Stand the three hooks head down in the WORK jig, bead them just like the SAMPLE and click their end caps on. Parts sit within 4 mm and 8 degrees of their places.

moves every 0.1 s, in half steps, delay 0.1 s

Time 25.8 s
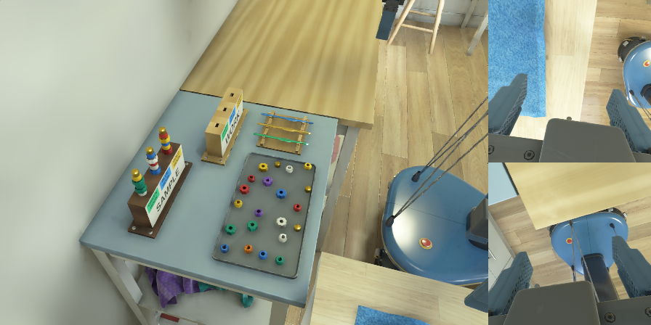C548 R589615469500600500539500592094e664575490 L578615306500600500539500592094e630570365

hold
B501504497
B505513490
B511525480
B516536471
B520546465
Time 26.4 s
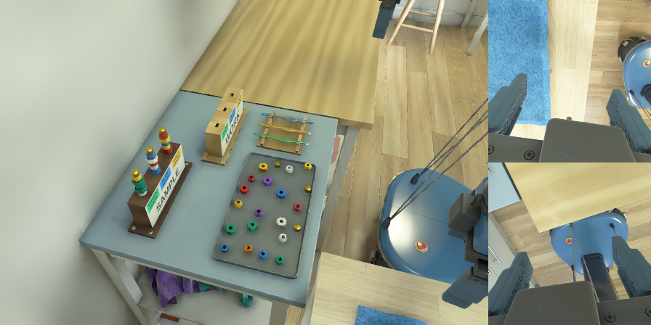C548 R586615470499600500543501590094e662575487 L567614306499600500543501590094e623571363

B523552460
B525555456
B526555456
B524552458
B521546462
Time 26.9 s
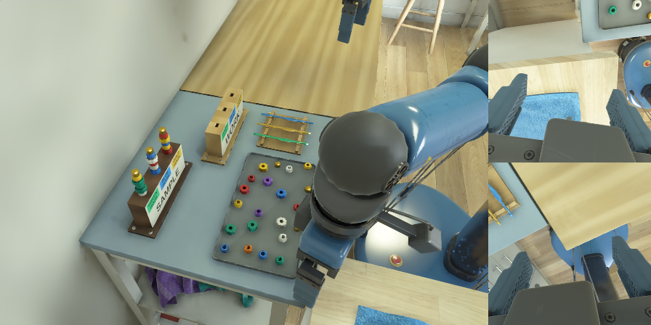C548 R565615465500600500557500582094e645575473 L520616307500600500557500582094e587570356

B517539468
B513529476
B508518485
hold
hold
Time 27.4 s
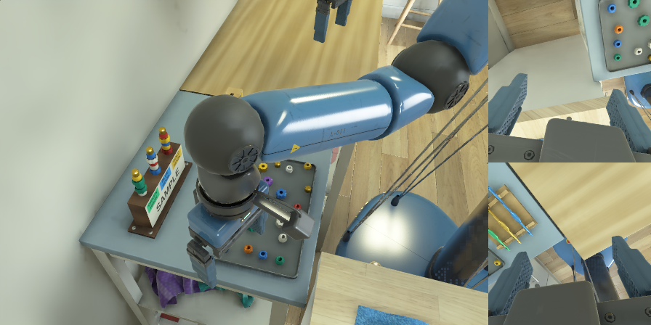C548 R554616466501600500564500577094e633575465 L494616313501600500564499576094e562570355

hold
hold
hold
hold
hold
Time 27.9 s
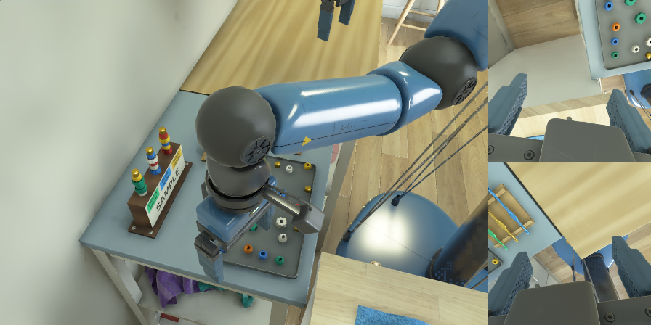C548 R556615467500600500564500577094e633575465 L496615314500600500564500577094e563571355

hold
hold
hold
hold
R500512500e500512500 L500512500e500512500
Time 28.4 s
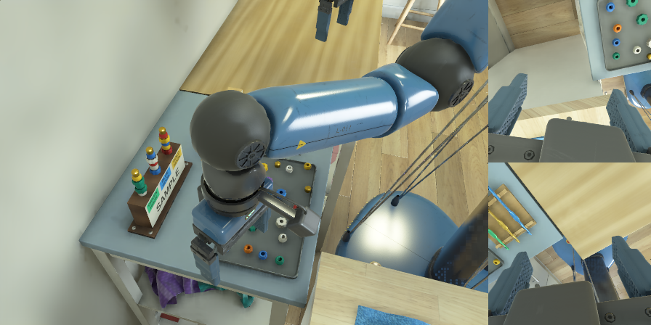C548 R555615467500600500564500577094e633575465 L496615314500600500564500577094e562570355

R498528498e500528500 L498530500e500528500
R498542498e500540500 L498544500e500540500
R498548500e502542500 L498548500e500542500
R500548502e502542500 L500548500e502542500
R502540502e500540500 L502540500e500540500
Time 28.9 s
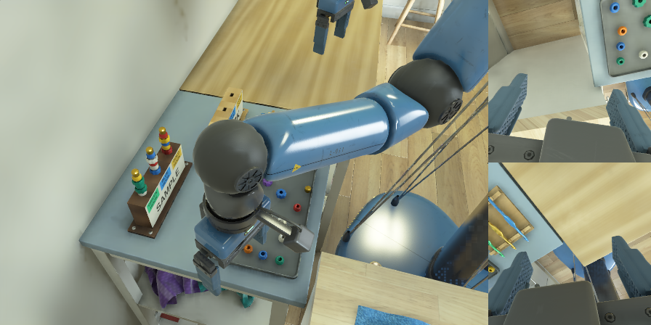C548 R555625467500600500564500577094e633583465 L495626313500600500564500577094e563578355

R502526500e498538500 L504526500e500540498
R502510500e498522500 Le498522498
hold
hold
hold
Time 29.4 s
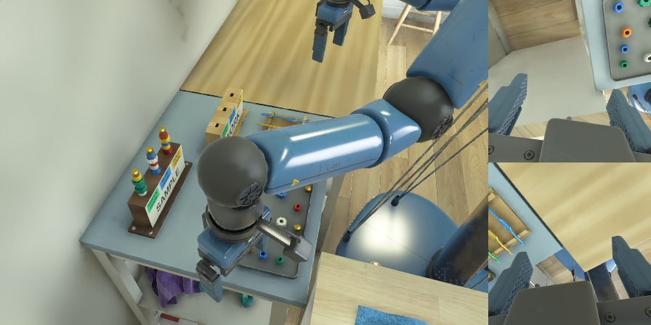C548 R555630467500600500564500577094e633590465 L495630313500600500564500577094e563586355

hold
R509498517500504504500 L501504516498498500460
R518494535500508506500 L502508536496496502460
R525492547500512508500 L506512564496494502460
R531490552501514510500 L509516586494492502500
R537488554501514512500 L510520598492490502460
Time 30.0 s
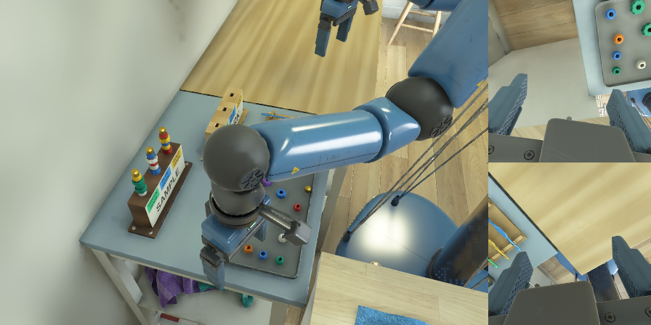C548 R558629473496600500568502573094e637592466 L496632321499600498562502578087e566589360

R541486554503514512500 L510520600492490504460
R543484551503516510500 L510520600492490504460
R543482547503516510500 L510522600492490502500
R543482543503514510500 L510522600492490502500
R543484539503512510500 L508522600494490502500
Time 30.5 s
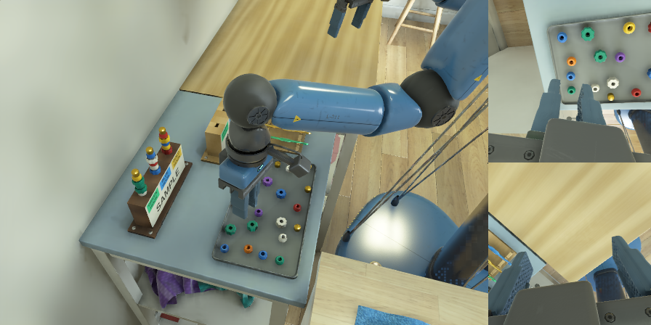C548 R570625487485599503578510562094e651597469 L499638349496599489554511584018e577596374

R540484534502512508500 L508522600494490504500
R536486528502510506500 L510520600492490504500
R521492515502506504500 L512520601492490502500
L510522600492490502500
L508522600494490502500
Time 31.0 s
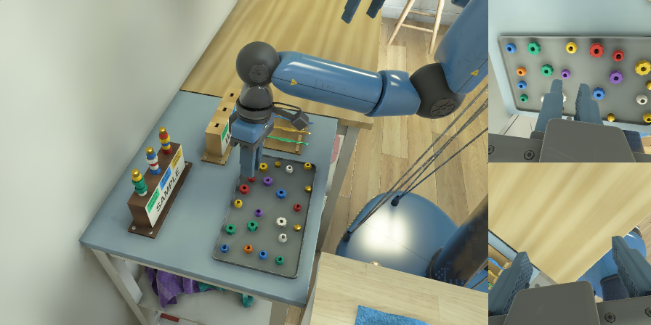C548 R579621496478597507582514555094e660599468 L502643377495598481545519587018e584598382

R498500500 L508522600494490502500
L508520600492490504500
L510520600492490504500
L510520600494490502500
L510520600494490502500
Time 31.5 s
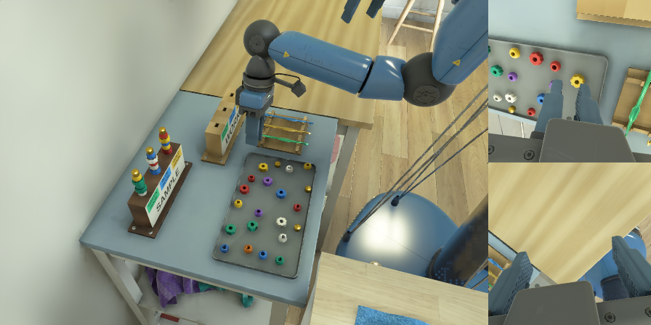C548 R579621496479597507582514555094e660599468 L505650405494596473535528589018e582597390

L510522596492490504500
L509524586494490504500
L506526558498494502500
L504524530500498500500
L501514512
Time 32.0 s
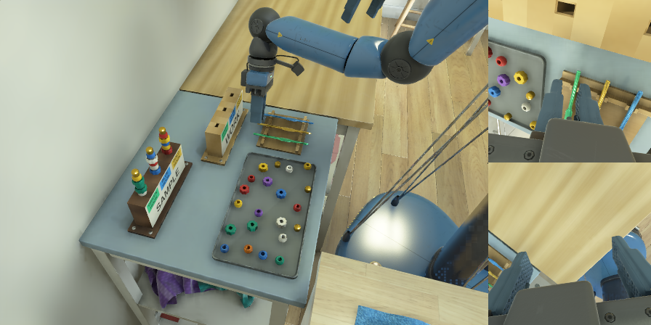C548 R579621496479597507582514555094e660599468 L507656428493594466527535590018e576593402

L500504502
hold
hold
hold
hold
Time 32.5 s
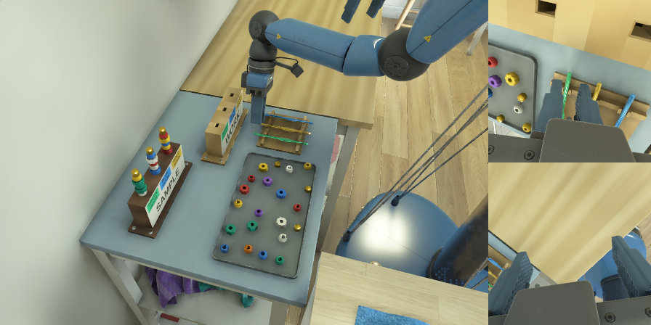C548 R579621496479597507582514555094e660599468 L507658430494594466527534590018e575592403

L500508496
L500520492
L497532486
L495538484
L495532486
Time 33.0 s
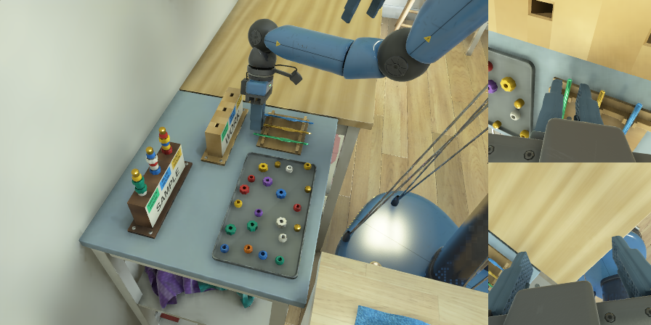C548 R579621496479597507582514555094e660599468 L507664428494594466527534590018e575592402

L498522492
L500512496
hold
hold
L500498500500500500482
hold
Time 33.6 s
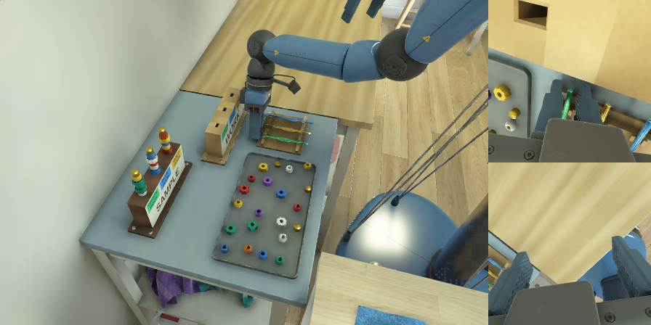C548 R579621496479597507582514555094e660599468 L506668426494594466527534590018e574592402

hold
hold
hold
hold
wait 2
L500484500
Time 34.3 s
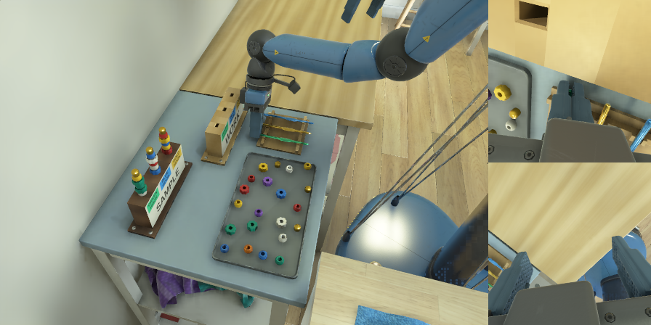C548 R579621496479597507582514555094e660599468 L506668426494594466527534590004e574592402

L498466498500500504500
L488446497505500520500
L478426495510500537500
L473408492513500547500
L471398490515500553500
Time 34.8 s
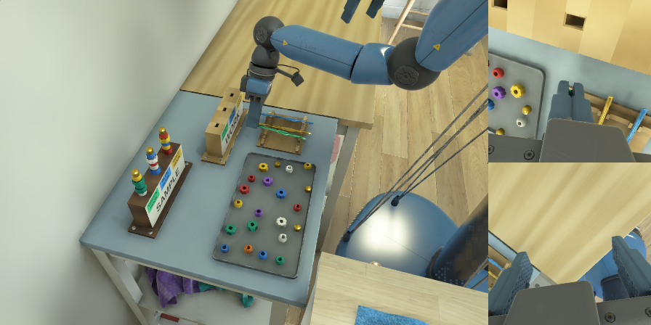C548 R579621496479597507582514555094e660599468 L503656426480593471522534592004e581595397

L469394490516500557500
L467396490516500557500
L465404490516500557500
L465416490516500557500
L465426488516500559500
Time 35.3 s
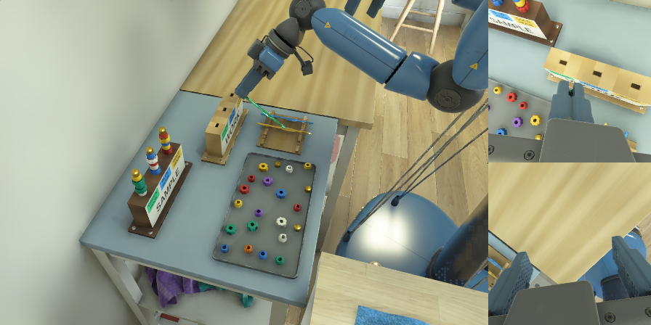C548 R579621496479597507582514555094e660599468 L495629423435574484506526596004e597600387

L463434486518500559500
L463450482518500559500
L465464480516498559500
L469476484515500555500
L475482488513502549500
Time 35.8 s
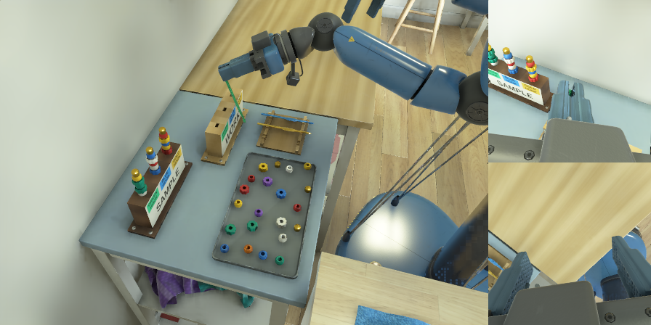C548 R579621496479597507582514555094e660599468 L485613419405531491494510599004e607600379

L481490491510500535500
L490498495505500522500
L494498496503500510500
hold
hold
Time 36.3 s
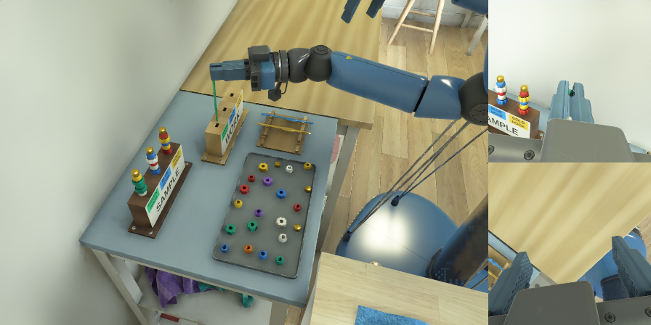C548 R579621496479597507582514555094e660599468 L481611416400504494494500600004e607600379

L502510500
L502522500
L500530500
L500538500
L500548500
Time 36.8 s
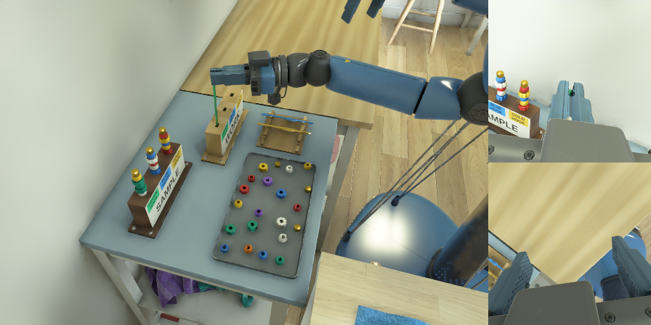C548 R579621496479597507582514555094e660599468 L481615416400504493493500600004e607600380

L500556500
L500558498
L500556498
L500542500
L500528502500502500522
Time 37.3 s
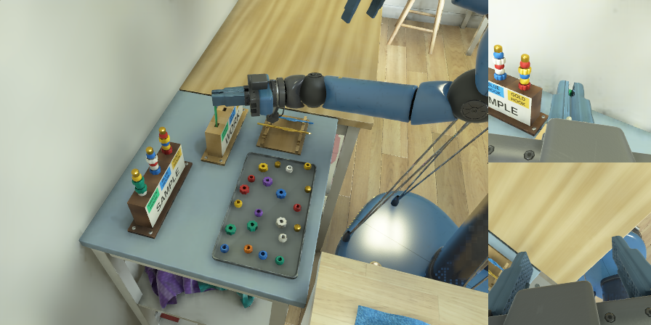C548 R579621496479597507582514555094e660599468 L481630416400503493493500600004e604600382

hold
L502502500
hold
hold
hold
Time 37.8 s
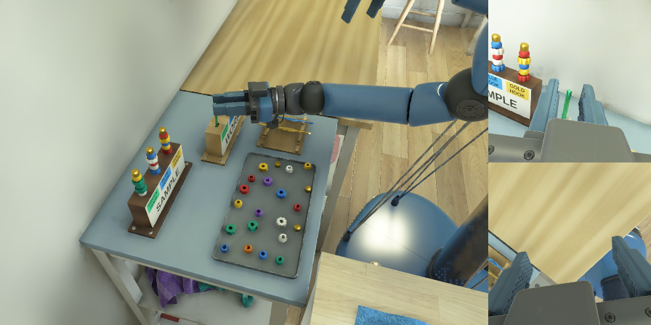C548 R579621496479597507582514555094e660599468 L481633416400503494494500600026e603600382

hold
hold
L512500501500498492500
L528498504497498484492
L541502515492500474500
L546508525488500465500
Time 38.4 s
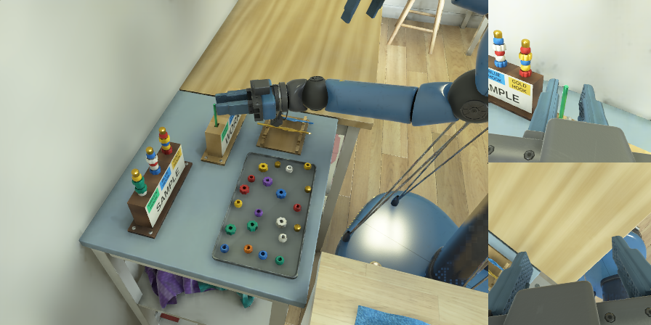C548 R579621496479597507582514555094e660599468 L483633417401509493493501600026e605600381

L540518534487500455500
L533526540487500449500
L531530548485500445500
L533532554484500443500
L535532554485502445500
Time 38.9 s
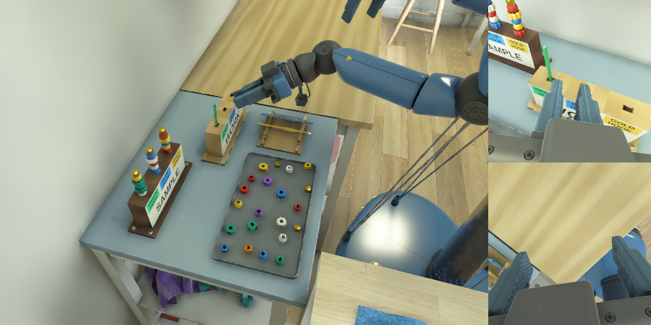C548 R579621496479597507582514555094e660599468 L494638427413549489497516599018e605600381

L537530554485502445500
L539530554485500445500
L539528552485498445500
L535524546485498445500
L532522538485500445500
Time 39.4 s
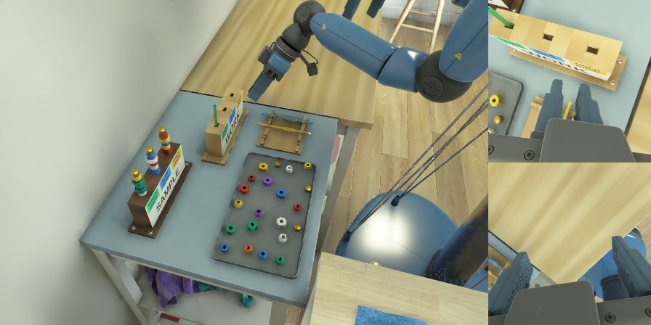C548 R579621496479597507582514555094e660599468 L505647442448583480510529595018e591598396

L528532530485500449500
L526542526487500453500
L519538515492498464500
L510528505495498478500
L504516500497500488500
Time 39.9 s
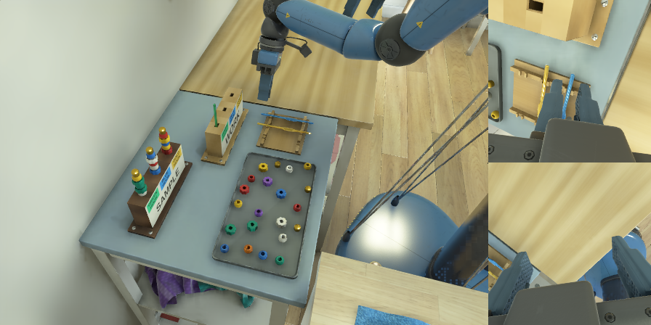C548 R579621496479597507582514555094e660599468 L513656450489594468524534591018e574589412

hold
hold
hold
L500510498
L498520494
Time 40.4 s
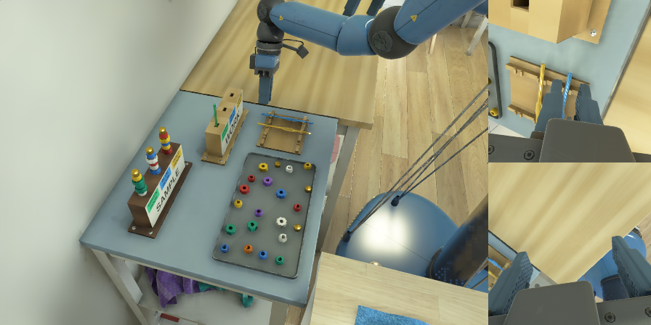C548 R579621496479597507582514555094e660599468 L513658450494594467526534591018e572587414

L497532488
L497540484500502502500
L497534486
L497522490500500500500
L500510496
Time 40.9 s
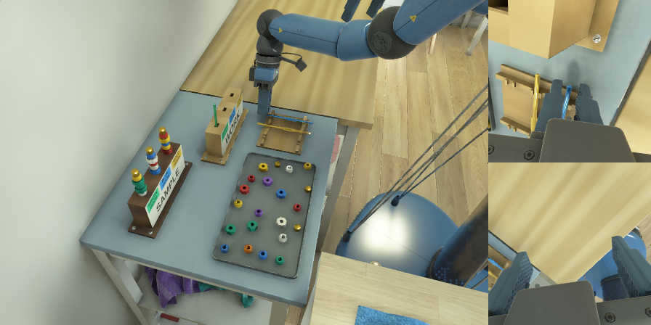C548 R579621496479597507582514555094e660599468 L512667447493594467527534590018e571587413

hold
hold
L500498500500500500482
hold
hold
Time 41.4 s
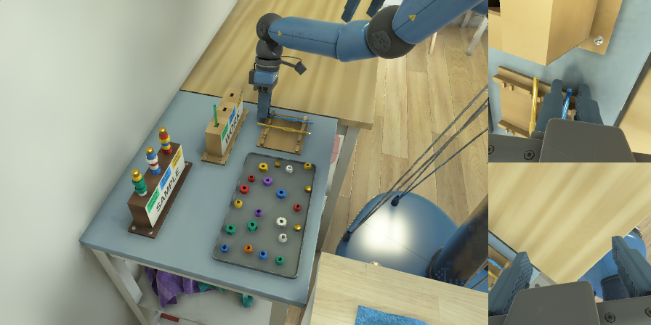C548 R579621496479597507582514555094e660599468 L512668446494594467526534590018e571587414

hold
L500500500
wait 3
L500484498
L496466498500500504500
L488448495505500520500
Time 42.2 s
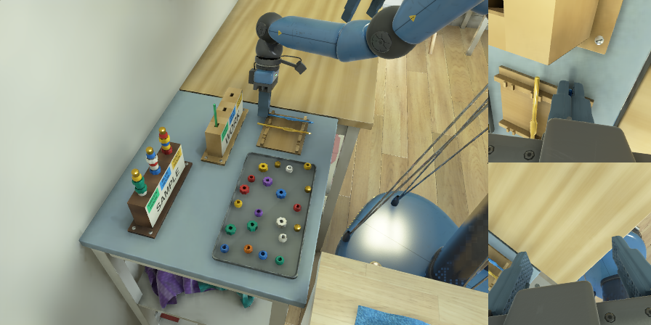C548 R579621496479597507582514555094e660599468 L512667446494594467526534590004e571587413

L479430491510500535500
L473414488513500545500
L469400486513500551500
L469394486513500555500
L467396486516500557500
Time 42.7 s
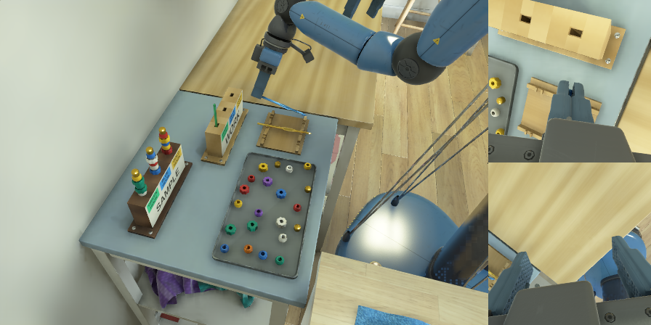C548 R579621496479597507582514555094e660599468 L506646444463590476515532594004e584595401

L465404484516500557500
L463414482516500559500
L463424482516500559500
L463432478516500559500
L460448476516500559500
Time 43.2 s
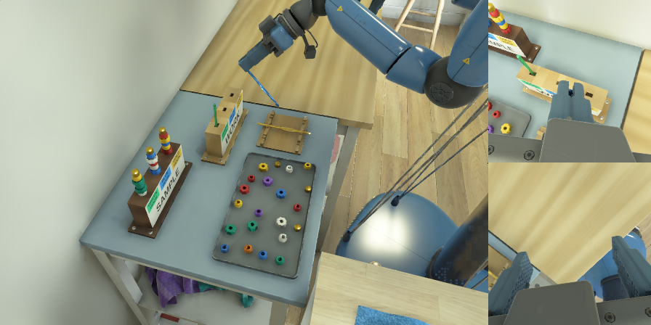C548 R579621496479597507582514555094e660599468 L497621439421560487501521598004e597599389

L460464474516500559500
L464474474516500557500
L469478478515502553500
L479490485510502539500
L490498493505502522500
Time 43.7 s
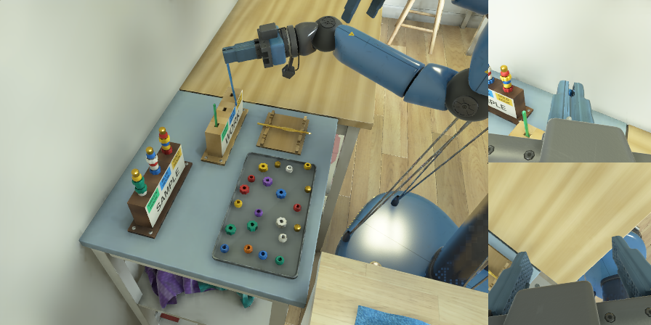C548 R579621496479597507582514555094e660599468 L487611432401513493493504600004e603600382

L496500496
L498500498502500502500
hold
hold
L500508500
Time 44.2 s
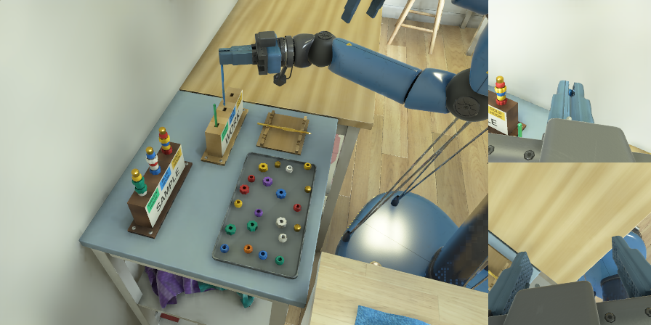C548 R579621496479597507582514555094e660599468 L485611431400503494494500600004e603600382

L500520500
L500530500
L500538500
L502548500
L502556500
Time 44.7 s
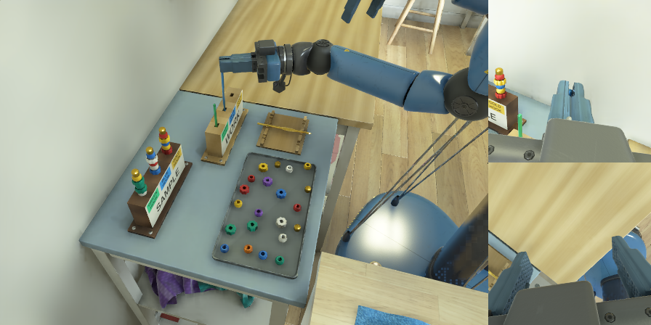C548 R579621496479597507582514555094e660599468 L485617431400503494494500600004e603600383

L500558500
L500556500
L500542500
L500528500500498500522
hold
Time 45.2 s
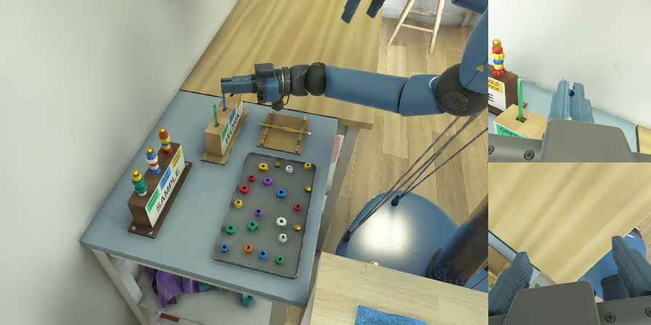C548 R579621496479597507582514555094e660599468 L485632431400503494494500600004e599600386

L502502500
hold
hold
hold
hold
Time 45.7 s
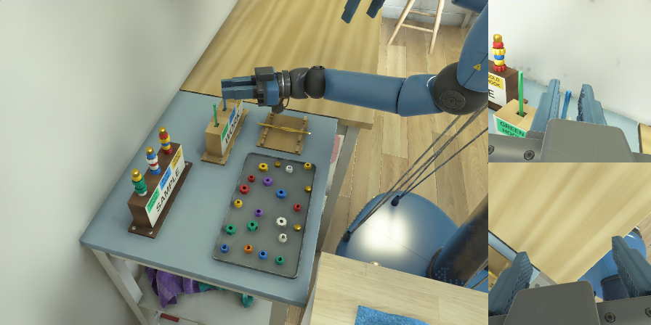C548 R579621496479597507582514555094e660599468 L485633431400503493493500600026e599600386

hold
L516500503497500490500
L532500504495500478492
L543508507490500465500
L543518511485500453500
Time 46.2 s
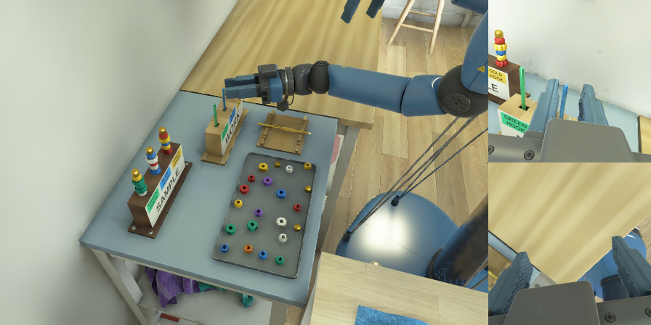C548 R579621496479597507582514555094e660599468 L488633432401511493493503600026e602600384

L535526512485500445500
L527528512484500441500
L525532514482502439500
L527534516482502437500
L529532516482500439500
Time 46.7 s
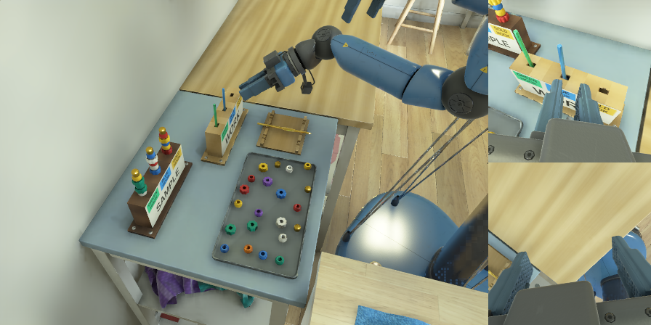C548 R579621496479597507582514555094e660599468 L498640435419557488500520598018e601600385

L529530514482500439500
L529528510482500439500
L526528506484500439500
L526536506484500441500
L527546508485500445500
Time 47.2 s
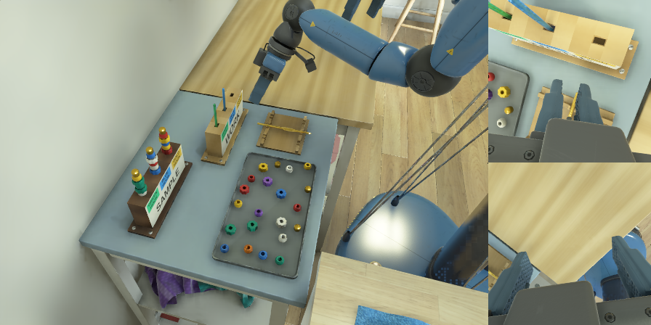C548 R579621496479597507582514555094e660599468 L506648438462589476516532593018e586597398

L520542507487500459500
L512530503492500472500
L506516500497500486500
hold
hold
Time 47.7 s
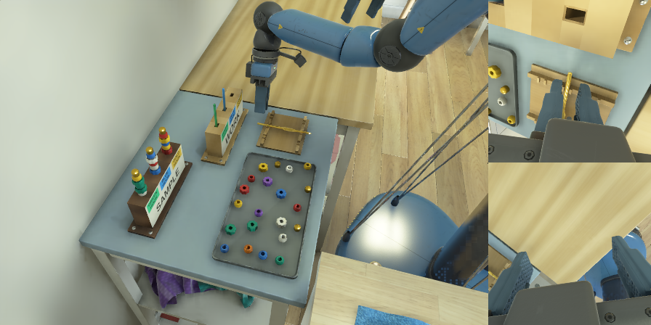C548 R579621496479597507582514555094e660599468 L510658440494594466528534590018e574590408

hold
L498510496
L496522492
L495532488498498502500
L495538486
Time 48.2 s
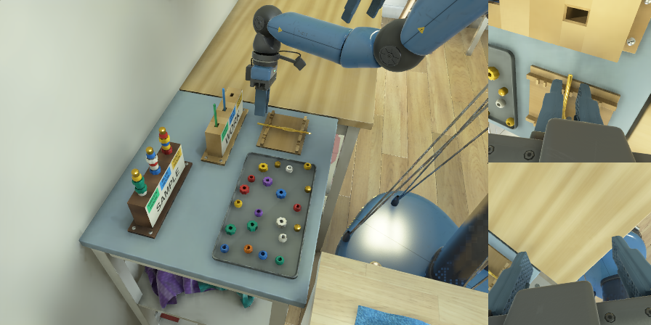C548 R579621496479597507582514555094e660599468 L510660439494594467528534590018e574590407

L497534488
L498524492
L500512496
hold
hold
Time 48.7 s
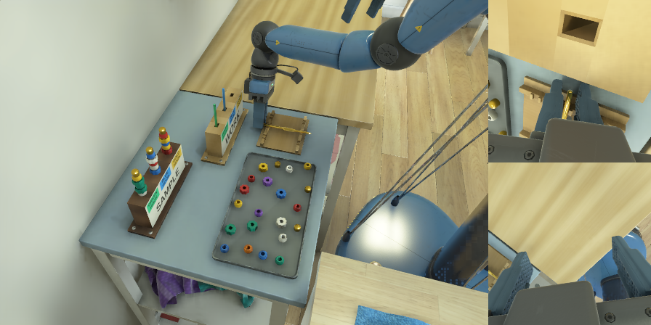C548 R579621496479597507582514555094e660599468 L509668436494594466526535590018e572590408

L500500500500500500482
hold
hold
L500498500
hold
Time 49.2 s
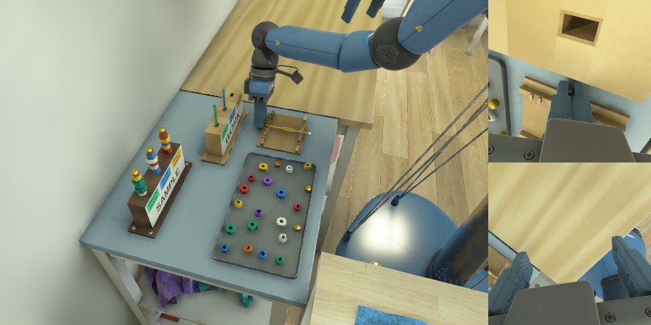C548 R579621496479597507582514555094e660599468 L509668436493594466526535590005e572590408

hold
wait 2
L500484500
L498466500502500504500
L492444502505500520500
L486424505510500537500
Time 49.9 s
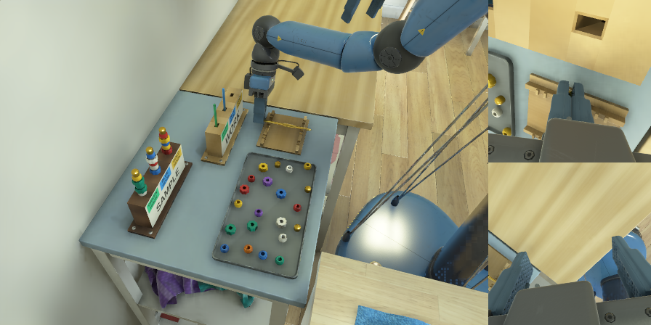C548 R579621496479597507582514555094e660599468 L508663436490594467525534591004e574591407

L482406507513500547500
L480394507515500551500
L480392507515500555500
L476394507516500557500
L475402512516500557500
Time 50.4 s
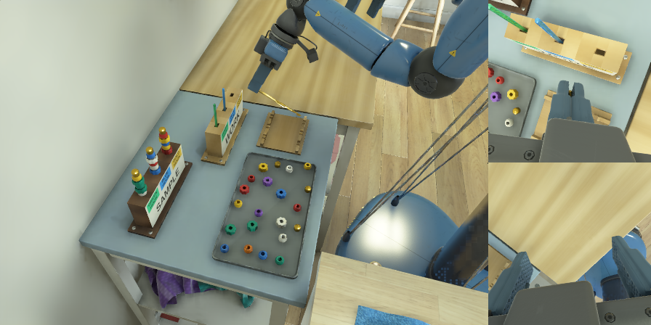C548 R579621496479597507582514555094e660599468 L504636438448583480510529595004e589598396

L475412512516500557500
L473422512516500559500
L471434514518500559500
L469452516518500559500
L469468518516500559500
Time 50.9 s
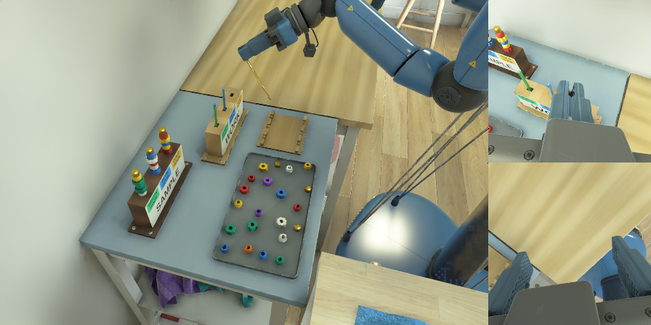C548 R579621496479597507582514555094e660599468 L496614442412547490497515599004e599600388

L471480518516500557500
L475486516515500551500
L483492513510502537500
L491498509505502522500
hold
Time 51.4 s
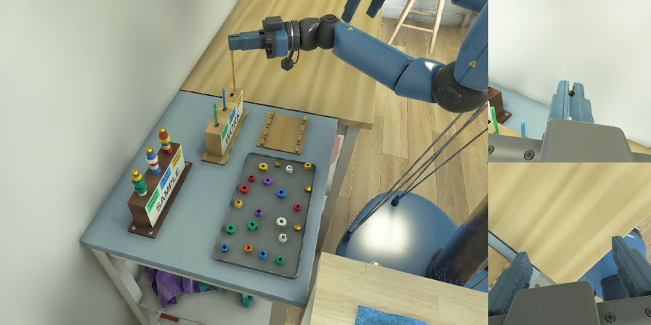C548 R579621496479597507582514555094e660599468 L490610446400505494494501600004e599600388

hold
hold
hold
L498510502
L498522502
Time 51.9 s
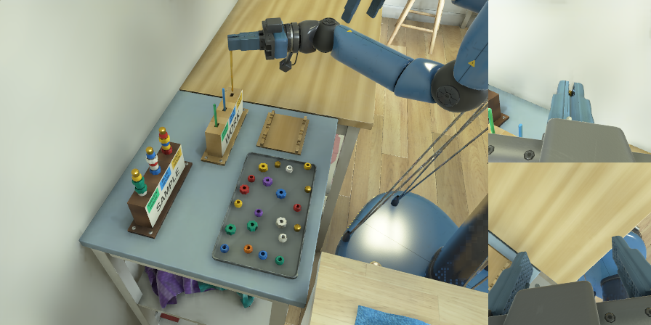C548 R579621496479597507582514555094e660599468 L489611446400504494494500600004e599600388

L500530502
L500536500502500500500
L500546500
L500556500
L500560500
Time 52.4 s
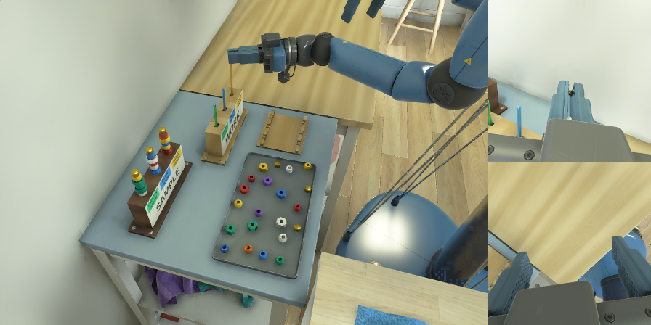C548 R579621496479597507582514555094e660599468 L489621446400503494494499600004e597599390

L500556500
L500542500500500500500
L500526500500500500522
L500512500
hold
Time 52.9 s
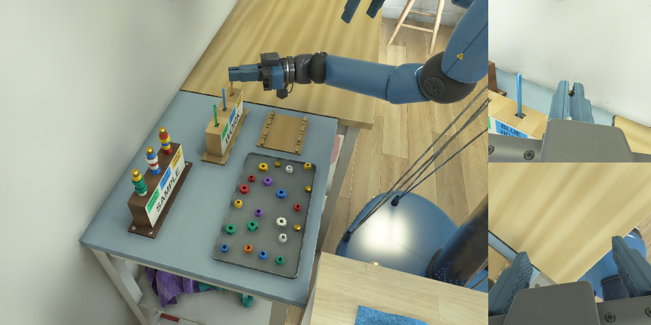C548 R579621496479597507582514555094e660599468 L489633446400503494494499600004e595599393

L502500500
hold
L500500500
hold
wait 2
L514498499498502492500
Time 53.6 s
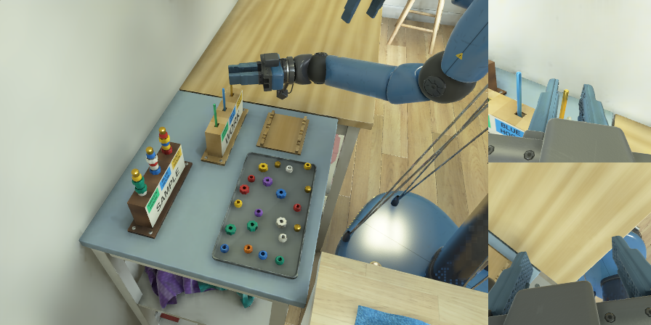C548 R579621496479597507582514555094e660599468 L489633446400503494494499600026e594599394

L530498496497504482503
L535504482496506472500
L530510464494508464500
L516520441491510456500
L505528424491512452500
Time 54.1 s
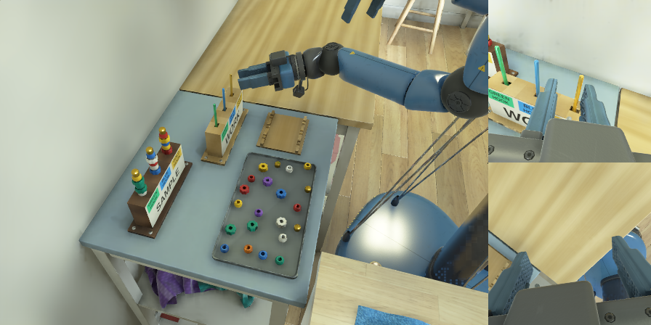C548 R579621496479597507582514555094e660599468 L496635440404527498500505600029e602600384

L501534416491512450500
L501534412491512450500
L502534406491514450500
L504536404491514448500
L504536402491514444500
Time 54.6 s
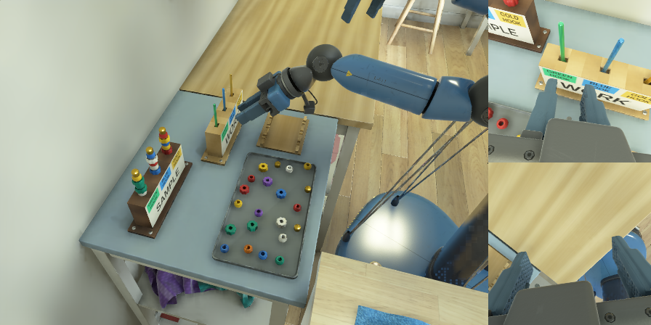C548 R579621496479597507582514555094e660599468 L496644415427568504515510598029e611600378

L504534400491514444500
L506534401491514444500
L508534405491514444500
L509536419491514446500
L508544439489512449500
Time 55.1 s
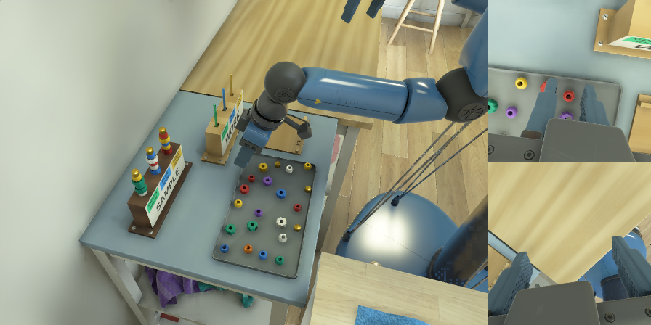C548 R579621496479597507582514555094e660599468 L498653388471595505533505594029e597600381

L508544463491510458500
L507534484494508470500
L506520494495504482500
L504508500
R502498500
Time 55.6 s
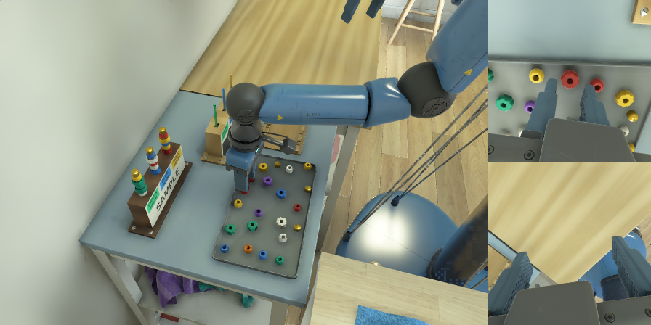C548 R579621496479597507582514555094e660599468 L499662381500600500540500592029e579597381

L502498500500500500500
hold
hold
hold
hold
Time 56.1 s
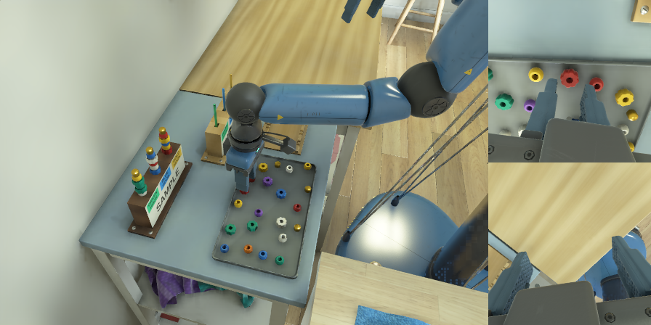C548 R579621496479597507582514555094e660599468 L499662381500600500540500592029e579597381

L498500500
hold
hold
L500504500
L500516500
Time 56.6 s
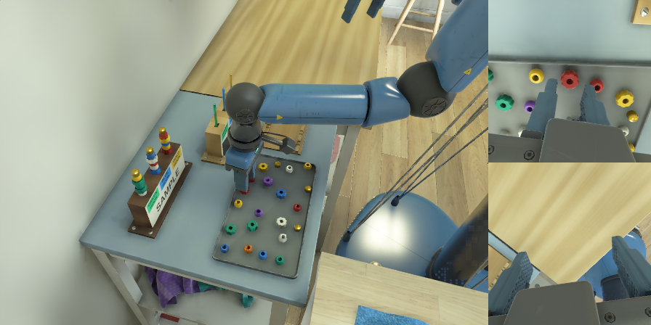C548 R579621496479597507582514555094e660599468 L499662381500600500540500592029e579596381

L500528500
L500532500
L500530500
L500516500
L500504500
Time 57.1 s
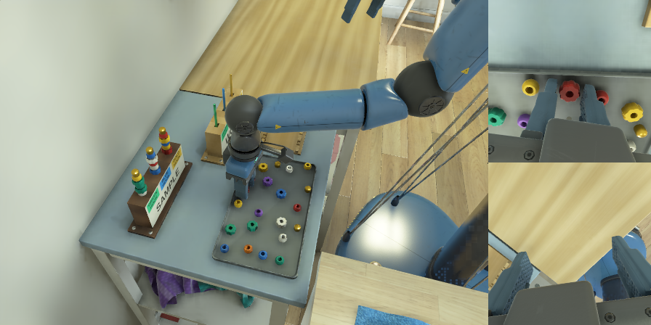C548 R579621496479597507582514555094e660599468 L499670381500600500540500592029e578596381

hold
L502500500500500500489
hold
hold
L500498500
hold
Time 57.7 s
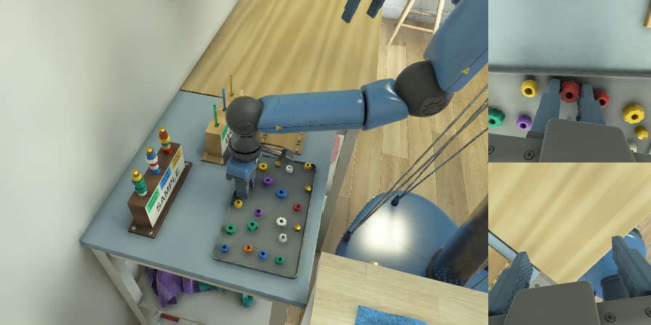C548 R579621496479597507582514555094e660599468 L499670381500600500540500592023e578596381

hold
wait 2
L500484500
L498468504
L497450520
L495436540500496498500
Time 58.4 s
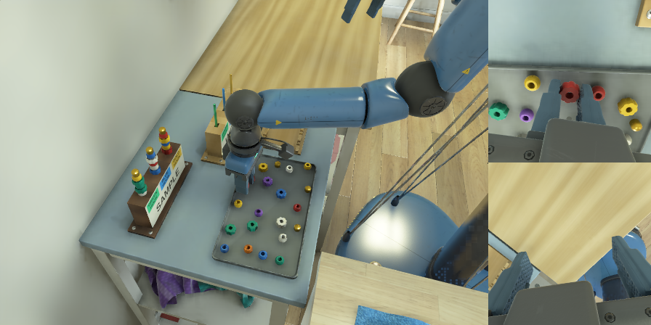C548 R579621496479597507582514555094e660599468 L499665382500600500540500592023e578596381

L492432559500494498500
L489434573500492500500
L487434579500492500500
L489434579500492500500
L489436577500492500500
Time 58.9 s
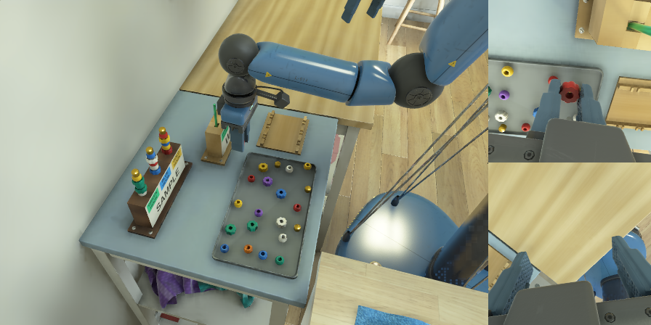C548 R579621496479597507582514555094e660599468 L496646401500600500534500594023e575595386

L489438577500492498500
L487438579502492498500
L487442581502492500500
L487452587500492500500
L486464591500492500500
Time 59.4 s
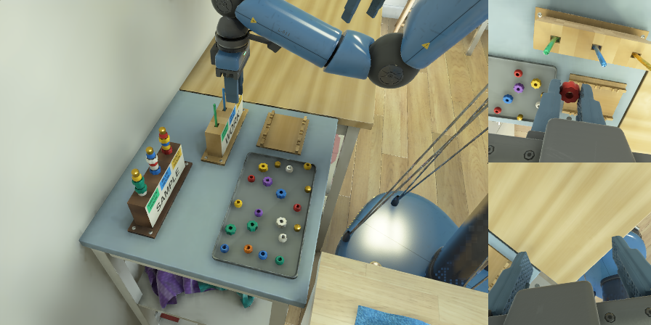C548 R579621496479597507582514555094e660599468 L493630423500600500527500596023e566591395

L486476593500494500500
L486488589502496500500
L490496567502496500500
L495500542
L497500518
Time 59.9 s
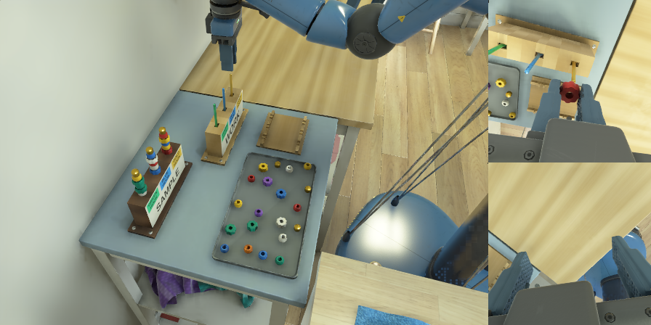C548 R579621496479597507582514555094e660599468 L490625445501600499522500598023e558583407

hold
L500498498
hold
hold
hold
L506512496
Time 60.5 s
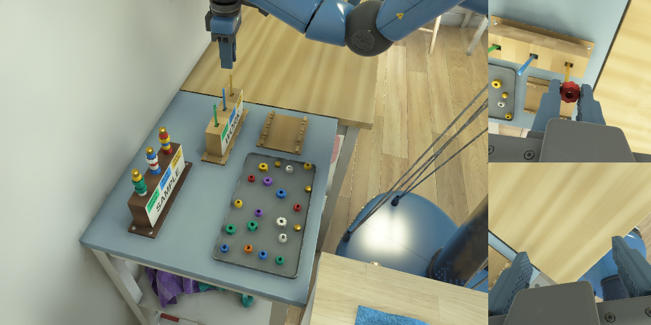C548 R579621496479597507582514555094e660599468 L489625446501600500522500598023e557582408

L512524493
L510528493
L506526496
L502532498
L502542502
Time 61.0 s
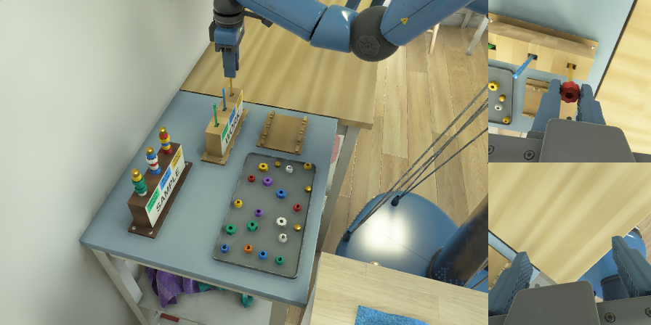C548 R579621496479597507582514555094e660599468 L491632445501600500522500598023e560584406

L502556504
L502564504
L500554502
L500538500500500502510
L500518500500500502508
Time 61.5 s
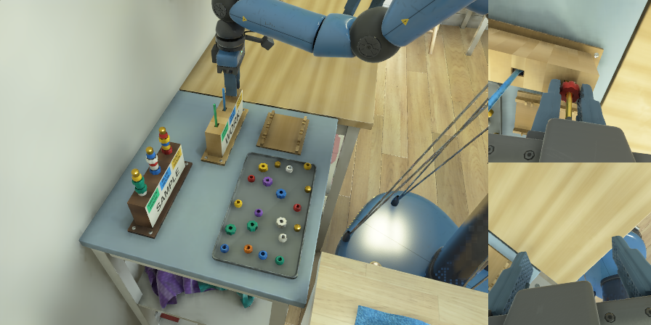C548 R579621496479597507582514555094e660599468 L491647446501600500522500598023e560584406

hold
hold
hold
hold
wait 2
L500484500
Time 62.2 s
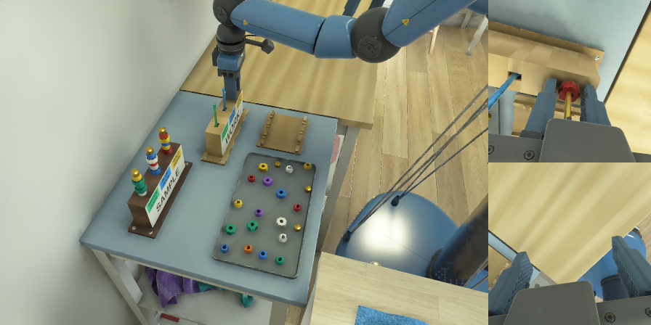C548 R579621496479597507582514555094e660599468 L491648446500600500522500598031e561585406

L500466500
L500438500
L502418498500500500495
L501420490
L502438476
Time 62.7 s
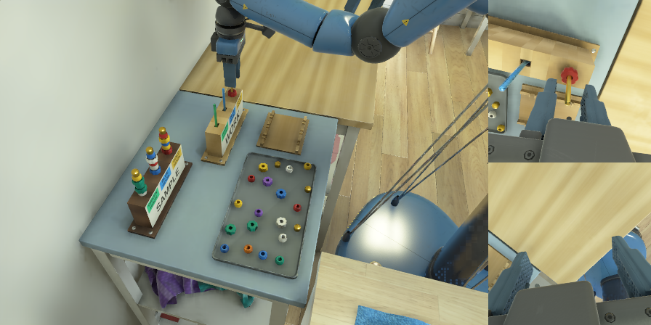C548 R579621496479597507582514555094e660599468 L491636446500600500522500598031e561585406

L503468446
L505498420
L506522407500502500500
L506536405500504500500
L506542405
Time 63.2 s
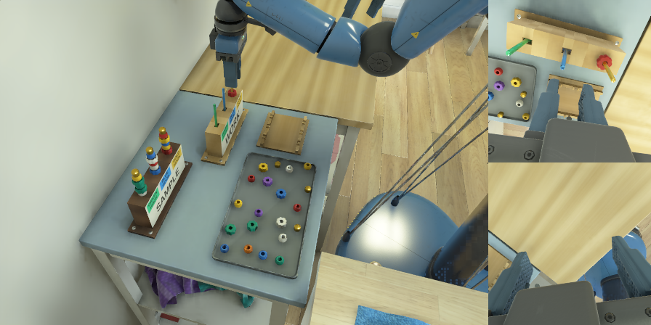C548 R579621496479597507582514555094e660599468 L492629430500600500522500597026e564589398

L506544407498502500500
L506546411498502500500
L506546409500502500500
L504546410500504500500
L504546410
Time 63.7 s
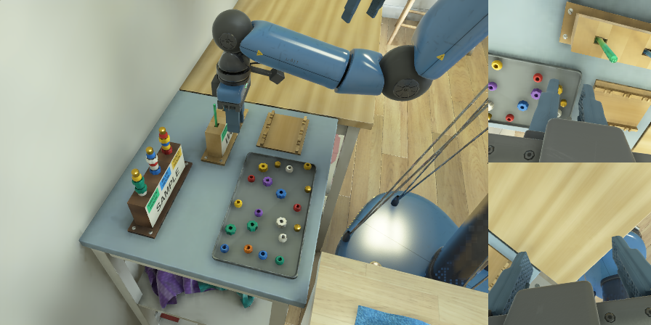C548 R579621496479597507582514555094e660599468 L494642404500600500525500597026e572594388

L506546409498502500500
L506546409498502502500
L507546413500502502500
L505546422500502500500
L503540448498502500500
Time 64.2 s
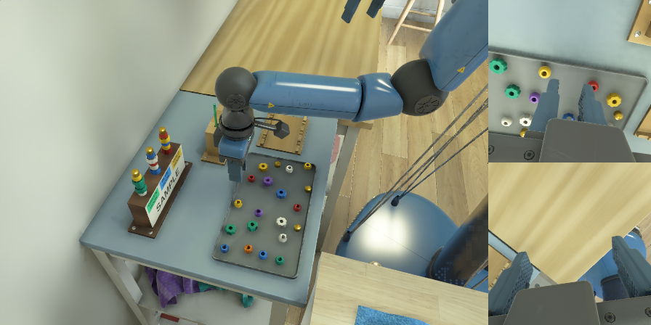C548 R579621496479597507582514555094e660599468 L495655379500600500527500596026e575595380

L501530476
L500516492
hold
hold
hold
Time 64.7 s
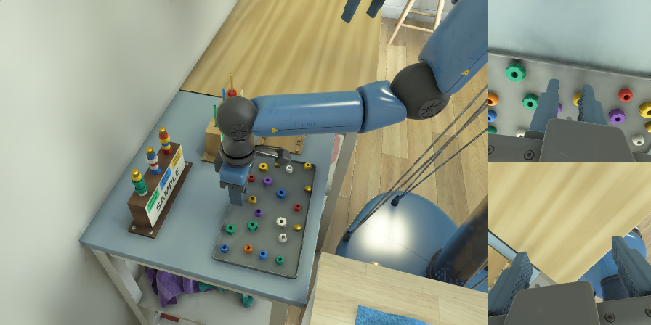C548 R579621496479597507582514555094e660599468 L496662371500600500528500596026e575595378

hold
hold
L512500505
L527500510
L547500515
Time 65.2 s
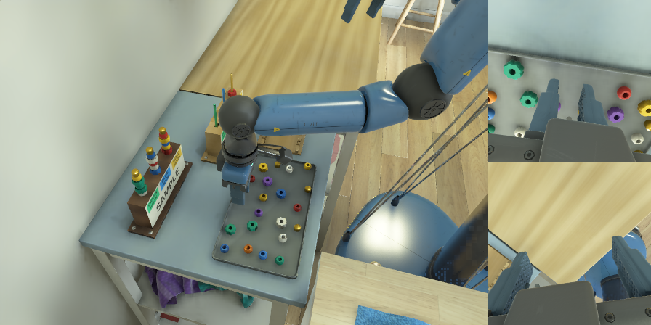C548 R579621496479597507582514555094e660599468 L497662372500600500528501596026e576596378

L559500520502500500500
L551500517
L533500512
L516500507500500498500
hold
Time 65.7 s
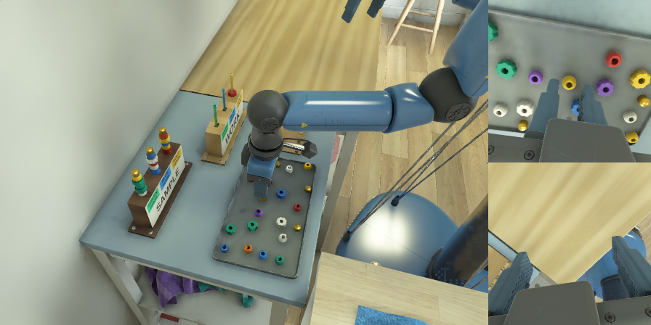C548 R580621496479597507582514555094e660599468 L509662376500600500528500596026e589599380

hold
hold
hold
hold
hold
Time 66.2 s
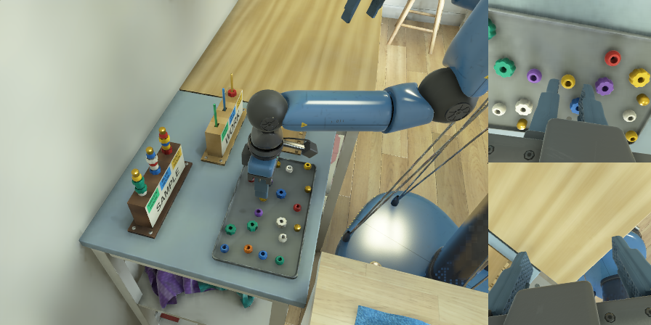C548 R579621496479597507582514555094e660599468 L509662376500600500528500596026e589599380

L502498498
hold
L500500500
hold
hold
L500514500
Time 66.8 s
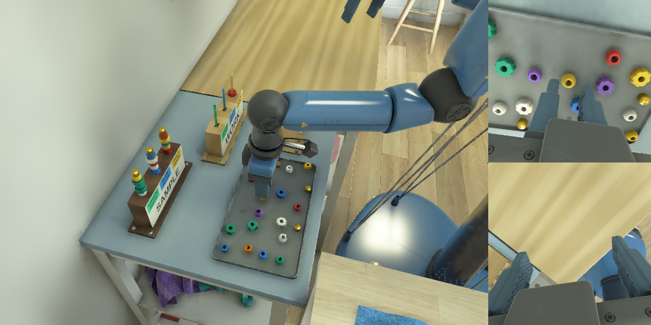C548 R579621496479597507582514555094e660599468 L510662376500600500528500596026e589599380

L500530500
L500534498
L500530498
L500518500
hold
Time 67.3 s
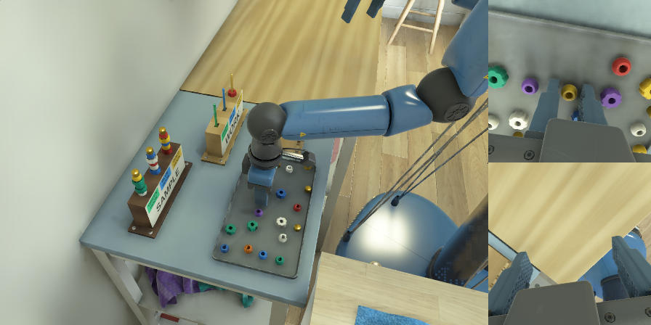C548 R579621496479597507582514555094e660599468 L510670376501600500528500596026e588599380

hold
L500498500500500502488
hold
hold
hold
hold
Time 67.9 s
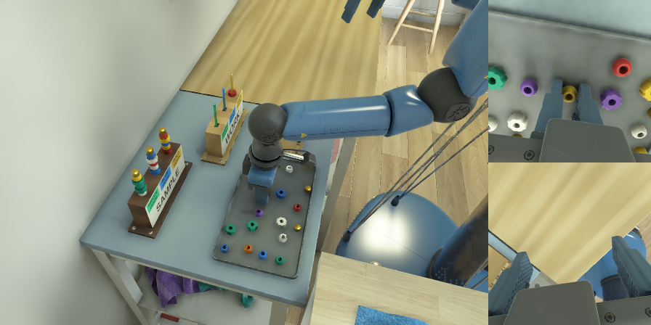C548 R579621496479597507582514555094e660599468 L509670376499600500528500596018e589599380

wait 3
L500482500
L498464504
L494448524
L487438549
L480436569
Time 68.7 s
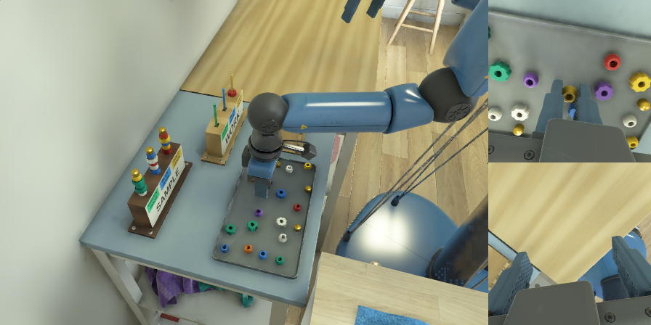C548 R579621496479597507582514555094e660599468 L509663378499600500528500596017e589599380

L477438582
L475440586
L473440586
L475440586
L475440586
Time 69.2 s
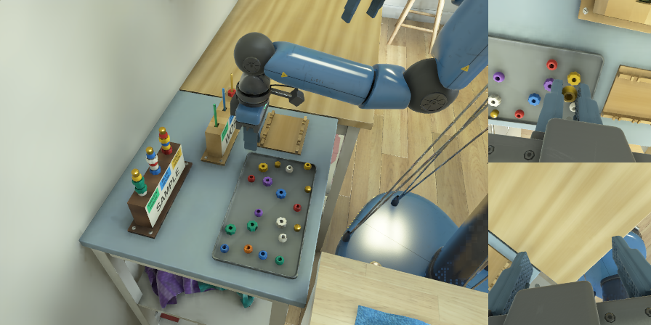C548 R579621496479597507582514555094e660599468 L502645400499600500528500596017e581597385

L475440586
L475444588
L474452592
L472464596
L472476596
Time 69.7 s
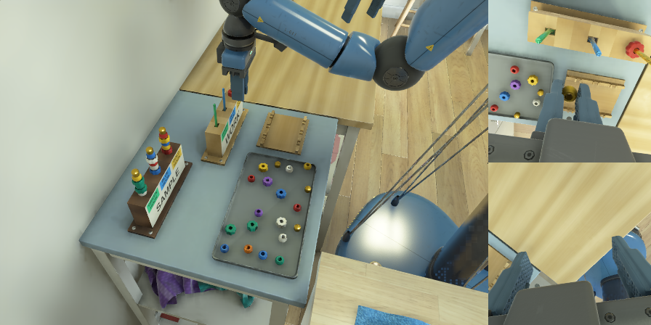C548 R579621496479597507582514555094e660599468 L496630425499600500528500596017e568591396

L474488592
L480496571
L489498545
L495500520
hold
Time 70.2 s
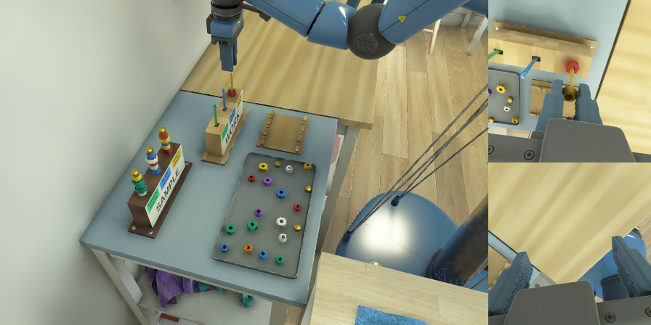C548 R579621496479597507582514555094e660599468 L490627446500600500528500596017e558583407

L500500498
hold
hold
hold
hold
L500500500
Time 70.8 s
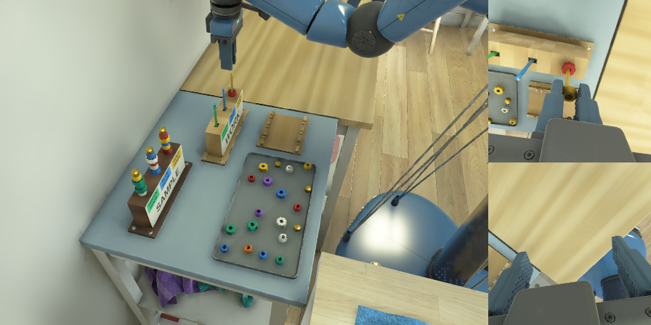C548 R579621496479597507582514555094e660599468 L489627447500600500528500596017e558582408

hold
hold
L506510496
L510520493
L508524496
L504528498
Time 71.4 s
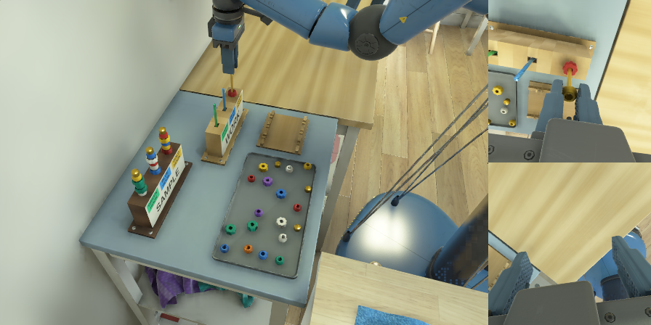C548 R579621496479597507582514555094e660599468 L490630446500600500528500596017e559583407

L502546500
L500560502
L500556502
L500544500500500500510
L502522500500500500509
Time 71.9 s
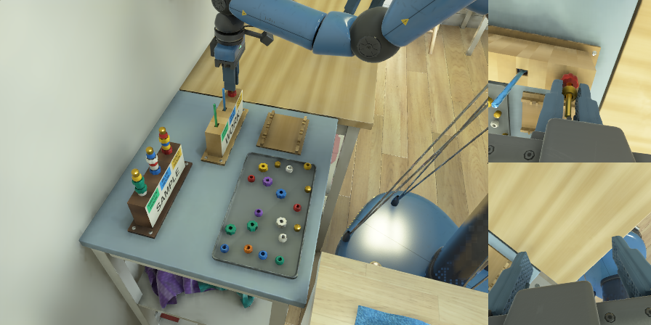C548 R579621496479597507582514555094e660599468 L491643446500600500528500596017e560584406

L502504500
hold
hold
hold
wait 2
L500484500
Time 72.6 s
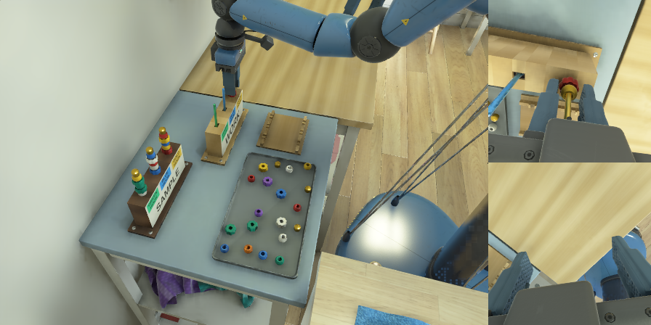C548 R579621496479597507582514555094e660599468 L491645446500600500528500596026e560584406

L500462500
L500436500
L500418496
L503432480
L507462457
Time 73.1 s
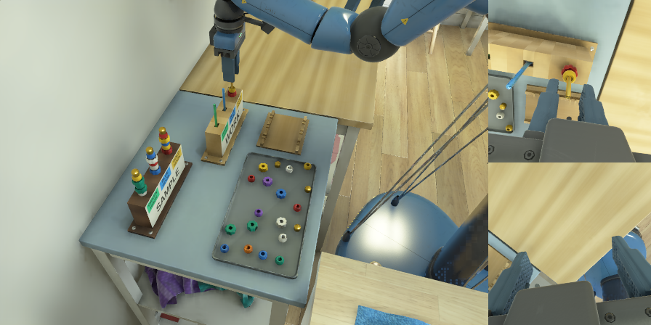C548 R579621496479597507582514555094e660599468 L491632446499600500528500596026e560584406

L512494431
L514516409500498500500
L518528401500496500500
L518530399500496500500
L516532399498496498500
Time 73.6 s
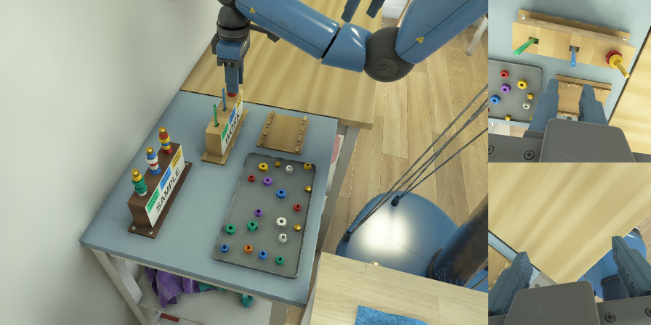C548 R579621496479597507582514555094e660599468 L494631426499600501527500596026e566590396

L516532401498496498500
L518532401500496500500
L518532399500496500500
L516532399498496500500
L516532401498496500500
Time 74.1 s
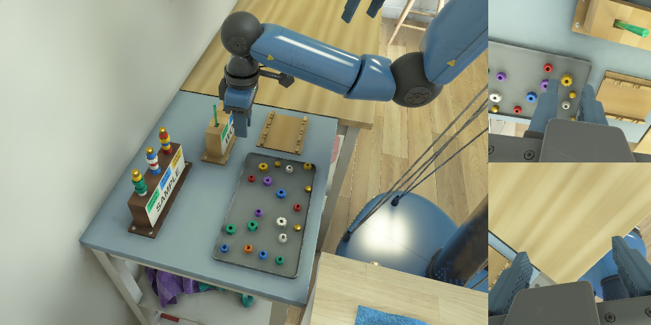C548 R579621496479597507582514555094e660599468 L498640398500600501523499597026e576595385

L516532401498496500500
L516532401498496500500
L516530401
L518530399500496500500
L518532399
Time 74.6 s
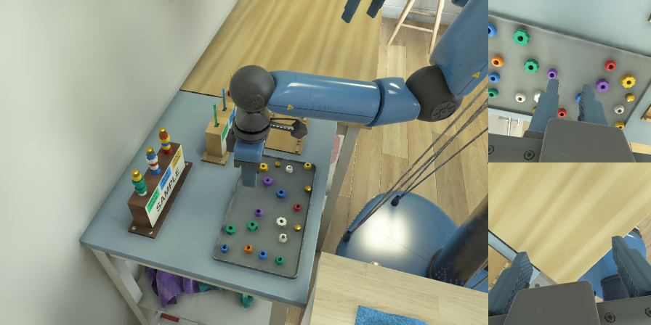C548 R579621496479597507582514555094e660599468 L503648370500600500520500598026e582597378

L516532401498496500500
L514532403498496500500
L514534411498496500500
L510532441
L504528470
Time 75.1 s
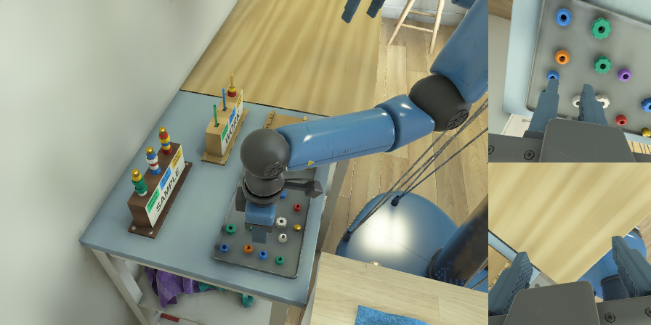C548 R579621496479597507582514555094e660599468 L507658343500600500516500599026e581597372

L501516490
L500504498
hold
hold
L500516502
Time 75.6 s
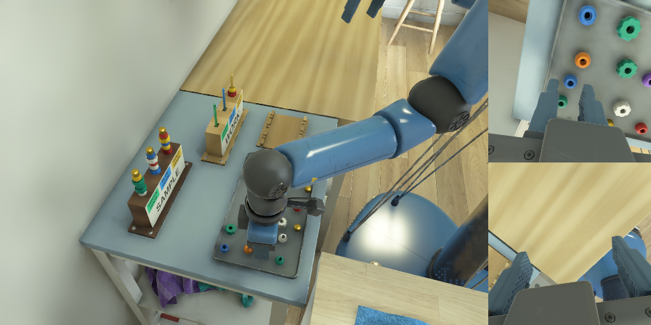C548 R579621496479597507582514555094e660599468 L507662339500600500516500599026e581596370

L500530502
L500534502502500500500
L500530502
L500518500
hold
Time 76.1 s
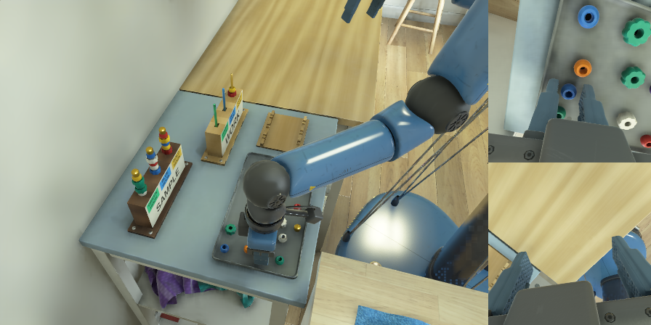C548 R579621496479597507582514555094e660599468 L508669339500600500516500599026e580596370

hold
L502498500500500500487
hold
L500500500
hold
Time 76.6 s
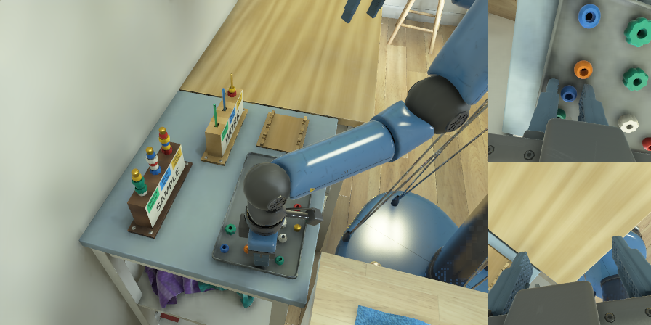C548 R579621496479597507582514555094e660599468 L508670339500600500516500599026e580596370

hold
hold
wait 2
L500484500
L500466504
L498454524
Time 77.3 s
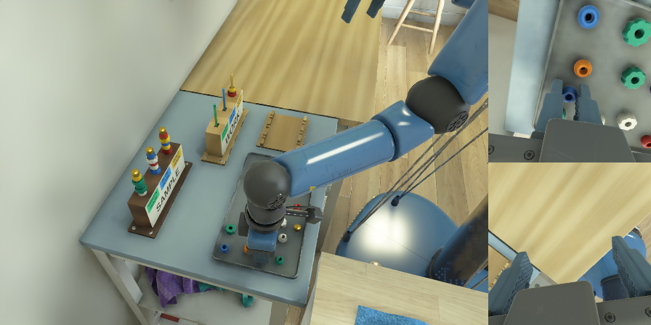C548 R579621496479597507582514555094e660599468 L507667339500600500516500599018e580596370

L493450549
L489454573
L484458589
L482460595
L484462595
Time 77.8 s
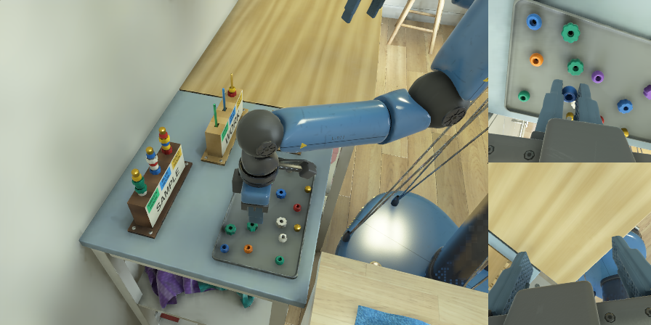C548 R579621496479597507582514555094e660599468 L504655357500600500516500599018e582597375

L484462595
L484460595
L482460595
L482460595
L482460595
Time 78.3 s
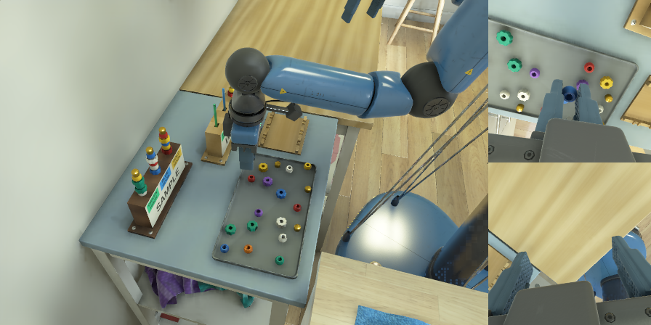C548 R579621496479597507582514555094e660599468 L500644384500600500516500599018e580597381

L484460595
L482460595
L482462595
L484462595
L484464597
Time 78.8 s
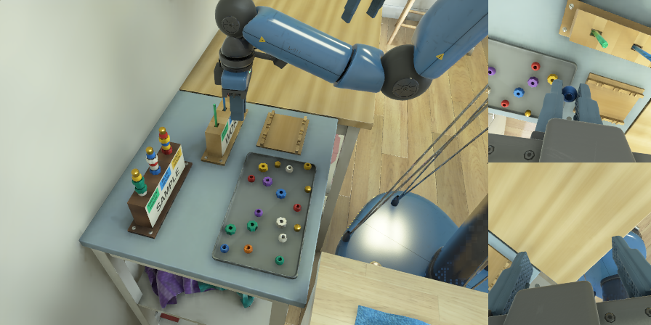C548 R579621496479597507582514555094e660599468 L495633411500600500516500599018e571593389

L482470599
L482478599
L482486597
L484494591
L488498571
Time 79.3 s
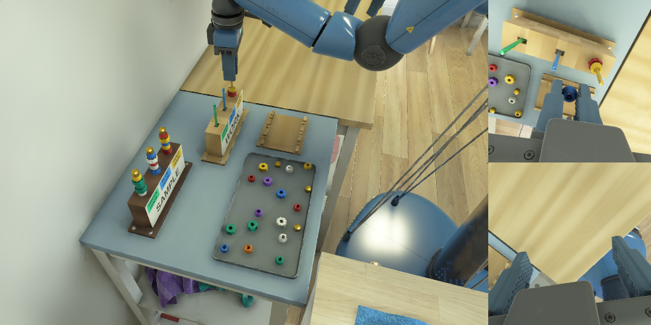C548 R579621496479597507582514555094e660599468 L490627438501600500516500599018e561586402

L493498545
L495498520
L500500504
hold
hold
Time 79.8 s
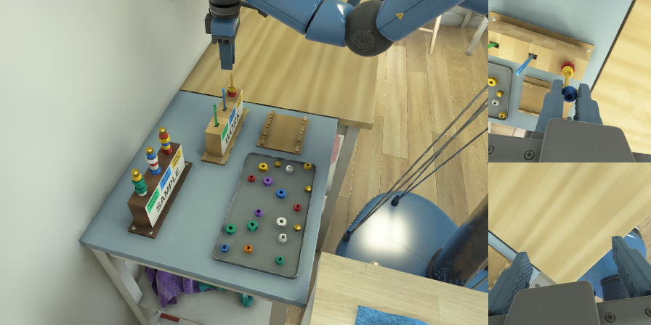C548 R579621496479597507582514555094e660599468 L489627447500600500516500599018e557582408

L506508496
L512518493
L512524493
L506524498
L502536500
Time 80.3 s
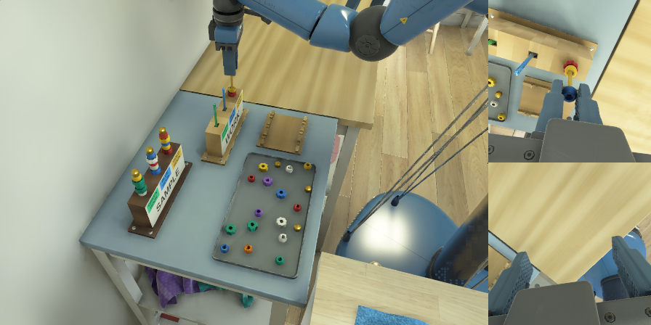C548 R579621496479597507582514555094e660599468 L491631445500600500516500599018e559584406

L500548502
L500548502
L500538502500500500510
L500520500500500500508
L500504500
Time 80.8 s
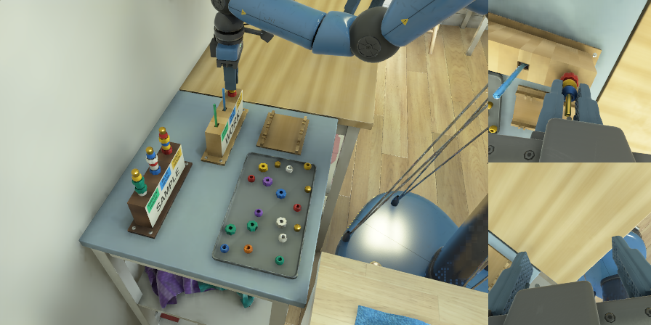C548 R579621496479597507582514555094e660599468 L491642446501600500516500599018e560584406

hold
hold
hold
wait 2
L500484500
L500466500
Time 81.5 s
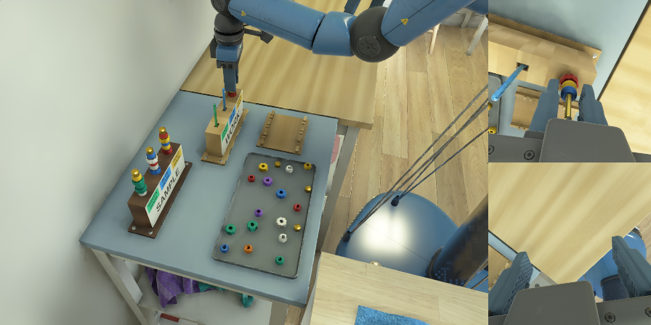C548 R579621496479597507582514555094e660599468 L491642446501600500516500599026e560584406

L502444498
L504430494500500500505
L509444479
L516474461
L524510442498504500500
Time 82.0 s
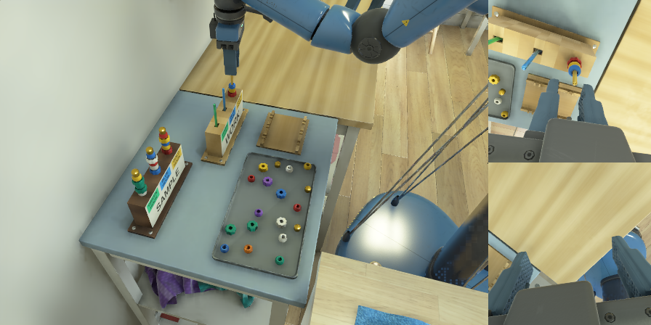C548 R579621496479597507582514555094e660599468 L492628443500600500516500599026e560585406

L530536428498506500500
L531550424500506500500
L531556424500506500500
L529560424500506500500
L529560426500506500500
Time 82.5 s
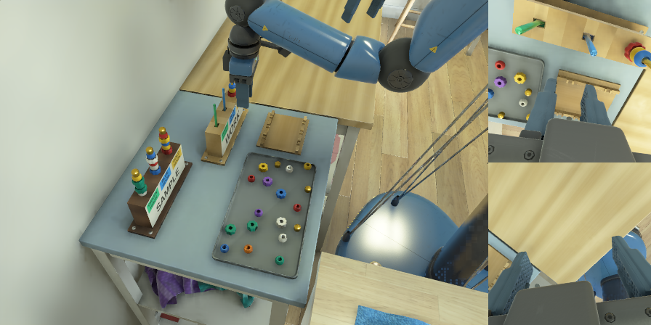C548 R579621496479597507582514555094e660599468 L500639423500600500521500598031e572593395

L531560426498506500500
L531558426498506500500
L530558430500506500500
L526558438500506500500
L515548459
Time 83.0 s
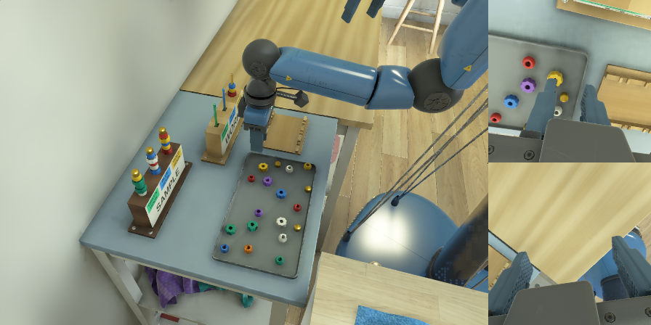C548 R579621496479597507582514555094e660599468 L508656403500600500527500596031e585598386

L507532482
L504516494
hold
hold
hold
L500500500
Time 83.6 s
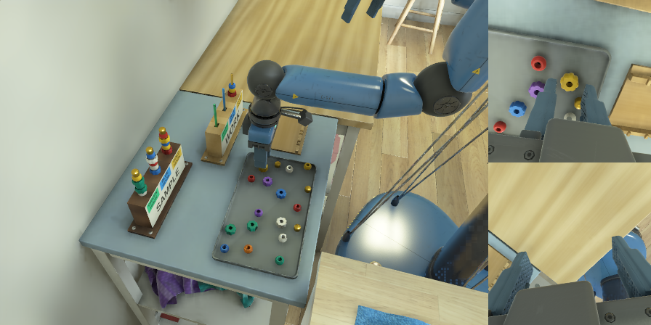C548 R579621496479597507582514555094e660599468 L510662399500600500528500596031e588599384

L498502500
L498514500
L498528502500502500500
L500534502
L500532500
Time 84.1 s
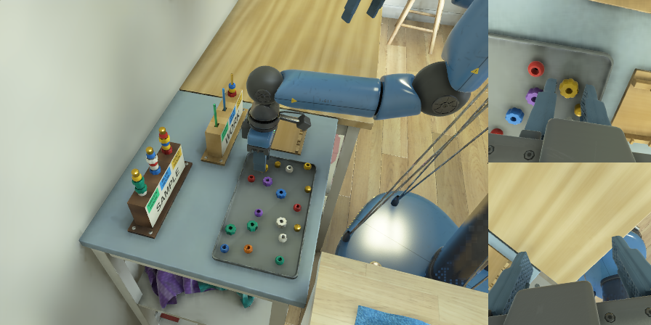C548 R579621496479597507582514555094e660599468 L509666399500600500528500596031e587598384

L500518500
hold
hold
L502500500500500500488
hold
hold
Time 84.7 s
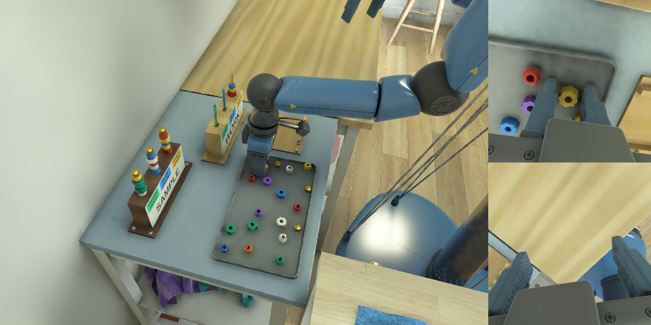C548 R579621496479597507582514555094e660599468 L509670399500600500529500596028e587598384

hold
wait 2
L500484500
L498468502
L493450516
L484434535500498500500
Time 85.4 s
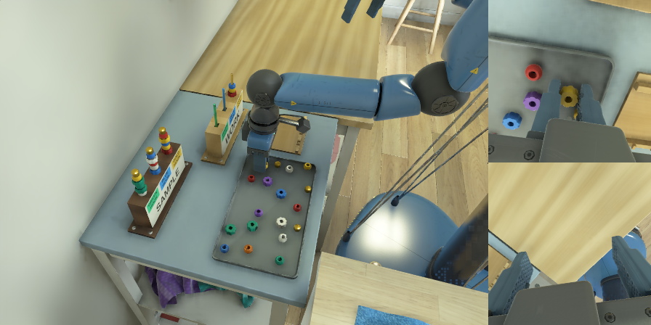C548 R579621496479597507582514555094e660599468 L509666399500600500529500596023e587598384

L477430552500496500500
L472432564500496500500
L468434570
L468436570500498500500
L470436568500496500500
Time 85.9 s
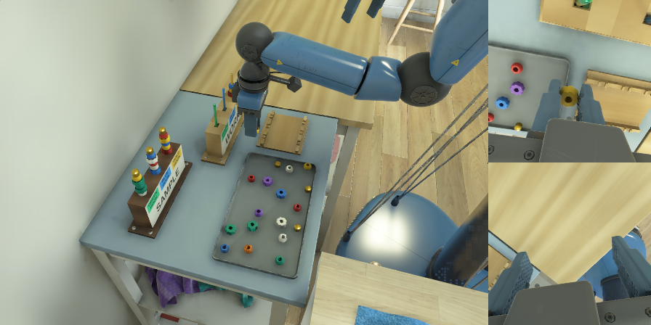C548 R579621496479597507582514555094e660599468 L503648414499600500526501597023e579596389

L470434568502496500500
L470436568502496500500
L468440570500496500500
L467450574500496500500
L469462574500496500500
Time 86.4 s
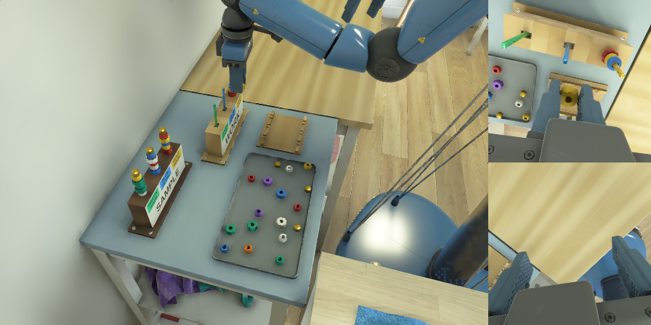C548 R579621496479597507582514555094e660599468 L494630433499600500522501597023e565589400

L475478556
L484490535502498500500
L493498516
L498500504
hold
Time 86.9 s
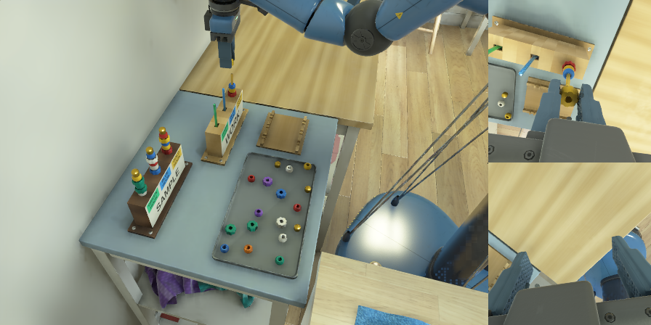C548 R579621496479597507582514555094e660599468 L489625446500600500520500598023e557582408

hold
L504512498
L508524496
L508528496
L506526498
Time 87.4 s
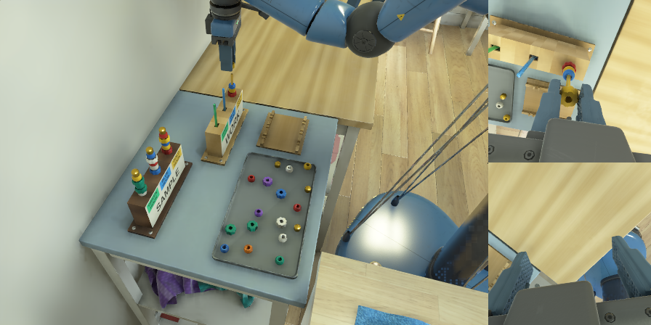C548 R579621496479597507582514555094e660599468 L489628446500600500520500598023e558583407

L502530500
L500534502
L500536502
L500532502500500500510
L500518502500500500508
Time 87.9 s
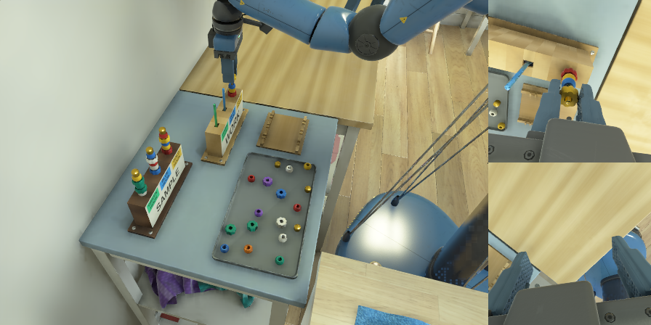C548 R579621496479597507582514555094e660599468 L490637446500600500520500598023e559584407

hold
hold
hold
hold
hold
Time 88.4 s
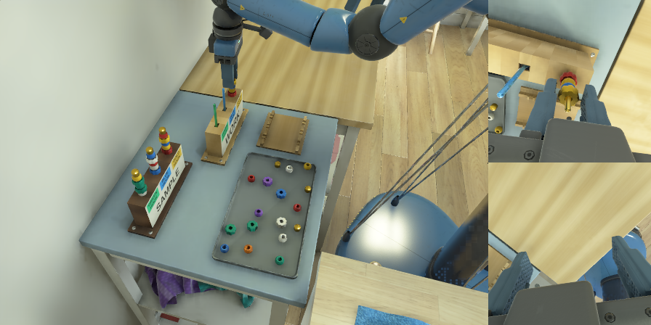C548 R579621496479597507582514555094e660599468 L490639446500600500520500598031e559584407

hold
L500484498
L502468498500500500495
L504450494
L505442486
L509460459
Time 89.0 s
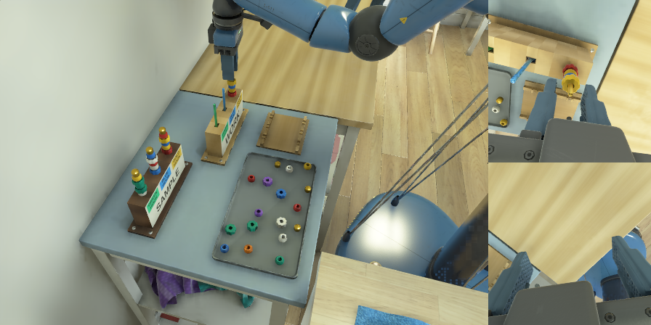C548 R579621496479597507582514555094e660599468 L490631445500600500520500598031e559584407

L516488433500502500500
L519518417
L521538413498504500500
L521550415498504500500
L519556417500504500500
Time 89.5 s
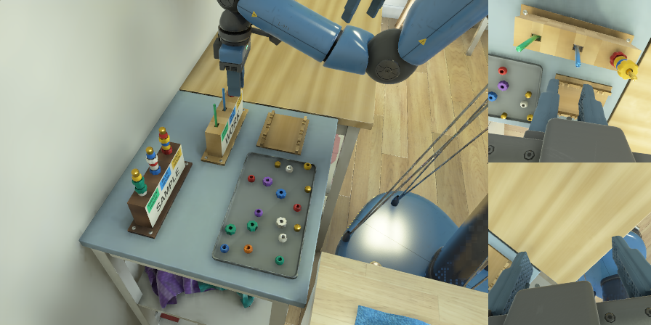C548 R579621496479597507582514555094e660599468 L495633425499600500522500597026e566590397

L519558419500504500500
L519558419498504500500
L519558419498504500500
L519558419500504500500
L519558423500504500500
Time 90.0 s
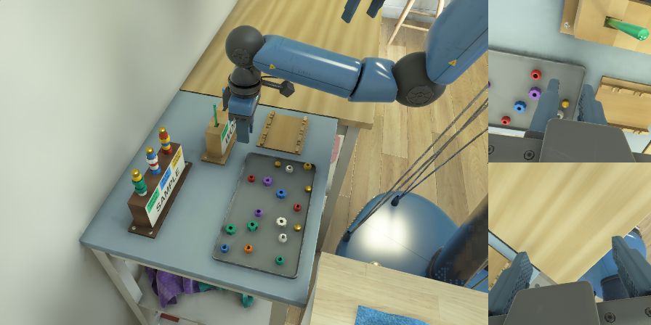C548 R579621496479597507582514555094e660599468 L500649403500600500526500597026e577596387

L516556433
L511546455498502500500
L507534480
L502518494
hold
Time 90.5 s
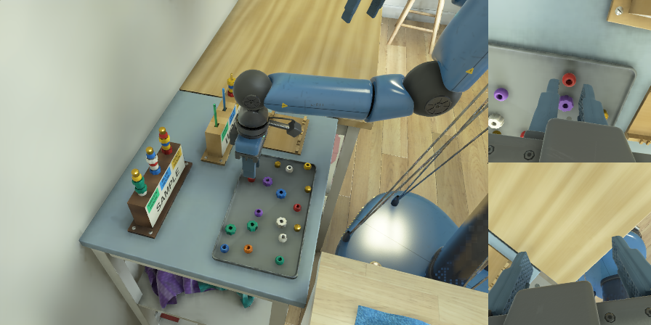C548 R579621496479597507582514555094e660599468 L503662390500600500528500596026e582597383

hold
hold
hold
L500514500
L500530500502500500500
L500534500
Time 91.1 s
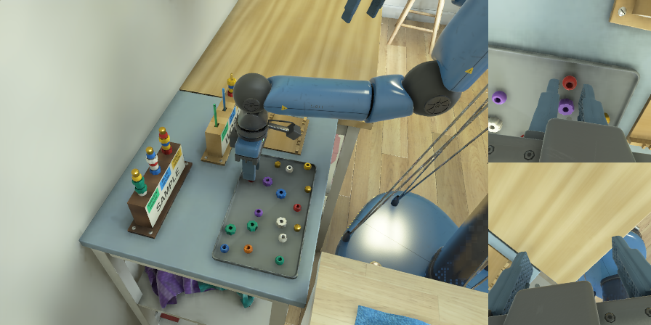C548 R579621496479597507582514555094e660599468 L503664390500600500528500596026e582597383

L500530500500500500500
L502518500
hold
hold
L500498500500500500488
hold
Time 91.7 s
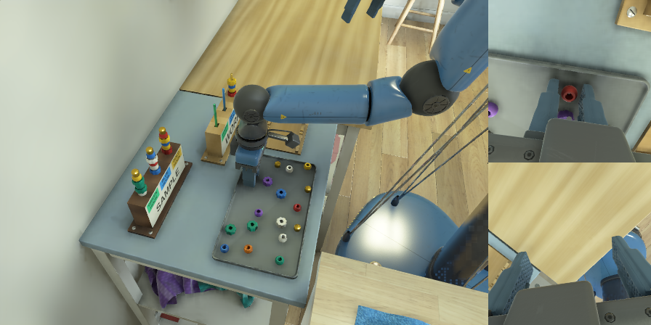C548 R579621496479597507582514555094e660599468 L503670390500600500528500596026e581597383

L500500500
hold
hold
hold
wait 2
L500484500
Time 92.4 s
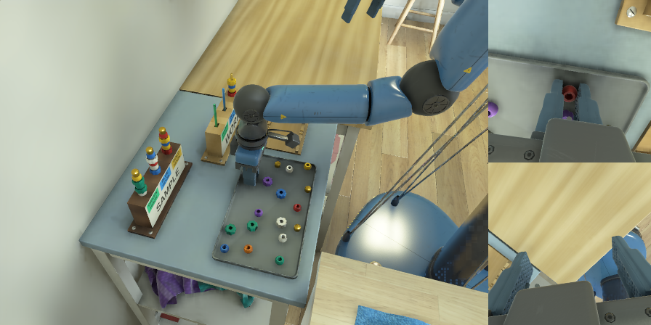C548 R579621496479597507582514555094e660599468 L503670390500600500528500596017e581597383

L498464504
L495442522
L491428543
L486424561
L483426573
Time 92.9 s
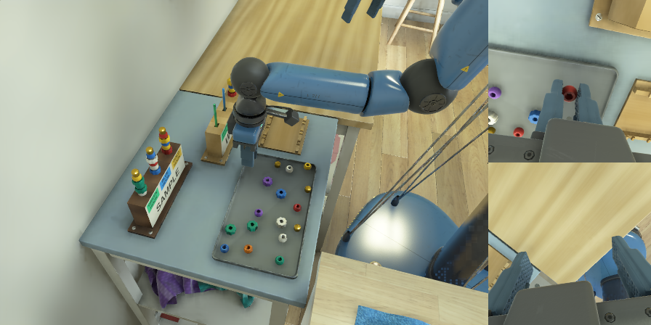C548 R579621496479597507582514555094e660599468 L501656396500600500528500596017e581597384

L481426575
L483426575
L483428577
L481430577
L479440583
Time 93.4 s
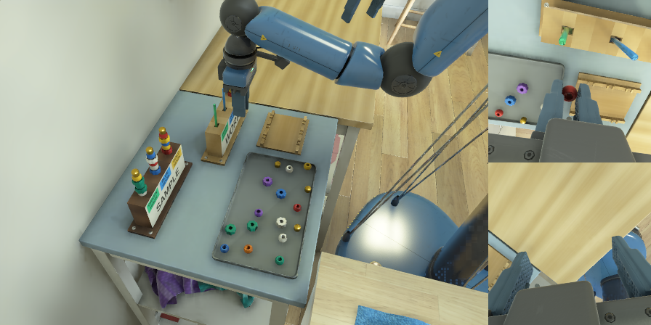C548 R579621496479597507582514555094e660599468 L496635418500600500528500596017e572593391

L478454592
L478470596
L478484592
L482494571
L491498545
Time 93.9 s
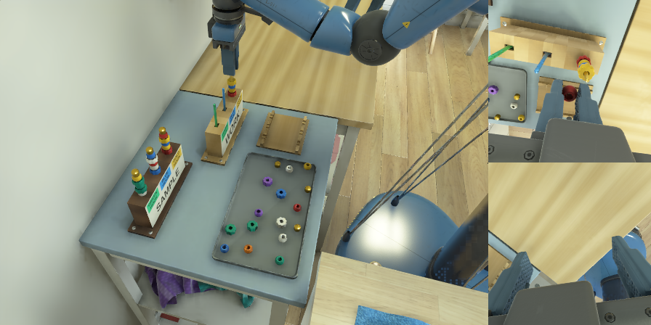C548 R579621496479597507582514555094e660599468 L490626442500600500528500596017e560585404

L497500520
hold
L500500498
hold
L500502500
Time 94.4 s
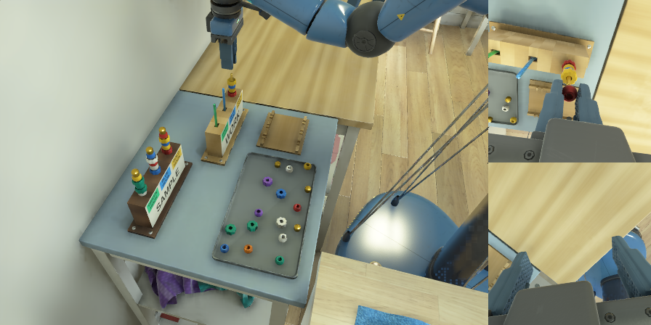C548 R579621496479597507582514555094e660599468 L490626446500600500528500596017e558582408

L504512498
L508522496
L508526496
L504524498
L502528500
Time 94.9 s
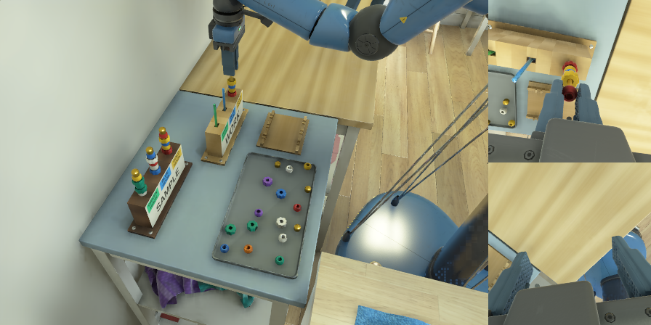C548 R579621496479597507582514555094e660599468 L491631446500600500528500596017e559584407

L500530502500500500510
L500518502500500500509
hold
hold
hold
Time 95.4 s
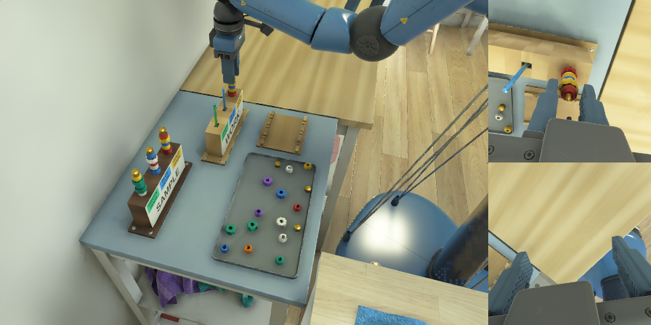C548 R579621496479597507582514555094e660599468 L491636446500600500528500596027e560584407

hold
hold
L500500500
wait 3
L500484500
L502468498500500500505
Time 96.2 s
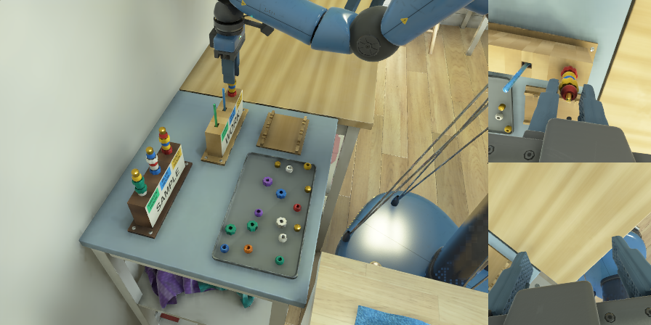C548 R579621496479597507582514555094e660599468 L491636446500600500528500596026e560584407

L505458488
L510460475
L521484453
L530510432
L535530418
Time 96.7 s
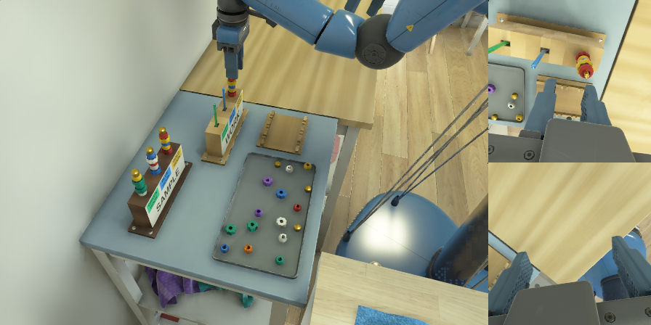C548 R579621496479597507582514555094e660599468 L494628438500600500528500596031e562586404

L537540416
L537544416
L537544418
L537544418
L537544418
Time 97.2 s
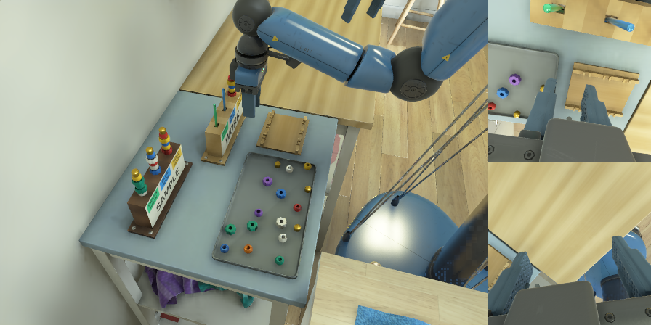C548 R579621496479597507582514555094e660599468 L504640415500600500528500596031e577595391

L537544416
L537544416
L537544416
L535542418
L533544422
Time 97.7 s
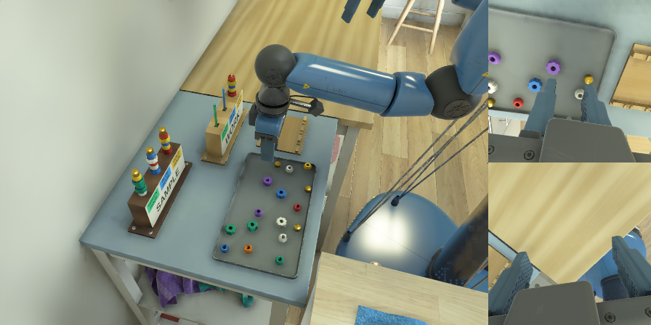C548 R579621496479597507582514555094e660599468 L514652391500600501528499596031e592599383

L532544430
L521540453
L511530477
L504516494
hold
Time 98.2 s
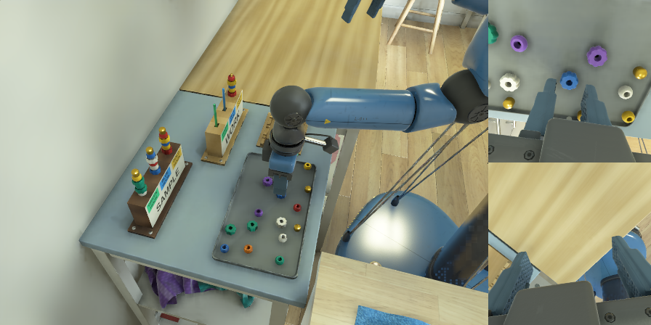C548 R579621496479597507582514555094e660599468 L520662378500600500528500596031e600600381

hold
hold
L500514500
L500528500
L500532500
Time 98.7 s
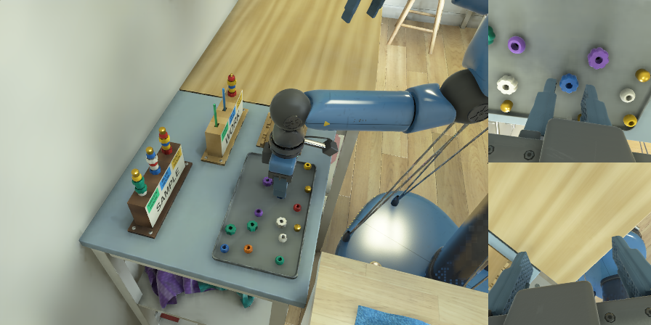C548 R579621496479597507582514555094e660599468 L520665378500600500528500596031e600600381

L500530500
L500518500
hold
hold
L502498500500500500487
hold
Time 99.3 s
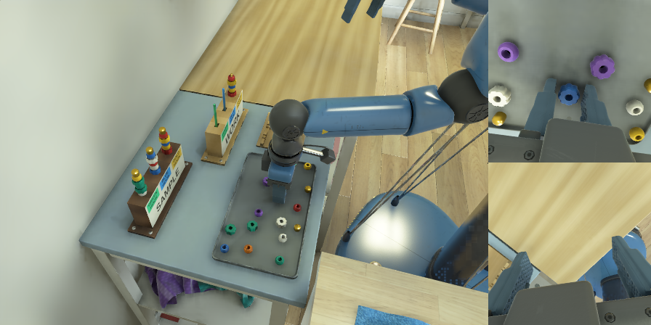C548 R579621496479597507582514555094e660599468 L520670378500600500528500596031e599600381

L500500500
hold
hold
hold
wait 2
L500486500
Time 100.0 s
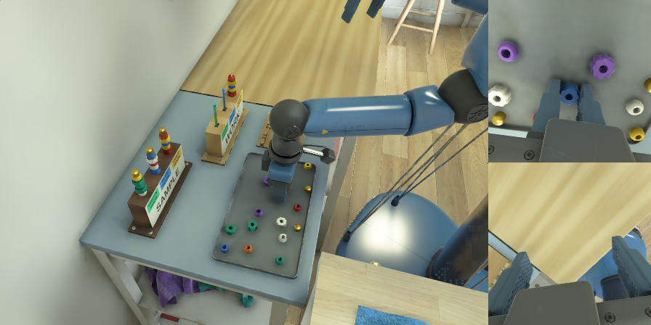C548 R579621496479597507582514555094e660599468 L520670378500600500528500596023e599600381

L498468502
L491452517500502500500
L480442533500504500500
L465440550500506500500
L458442563500506500500
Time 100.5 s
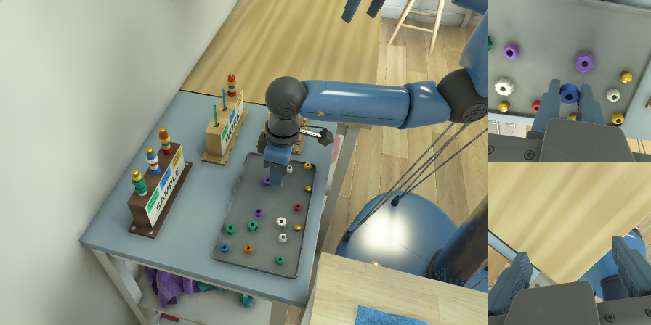C548 R579621496479597507582514555094e660599468 L517658383500600500530500595023e598600381

L454444569500506500500
L454444569502506500500
L454444567502508500500
L454444569500508500500
L456444569500506500500
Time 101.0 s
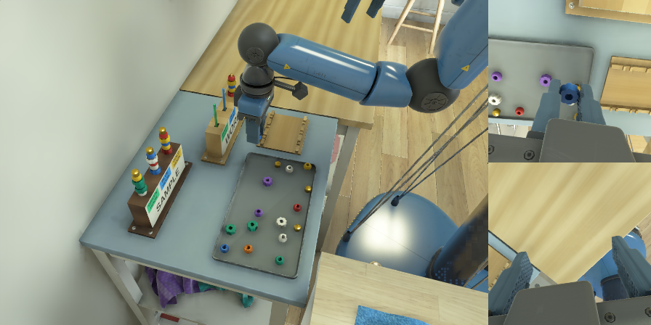C548 R579621496479597507582514555094e660599468 L504643402500600500537500593023e583597385

L456444569500506500500
L454446569502508500500
L454450569502510500500
L452458571500510500500
L454468569500508500500
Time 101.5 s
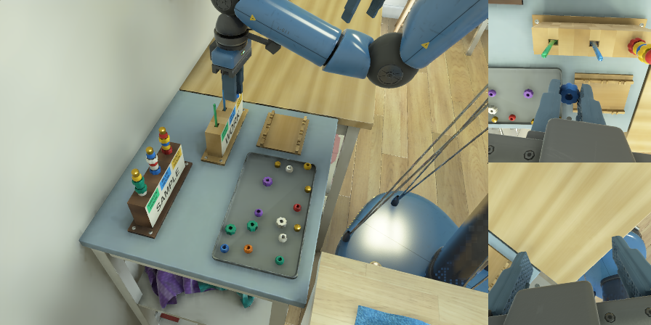C548 R579621496479597507582514555094e660599468 L491628422500600500543500590023e566590394

L465482552
L480494533500504500500
L491498515
hold
L500498498502500502500
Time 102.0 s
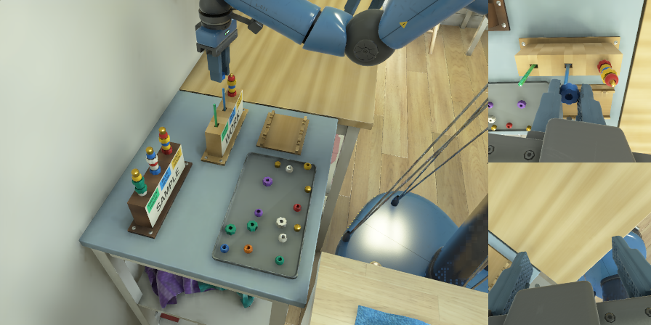C548 R579621496479597507582514555094e660599468 L485625432500600499547500588023e556583402

hold
hold
L504512496
L507526492
L507528492
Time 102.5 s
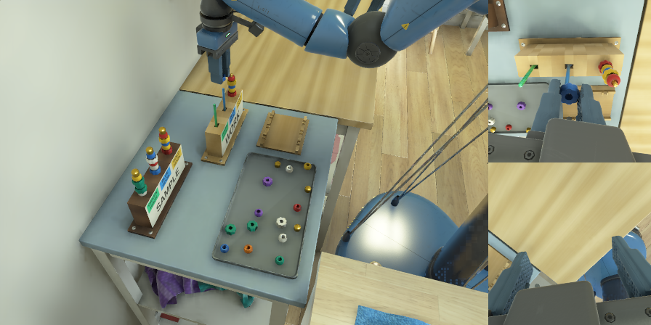C548 R579621496479597507582514555094e660599468 L485627432500600500547500588023e557584401

L506526494
L504532498
L502542500
L500556502
L500566502
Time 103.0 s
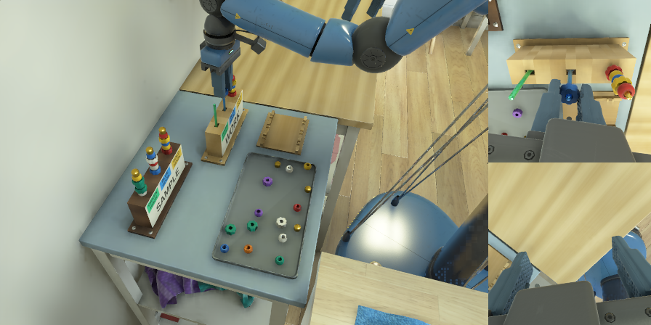C548 R579621496479597507582514555094e660599468 L486637431500600500547500588023e559586400

L502556502
L502538500500500500510
L502518500500500500508
L500504500
hold
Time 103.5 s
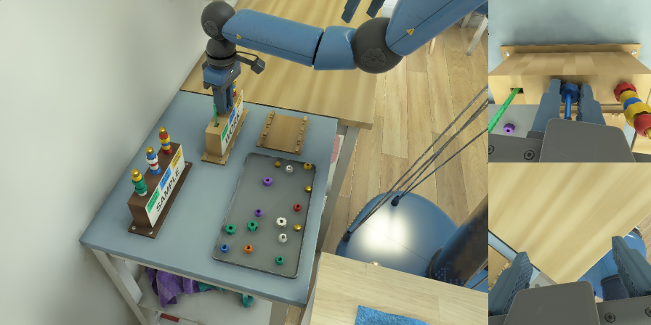C548 R579621496479597507582514555094e660599468 L486648431500600500547500588023e560586400

hold
hold
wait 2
L500482500
L500462500
L500434500
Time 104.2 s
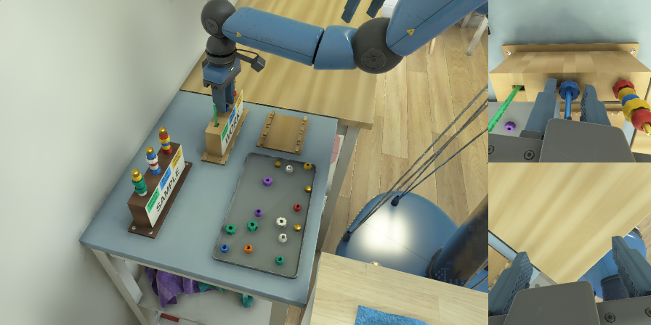C548 R579621496479597507582514555094e660599468 L486645431500600500547500588031e560586400

L502414500500500500495
L510420493
L523444483500498500500
L542484465500496498500
L557522450500494498500
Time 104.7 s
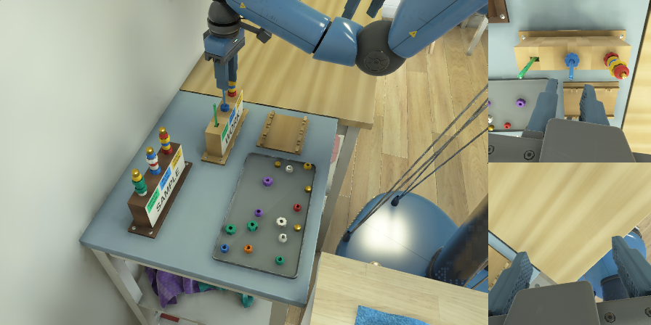C548 R579621496479597507582514555094e660599468 L490627428499600500546500589026e561587399

L567546444500490500500
L571556443498488500500
L569562444498488500500
L569564444500490498500
L567562444500490498500
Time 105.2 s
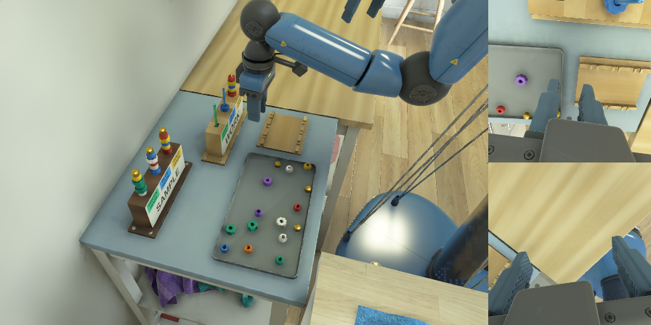C548 R579621496479597507582514555094e660599468 L508642413500600500537500593026e581597389

L567562446500490500500
L567562446500490500500
L561560450500490500500
L540550467
L519538485498498500500
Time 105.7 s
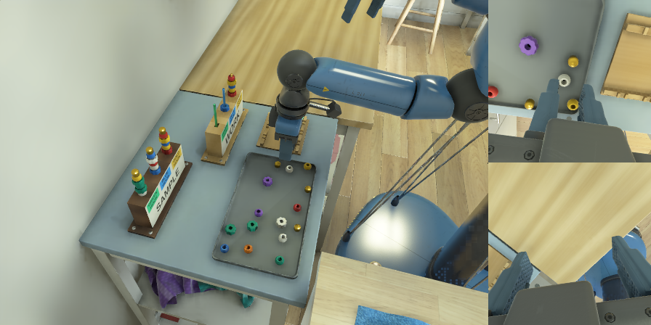C548 R579621496479597507582514555094e660599468 L525658398500600500529500596026e602600382

L506520496
hold
hold
hold
hold
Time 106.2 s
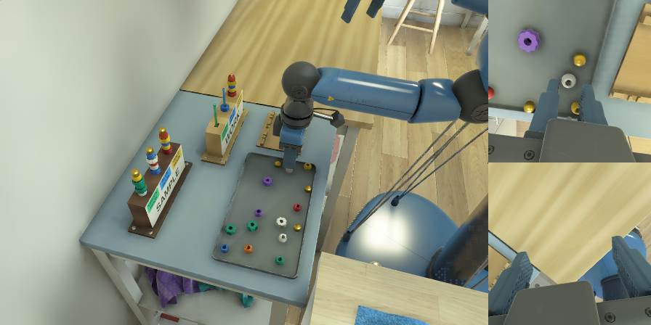C548 R579621496479597507582514555094e660599468 L527662397500600499528500596026e605600381

hold
L498514498
L498530498502500500500
L498534500
L500530500
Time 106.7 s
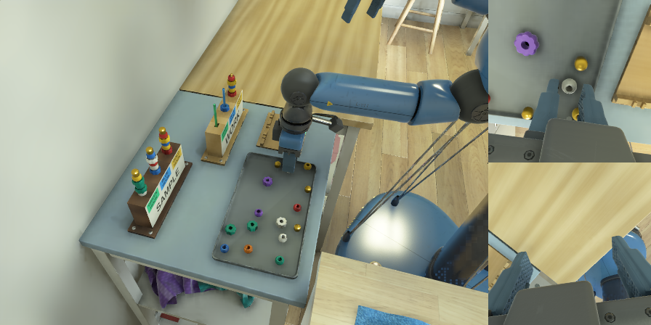C548 R579621496479597507582514555094e660599468 L526666397500600500528500596026e604600381

L502516500
hold
L500500500
L500500500500500500488
hold
hold
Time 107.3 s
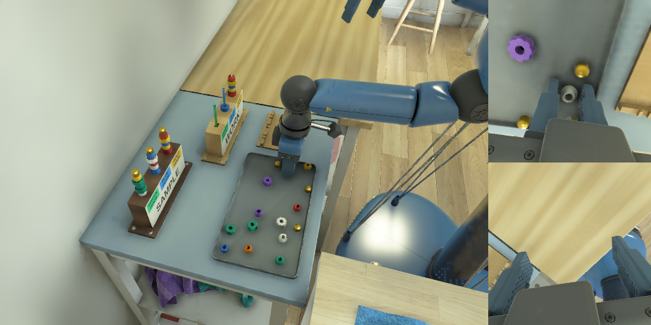C548 R579621496479597507582514555094e660599468 L526670397500600500528500596026e604600381

hold
hold
hold
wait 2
L500484500
L498466502
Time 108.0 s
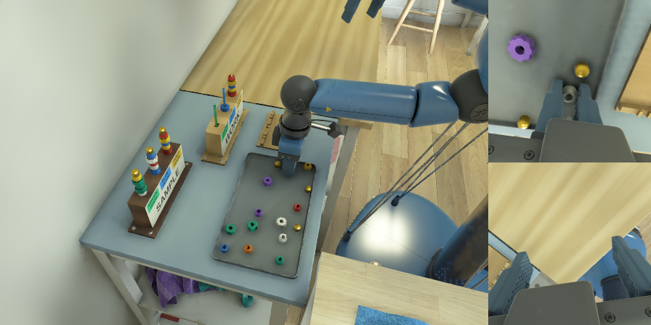C548 R579621496479597507582514555094e660599468 L526669397500600500528500596018e604600381

L485446511
L469428524
L456422535
L448424541
L445424544
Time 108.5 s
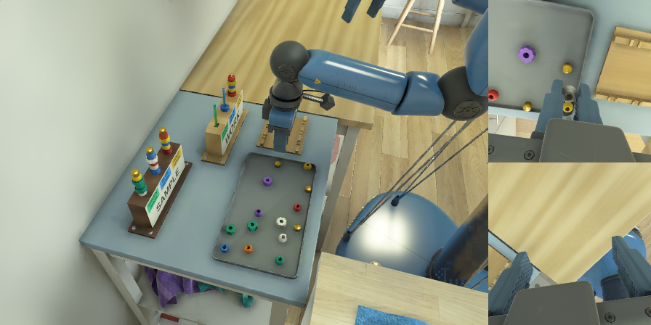C548 R579621496479597507582514555094e660599468 L519652403500600500528500596018e598600383

L445424546
L445428546
L443430548
L437440552
L429454557
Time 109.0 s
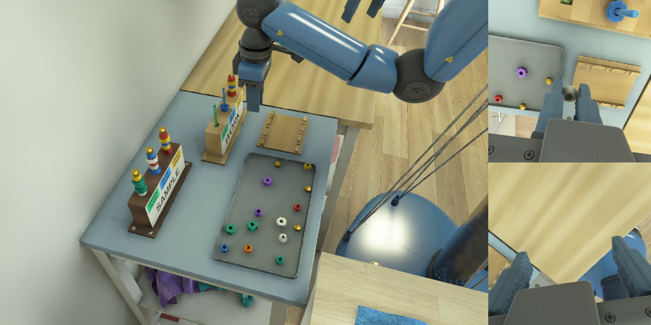C548 R579621496479597507582514555094e660599468 L503632416500600500528500596018e578596390

L428472559
L429486557
L446494541
L466498526
L485500511
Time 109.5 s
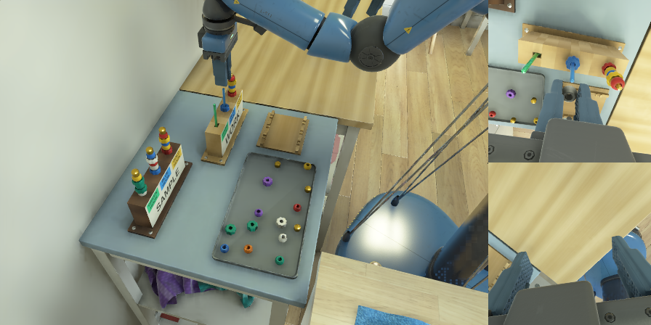C548 R579621496479597507582514555094e660599468 L486626430501600500528500596018e558585400

hold
L502500500
L502500500
hold
hold
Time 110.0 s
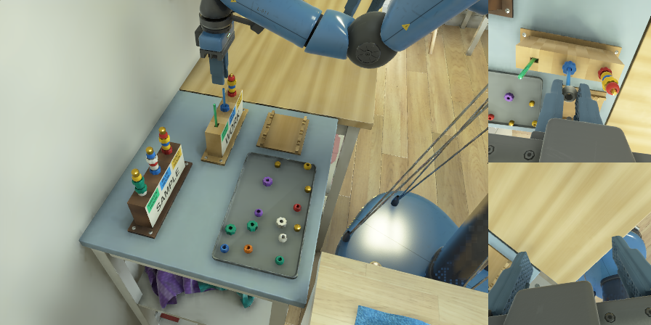C548 R579621496479597507582514555094e660599468 L485626431500600500528500596018e557584401

L506512498
L510522495
L508526496
L504528498
L502546500
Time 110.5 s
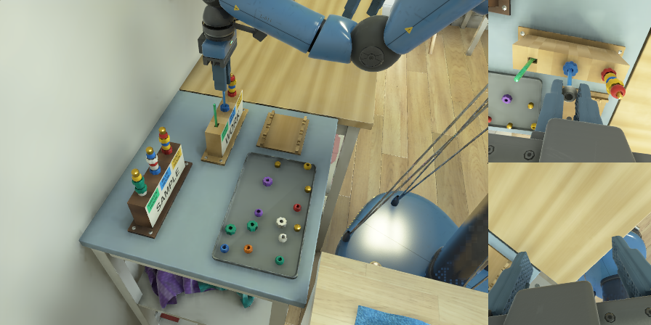C548 R579621496479597507582514555094e660599468 L486631431500600500528500596018e559585400

L500562502
L500558502
L500544502500500500510
L502522500500500502508
L502504500
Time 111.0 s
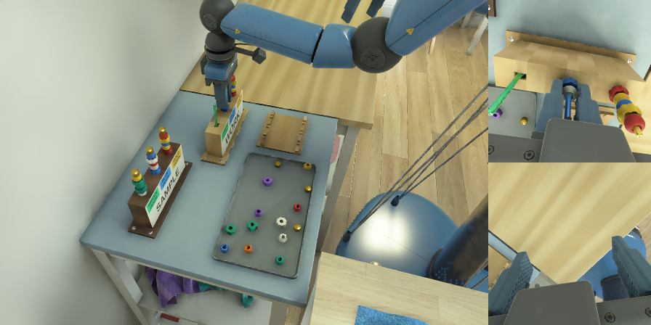C548 R579621496479597507582514555094e660599468 L486645431501600500528500596020e560586400

hold
hold
hold
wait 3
L500484500
L500466500
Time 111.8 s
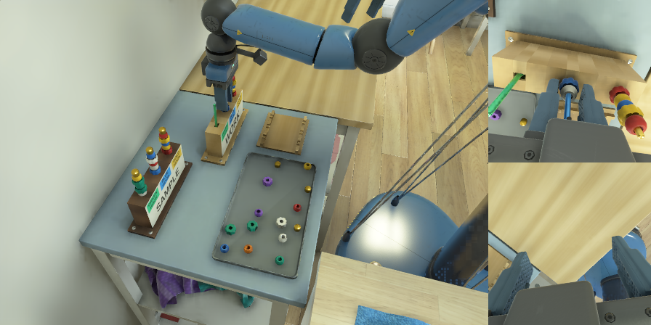C548 R579621496479597507582514555094e660599468 L486645431500600500528500596026e560586400

L498440500
L502422498
L509432487
L520456473
L533490450
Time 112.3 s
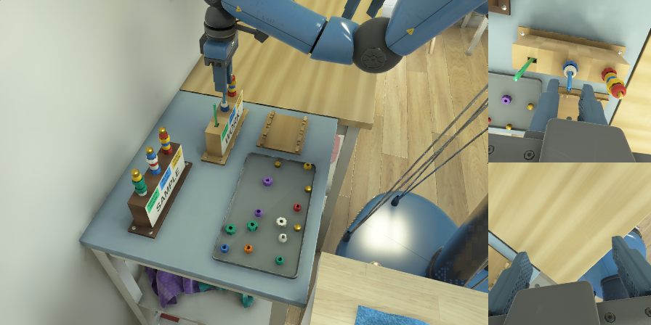C548 R579621496479597507582514555094e660599468 L487629430499600500528500596026e560586400

L544518433
L551536425
L553540423
L553542425
L553544425
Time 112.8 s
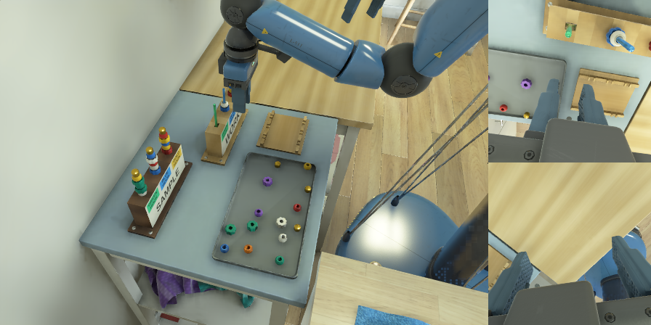C548 R579621496479597507582514555094e660599468 L499634412499600501528500596026e574594390

L551544425
L551542425
L551542425
L553544425
L553544425
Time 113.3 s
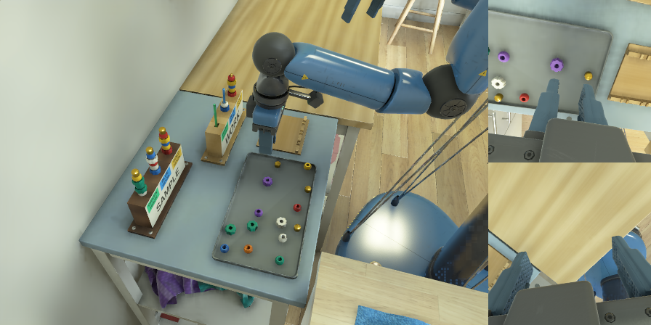C548 R579621496479597507582514555094e660599468 L513646391500600501528499596026e592599382

L551542425
L548542429
L544544437
L529540458
L515530479
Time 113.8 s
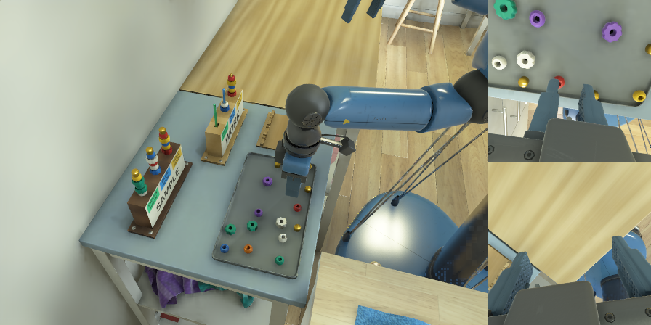C548 R579621496479597507582514555094e660599468 L527658371500600501528499596026e606600381

L505516492
hold
hold
hold
L498514500
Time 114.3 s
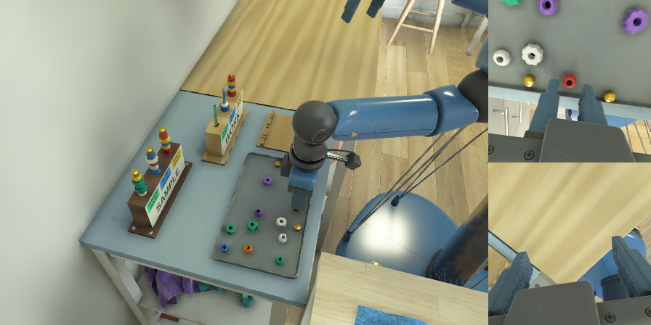C548 R579621496479597507582514555094e660599468 L529662368500600500528500596026e608600381

L498528500498498498500
L498532500
L498530500500500500500
L500518500
hold
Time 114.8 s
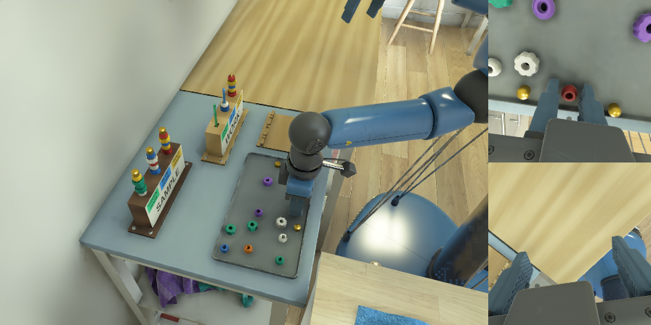C548 R579621496479597507582514555094e660599468 L528669368501600500528500596026e606600381

hold
L502500500500500500488
L500500500
hold
hold
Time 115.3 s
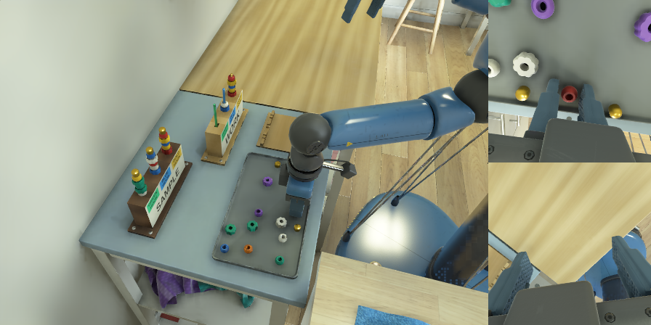C548 R579621496479597507582514555094e660599468 L528670368500600500528500596023e606600381

hold
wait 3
L500482502
L498462506
L485448523
L471442544
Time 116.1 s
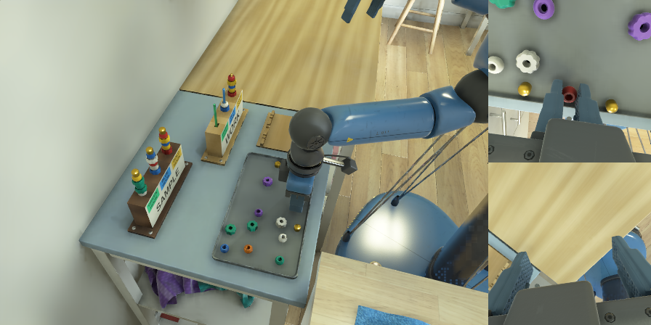C548 R579621496479597507582514555094e660599468 L528666369500600500528500596018e607600381

R500500500 L456442561
L446444573
L445444578
L445444580
L445446580
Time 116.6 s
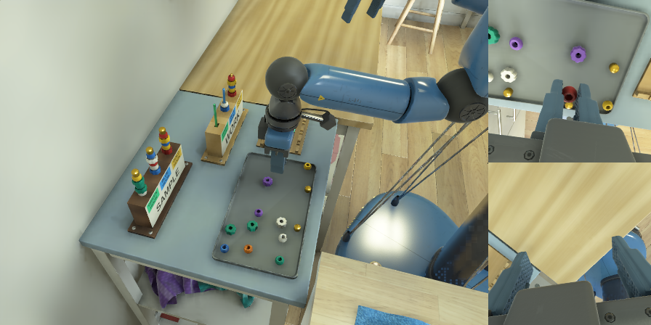C548 R579621496479597507582514555094e660599468 L516650386500600499528501596018e595600381

L447446577
L447444577
L445444578
L445448580
L445456582
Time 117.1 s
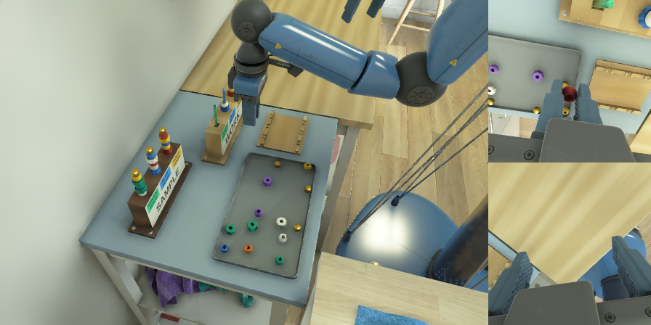C548 R579621496479597507582514555094e660599468 L501634408500600499528501596018e576595389

L441466584
L443476580
L458488561
L474496540
L487498519
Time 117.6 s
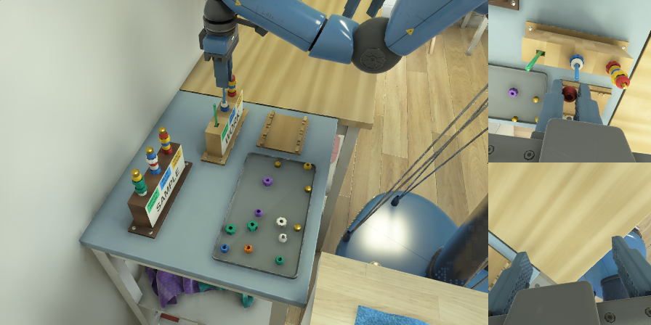C548 R579621496479597507582514555094e660599468 L486626429501600499528501596018e558585400

hold
L502500498
hold
hold
hold
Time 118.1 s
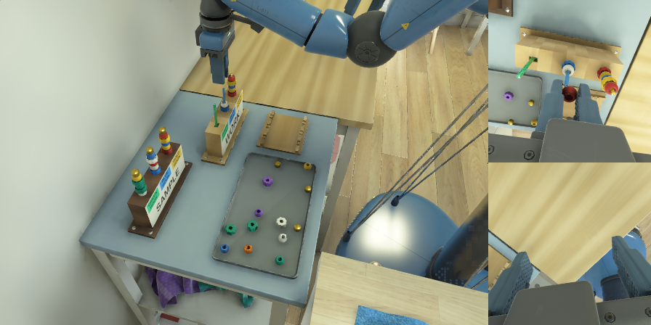C548 R579621496479597507582514555094e660599468 L485626432500600500528500596018e557584401

L504510496
L507522492
L508526494
L504526498
L502536500
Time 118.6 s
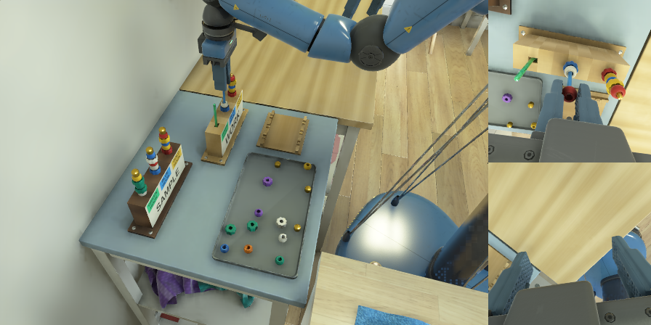C548 R579621496479597507582514555094e660599468 L486631431501600500528500596018e558585400

L500548502
L500546502
L500536502500500502510
L500520500500500502508
L500504500500500500500
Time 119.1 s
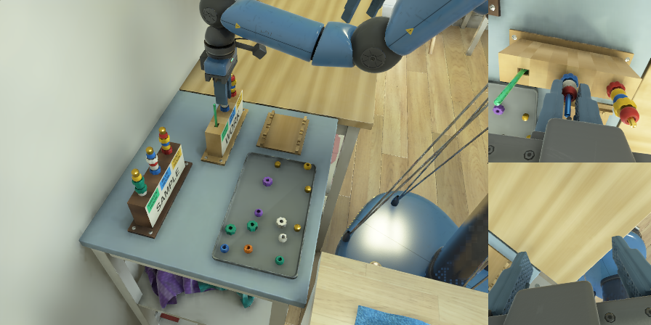C548 R579621496479597507582514555094e660599468 L486642431500600499528500596018e560586400

L500498500
hold
hold
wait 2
L500484500
L502464500
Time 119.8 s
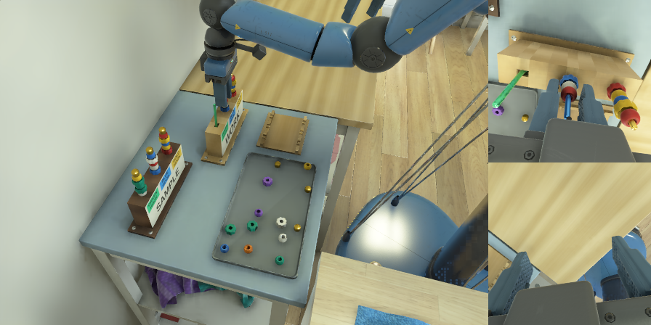C548 R579621496479597507582514555094e660599468 L486642431500600499528500596026e559586400

L502442498
L504430494500500500505
L510446475500504500500
L521476453500508500500
L530506434500514500500
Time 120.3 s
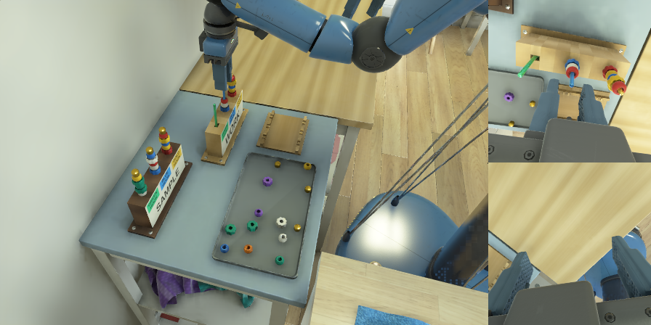C548 R579621496479597507582514555094e660599468 L487628429500600500529500596031e560586399

L535526422500518498500
L539536415500522498500
L539540413500524500500
L539542415500524500500
L539542415498524500500
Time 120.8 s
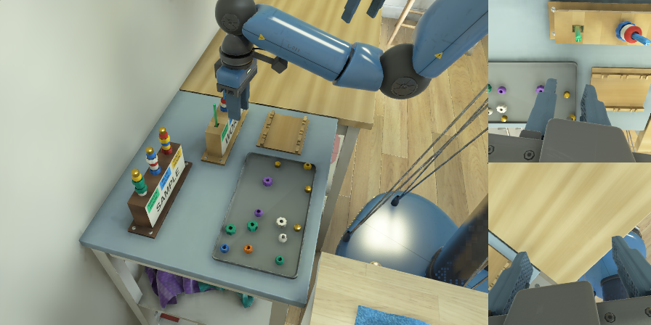C548 R579621496479597507582514555094e660599468 L497635407500600500546500589031e572594389

L541542413498524500500
L539542413500524500500
L539542413500524500500
L539542413498524500500
L539542415498524500500
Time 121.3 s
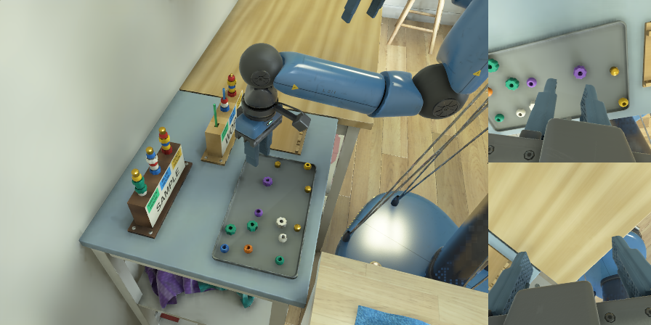C548 R579621496479597507582514555094e660599468 L507647383500600500565500576031e586598381

L539542415500522500500
L537540422500522500500
L530538434498520500500
L519534457498512500500
L511530479
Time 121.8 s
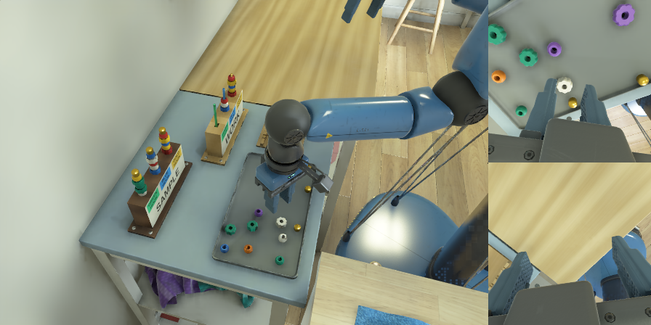C548 R579621496479597507582514555094e660599468 L517658361500600500580500561031e595600379

L503518492
hold
hold
hold
hold
L500514502500502500500
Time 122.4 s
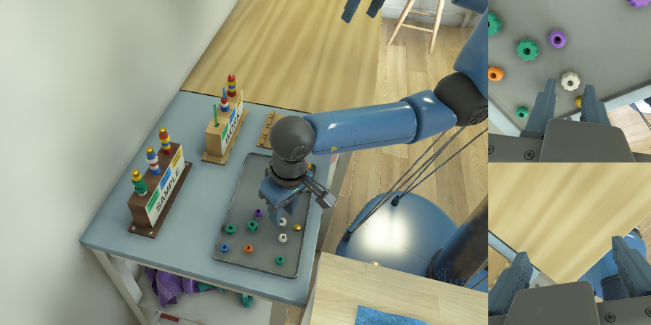C548 R579621496479597507582514555094e660599468 L519662358500600500581500559031e596600378

L500528502
L502532502
L500530500
L500518500
hold
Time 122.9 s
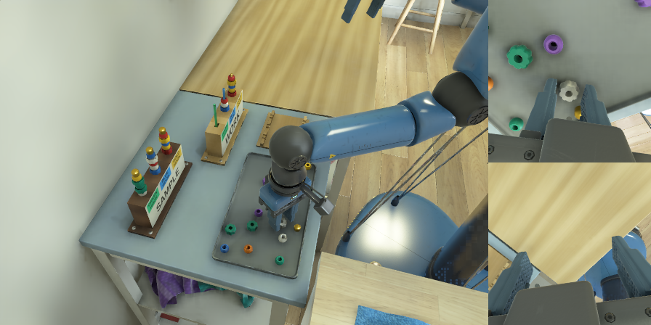C548 R579621496479597507582514555094e660599468 L519669359500600500581500558031e595600378

hold
L502498500500500502488
hold
L500500500500500500500
hold
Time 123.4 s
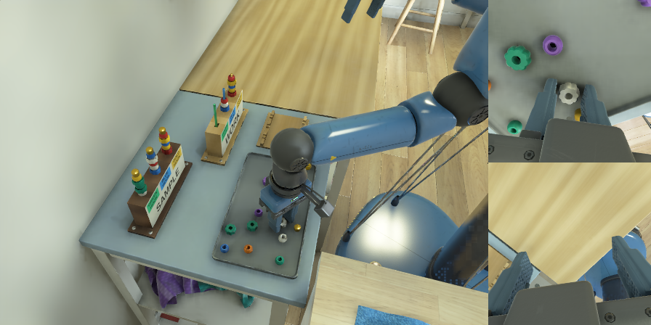C548 R579621496479597507582514555094e660599468 L519669359499600500581501558031e596600378

hold
hold
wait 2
L500484500
L498468504
L491454521500498500500
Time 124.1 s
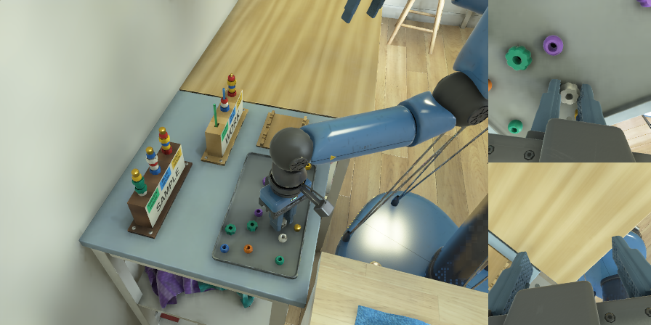C548 R579621496479597507582514555094e660599468 L519668359499600500581501558023e596600378

L482446539500494500500
L472446560500492500500
L465450576502490498500
L461452583502488498500
L461452583500488500500
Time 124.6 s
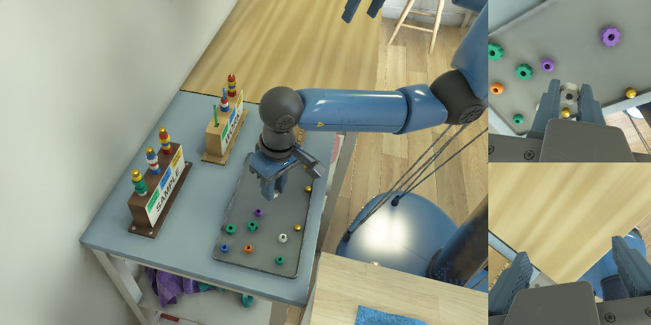C548 R579621496479597507582514555094e660599468 L513654371500600500578501563023e592599380

L461452581500490502500
L461452581502490500500
L463452582502490500500
L463452582502490500500
L461452581500488500500
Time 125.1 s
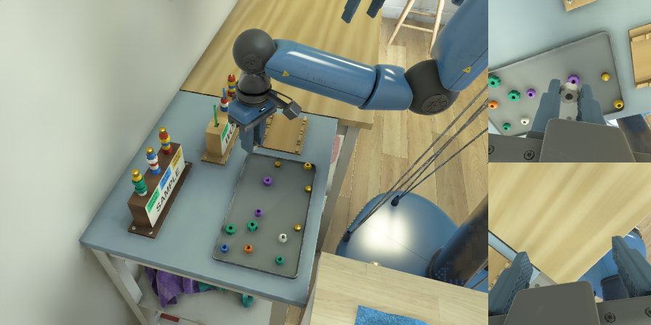C548 R579621496479597507582514555094e660599468 L502641394499600500570501571023e580597384

L461452581500488500500
L461454583502486500500
L461456583502484500500
L463464582500486500500
L463474578500488500500
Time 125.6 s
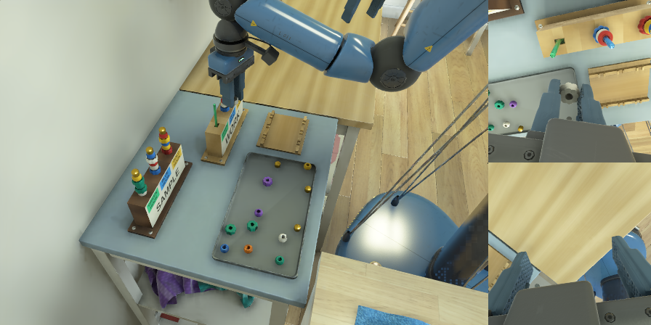C548 R579621496479597507582514555094e660599468 L491628417500600500561500580023e565590394

L472484560502490500500
L482494539502494500500
L493498518500496502500
L498498504
hold
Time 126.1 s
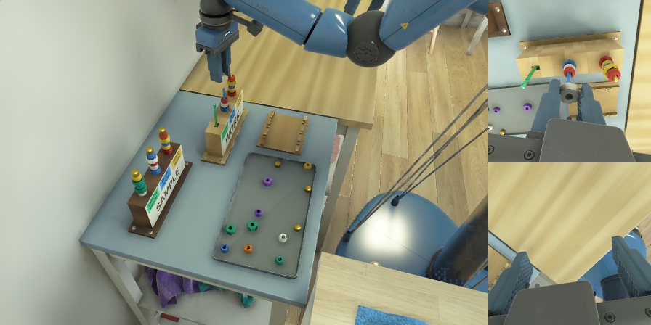C548 R579621496479597507582514555094e660599468 L485625432500600500554500584023e557584401

hold
L504514496
L508526494
L508528494
L504524496
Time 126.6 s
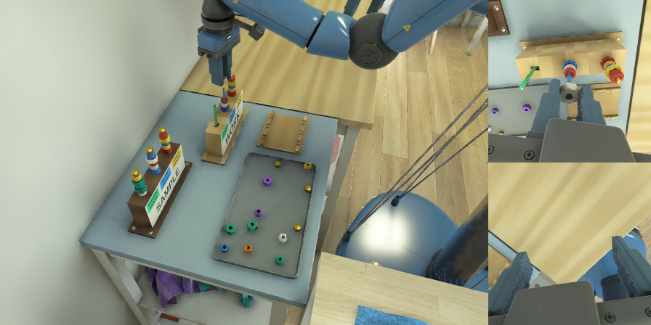C548 R579621496479597507582514555094e660599468 L486628431500600500554501584023e558585401

L502530498
L502536500
L502536500
L500532502500500500510
L500518502500500500508
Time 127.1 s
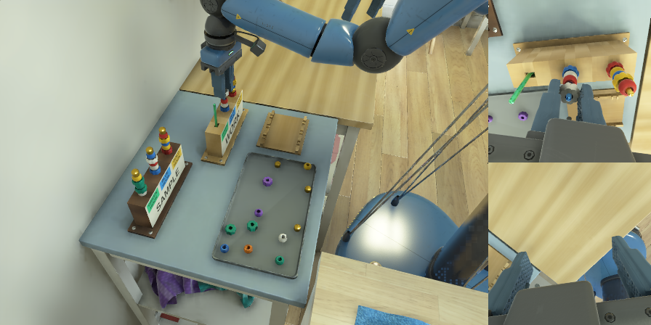C548 R579621496479597507582514555094e660599468 L486637431500600500554501584023e560586400

L500504500
hold
hold
hold
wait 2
L500484500
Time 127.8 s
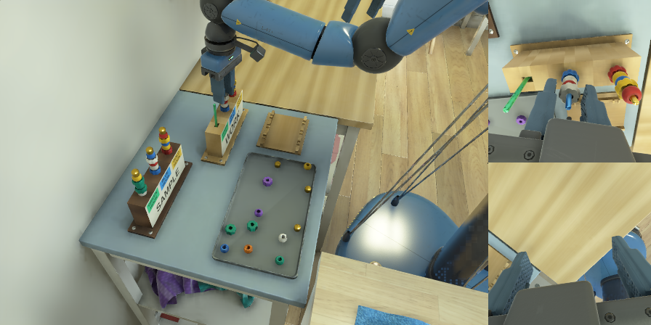C548 R579621496479597507582514555094e660599468 L486639431500600500554501584031e560586400

L500466498500500500494
L501448492
L501442482
L501462454500498500500
L501490424498496500500
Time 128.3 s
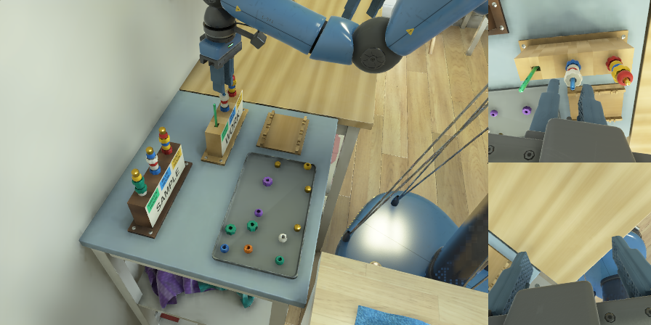C548 R579621496479597507582514555094e660599468 L486629429499600500554501584025e559586399

L502514406496494500500
L502528402496492502500
L504536402496490502500
L504540402494490500500
L502540404494490502500
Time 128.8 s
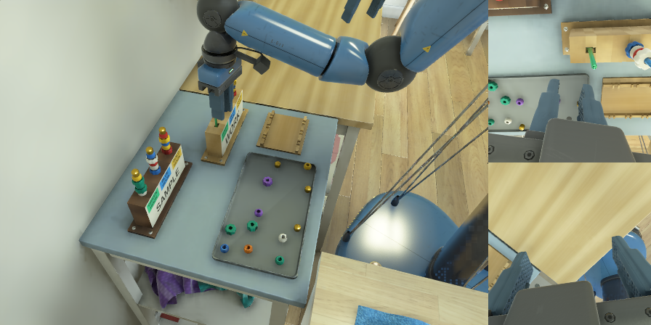C548 R579621495479597507582514555094e660599468 L487633404498600497548503588025e564590390

L502540404496490502500
L504542404496490502500
L502540404494490502500
L502540404494490502500
L502540404494490502500
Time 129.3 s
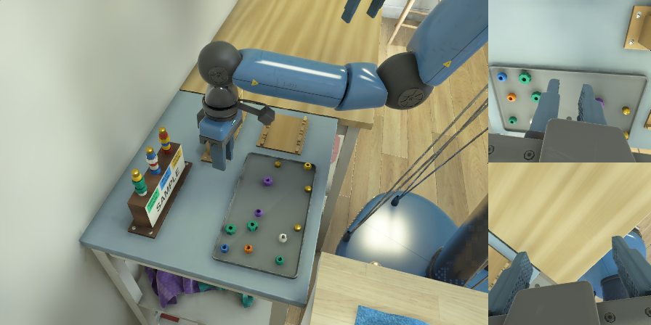C548 R579621496479597507582514555094e660599468 L487644377497600493539508592025e568593381

L502540404494492502500
L502540404496492502500
L502540408496490502500
L503540418494490502500
L501536444
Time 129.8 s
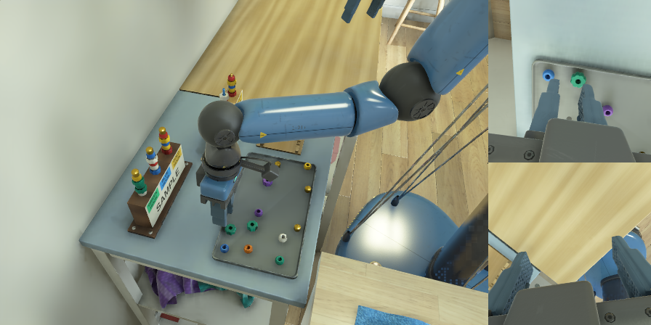C548 R579621496479597507582514555094e660599468 L488656351497599489531512594025e568592373

L500530472
L501516492
L500504500
hold
hold
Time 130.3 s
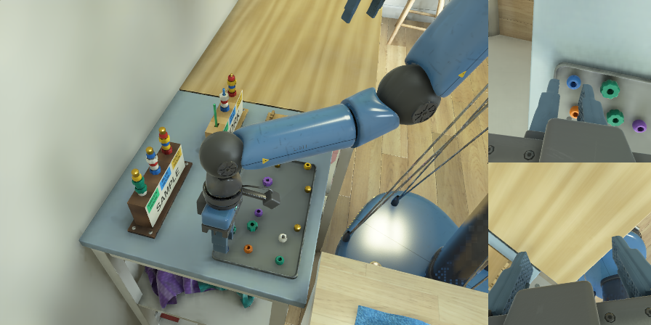C548 R579621496479597507582514555094e660599468 L488662342496599487529514595025e566591370

L500514502500498500500
L502528502
L500532502
L500528502
L500516502
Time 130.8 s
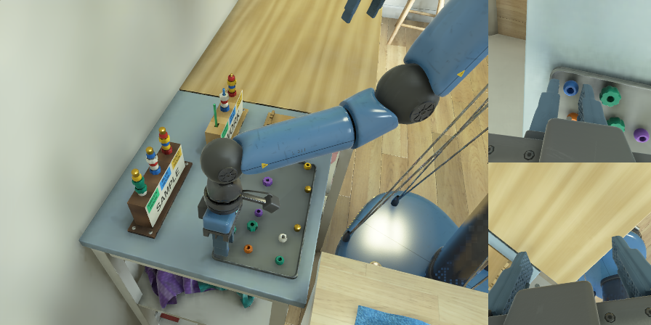C548 R579621496479597507582514555094e660599468 L488667343496599487528514595025e565590370

hold
hold
L500500500500500500489
hold
hold
hold
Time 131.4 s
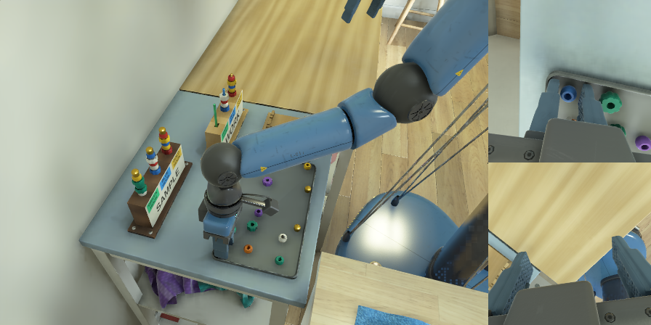C548 R579621496479597507582514555094e660599468 L488670343496599487528514595025e564590370

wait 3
L502498500500500500496
hold
L500500500
hold
L500496500
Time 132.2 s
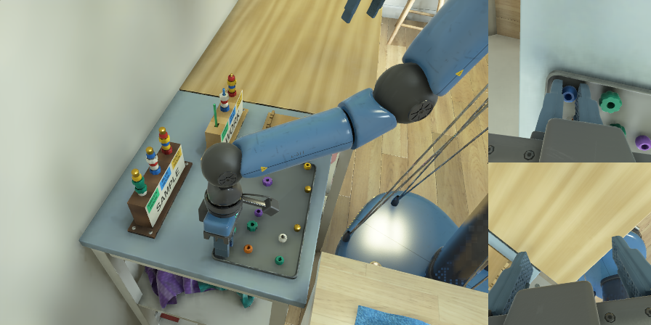C548 R579621496479597507582514555094e660599468 L488670343496599487528514595018e565590370

L500482500
L500466504
L500450528
L499438554
L499438574
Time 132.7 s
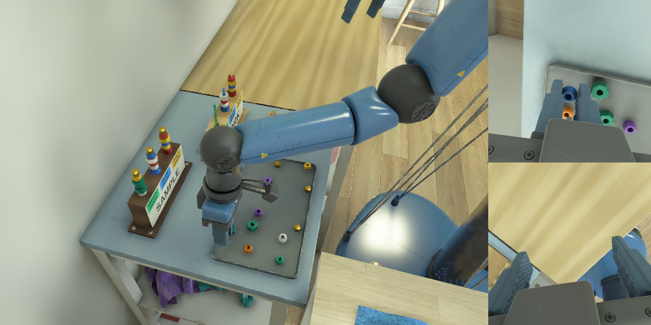C548 R579621495479597507582514555094e660599468 L488661347496599487528514595018e567591372

L497442588
L496444594
L496446594
L496444594
L496444594
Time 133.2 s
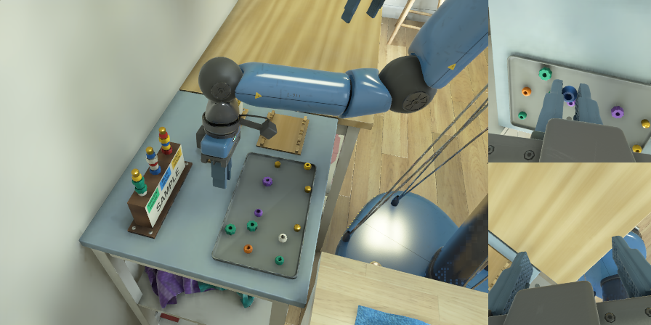C548 R579621496479597507582514555094e660599468 L487645372496599486528514595018e569593380

L496444594
L498446594
L496450596
L496456598
L494468603
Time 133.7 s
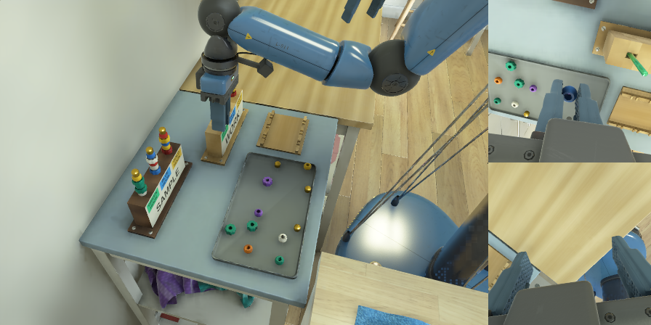C548 R579621496479597507582514555094e660599468 L486630399496599486528514595018e565591389

L495480605
L497490606
L496498600
L497500576
L499500548
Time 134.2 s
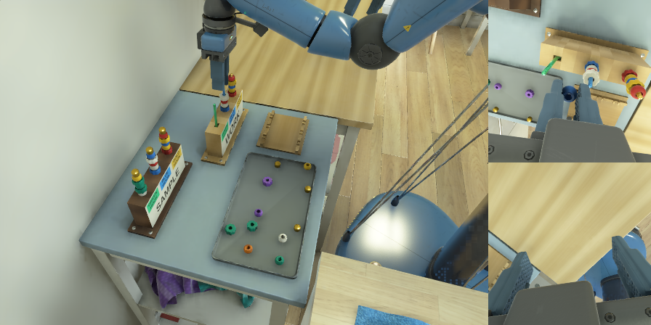C548 R579621496479597507582514555094e660599468 L485626427497599486528514595018e559585401

L499500522
hold
L500498498
hold
L502502498
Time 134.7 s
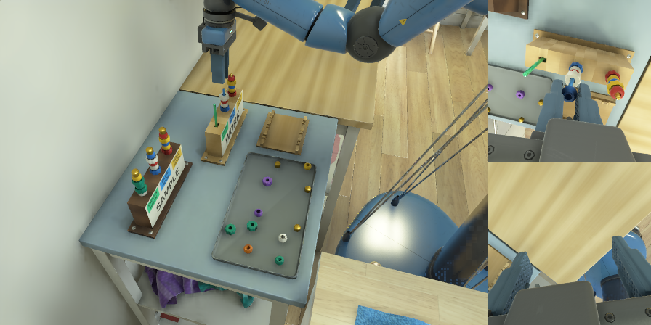C548 R579621495479597507582514555094e660599468 L485626431496599487528514595018e557583404

L506510496
L510520493
L510526495
L506526498
L500528502
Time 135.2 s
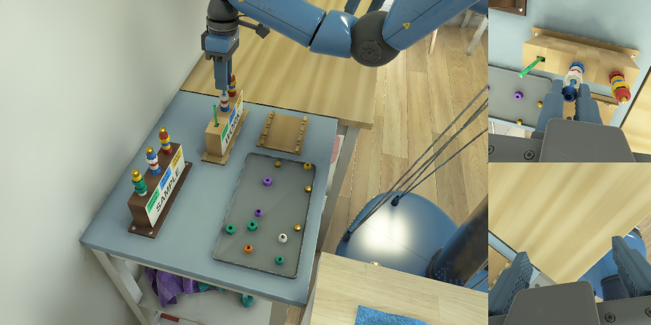C548 R579621496479597507582514555094e660599468 L486631430496599487528514595018e559585403

L498530504500500500510
L500518502500500500508
hold
hold
hold
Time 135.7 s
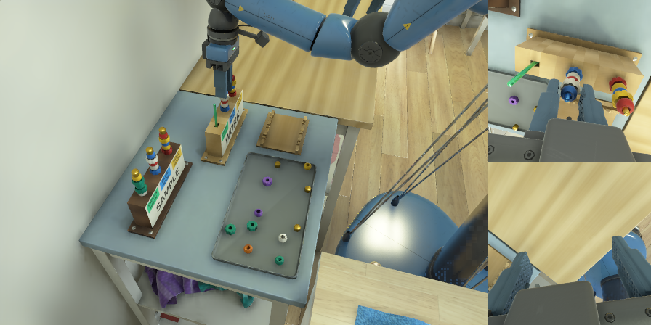C548 R579621496479597507582514555094e660599468 L486636431497599487528514595026e560585403

hold
hold
hold
L500484500
L502468498
L505458488
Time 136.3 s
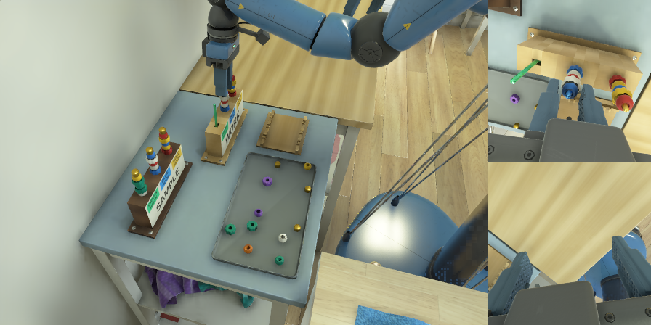C548 R579621496479597507582514555094e660599468 L486633431496599487528514595026e560585403

L510458473
L521482449
L529512426502500500500
L535528416504500500500
L537534412506500498500
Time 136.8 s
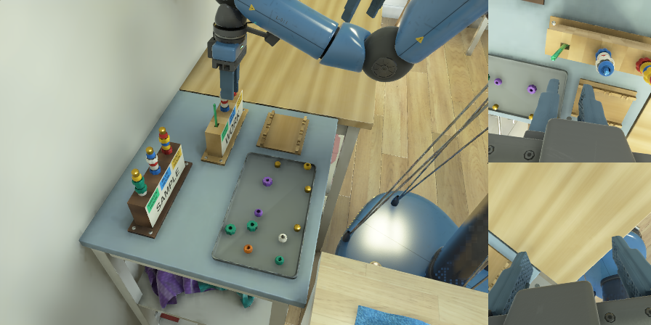C548 R579621496479597507582514555094e660599468 L491629418496599488528512595026e565589397

L537538412
L537538412504500498500
L537538412504500500500
L537538412504500500500
L535538414504500498500
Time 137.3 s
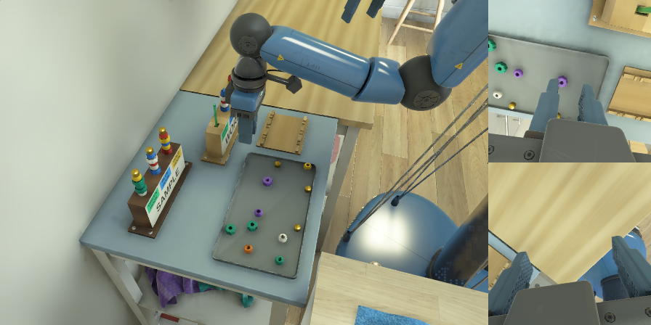C548 R579621496479597507582514555094e660599468 L502640393497600493528507596026e579596386

L535536412
L537536412502500500500
L535538414504500500500
L535538412504500498500
L537538412504500498500
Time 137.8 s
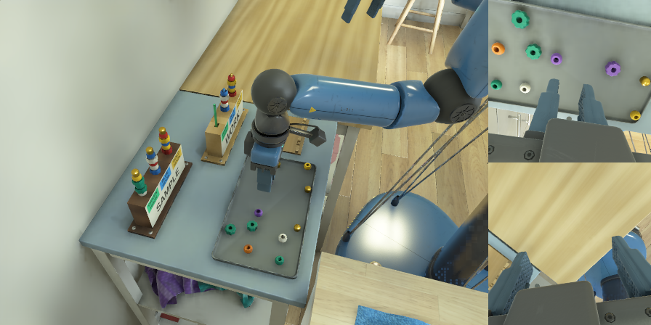C548 R579621496479597507582514555094e660599468 L511651368499600497528503596026e590599380

L535538416
L531538424502500500500
L521536449
L510530475
L501516492
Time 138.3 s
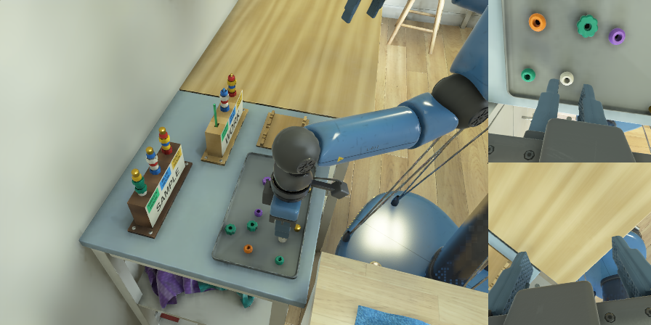C548 R579621495479597507582514555094e660599468 L519661349499600500528500596026e594600377

L500504500
hold
hold
L500514500
L498528500502500498500
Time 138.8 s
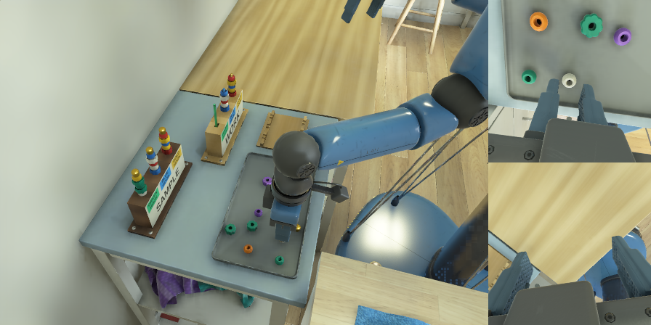C548 R579621496479597507582514555094e660599468 L519663349499600500528501596026e594600377

L498532500
L498530500
L500518500
hold
hold
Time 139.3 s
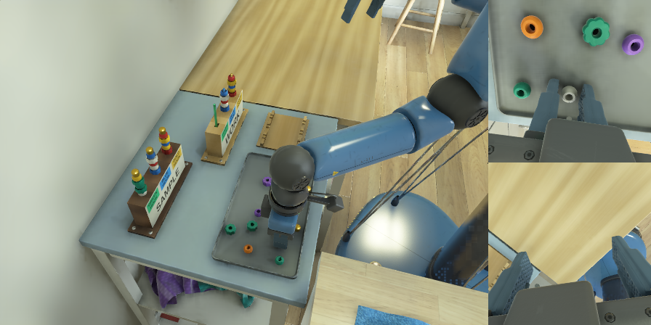C548 R579621496479597507582514555094e660599468 L518670349501600501528499596026e592599376

L502500500500500500488
hold
hold
hold
hold
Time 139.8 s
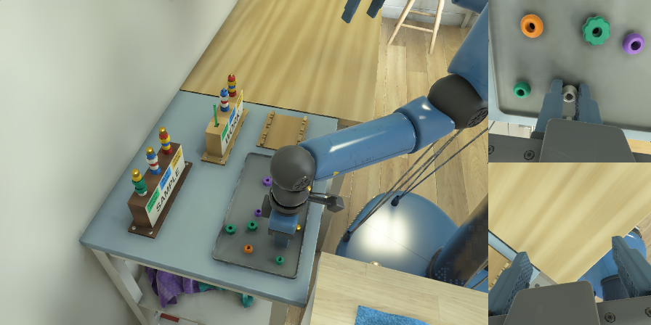C548 R579621496479597507582514555094e660599468 L519670349501600500528499596018e593599376

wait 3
L500484500
L498468504
L491454519
L480444537
L467444556500500500500
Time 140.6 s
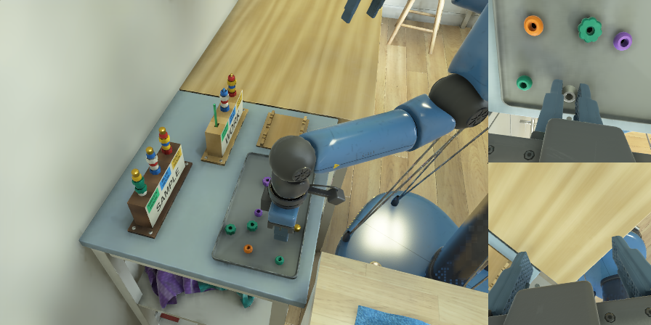C548 R579621496479597507582514555094e660599468 L518663351500600500528500596018e593599377

L460450569
L457452575
L455452577
L455450575
L457450575
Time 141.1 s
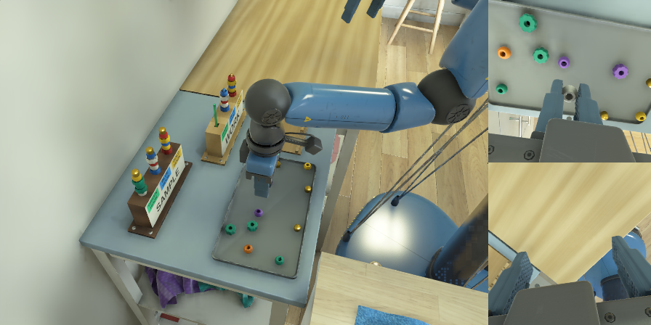C548 R579621496479597507582514555094e660599468 L507649369500600500528500596018e586598379

L459452575
L457452577
L457450577
L457452575
L455458577
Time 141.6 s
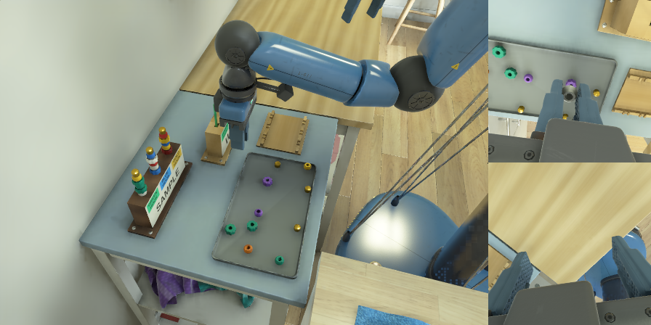C548 R579621496479597507582514555094e660599468 L495635391500600500528500596018e573594384

L453464579
L455472579
L457482577
L468492558
L480498535
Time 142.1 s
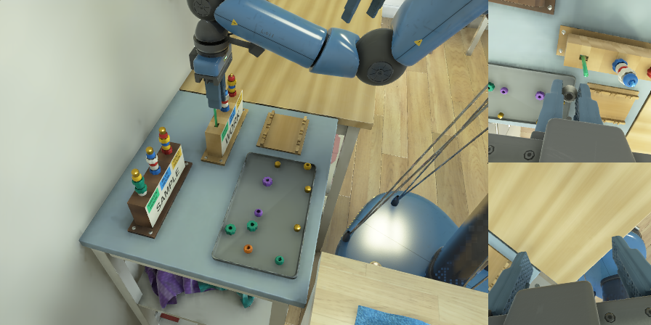C548 R579621496479597507582514555094e660599468 L483627412501600500528500596018e558586393

L491498515
L498498502
hold
hold
L506510496
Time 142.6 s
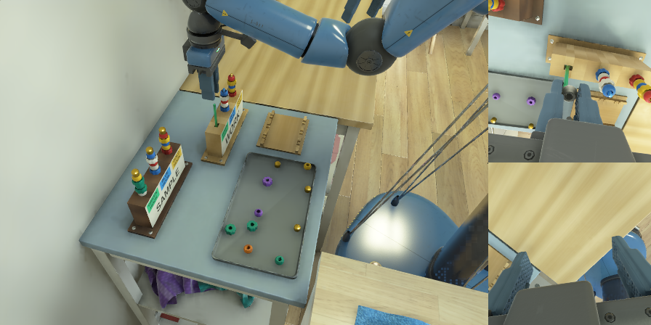C548 R579621496479597507582514555094e660599468 L480626417500600500528500596018e555584395

L511520491
L509522491
L504522496
L504532498
L502544500
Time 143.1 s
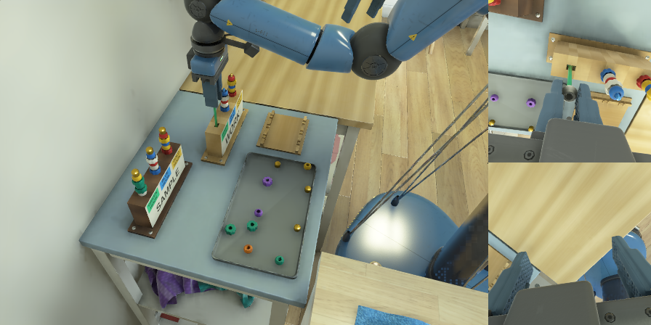C548 R579621496479597507582514555094e660599468 L482631416500600500528500596018e557586394

L502556502
L502562502
L502552502
L500534500500500502510
L500516500500500500508
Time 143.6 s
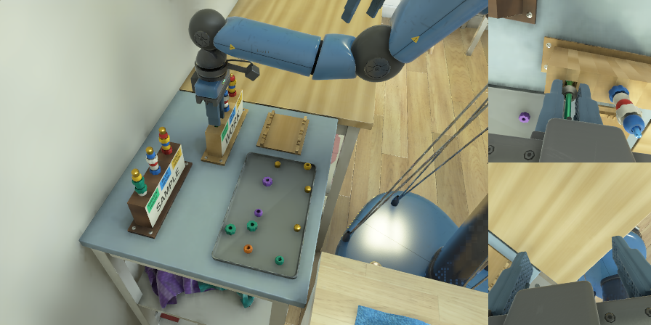C548 R579621496479597507582514555094e660599468 L482646416501600500528500596018e559587394

L502504500500500500500
hold
L500500500
hold
hold
hold
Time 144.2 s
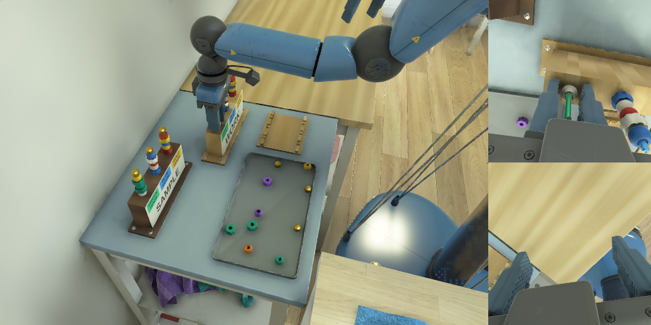C548 R579621496479597507582514555094e660599468 L482648416500600500528500596026e559587394

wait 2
L500482500
L500464500
L500438500
L502416498500500500505
L503420490
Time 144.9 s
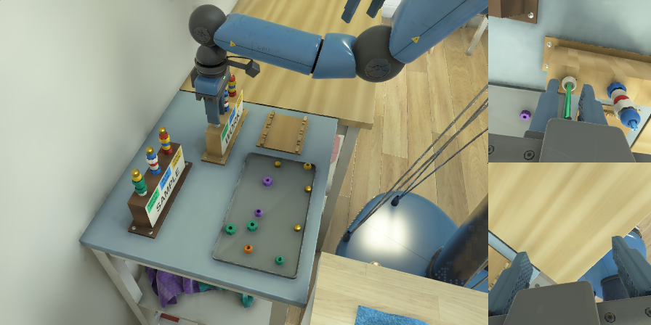C548 R579621496479597507582514555094e660599468 L482640416500600500528500596026e559587394

L505440478
L507476453
L510510429
L513536415
L512546409
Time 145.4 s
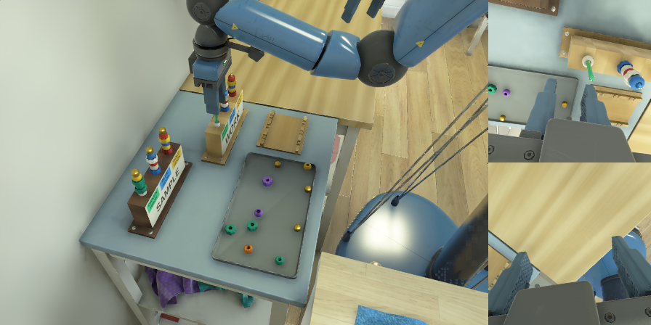C548 R579621496479597507582514555094e660599468 L484629406500600500528500596031e560588390

L514550409
L514552411
L515552413
L515552413
L512552411
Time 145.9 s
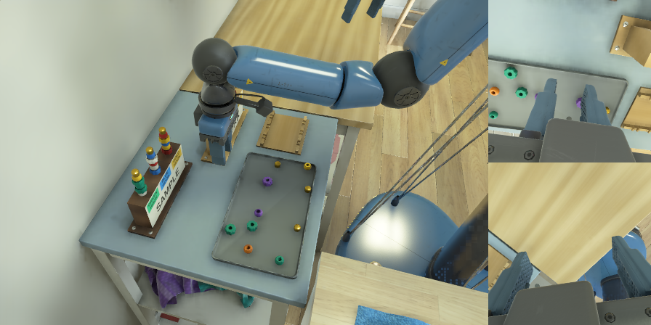C548 R579621496479597507582514555094e660599468 L487643381500600501528499596031e567592381

L512552411
L513552415
L511550425
L509542449
L504532476
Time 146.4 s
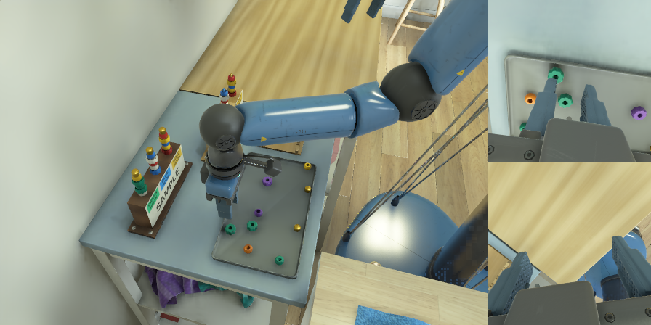C548 R579621496479597507582514555094e660599468 L490658358500600501528499596031e568592373

L501518492
hold
hold
hold
L498514502498500500500
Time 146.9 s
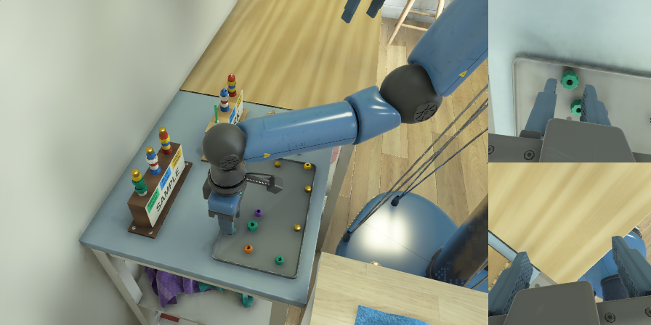C548 R579621496479597507582514555094e660599468 L491662354500600500528500596031e568592372

L496528502
L498532500
L498528500500500502500
L500518500
hold
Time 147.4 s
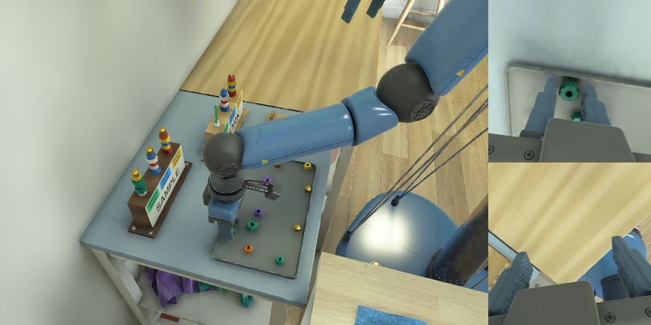C548 R579621496479597507582514555094e660599468 L490669355500600500528501596031e566591372

hold
L502498500500500500488
hold
L500500500
hold
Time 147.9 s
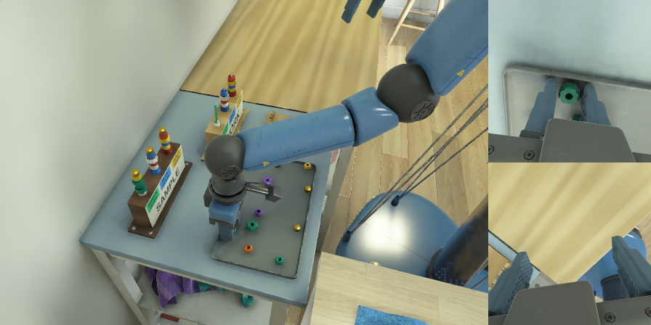C548 R579621496479597507582514555094e660599468 L491669354499600500528501596028e567591372

hold
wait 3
L500486500
L498470504
L497452518500502500500
L494440536500506500500
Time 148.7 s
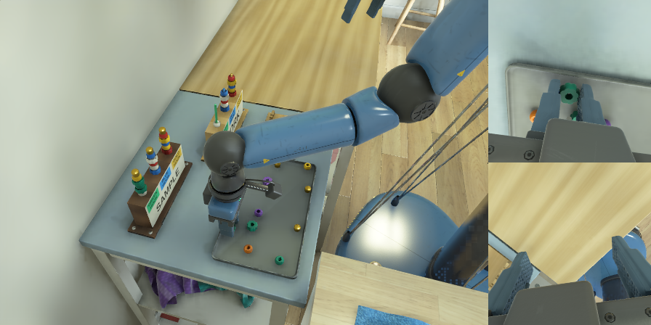C548 R579621496479597507582514555094e660599468 L490666355499600500528501596023e567592372

L490438559500508500500
L489442575500510498500
L487446579500512498500
L485446579500512500500
L487444579502512500500
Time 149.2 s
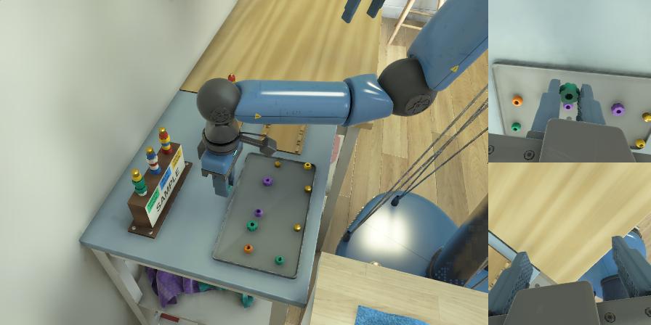C548 R579621496479597507582514555094e660599468 L488650371500600499536501593023e568592378

L487444579502512500500
L487444579500512500500
L487444581500512500500
L487446581502516500500
L485450581502518500500
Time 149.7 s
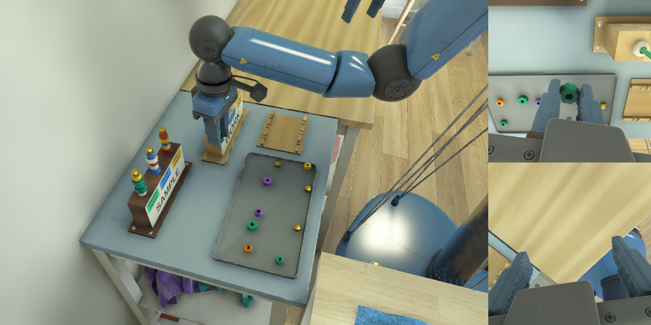C548 R579621496479597507582514555094e660599468 L484635394499600499547501588023e563590385

L485458583500514500500
L487470579500512498500
L490484561500510500500
L494494538502506500500
L497498516
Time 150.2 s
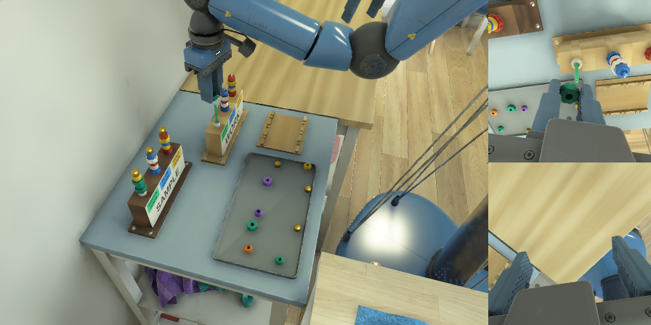C548 R579621496479597507582514555094e660599468 L481625415500600499558501581023e556585394

hold
L502500500
hold
hold
L500500500
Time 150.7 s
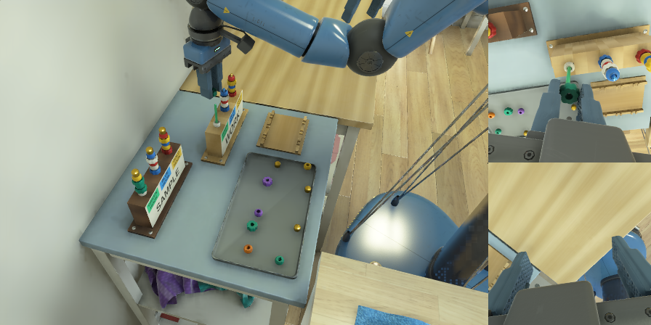C548 R579621495479597507582514555094e660599468 L480625417500600500559500581023e555584395

L502508496
L507522492
L509530491
L506528494
L502536498
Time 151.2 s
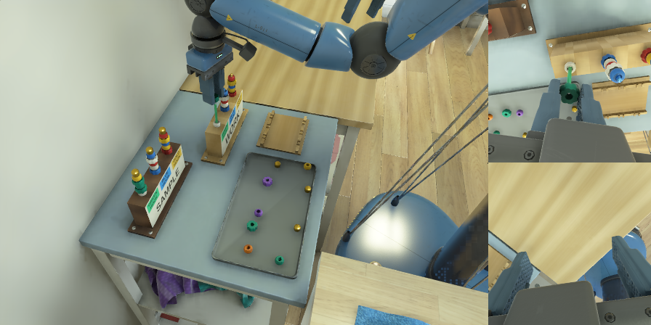C548 R579621496479597507582514555094e660599468 L482629416500600500559500581023e557585394

L502554502
L500562502
L500554502
L500536502500500502510
L500514500500502502508
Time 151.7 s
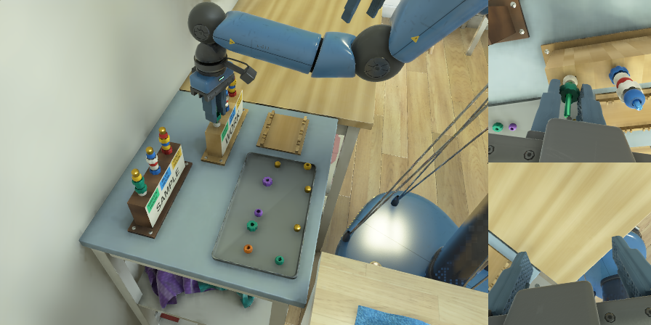C548 R579621496479597507582514555094e660599468 L482643416500600500559500581023e559586394

L500502500
hold
hold
hold
hold
hold
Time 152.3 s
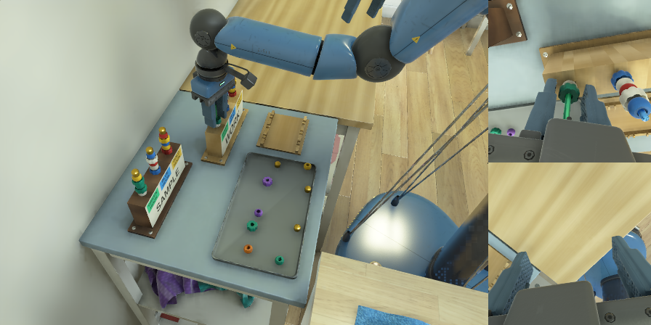C548 R579621496479597507582514555094e660599468 L482645416499600500560500580031e559587394

L502482500
L502460500
L500434500
L502418496500498500493
L511436477
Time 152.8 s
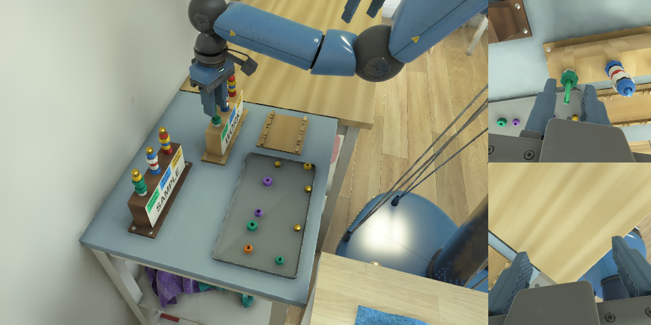C548 R579621496479597507582514555094e660599468 L482634416499600500559501580031e559587394

L519468455500496498500
L530502428500490498500
L539524411500486500500
L542536405500484500500
L540540405498482500500
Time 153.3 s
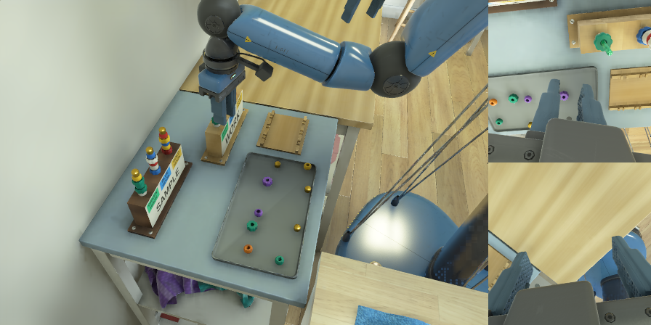C548 R579621496479597507582514555094e660599468 L489631399499600500552500585024e565591388

L540542405498482500500
L540540407500484500500
L540540407500484500500
L540540405498484500500
L540540405498484500500
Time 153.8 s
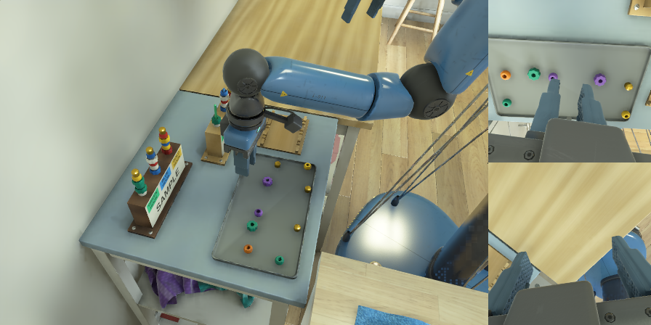C548 R579621496479597507582514555094e660599468 L500643372499600500538500593024e578596379

L540540407500482500500
L540542407500482498500
L538540407498484500500
L539540411498484500500
L535540420498484500500
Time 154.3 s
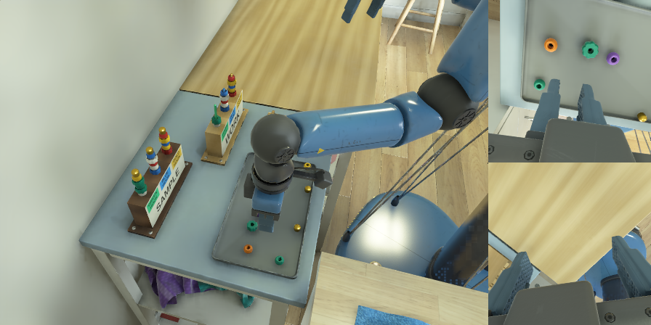C548 R579621496479597507582514555094e660599468 L511654346499600500522500598024e586598374

L523536444498490500500
L512532471
L503518490
L500504498500500500500
hold
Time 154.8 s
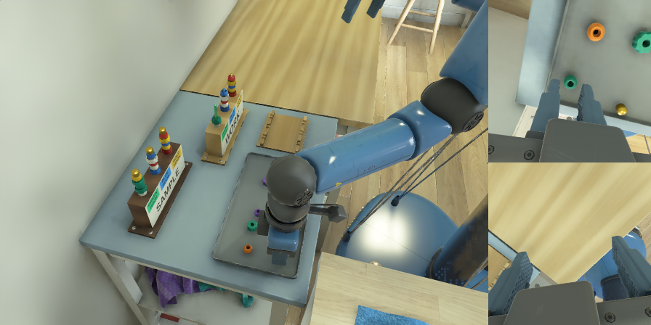C548 R579621496479597507582514555094e660599468 L516662336500600500516501599024e587598372

hold
L504506500
L508514501
L508524501
L506530500
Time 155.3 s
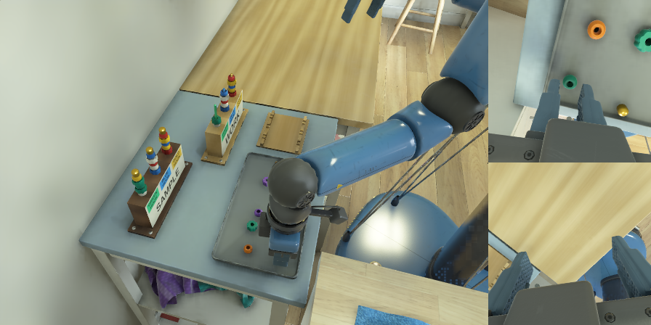C548 R579621496479597507582514555094e660599468 L517664336500600500516500599024e588598372

L504526500
L502518500
L500510500
hold
hold
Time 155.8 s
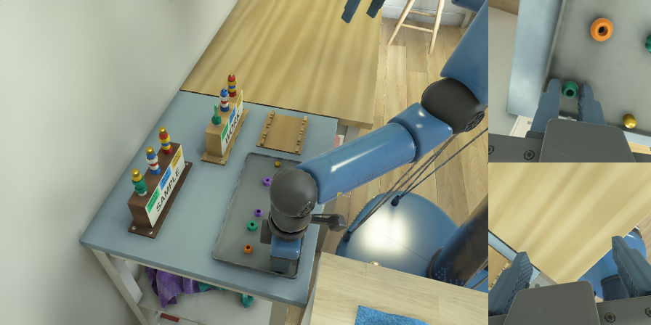C548 R579621496479597507582514555094e660599468 L517670336500600500516500599024e588598372

L500498500500498498490
hold
L500500500500500500500
hold
hold
hold
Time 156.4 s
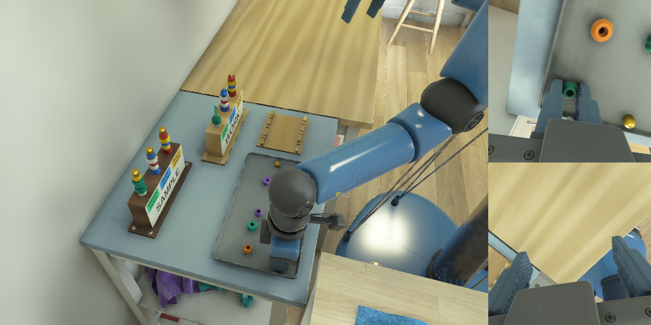C548 R579621496479597507582514555094e660599468 L517670336500600500515500599018e588598372

hold
hold
L500482500
L498464504
L490452525
L479448547
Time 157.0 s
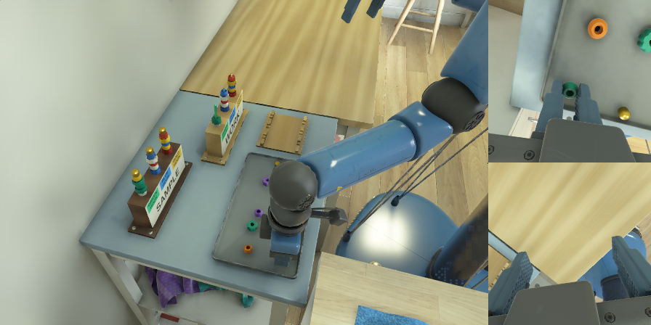C548 R579621496479597507582514555094e660599468 L517665337500600500515500599017e588598372

L470450568
L463452584
L459454589
L459456589
L459456589
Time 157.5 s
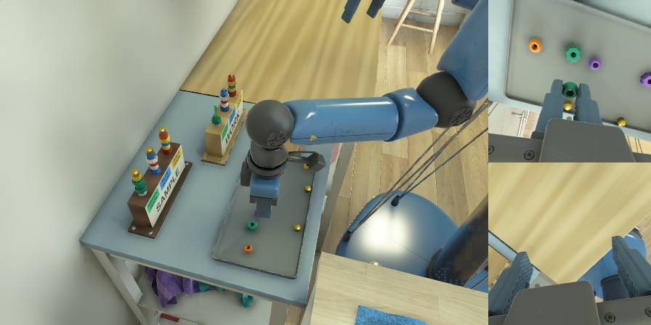C548 R579621496479597507582514555094e660599468 L508651358500600499515501599017e586598376

L459454589
L459454589
L461456589
L461456589
L459454589
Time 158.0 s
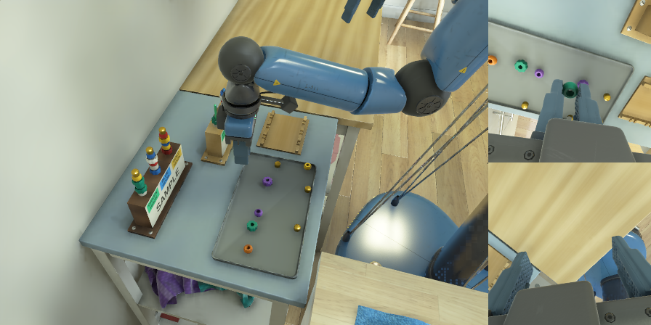C548 R579621496479597507582514555094e660599468 L497638383500600499515501599017e576596381

L459454589
L460458591
L460466591
L463474584
L472484566
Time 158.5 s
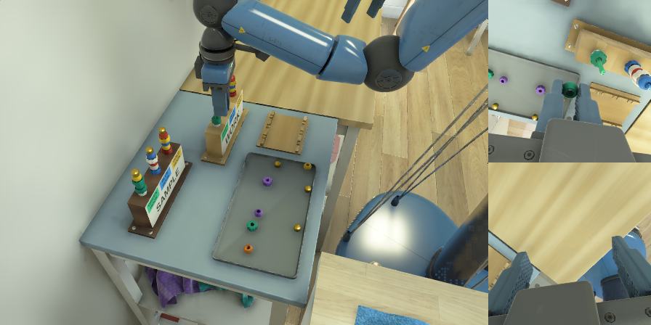C548 R579621496479597507582514555094e660599468 L486628408500600499515501599017e562589390

L481494543
L491498519
L498498504
hold
hold
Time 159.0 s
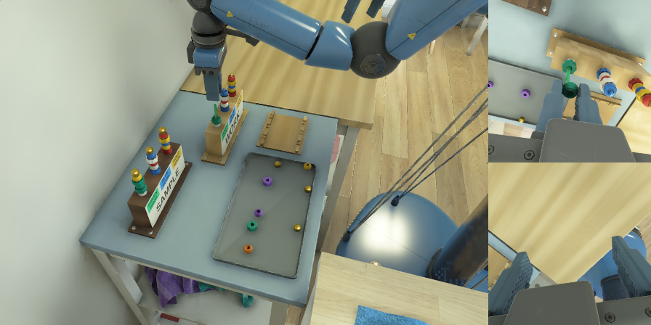C548 R579621496479597507582514555094e660599468 L482626416500600500515500599017e557585395

L504512496
L508522494
L508524494
L504524496
L500536500
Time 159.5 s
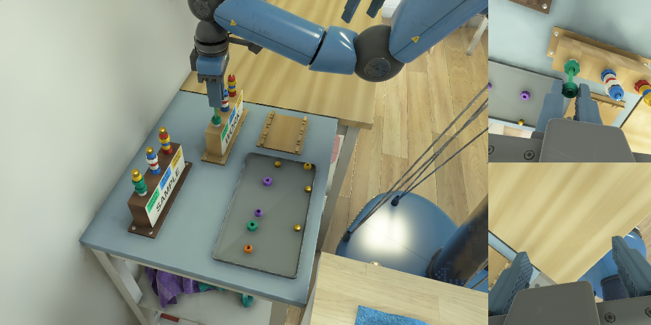C548 R579621496479597507582514555094e660599468 L483631415500600500515500599017e559586394

L500550504
L502548504
L502536502500500500510
L500518502500500500509
hold
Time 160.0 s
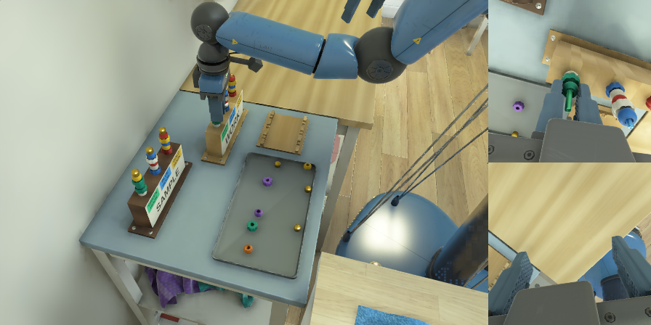C548 R579621496479597507582514555094e660599468 L483642416501600500515500599017e560587394

hold
L502500500
hold
hold
hold
L500484498
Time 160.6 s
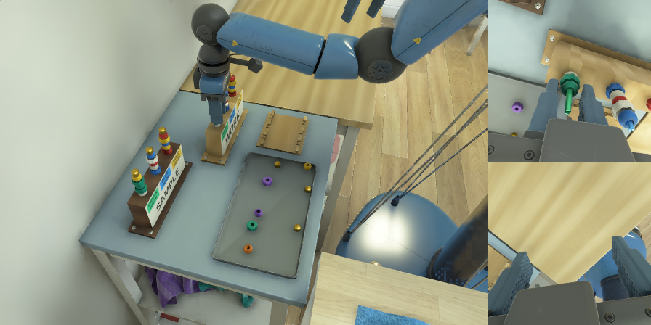C548 R579621496479597507582514555094e660599468 L483642416500600500515500599026e560587394

L500464498
L500442498
L504430494500500500505
L509446477500496500500
L515476457500492500500
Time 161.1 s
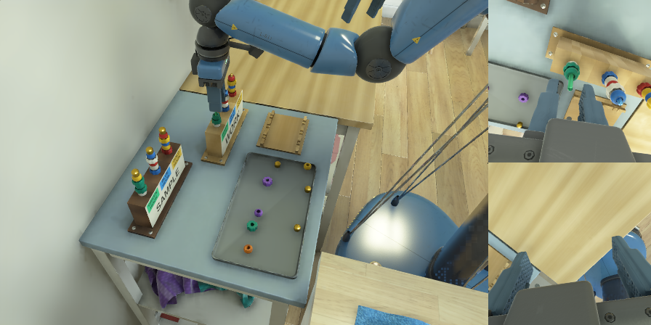C548 R579621496479597507582514555094e660599468 L484631415500600500515500599026e559587394

L520506439500486500500
L522528429500480500500
L525542422500476500500
L527548420500472500500
L529550418500470500500
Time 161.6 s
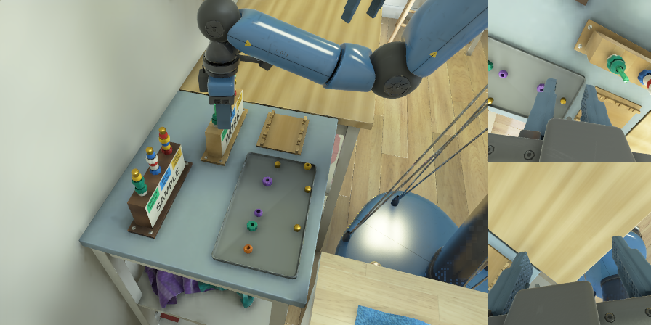C548 R579621496479597507582514555094e660599468 L489633398500600500500500600031e566591387

L527550418500472500500
L527550416500472500500
L527552416498472500500
L529552416498472500500
L529550418500472500500
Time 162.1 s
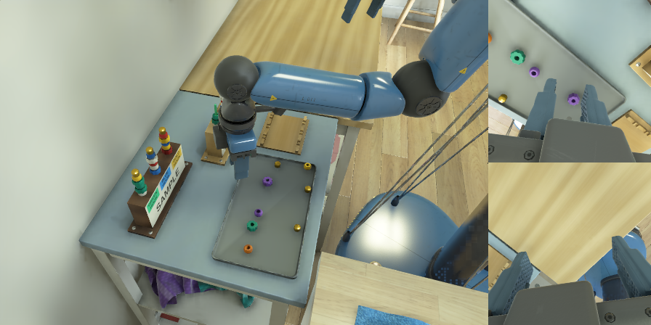C548 R579621496479597507582514555094e660599468 L496647375500600500472500596031e576595379

L526546428500474500500
L520542441498478500500
L512538461498486500500
L505530482
L502516494
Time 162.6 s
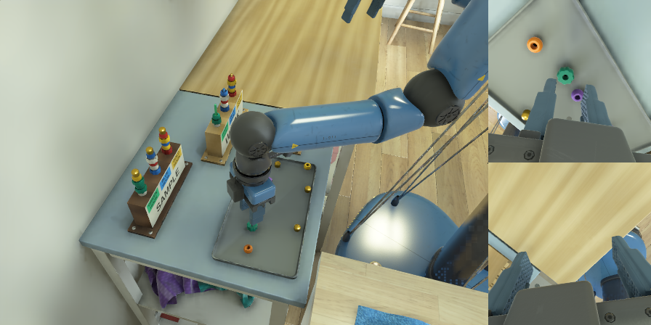C548 R579621496479597507582514555094e660599468 L502660357500600500452500588031e580597375

hold
hold
hold
hold
L500514500
L500530500
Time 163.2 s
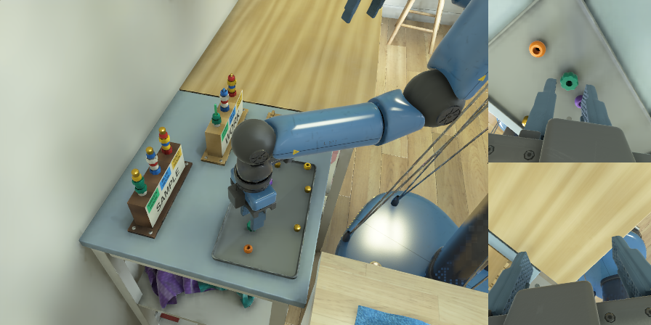C548 R579621496479597507582514555094e660599468 L503662356500600500452500588031e580597375

L500534500
L500528500
L500516500
hold
hold
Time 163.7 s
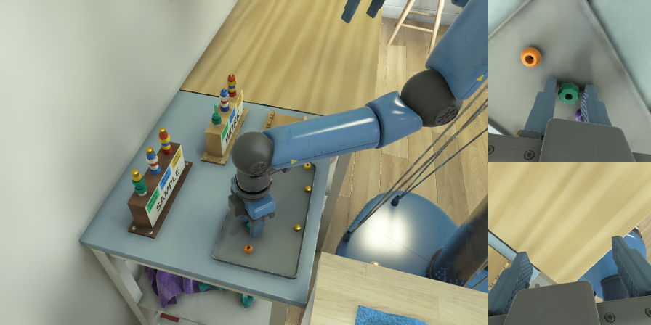C548 R579621496479597507582514555094e660599468 L502670356500600500452500588031e579596375

L502500500502500500487
L502500500
L500498500500500500500
hold
L500500500
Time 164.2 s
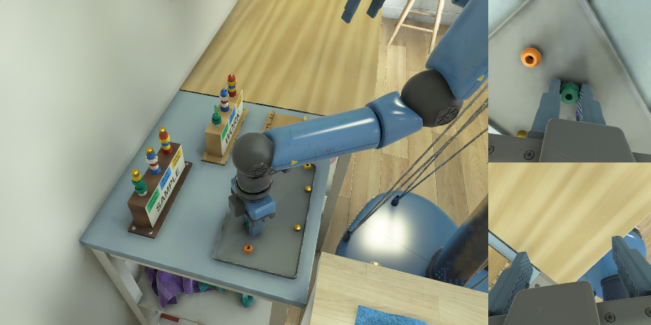C548 R579621496479597507582514555094e660599468 L502670356500600500452500588023e579596375

hold
hold
L500482500
L498462504
L492446525
L483436549
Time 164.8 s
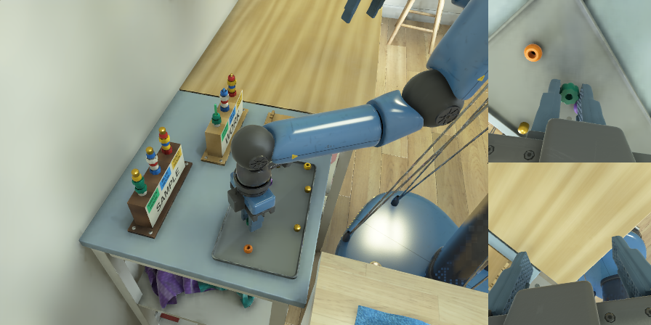C548 R579621496479597507582514555094e660599468 L502664357500600500452500588023e580596375

L474432570
L469434582
L467436586
L467438584500498500500
L469438582
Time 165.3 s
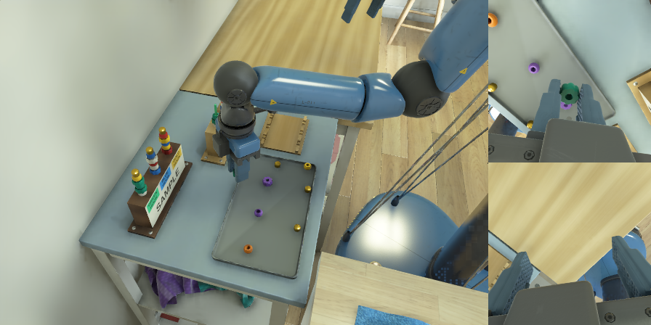C548 R579621496479597507582514555094e660599468 L494646378500600500452500588023e575595379

L469436584502498500500
L467438584
L467442584
L467450588
L467460586500498500500
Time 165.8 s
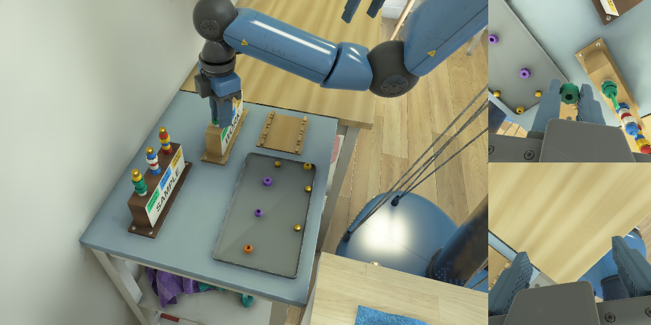C548 R579621496479597507582514555094e660599468 L486629402500600500451500587023e564590387

L474476568
L485490545
L493498520
hold
hold
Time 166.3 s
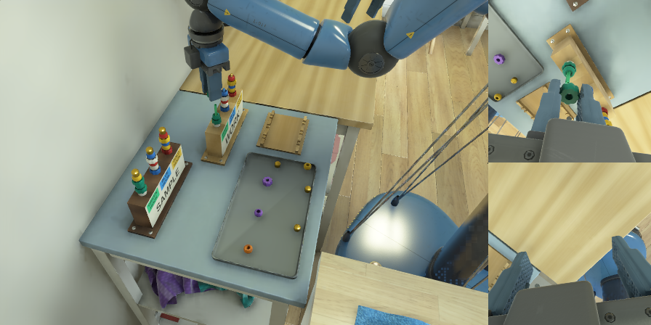C548 R579621496479597507582514555094e660599468 L481625415500600500450500587023e556585394

hold
hold
L504512502
L506524502
L506528502
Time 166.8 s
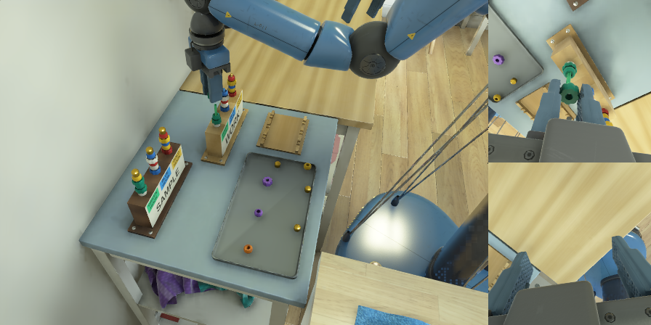C548 R579621496479597507582514555094e660599468 L481627415500600500450500587023e556585394

L504526500
L504530502
L502536502
L500536504
L500530504500500500510
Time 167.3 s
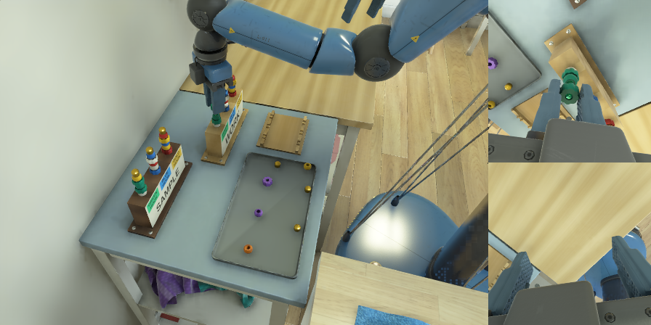C548 R579621496479597507582514555094e660599468 L482636416500600500450500587023e558586394

L500518502500500500508
hold
hold
hold
hold
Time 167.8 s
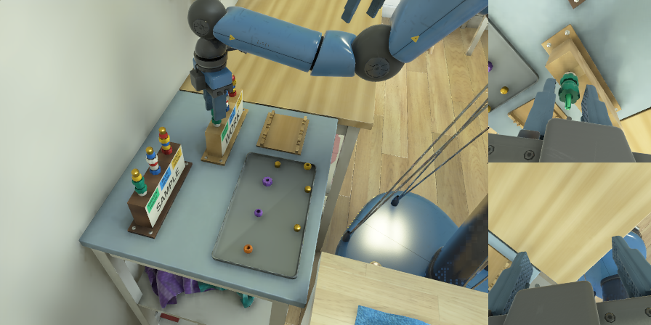C548 R579621496479597507582514555094e660599468 L482639416500600500450500587030e559586394

hold
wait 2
L500482500
L502464500500500500494
L508448498
L516442495502502500500
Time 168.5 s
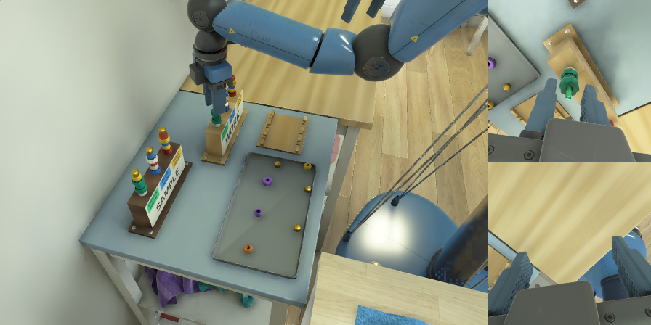C548 R579621496479597507582514555094e660599468 L482634416500600500450500587031e558586394

L537466488502506500500
L561500480502510500500
L575528477506516502500
L579544477508524501500
L583552475510528501500
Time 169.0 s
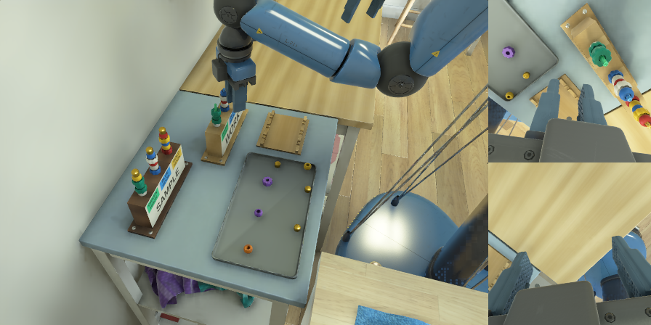C548 R579621496479597507582514555094e660599468 L496632412499600504459496591025e569592390

L585554475510528501500
L585556477508526501500
L585556477508526501500
L585556475508526501500
L585556475508524503500
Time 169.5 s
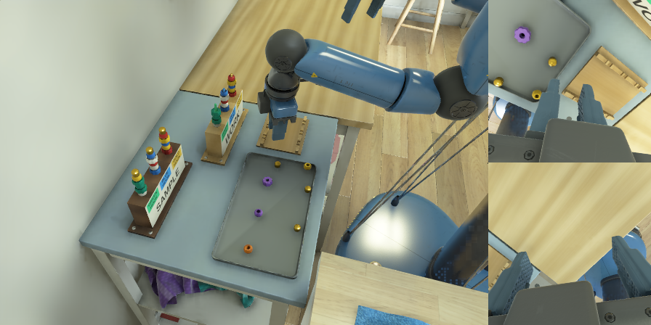C548 R579621496479597507582514555094e660599468 L520647405499599513485487598025e595600383

L577554479508524503500
L565548482508522501500
L543542487504512500500
L522534493502504500500
L508520498
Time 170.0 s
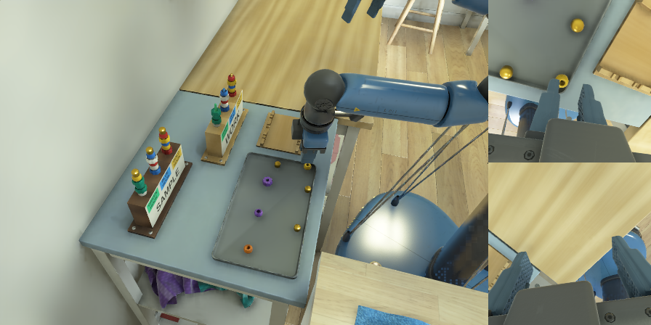C548 R579621496479597507582514555094e660599468 L537660400500598519502481598025e615600380

hold
hold
hold
L498512498498500500500
L498526498
L500530498
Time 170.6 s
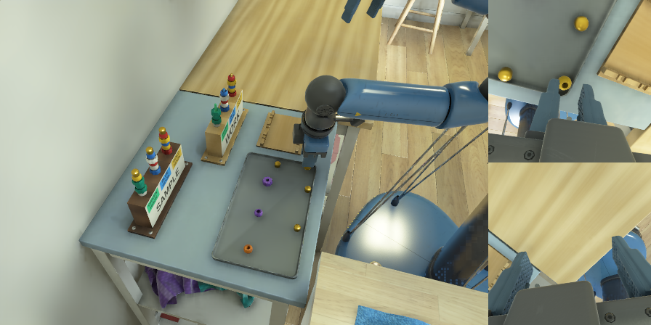C548 R579621496479597507582514555094e660599468 L537663399500598519503481598025e616600380

L500526498
L500516500
hold
hold
L500498500500500500489
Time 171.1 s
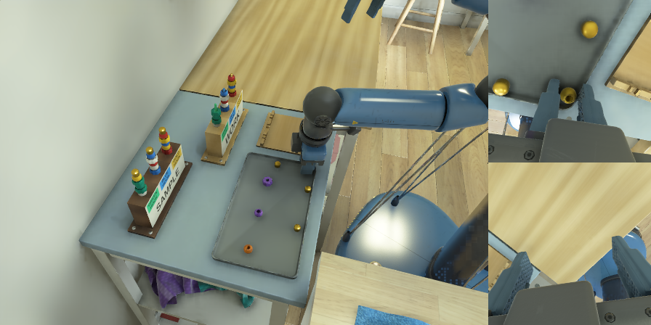C548 R579621496479597507582514555094e660599468 L537669399500598519503481598025e615600380

hold
L500500498
hold
hold
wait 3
L500484502
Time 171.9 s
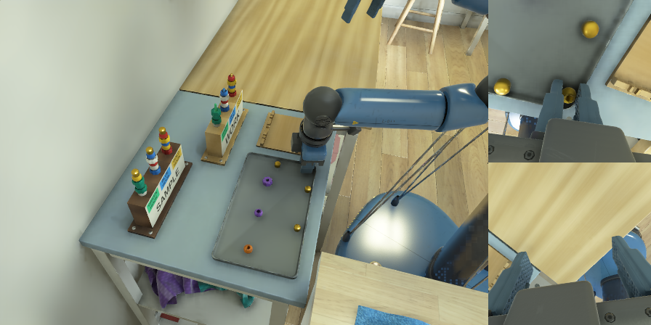C548 R579621496479597507582514555094e660599468 L537669399500598519503481598018e615600380

L496464502
L476448507
L453436513
L433434518
L421438523
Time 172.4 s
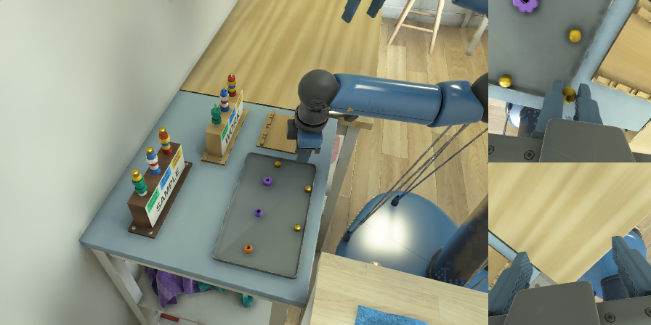C548 R579621496479597507582514555094e660599468 L532658401500598519503481598018e611600380

L415440525
L415438525
L415436523
L417438523
L417440525
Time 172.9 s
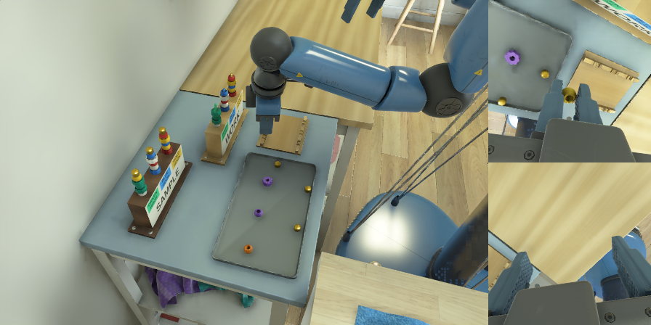C548 R579621496479597507582514555094e660599468 L509641407501598519503481598018e586598384

L415442525
L413452523
L415462523
L433478520
L457492513
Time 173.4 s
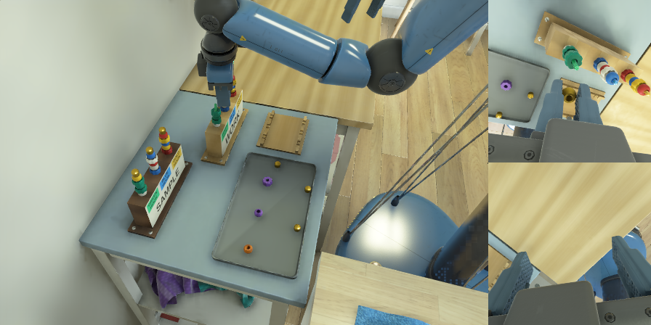C548 R579621496479597507582514555094e660599468 L485627414501598519502481598018e561589389

L480498505
hold
hold
hold
L506510500
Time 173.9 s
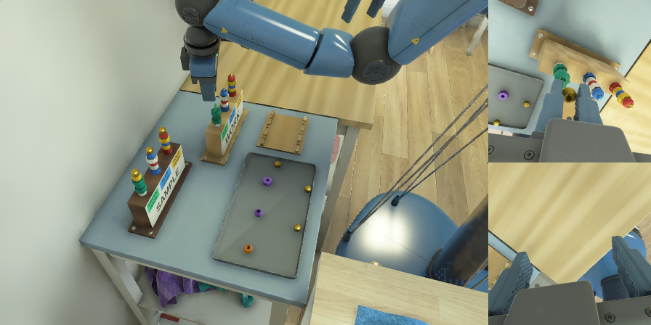C548 R579621496479597507582514555094e660599468 L479626416500598519503481598018e556585390

L510522499
L510526497
L506526498
L502528500
L500530502500500500510
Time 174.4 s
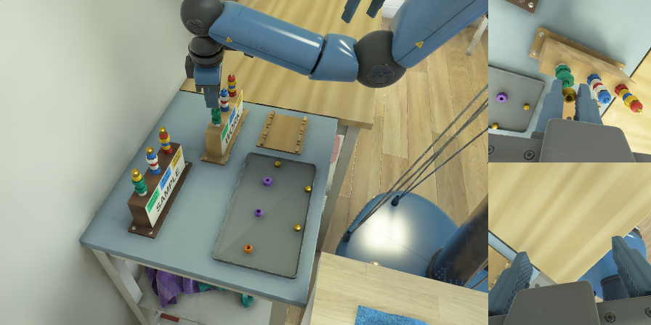C548 R579621496479597507582514555094e660599468 L481631416501598519503481598018e558587390

L500518502500500500508
L500506500
hold
hold
hold
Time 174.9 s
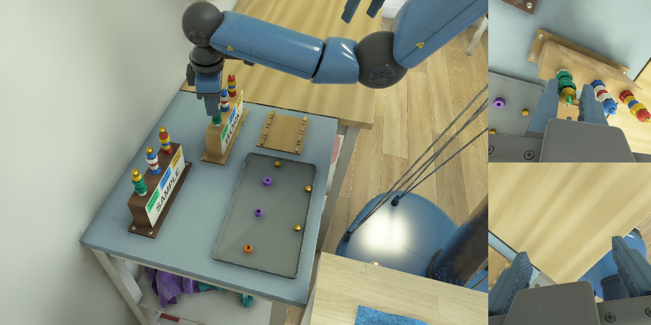C548 R579621496479597507582514555094e660599468 L481635416501598519503481598026e559587390

hold
hold
L500486500
L502470500500500500494
L512460497498500500500
L524462493498502500500
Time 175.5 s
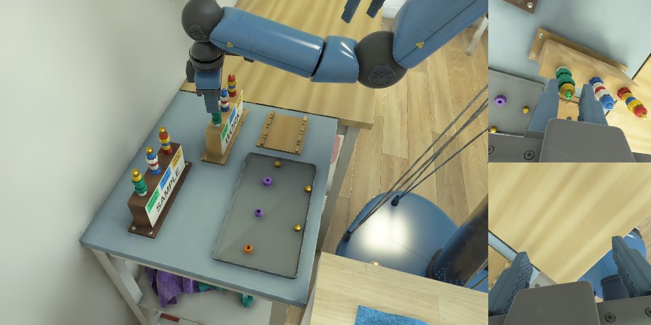C548 R579621496479597507582514555094e660599468 L481632416500598519503481598026e558587390

L541486485498504500500
L555516479496506500500
L565544474492510500500
L568558474488516501500
L568564474488518501500
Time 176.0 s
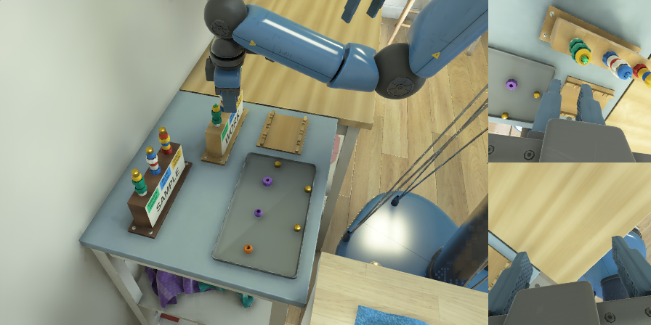C548 R579621496479597507582514555094e660599468 L493632411501599515508485599020e569593388

L566568474488516501500
L566568474488514501500
L565566476490514501500
L559564478490512503500
L551560479492512502500
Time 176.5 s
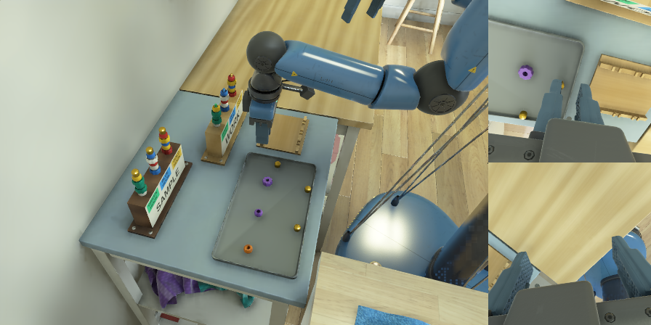C548 R579621496479597507582514555094e660599468 L512651404501600504523496597020e589599384

L533546486496508500500
L516532495
L504518500
L500506500
hold
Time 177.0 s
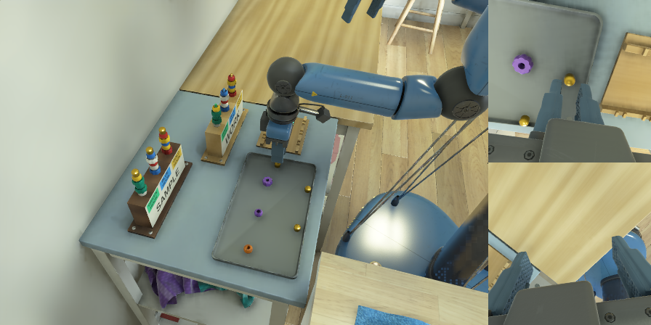C548 R579621496479597507582514555094e660599468 L520662401500600500528500596020e597600383

hold
hold
hold
L500510500498500500503
L500522500
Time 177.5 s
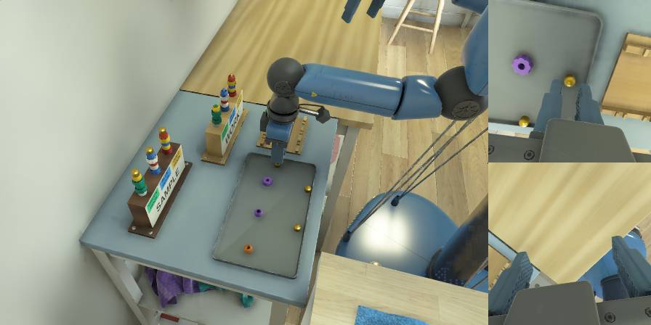C548 R579621496479597507582514555094e660599468 L520662401500600500528500596020e597600383

L500526500
L500524500
L500514500
L500504500
hold
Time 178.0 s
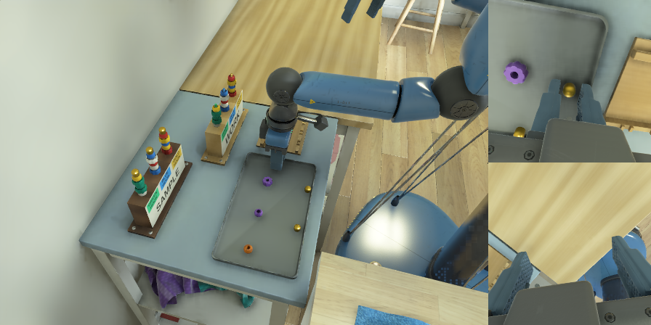C548 R579621496479597507582514555094e660599468 L520668401500600499528501596023e597600383

L500500500500500500477
hold
hold
hold
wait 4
L500484500
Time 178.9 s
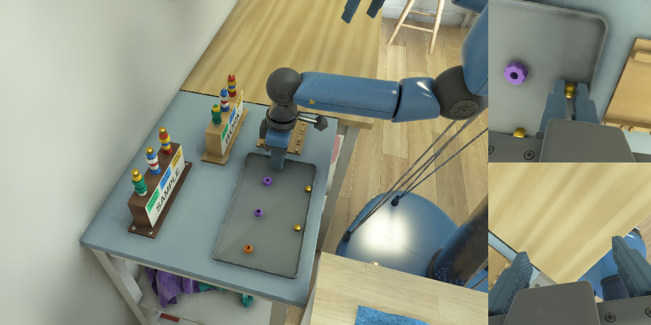C548 R579621496479597507582514555094e660599468 L519668401500600499528501596013e596600383

L498468502
L489450517
L478436533
L467434550
L458436561
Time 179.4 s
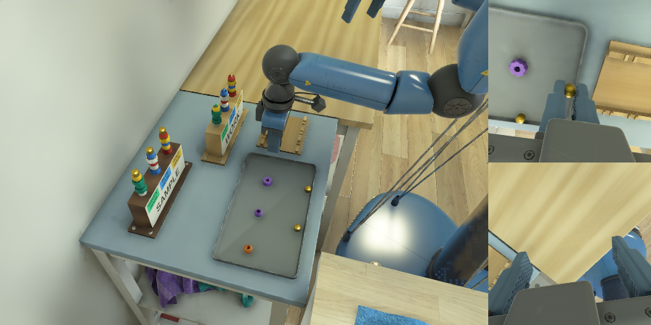C548 R579621496479597507582514555094e660599468 L516656406500600499528501596013e594600384

L454438565
L456438567
L458438567
L456438565
L456440565
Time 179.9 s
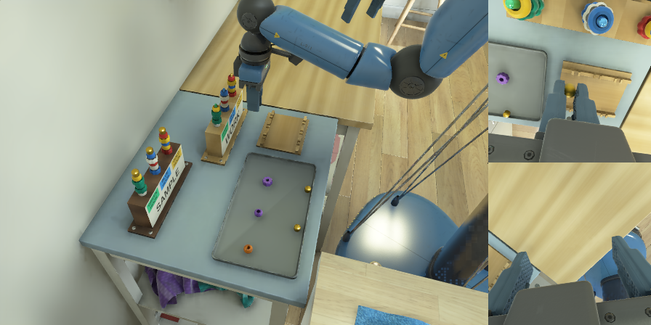C548 R579621496479597507582514555094e660599468 L504639425500600499528501596013e577595393

L454444569
L452452571
L454464567502500502500
L465480552
L478492533
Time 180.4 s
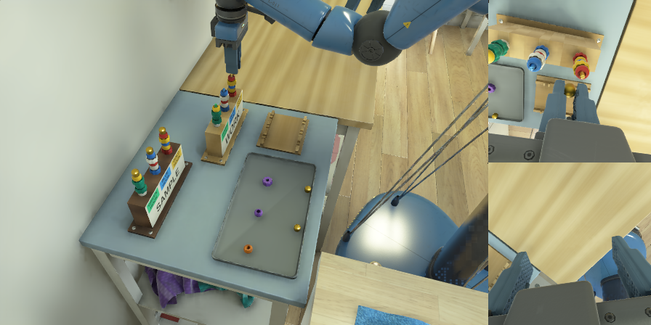C548 R579621496479597507582514555094e660599468 L491626443500600499528501596013e561585405

L491496515
hold
hold
hold
L504512498
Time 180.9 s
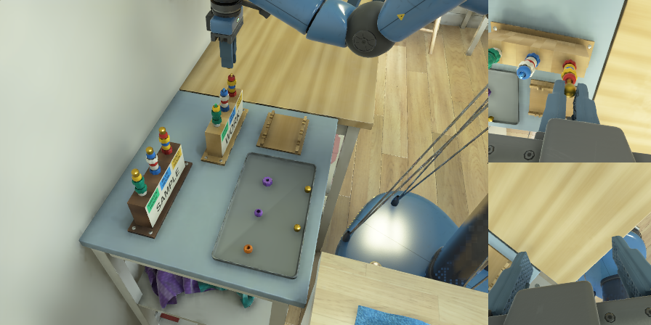C548 R579621496479597507582514555094e660599468 L490625446500600500528500596013e558582408

L508524498
L508524498
L504520500
L502520500
L502518500500500500510
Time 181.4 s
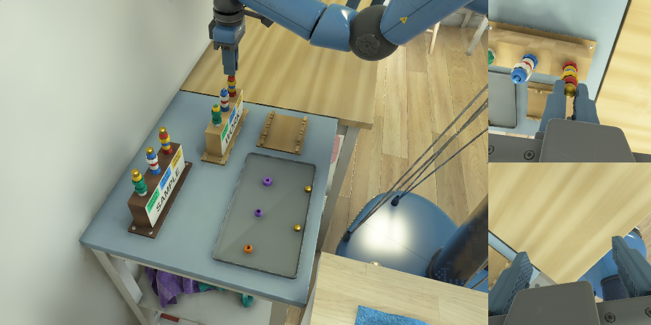C548 R579621496479597507582514555094e660599468 L491631446500600500528500596013e560584407

L502514500500500500509
hold
hold
hold
hold
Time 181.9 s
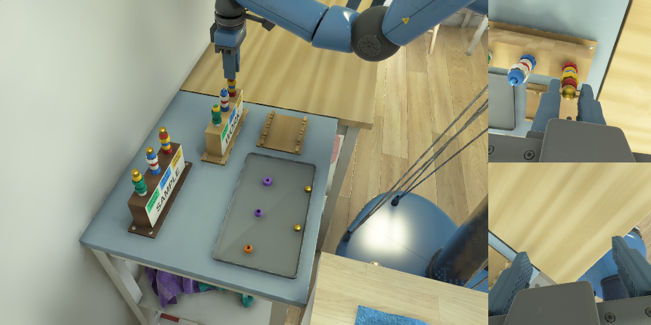C548 R579621496479597507582514555094e660599468 L491633446500600500528500596022e560584407

hold
L502496500
hold
hold
hold
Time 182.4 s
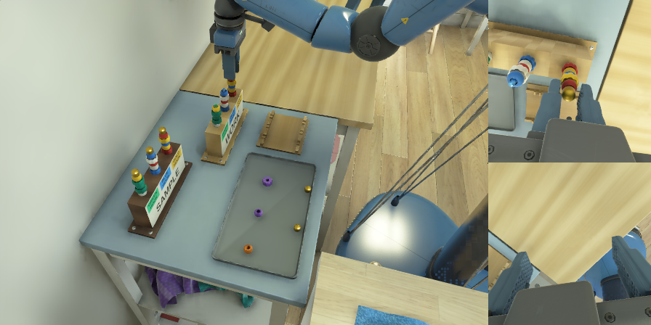C548 R579621496479597507582514555094e660599468 L491633446499600500528500596022e560584407

L498486500500500498500
L498474500500500498478
L498480500
hold
hold
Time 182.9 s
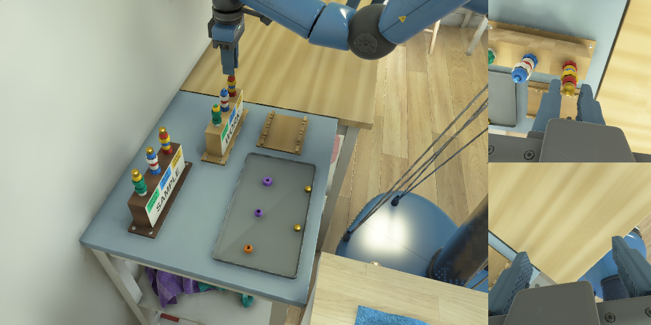C548 R579621496479597507582514555094e660599468 L490630446500600500528500596022e559583407

hold
hold
hold
L502508500
L502518500
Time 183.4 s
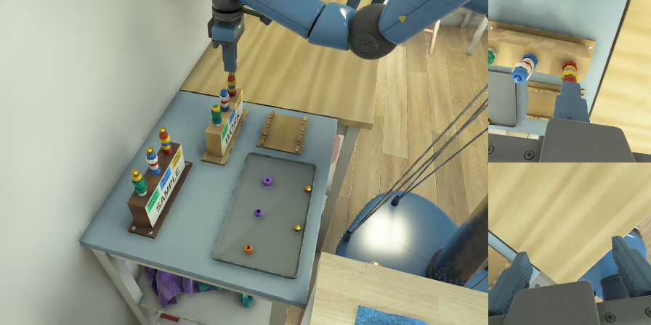C548 R579621496479597507582514555094e660599468 L490630446500600500528500596000e559583407

L502524500
L502532498
L502532498
hold
hold
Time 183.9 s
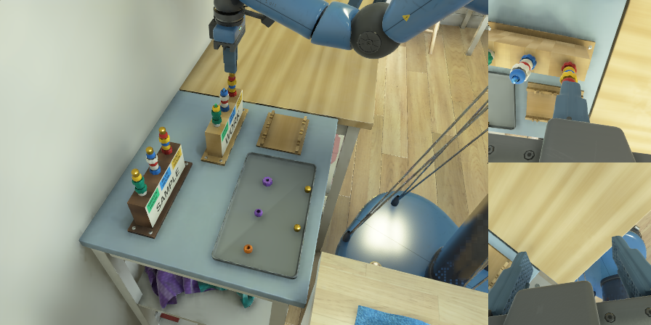C548 R580621495478597507582514555094e660599468 L491631446499600500528500596000e559583407

hold
L502514498
L504496494498500498522
L507480484
L514468465
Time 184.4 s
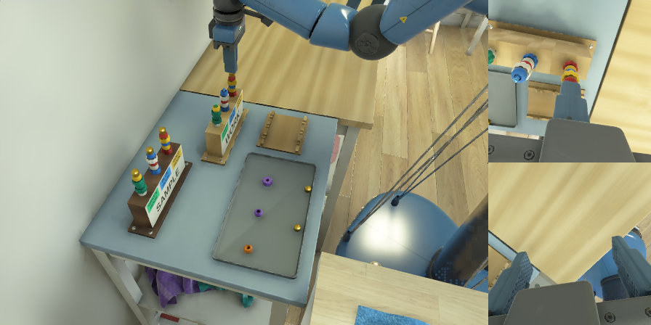C548 R579621496479597507582514555094e660599468 L491630446500600499528501596000e559584407

L526486436
L537512416
L540530405
L538536403
L536538404
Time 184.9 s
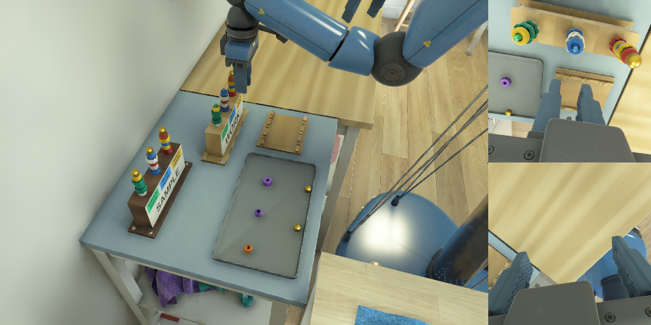C548 R580621495479597507582514555094e660599468 L499631425500600500528500596022e569591397

L536538406
L538538405
L540538405
L538536405
L538536405
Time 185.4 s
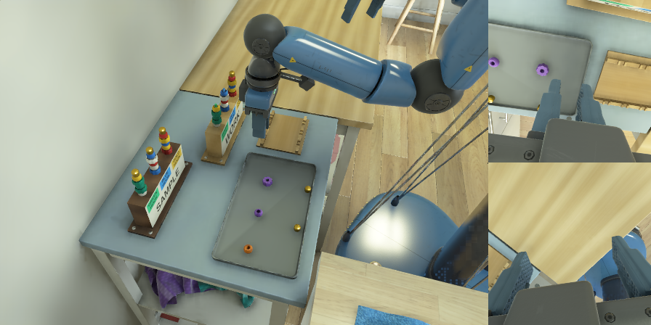C548 R579621496479597507582514555094e660599468 L509642399500600500528500596022e585598385

L538538405
L538538403
L538538403
L538538405
L536538408
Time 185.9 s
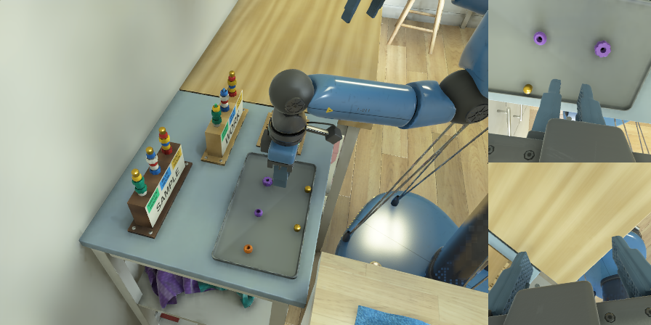C548 R579621496479597507582514555094e660599468 L520652372500600500528500596022e598600380

L533538416
L522536442
L512532471
L503520490
hold
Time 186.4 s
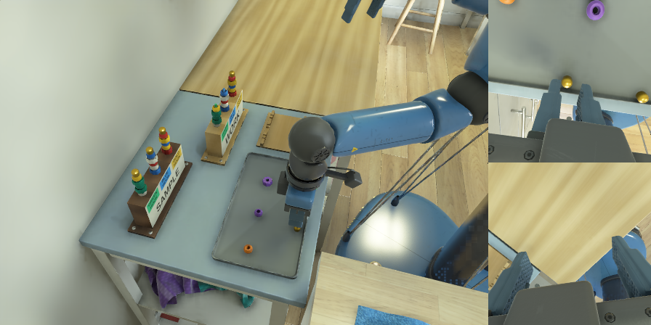C548 R579621496479597507582514555094e660599468 L526662356500600500528500596022e602600380

hold
hold
L500514498
L502528496502500500500
L502534496
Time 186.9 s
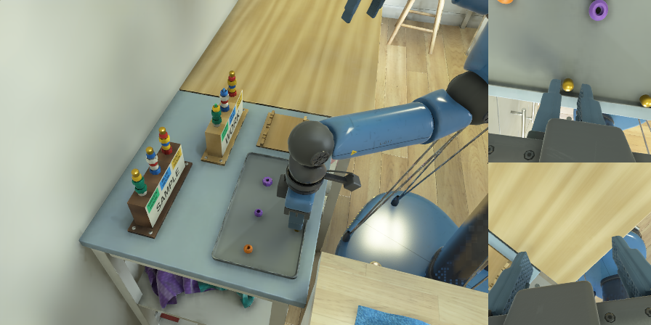C548 R579621496479597507582514555094e660599468 L526664356500600500528500596022e602600380

L500530500
L500518502
hold
hold
L500498500500500500478
hold
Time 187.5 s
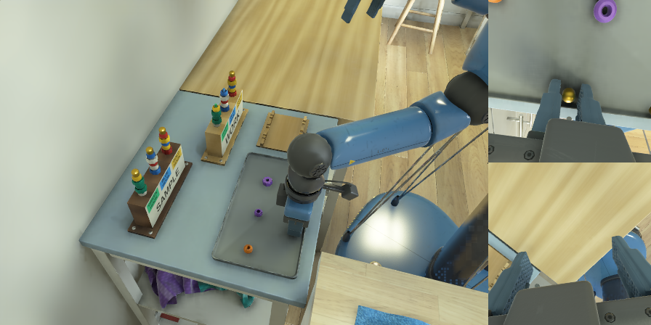C548 R579621496479597507582514555094e660599468 L526669355500600500528500596022e602600380

hold
hold
hold
L502500500
hold
hold
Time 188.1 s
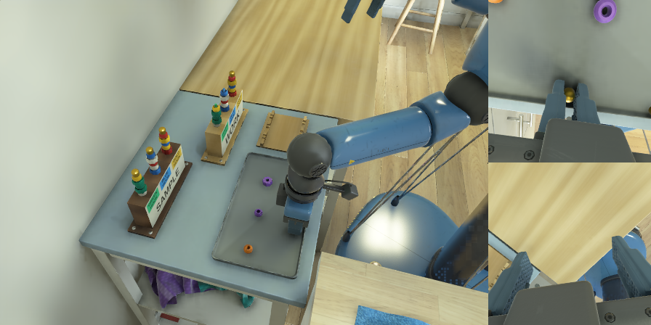C548 R579621496479597507582514555094e660599468 L526669355500600500528500596014e602600380

hold
L500484500
L498466504
L487452523
L475448544
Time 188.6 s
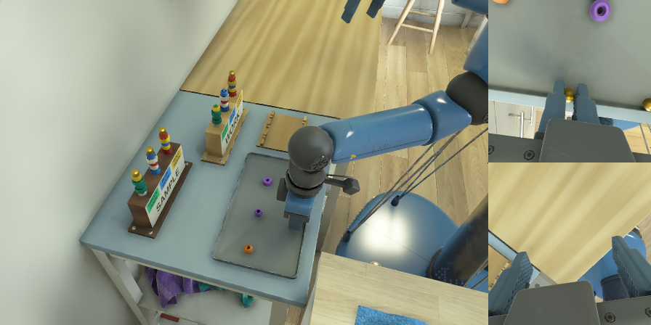C548 R579621496479597507582514555094e660599468 L526664356500600500528500596014e602600380

L462450564
L455454579
L451456585
L451456585
L451456583
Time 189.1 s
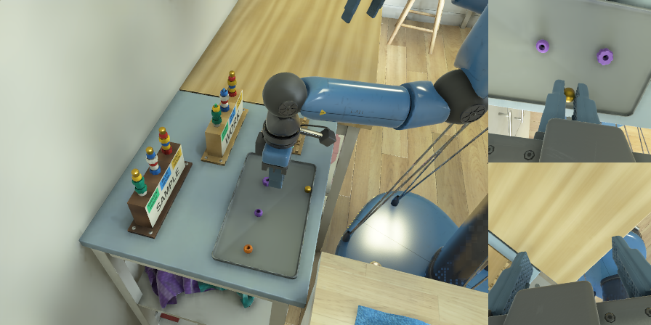C548 R579621496479597507582514555094e660599468 L515651376500600500528500596014e595600380

L451456583
L451456585
L453456585
L453456585
L451456585
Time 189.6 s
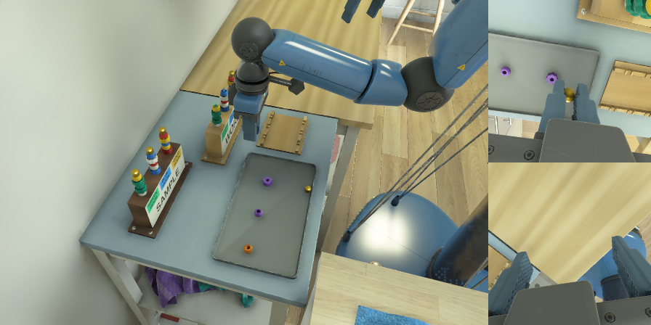C548 R579621496479597507582514555094e660599468 L501639400500600500528500596014e580597385

L451458585
L451460585
L453466583
L455474579
L464484562
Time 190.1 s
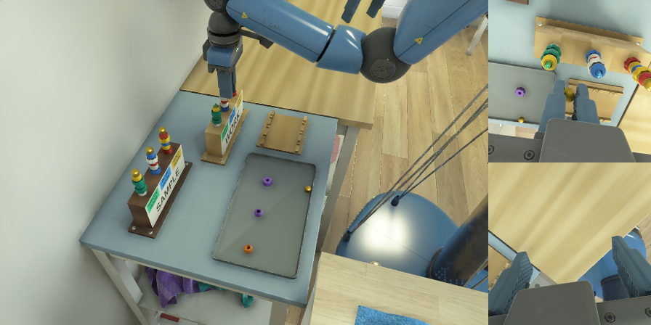C548 R579621496479597507582514555094e660599468 L488629424501600500528500596014e563588396

L477494542
L491500519
hold
hold
hold
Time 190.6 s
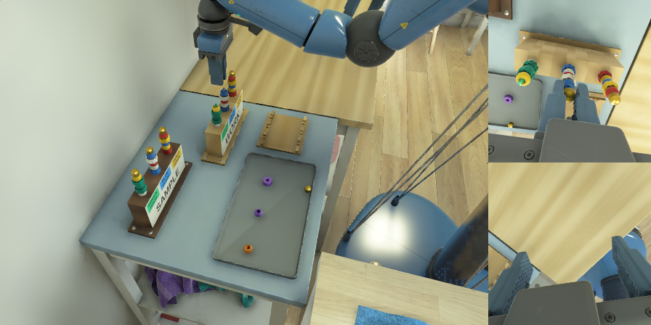C548 R579621496479597507582514555094e660599468 L484627432500600500528500596014e556583401

hold
L506506498
L512512495
L510514495
L506516498
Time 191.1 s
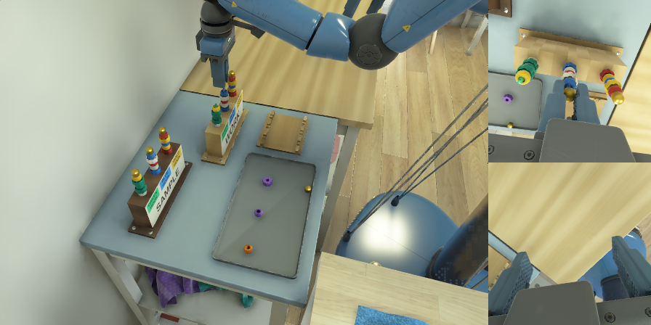C548 R579621496479597507582514555094e660599468 L485629431500600500528500596014e558584401

L502514500
L498512502500500500510
L498508502500500500508
L500502502
hold
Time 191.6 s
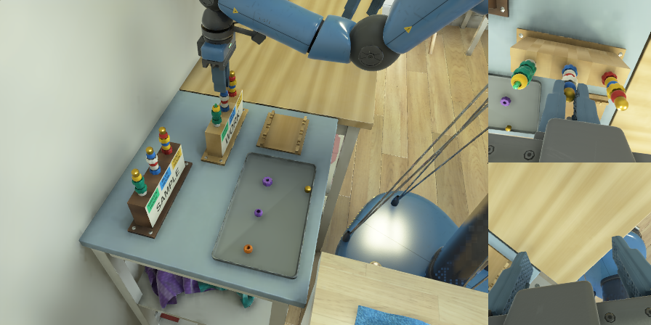C548 R579621496479597507582514555094e660599468 L485632431500600500528500596021e558585400

hold
hold
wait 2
L504488500
L506480500498500500478
L504484500
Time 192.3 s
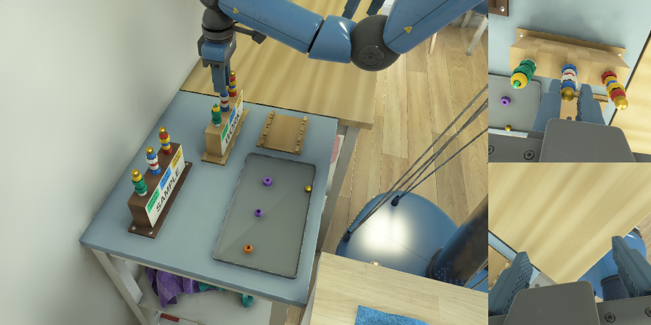C548 R579621496479597507582514555094e660599468 L486631431500600500528500596022e559585400

L502494500
hold
hold
hold
hold
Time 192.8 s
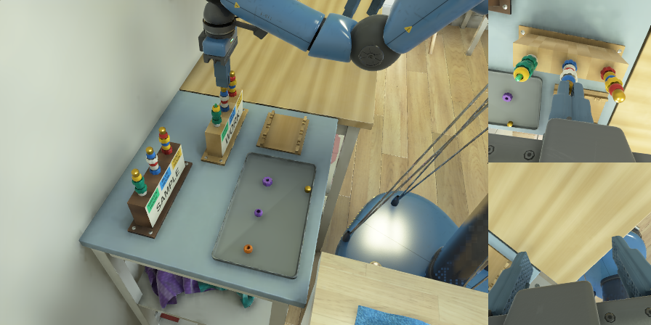C548 R579621496479597507582514555094e660599468 L486629431500600499528501596000e559585401

L500508500
L500518500
L502522500
L502530498
L502530498
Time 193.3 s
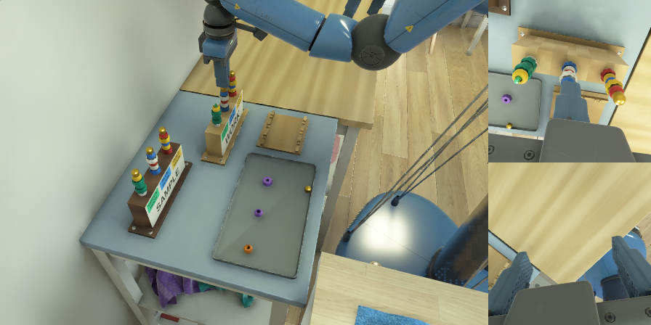C548 R580621496478597507582514555094e660599468 L486630431499600500528501596000e559585401

hold
hold
L500512498
L504494496500500496522
L511478487
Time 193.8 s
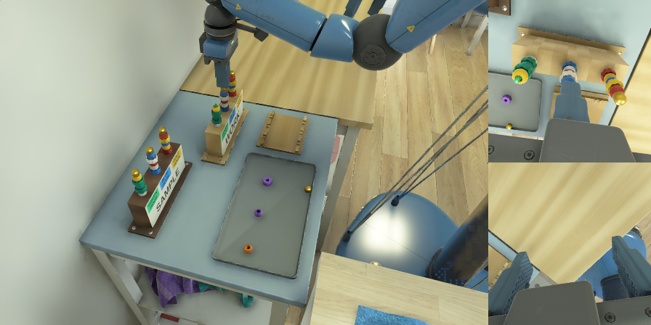C548 R580621495478597507582514555094e660599468 L486630431499600499528501596000e559585401

L526468474
L549490455
L566520438
L572540431
L570548432
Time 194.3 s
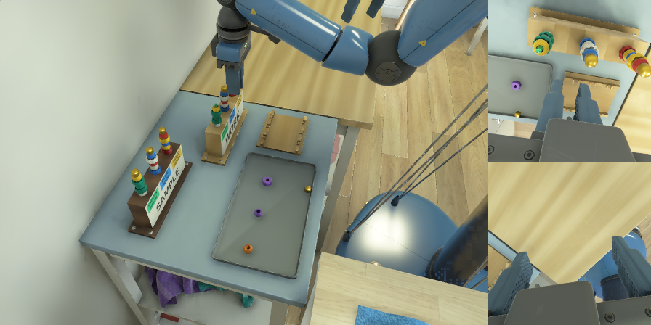C548 R579621496479597507582514555094e660599468 L496629422500600500528500596022e568591395

L566552434
L568554434
L570552432
L570550432
L570550432
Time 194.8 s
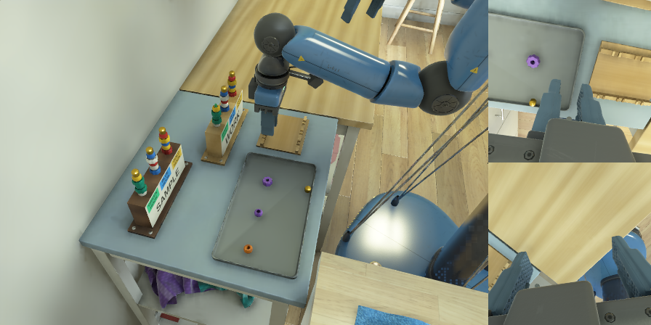C548 R579621496479597507582514555094e660599468 L515643402500600500528500596022e591599384

L570552434
L566552436
L560550440
L542544459
L521536481
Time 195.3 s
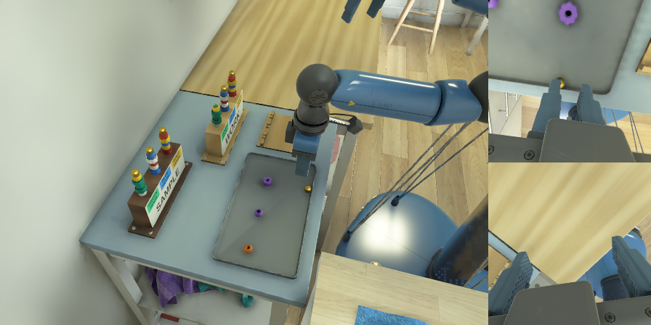C548 R579621496479597507582514555094e660599468 L534657384500600500528500596022e613600380

L508520494
hold
hold
hold
L498512498
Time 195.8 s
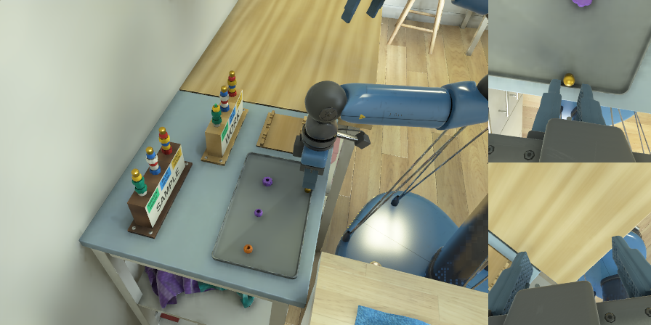C548 R579621496479597507582514555094e660599468 L536662382501600500528500596022e616600381

L498524498500500502500
L498528500
L500524500
L500514500
hold
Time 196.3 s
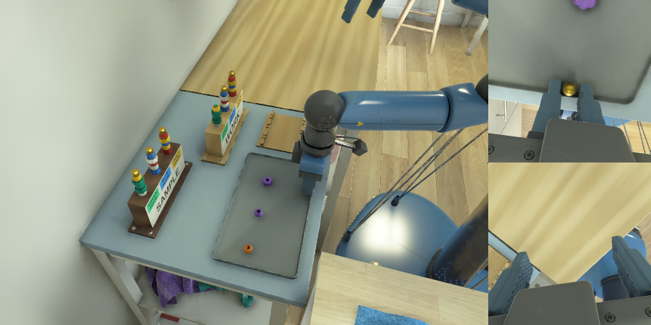C548 R579621496479597507582514555094e660599468 L536668381500600500528500596022e616600381

hold
L500500500502500500478
hold
hold
hold
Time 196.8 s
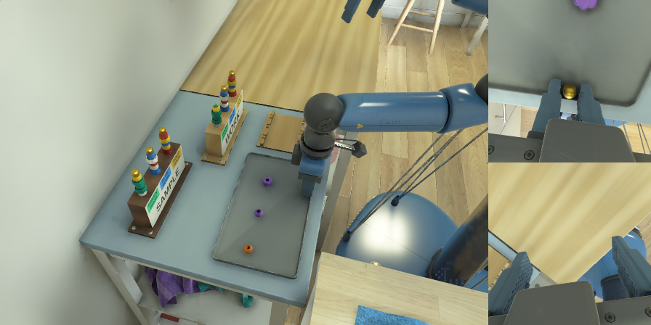C548 R579621496479597507582514555094e660599468 L536668381500600500528500596022e615600381

hold
hold
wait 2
L500484500
L498468502
L485452511
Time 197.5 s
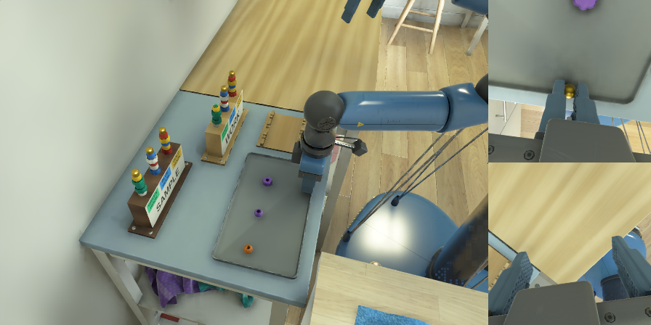C548 R579621496479597507582514555094e660599468 L536666382500600500528500596013e616600381

L467442522
L448440531
L434442540
L429444545
L429444545
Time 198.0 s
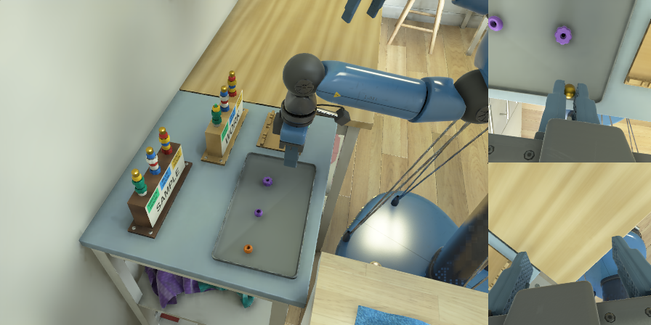C548 R579621496479597507582514555094e660599468 L523650390500600500528500596013e605600381

L431444542
L431444542
L431442544
L431444544
L427452545
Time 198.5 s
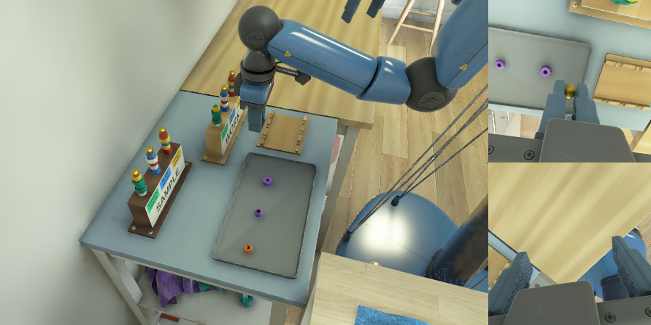C548 R579621496479597507582514555094e660599468 L504635402500600500528500596013e582597385

L425458547
L425468549
L429480545
L446490533
L465496520
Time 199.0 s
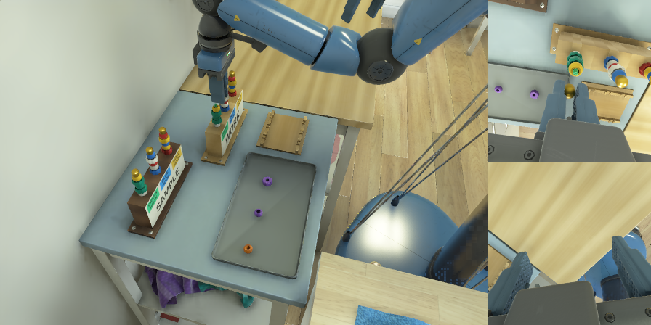C548 R579621496479597507582514555094e660599468 L484626415500600500528500596013e560587393

L485498509
hold
L502500500
hold
hold
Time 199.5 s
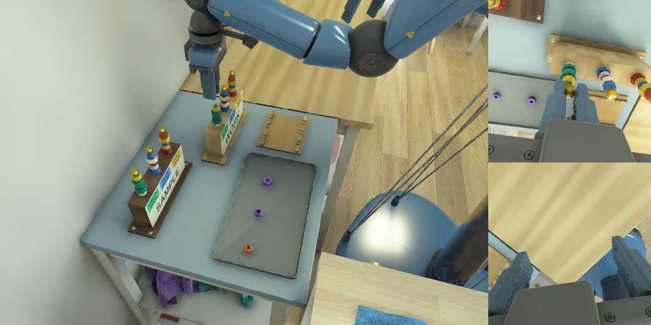C548 R579621496479597507582514555094e660599468 L481626417500600501528500596013e556584395

L506508498
L510516495
L508516496
L504516498
L502516500
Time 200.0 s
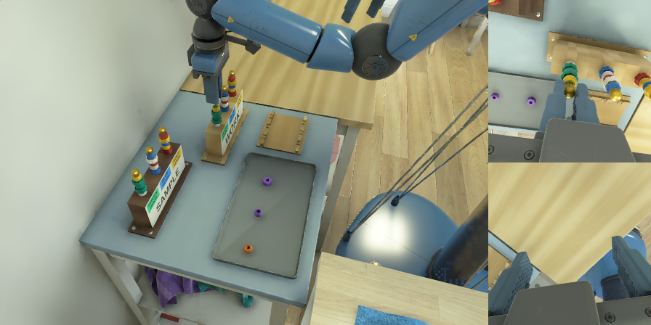C548 R579621496479597507582514555094e660599468 L482629416500600500528500596013e557586394

L500514502500500500510
L500508502500500500509
L500502500
hold
hold
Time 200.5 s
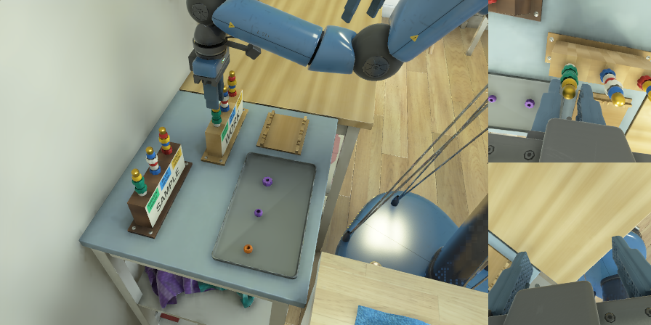C548 R579621496479597507582514555094e660599468 L482632416500600500528500596022e558586394

hold
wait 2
L500490500498500500500
L502482500498500500478
L502486500
hold
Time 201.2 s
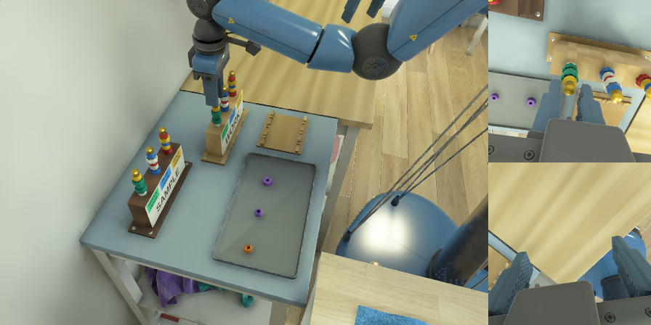C548 R579621496479597507582514555094e660599468 L482629416500600500528500596022e558586394

hold
hold
hold
L500500500
L500508500
L500518500
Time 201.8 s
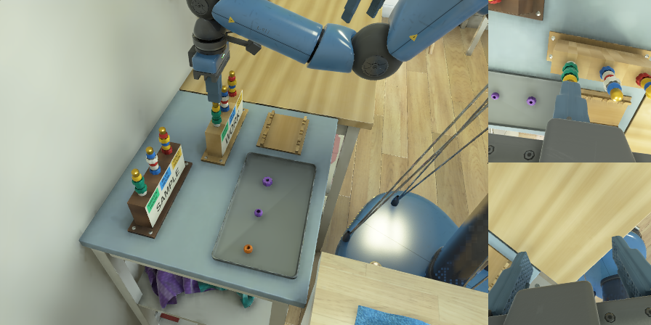C548 R579621496479597507582514555094e660599468 L482629416500600500528500596000e558586394

L500522500
L502528500
L502528498
hold
hold
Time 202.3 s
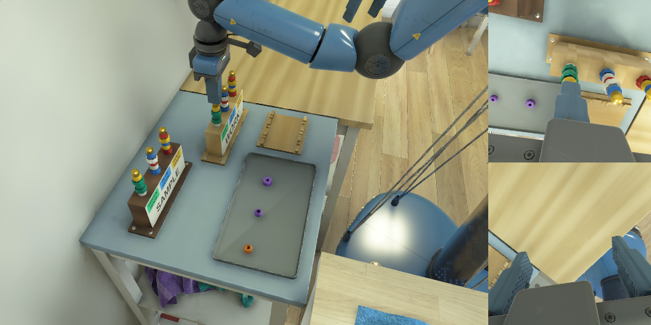C548 R580621496478597507582514555094e660599468 L482631416498600500528501596000e558586394

L502514498
L504498498500500498540
L512478497500500500540
L526460492500500502540
L553468485502500508540
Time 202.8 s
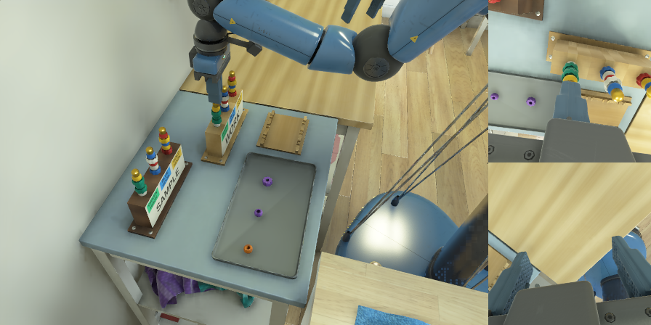C548 R579621496479597507582514555094e660599468 L483629416499600500528500596000e559587394

L579488479503500514540
L587496475505500514540
L583498475505500512540
L561502482503500510540
L537502490500500506500
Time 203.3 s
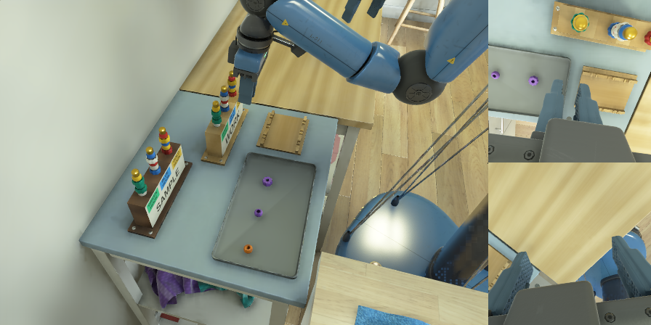C548 R580621496479597507582514555094e660599468 L502624410488599503528500596025e580596388

L518502495
hold
hold
hold
hold
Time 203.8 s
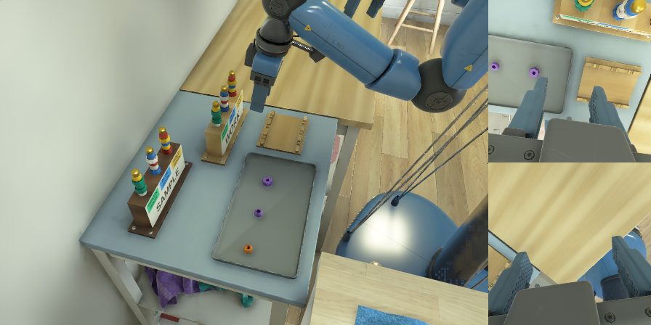C548 R579621496479597507582514555094e660599468 L507625409486599504528501596050e586598386

hold
hold
hold
hold
hold
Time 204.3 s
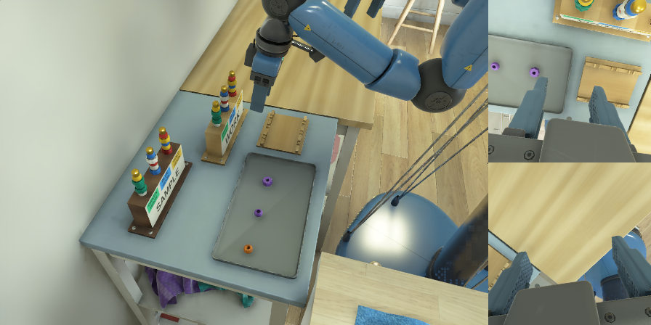C548 R579621496479597507582514555094e660599468 L507625409486599504528501596050e586598386

hold
hold
hold
hold
hold
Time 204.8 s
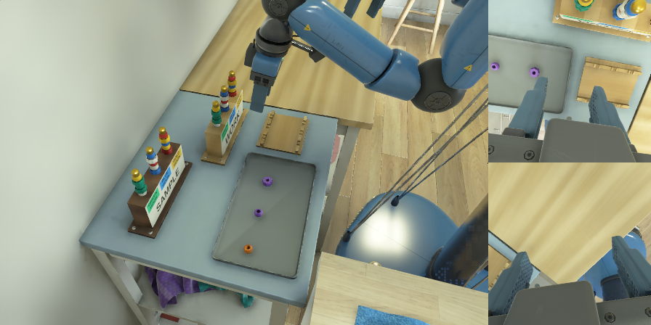C548 R579621496479597507582514555094e660599468 L507625409486599503528501596050e586598386

done
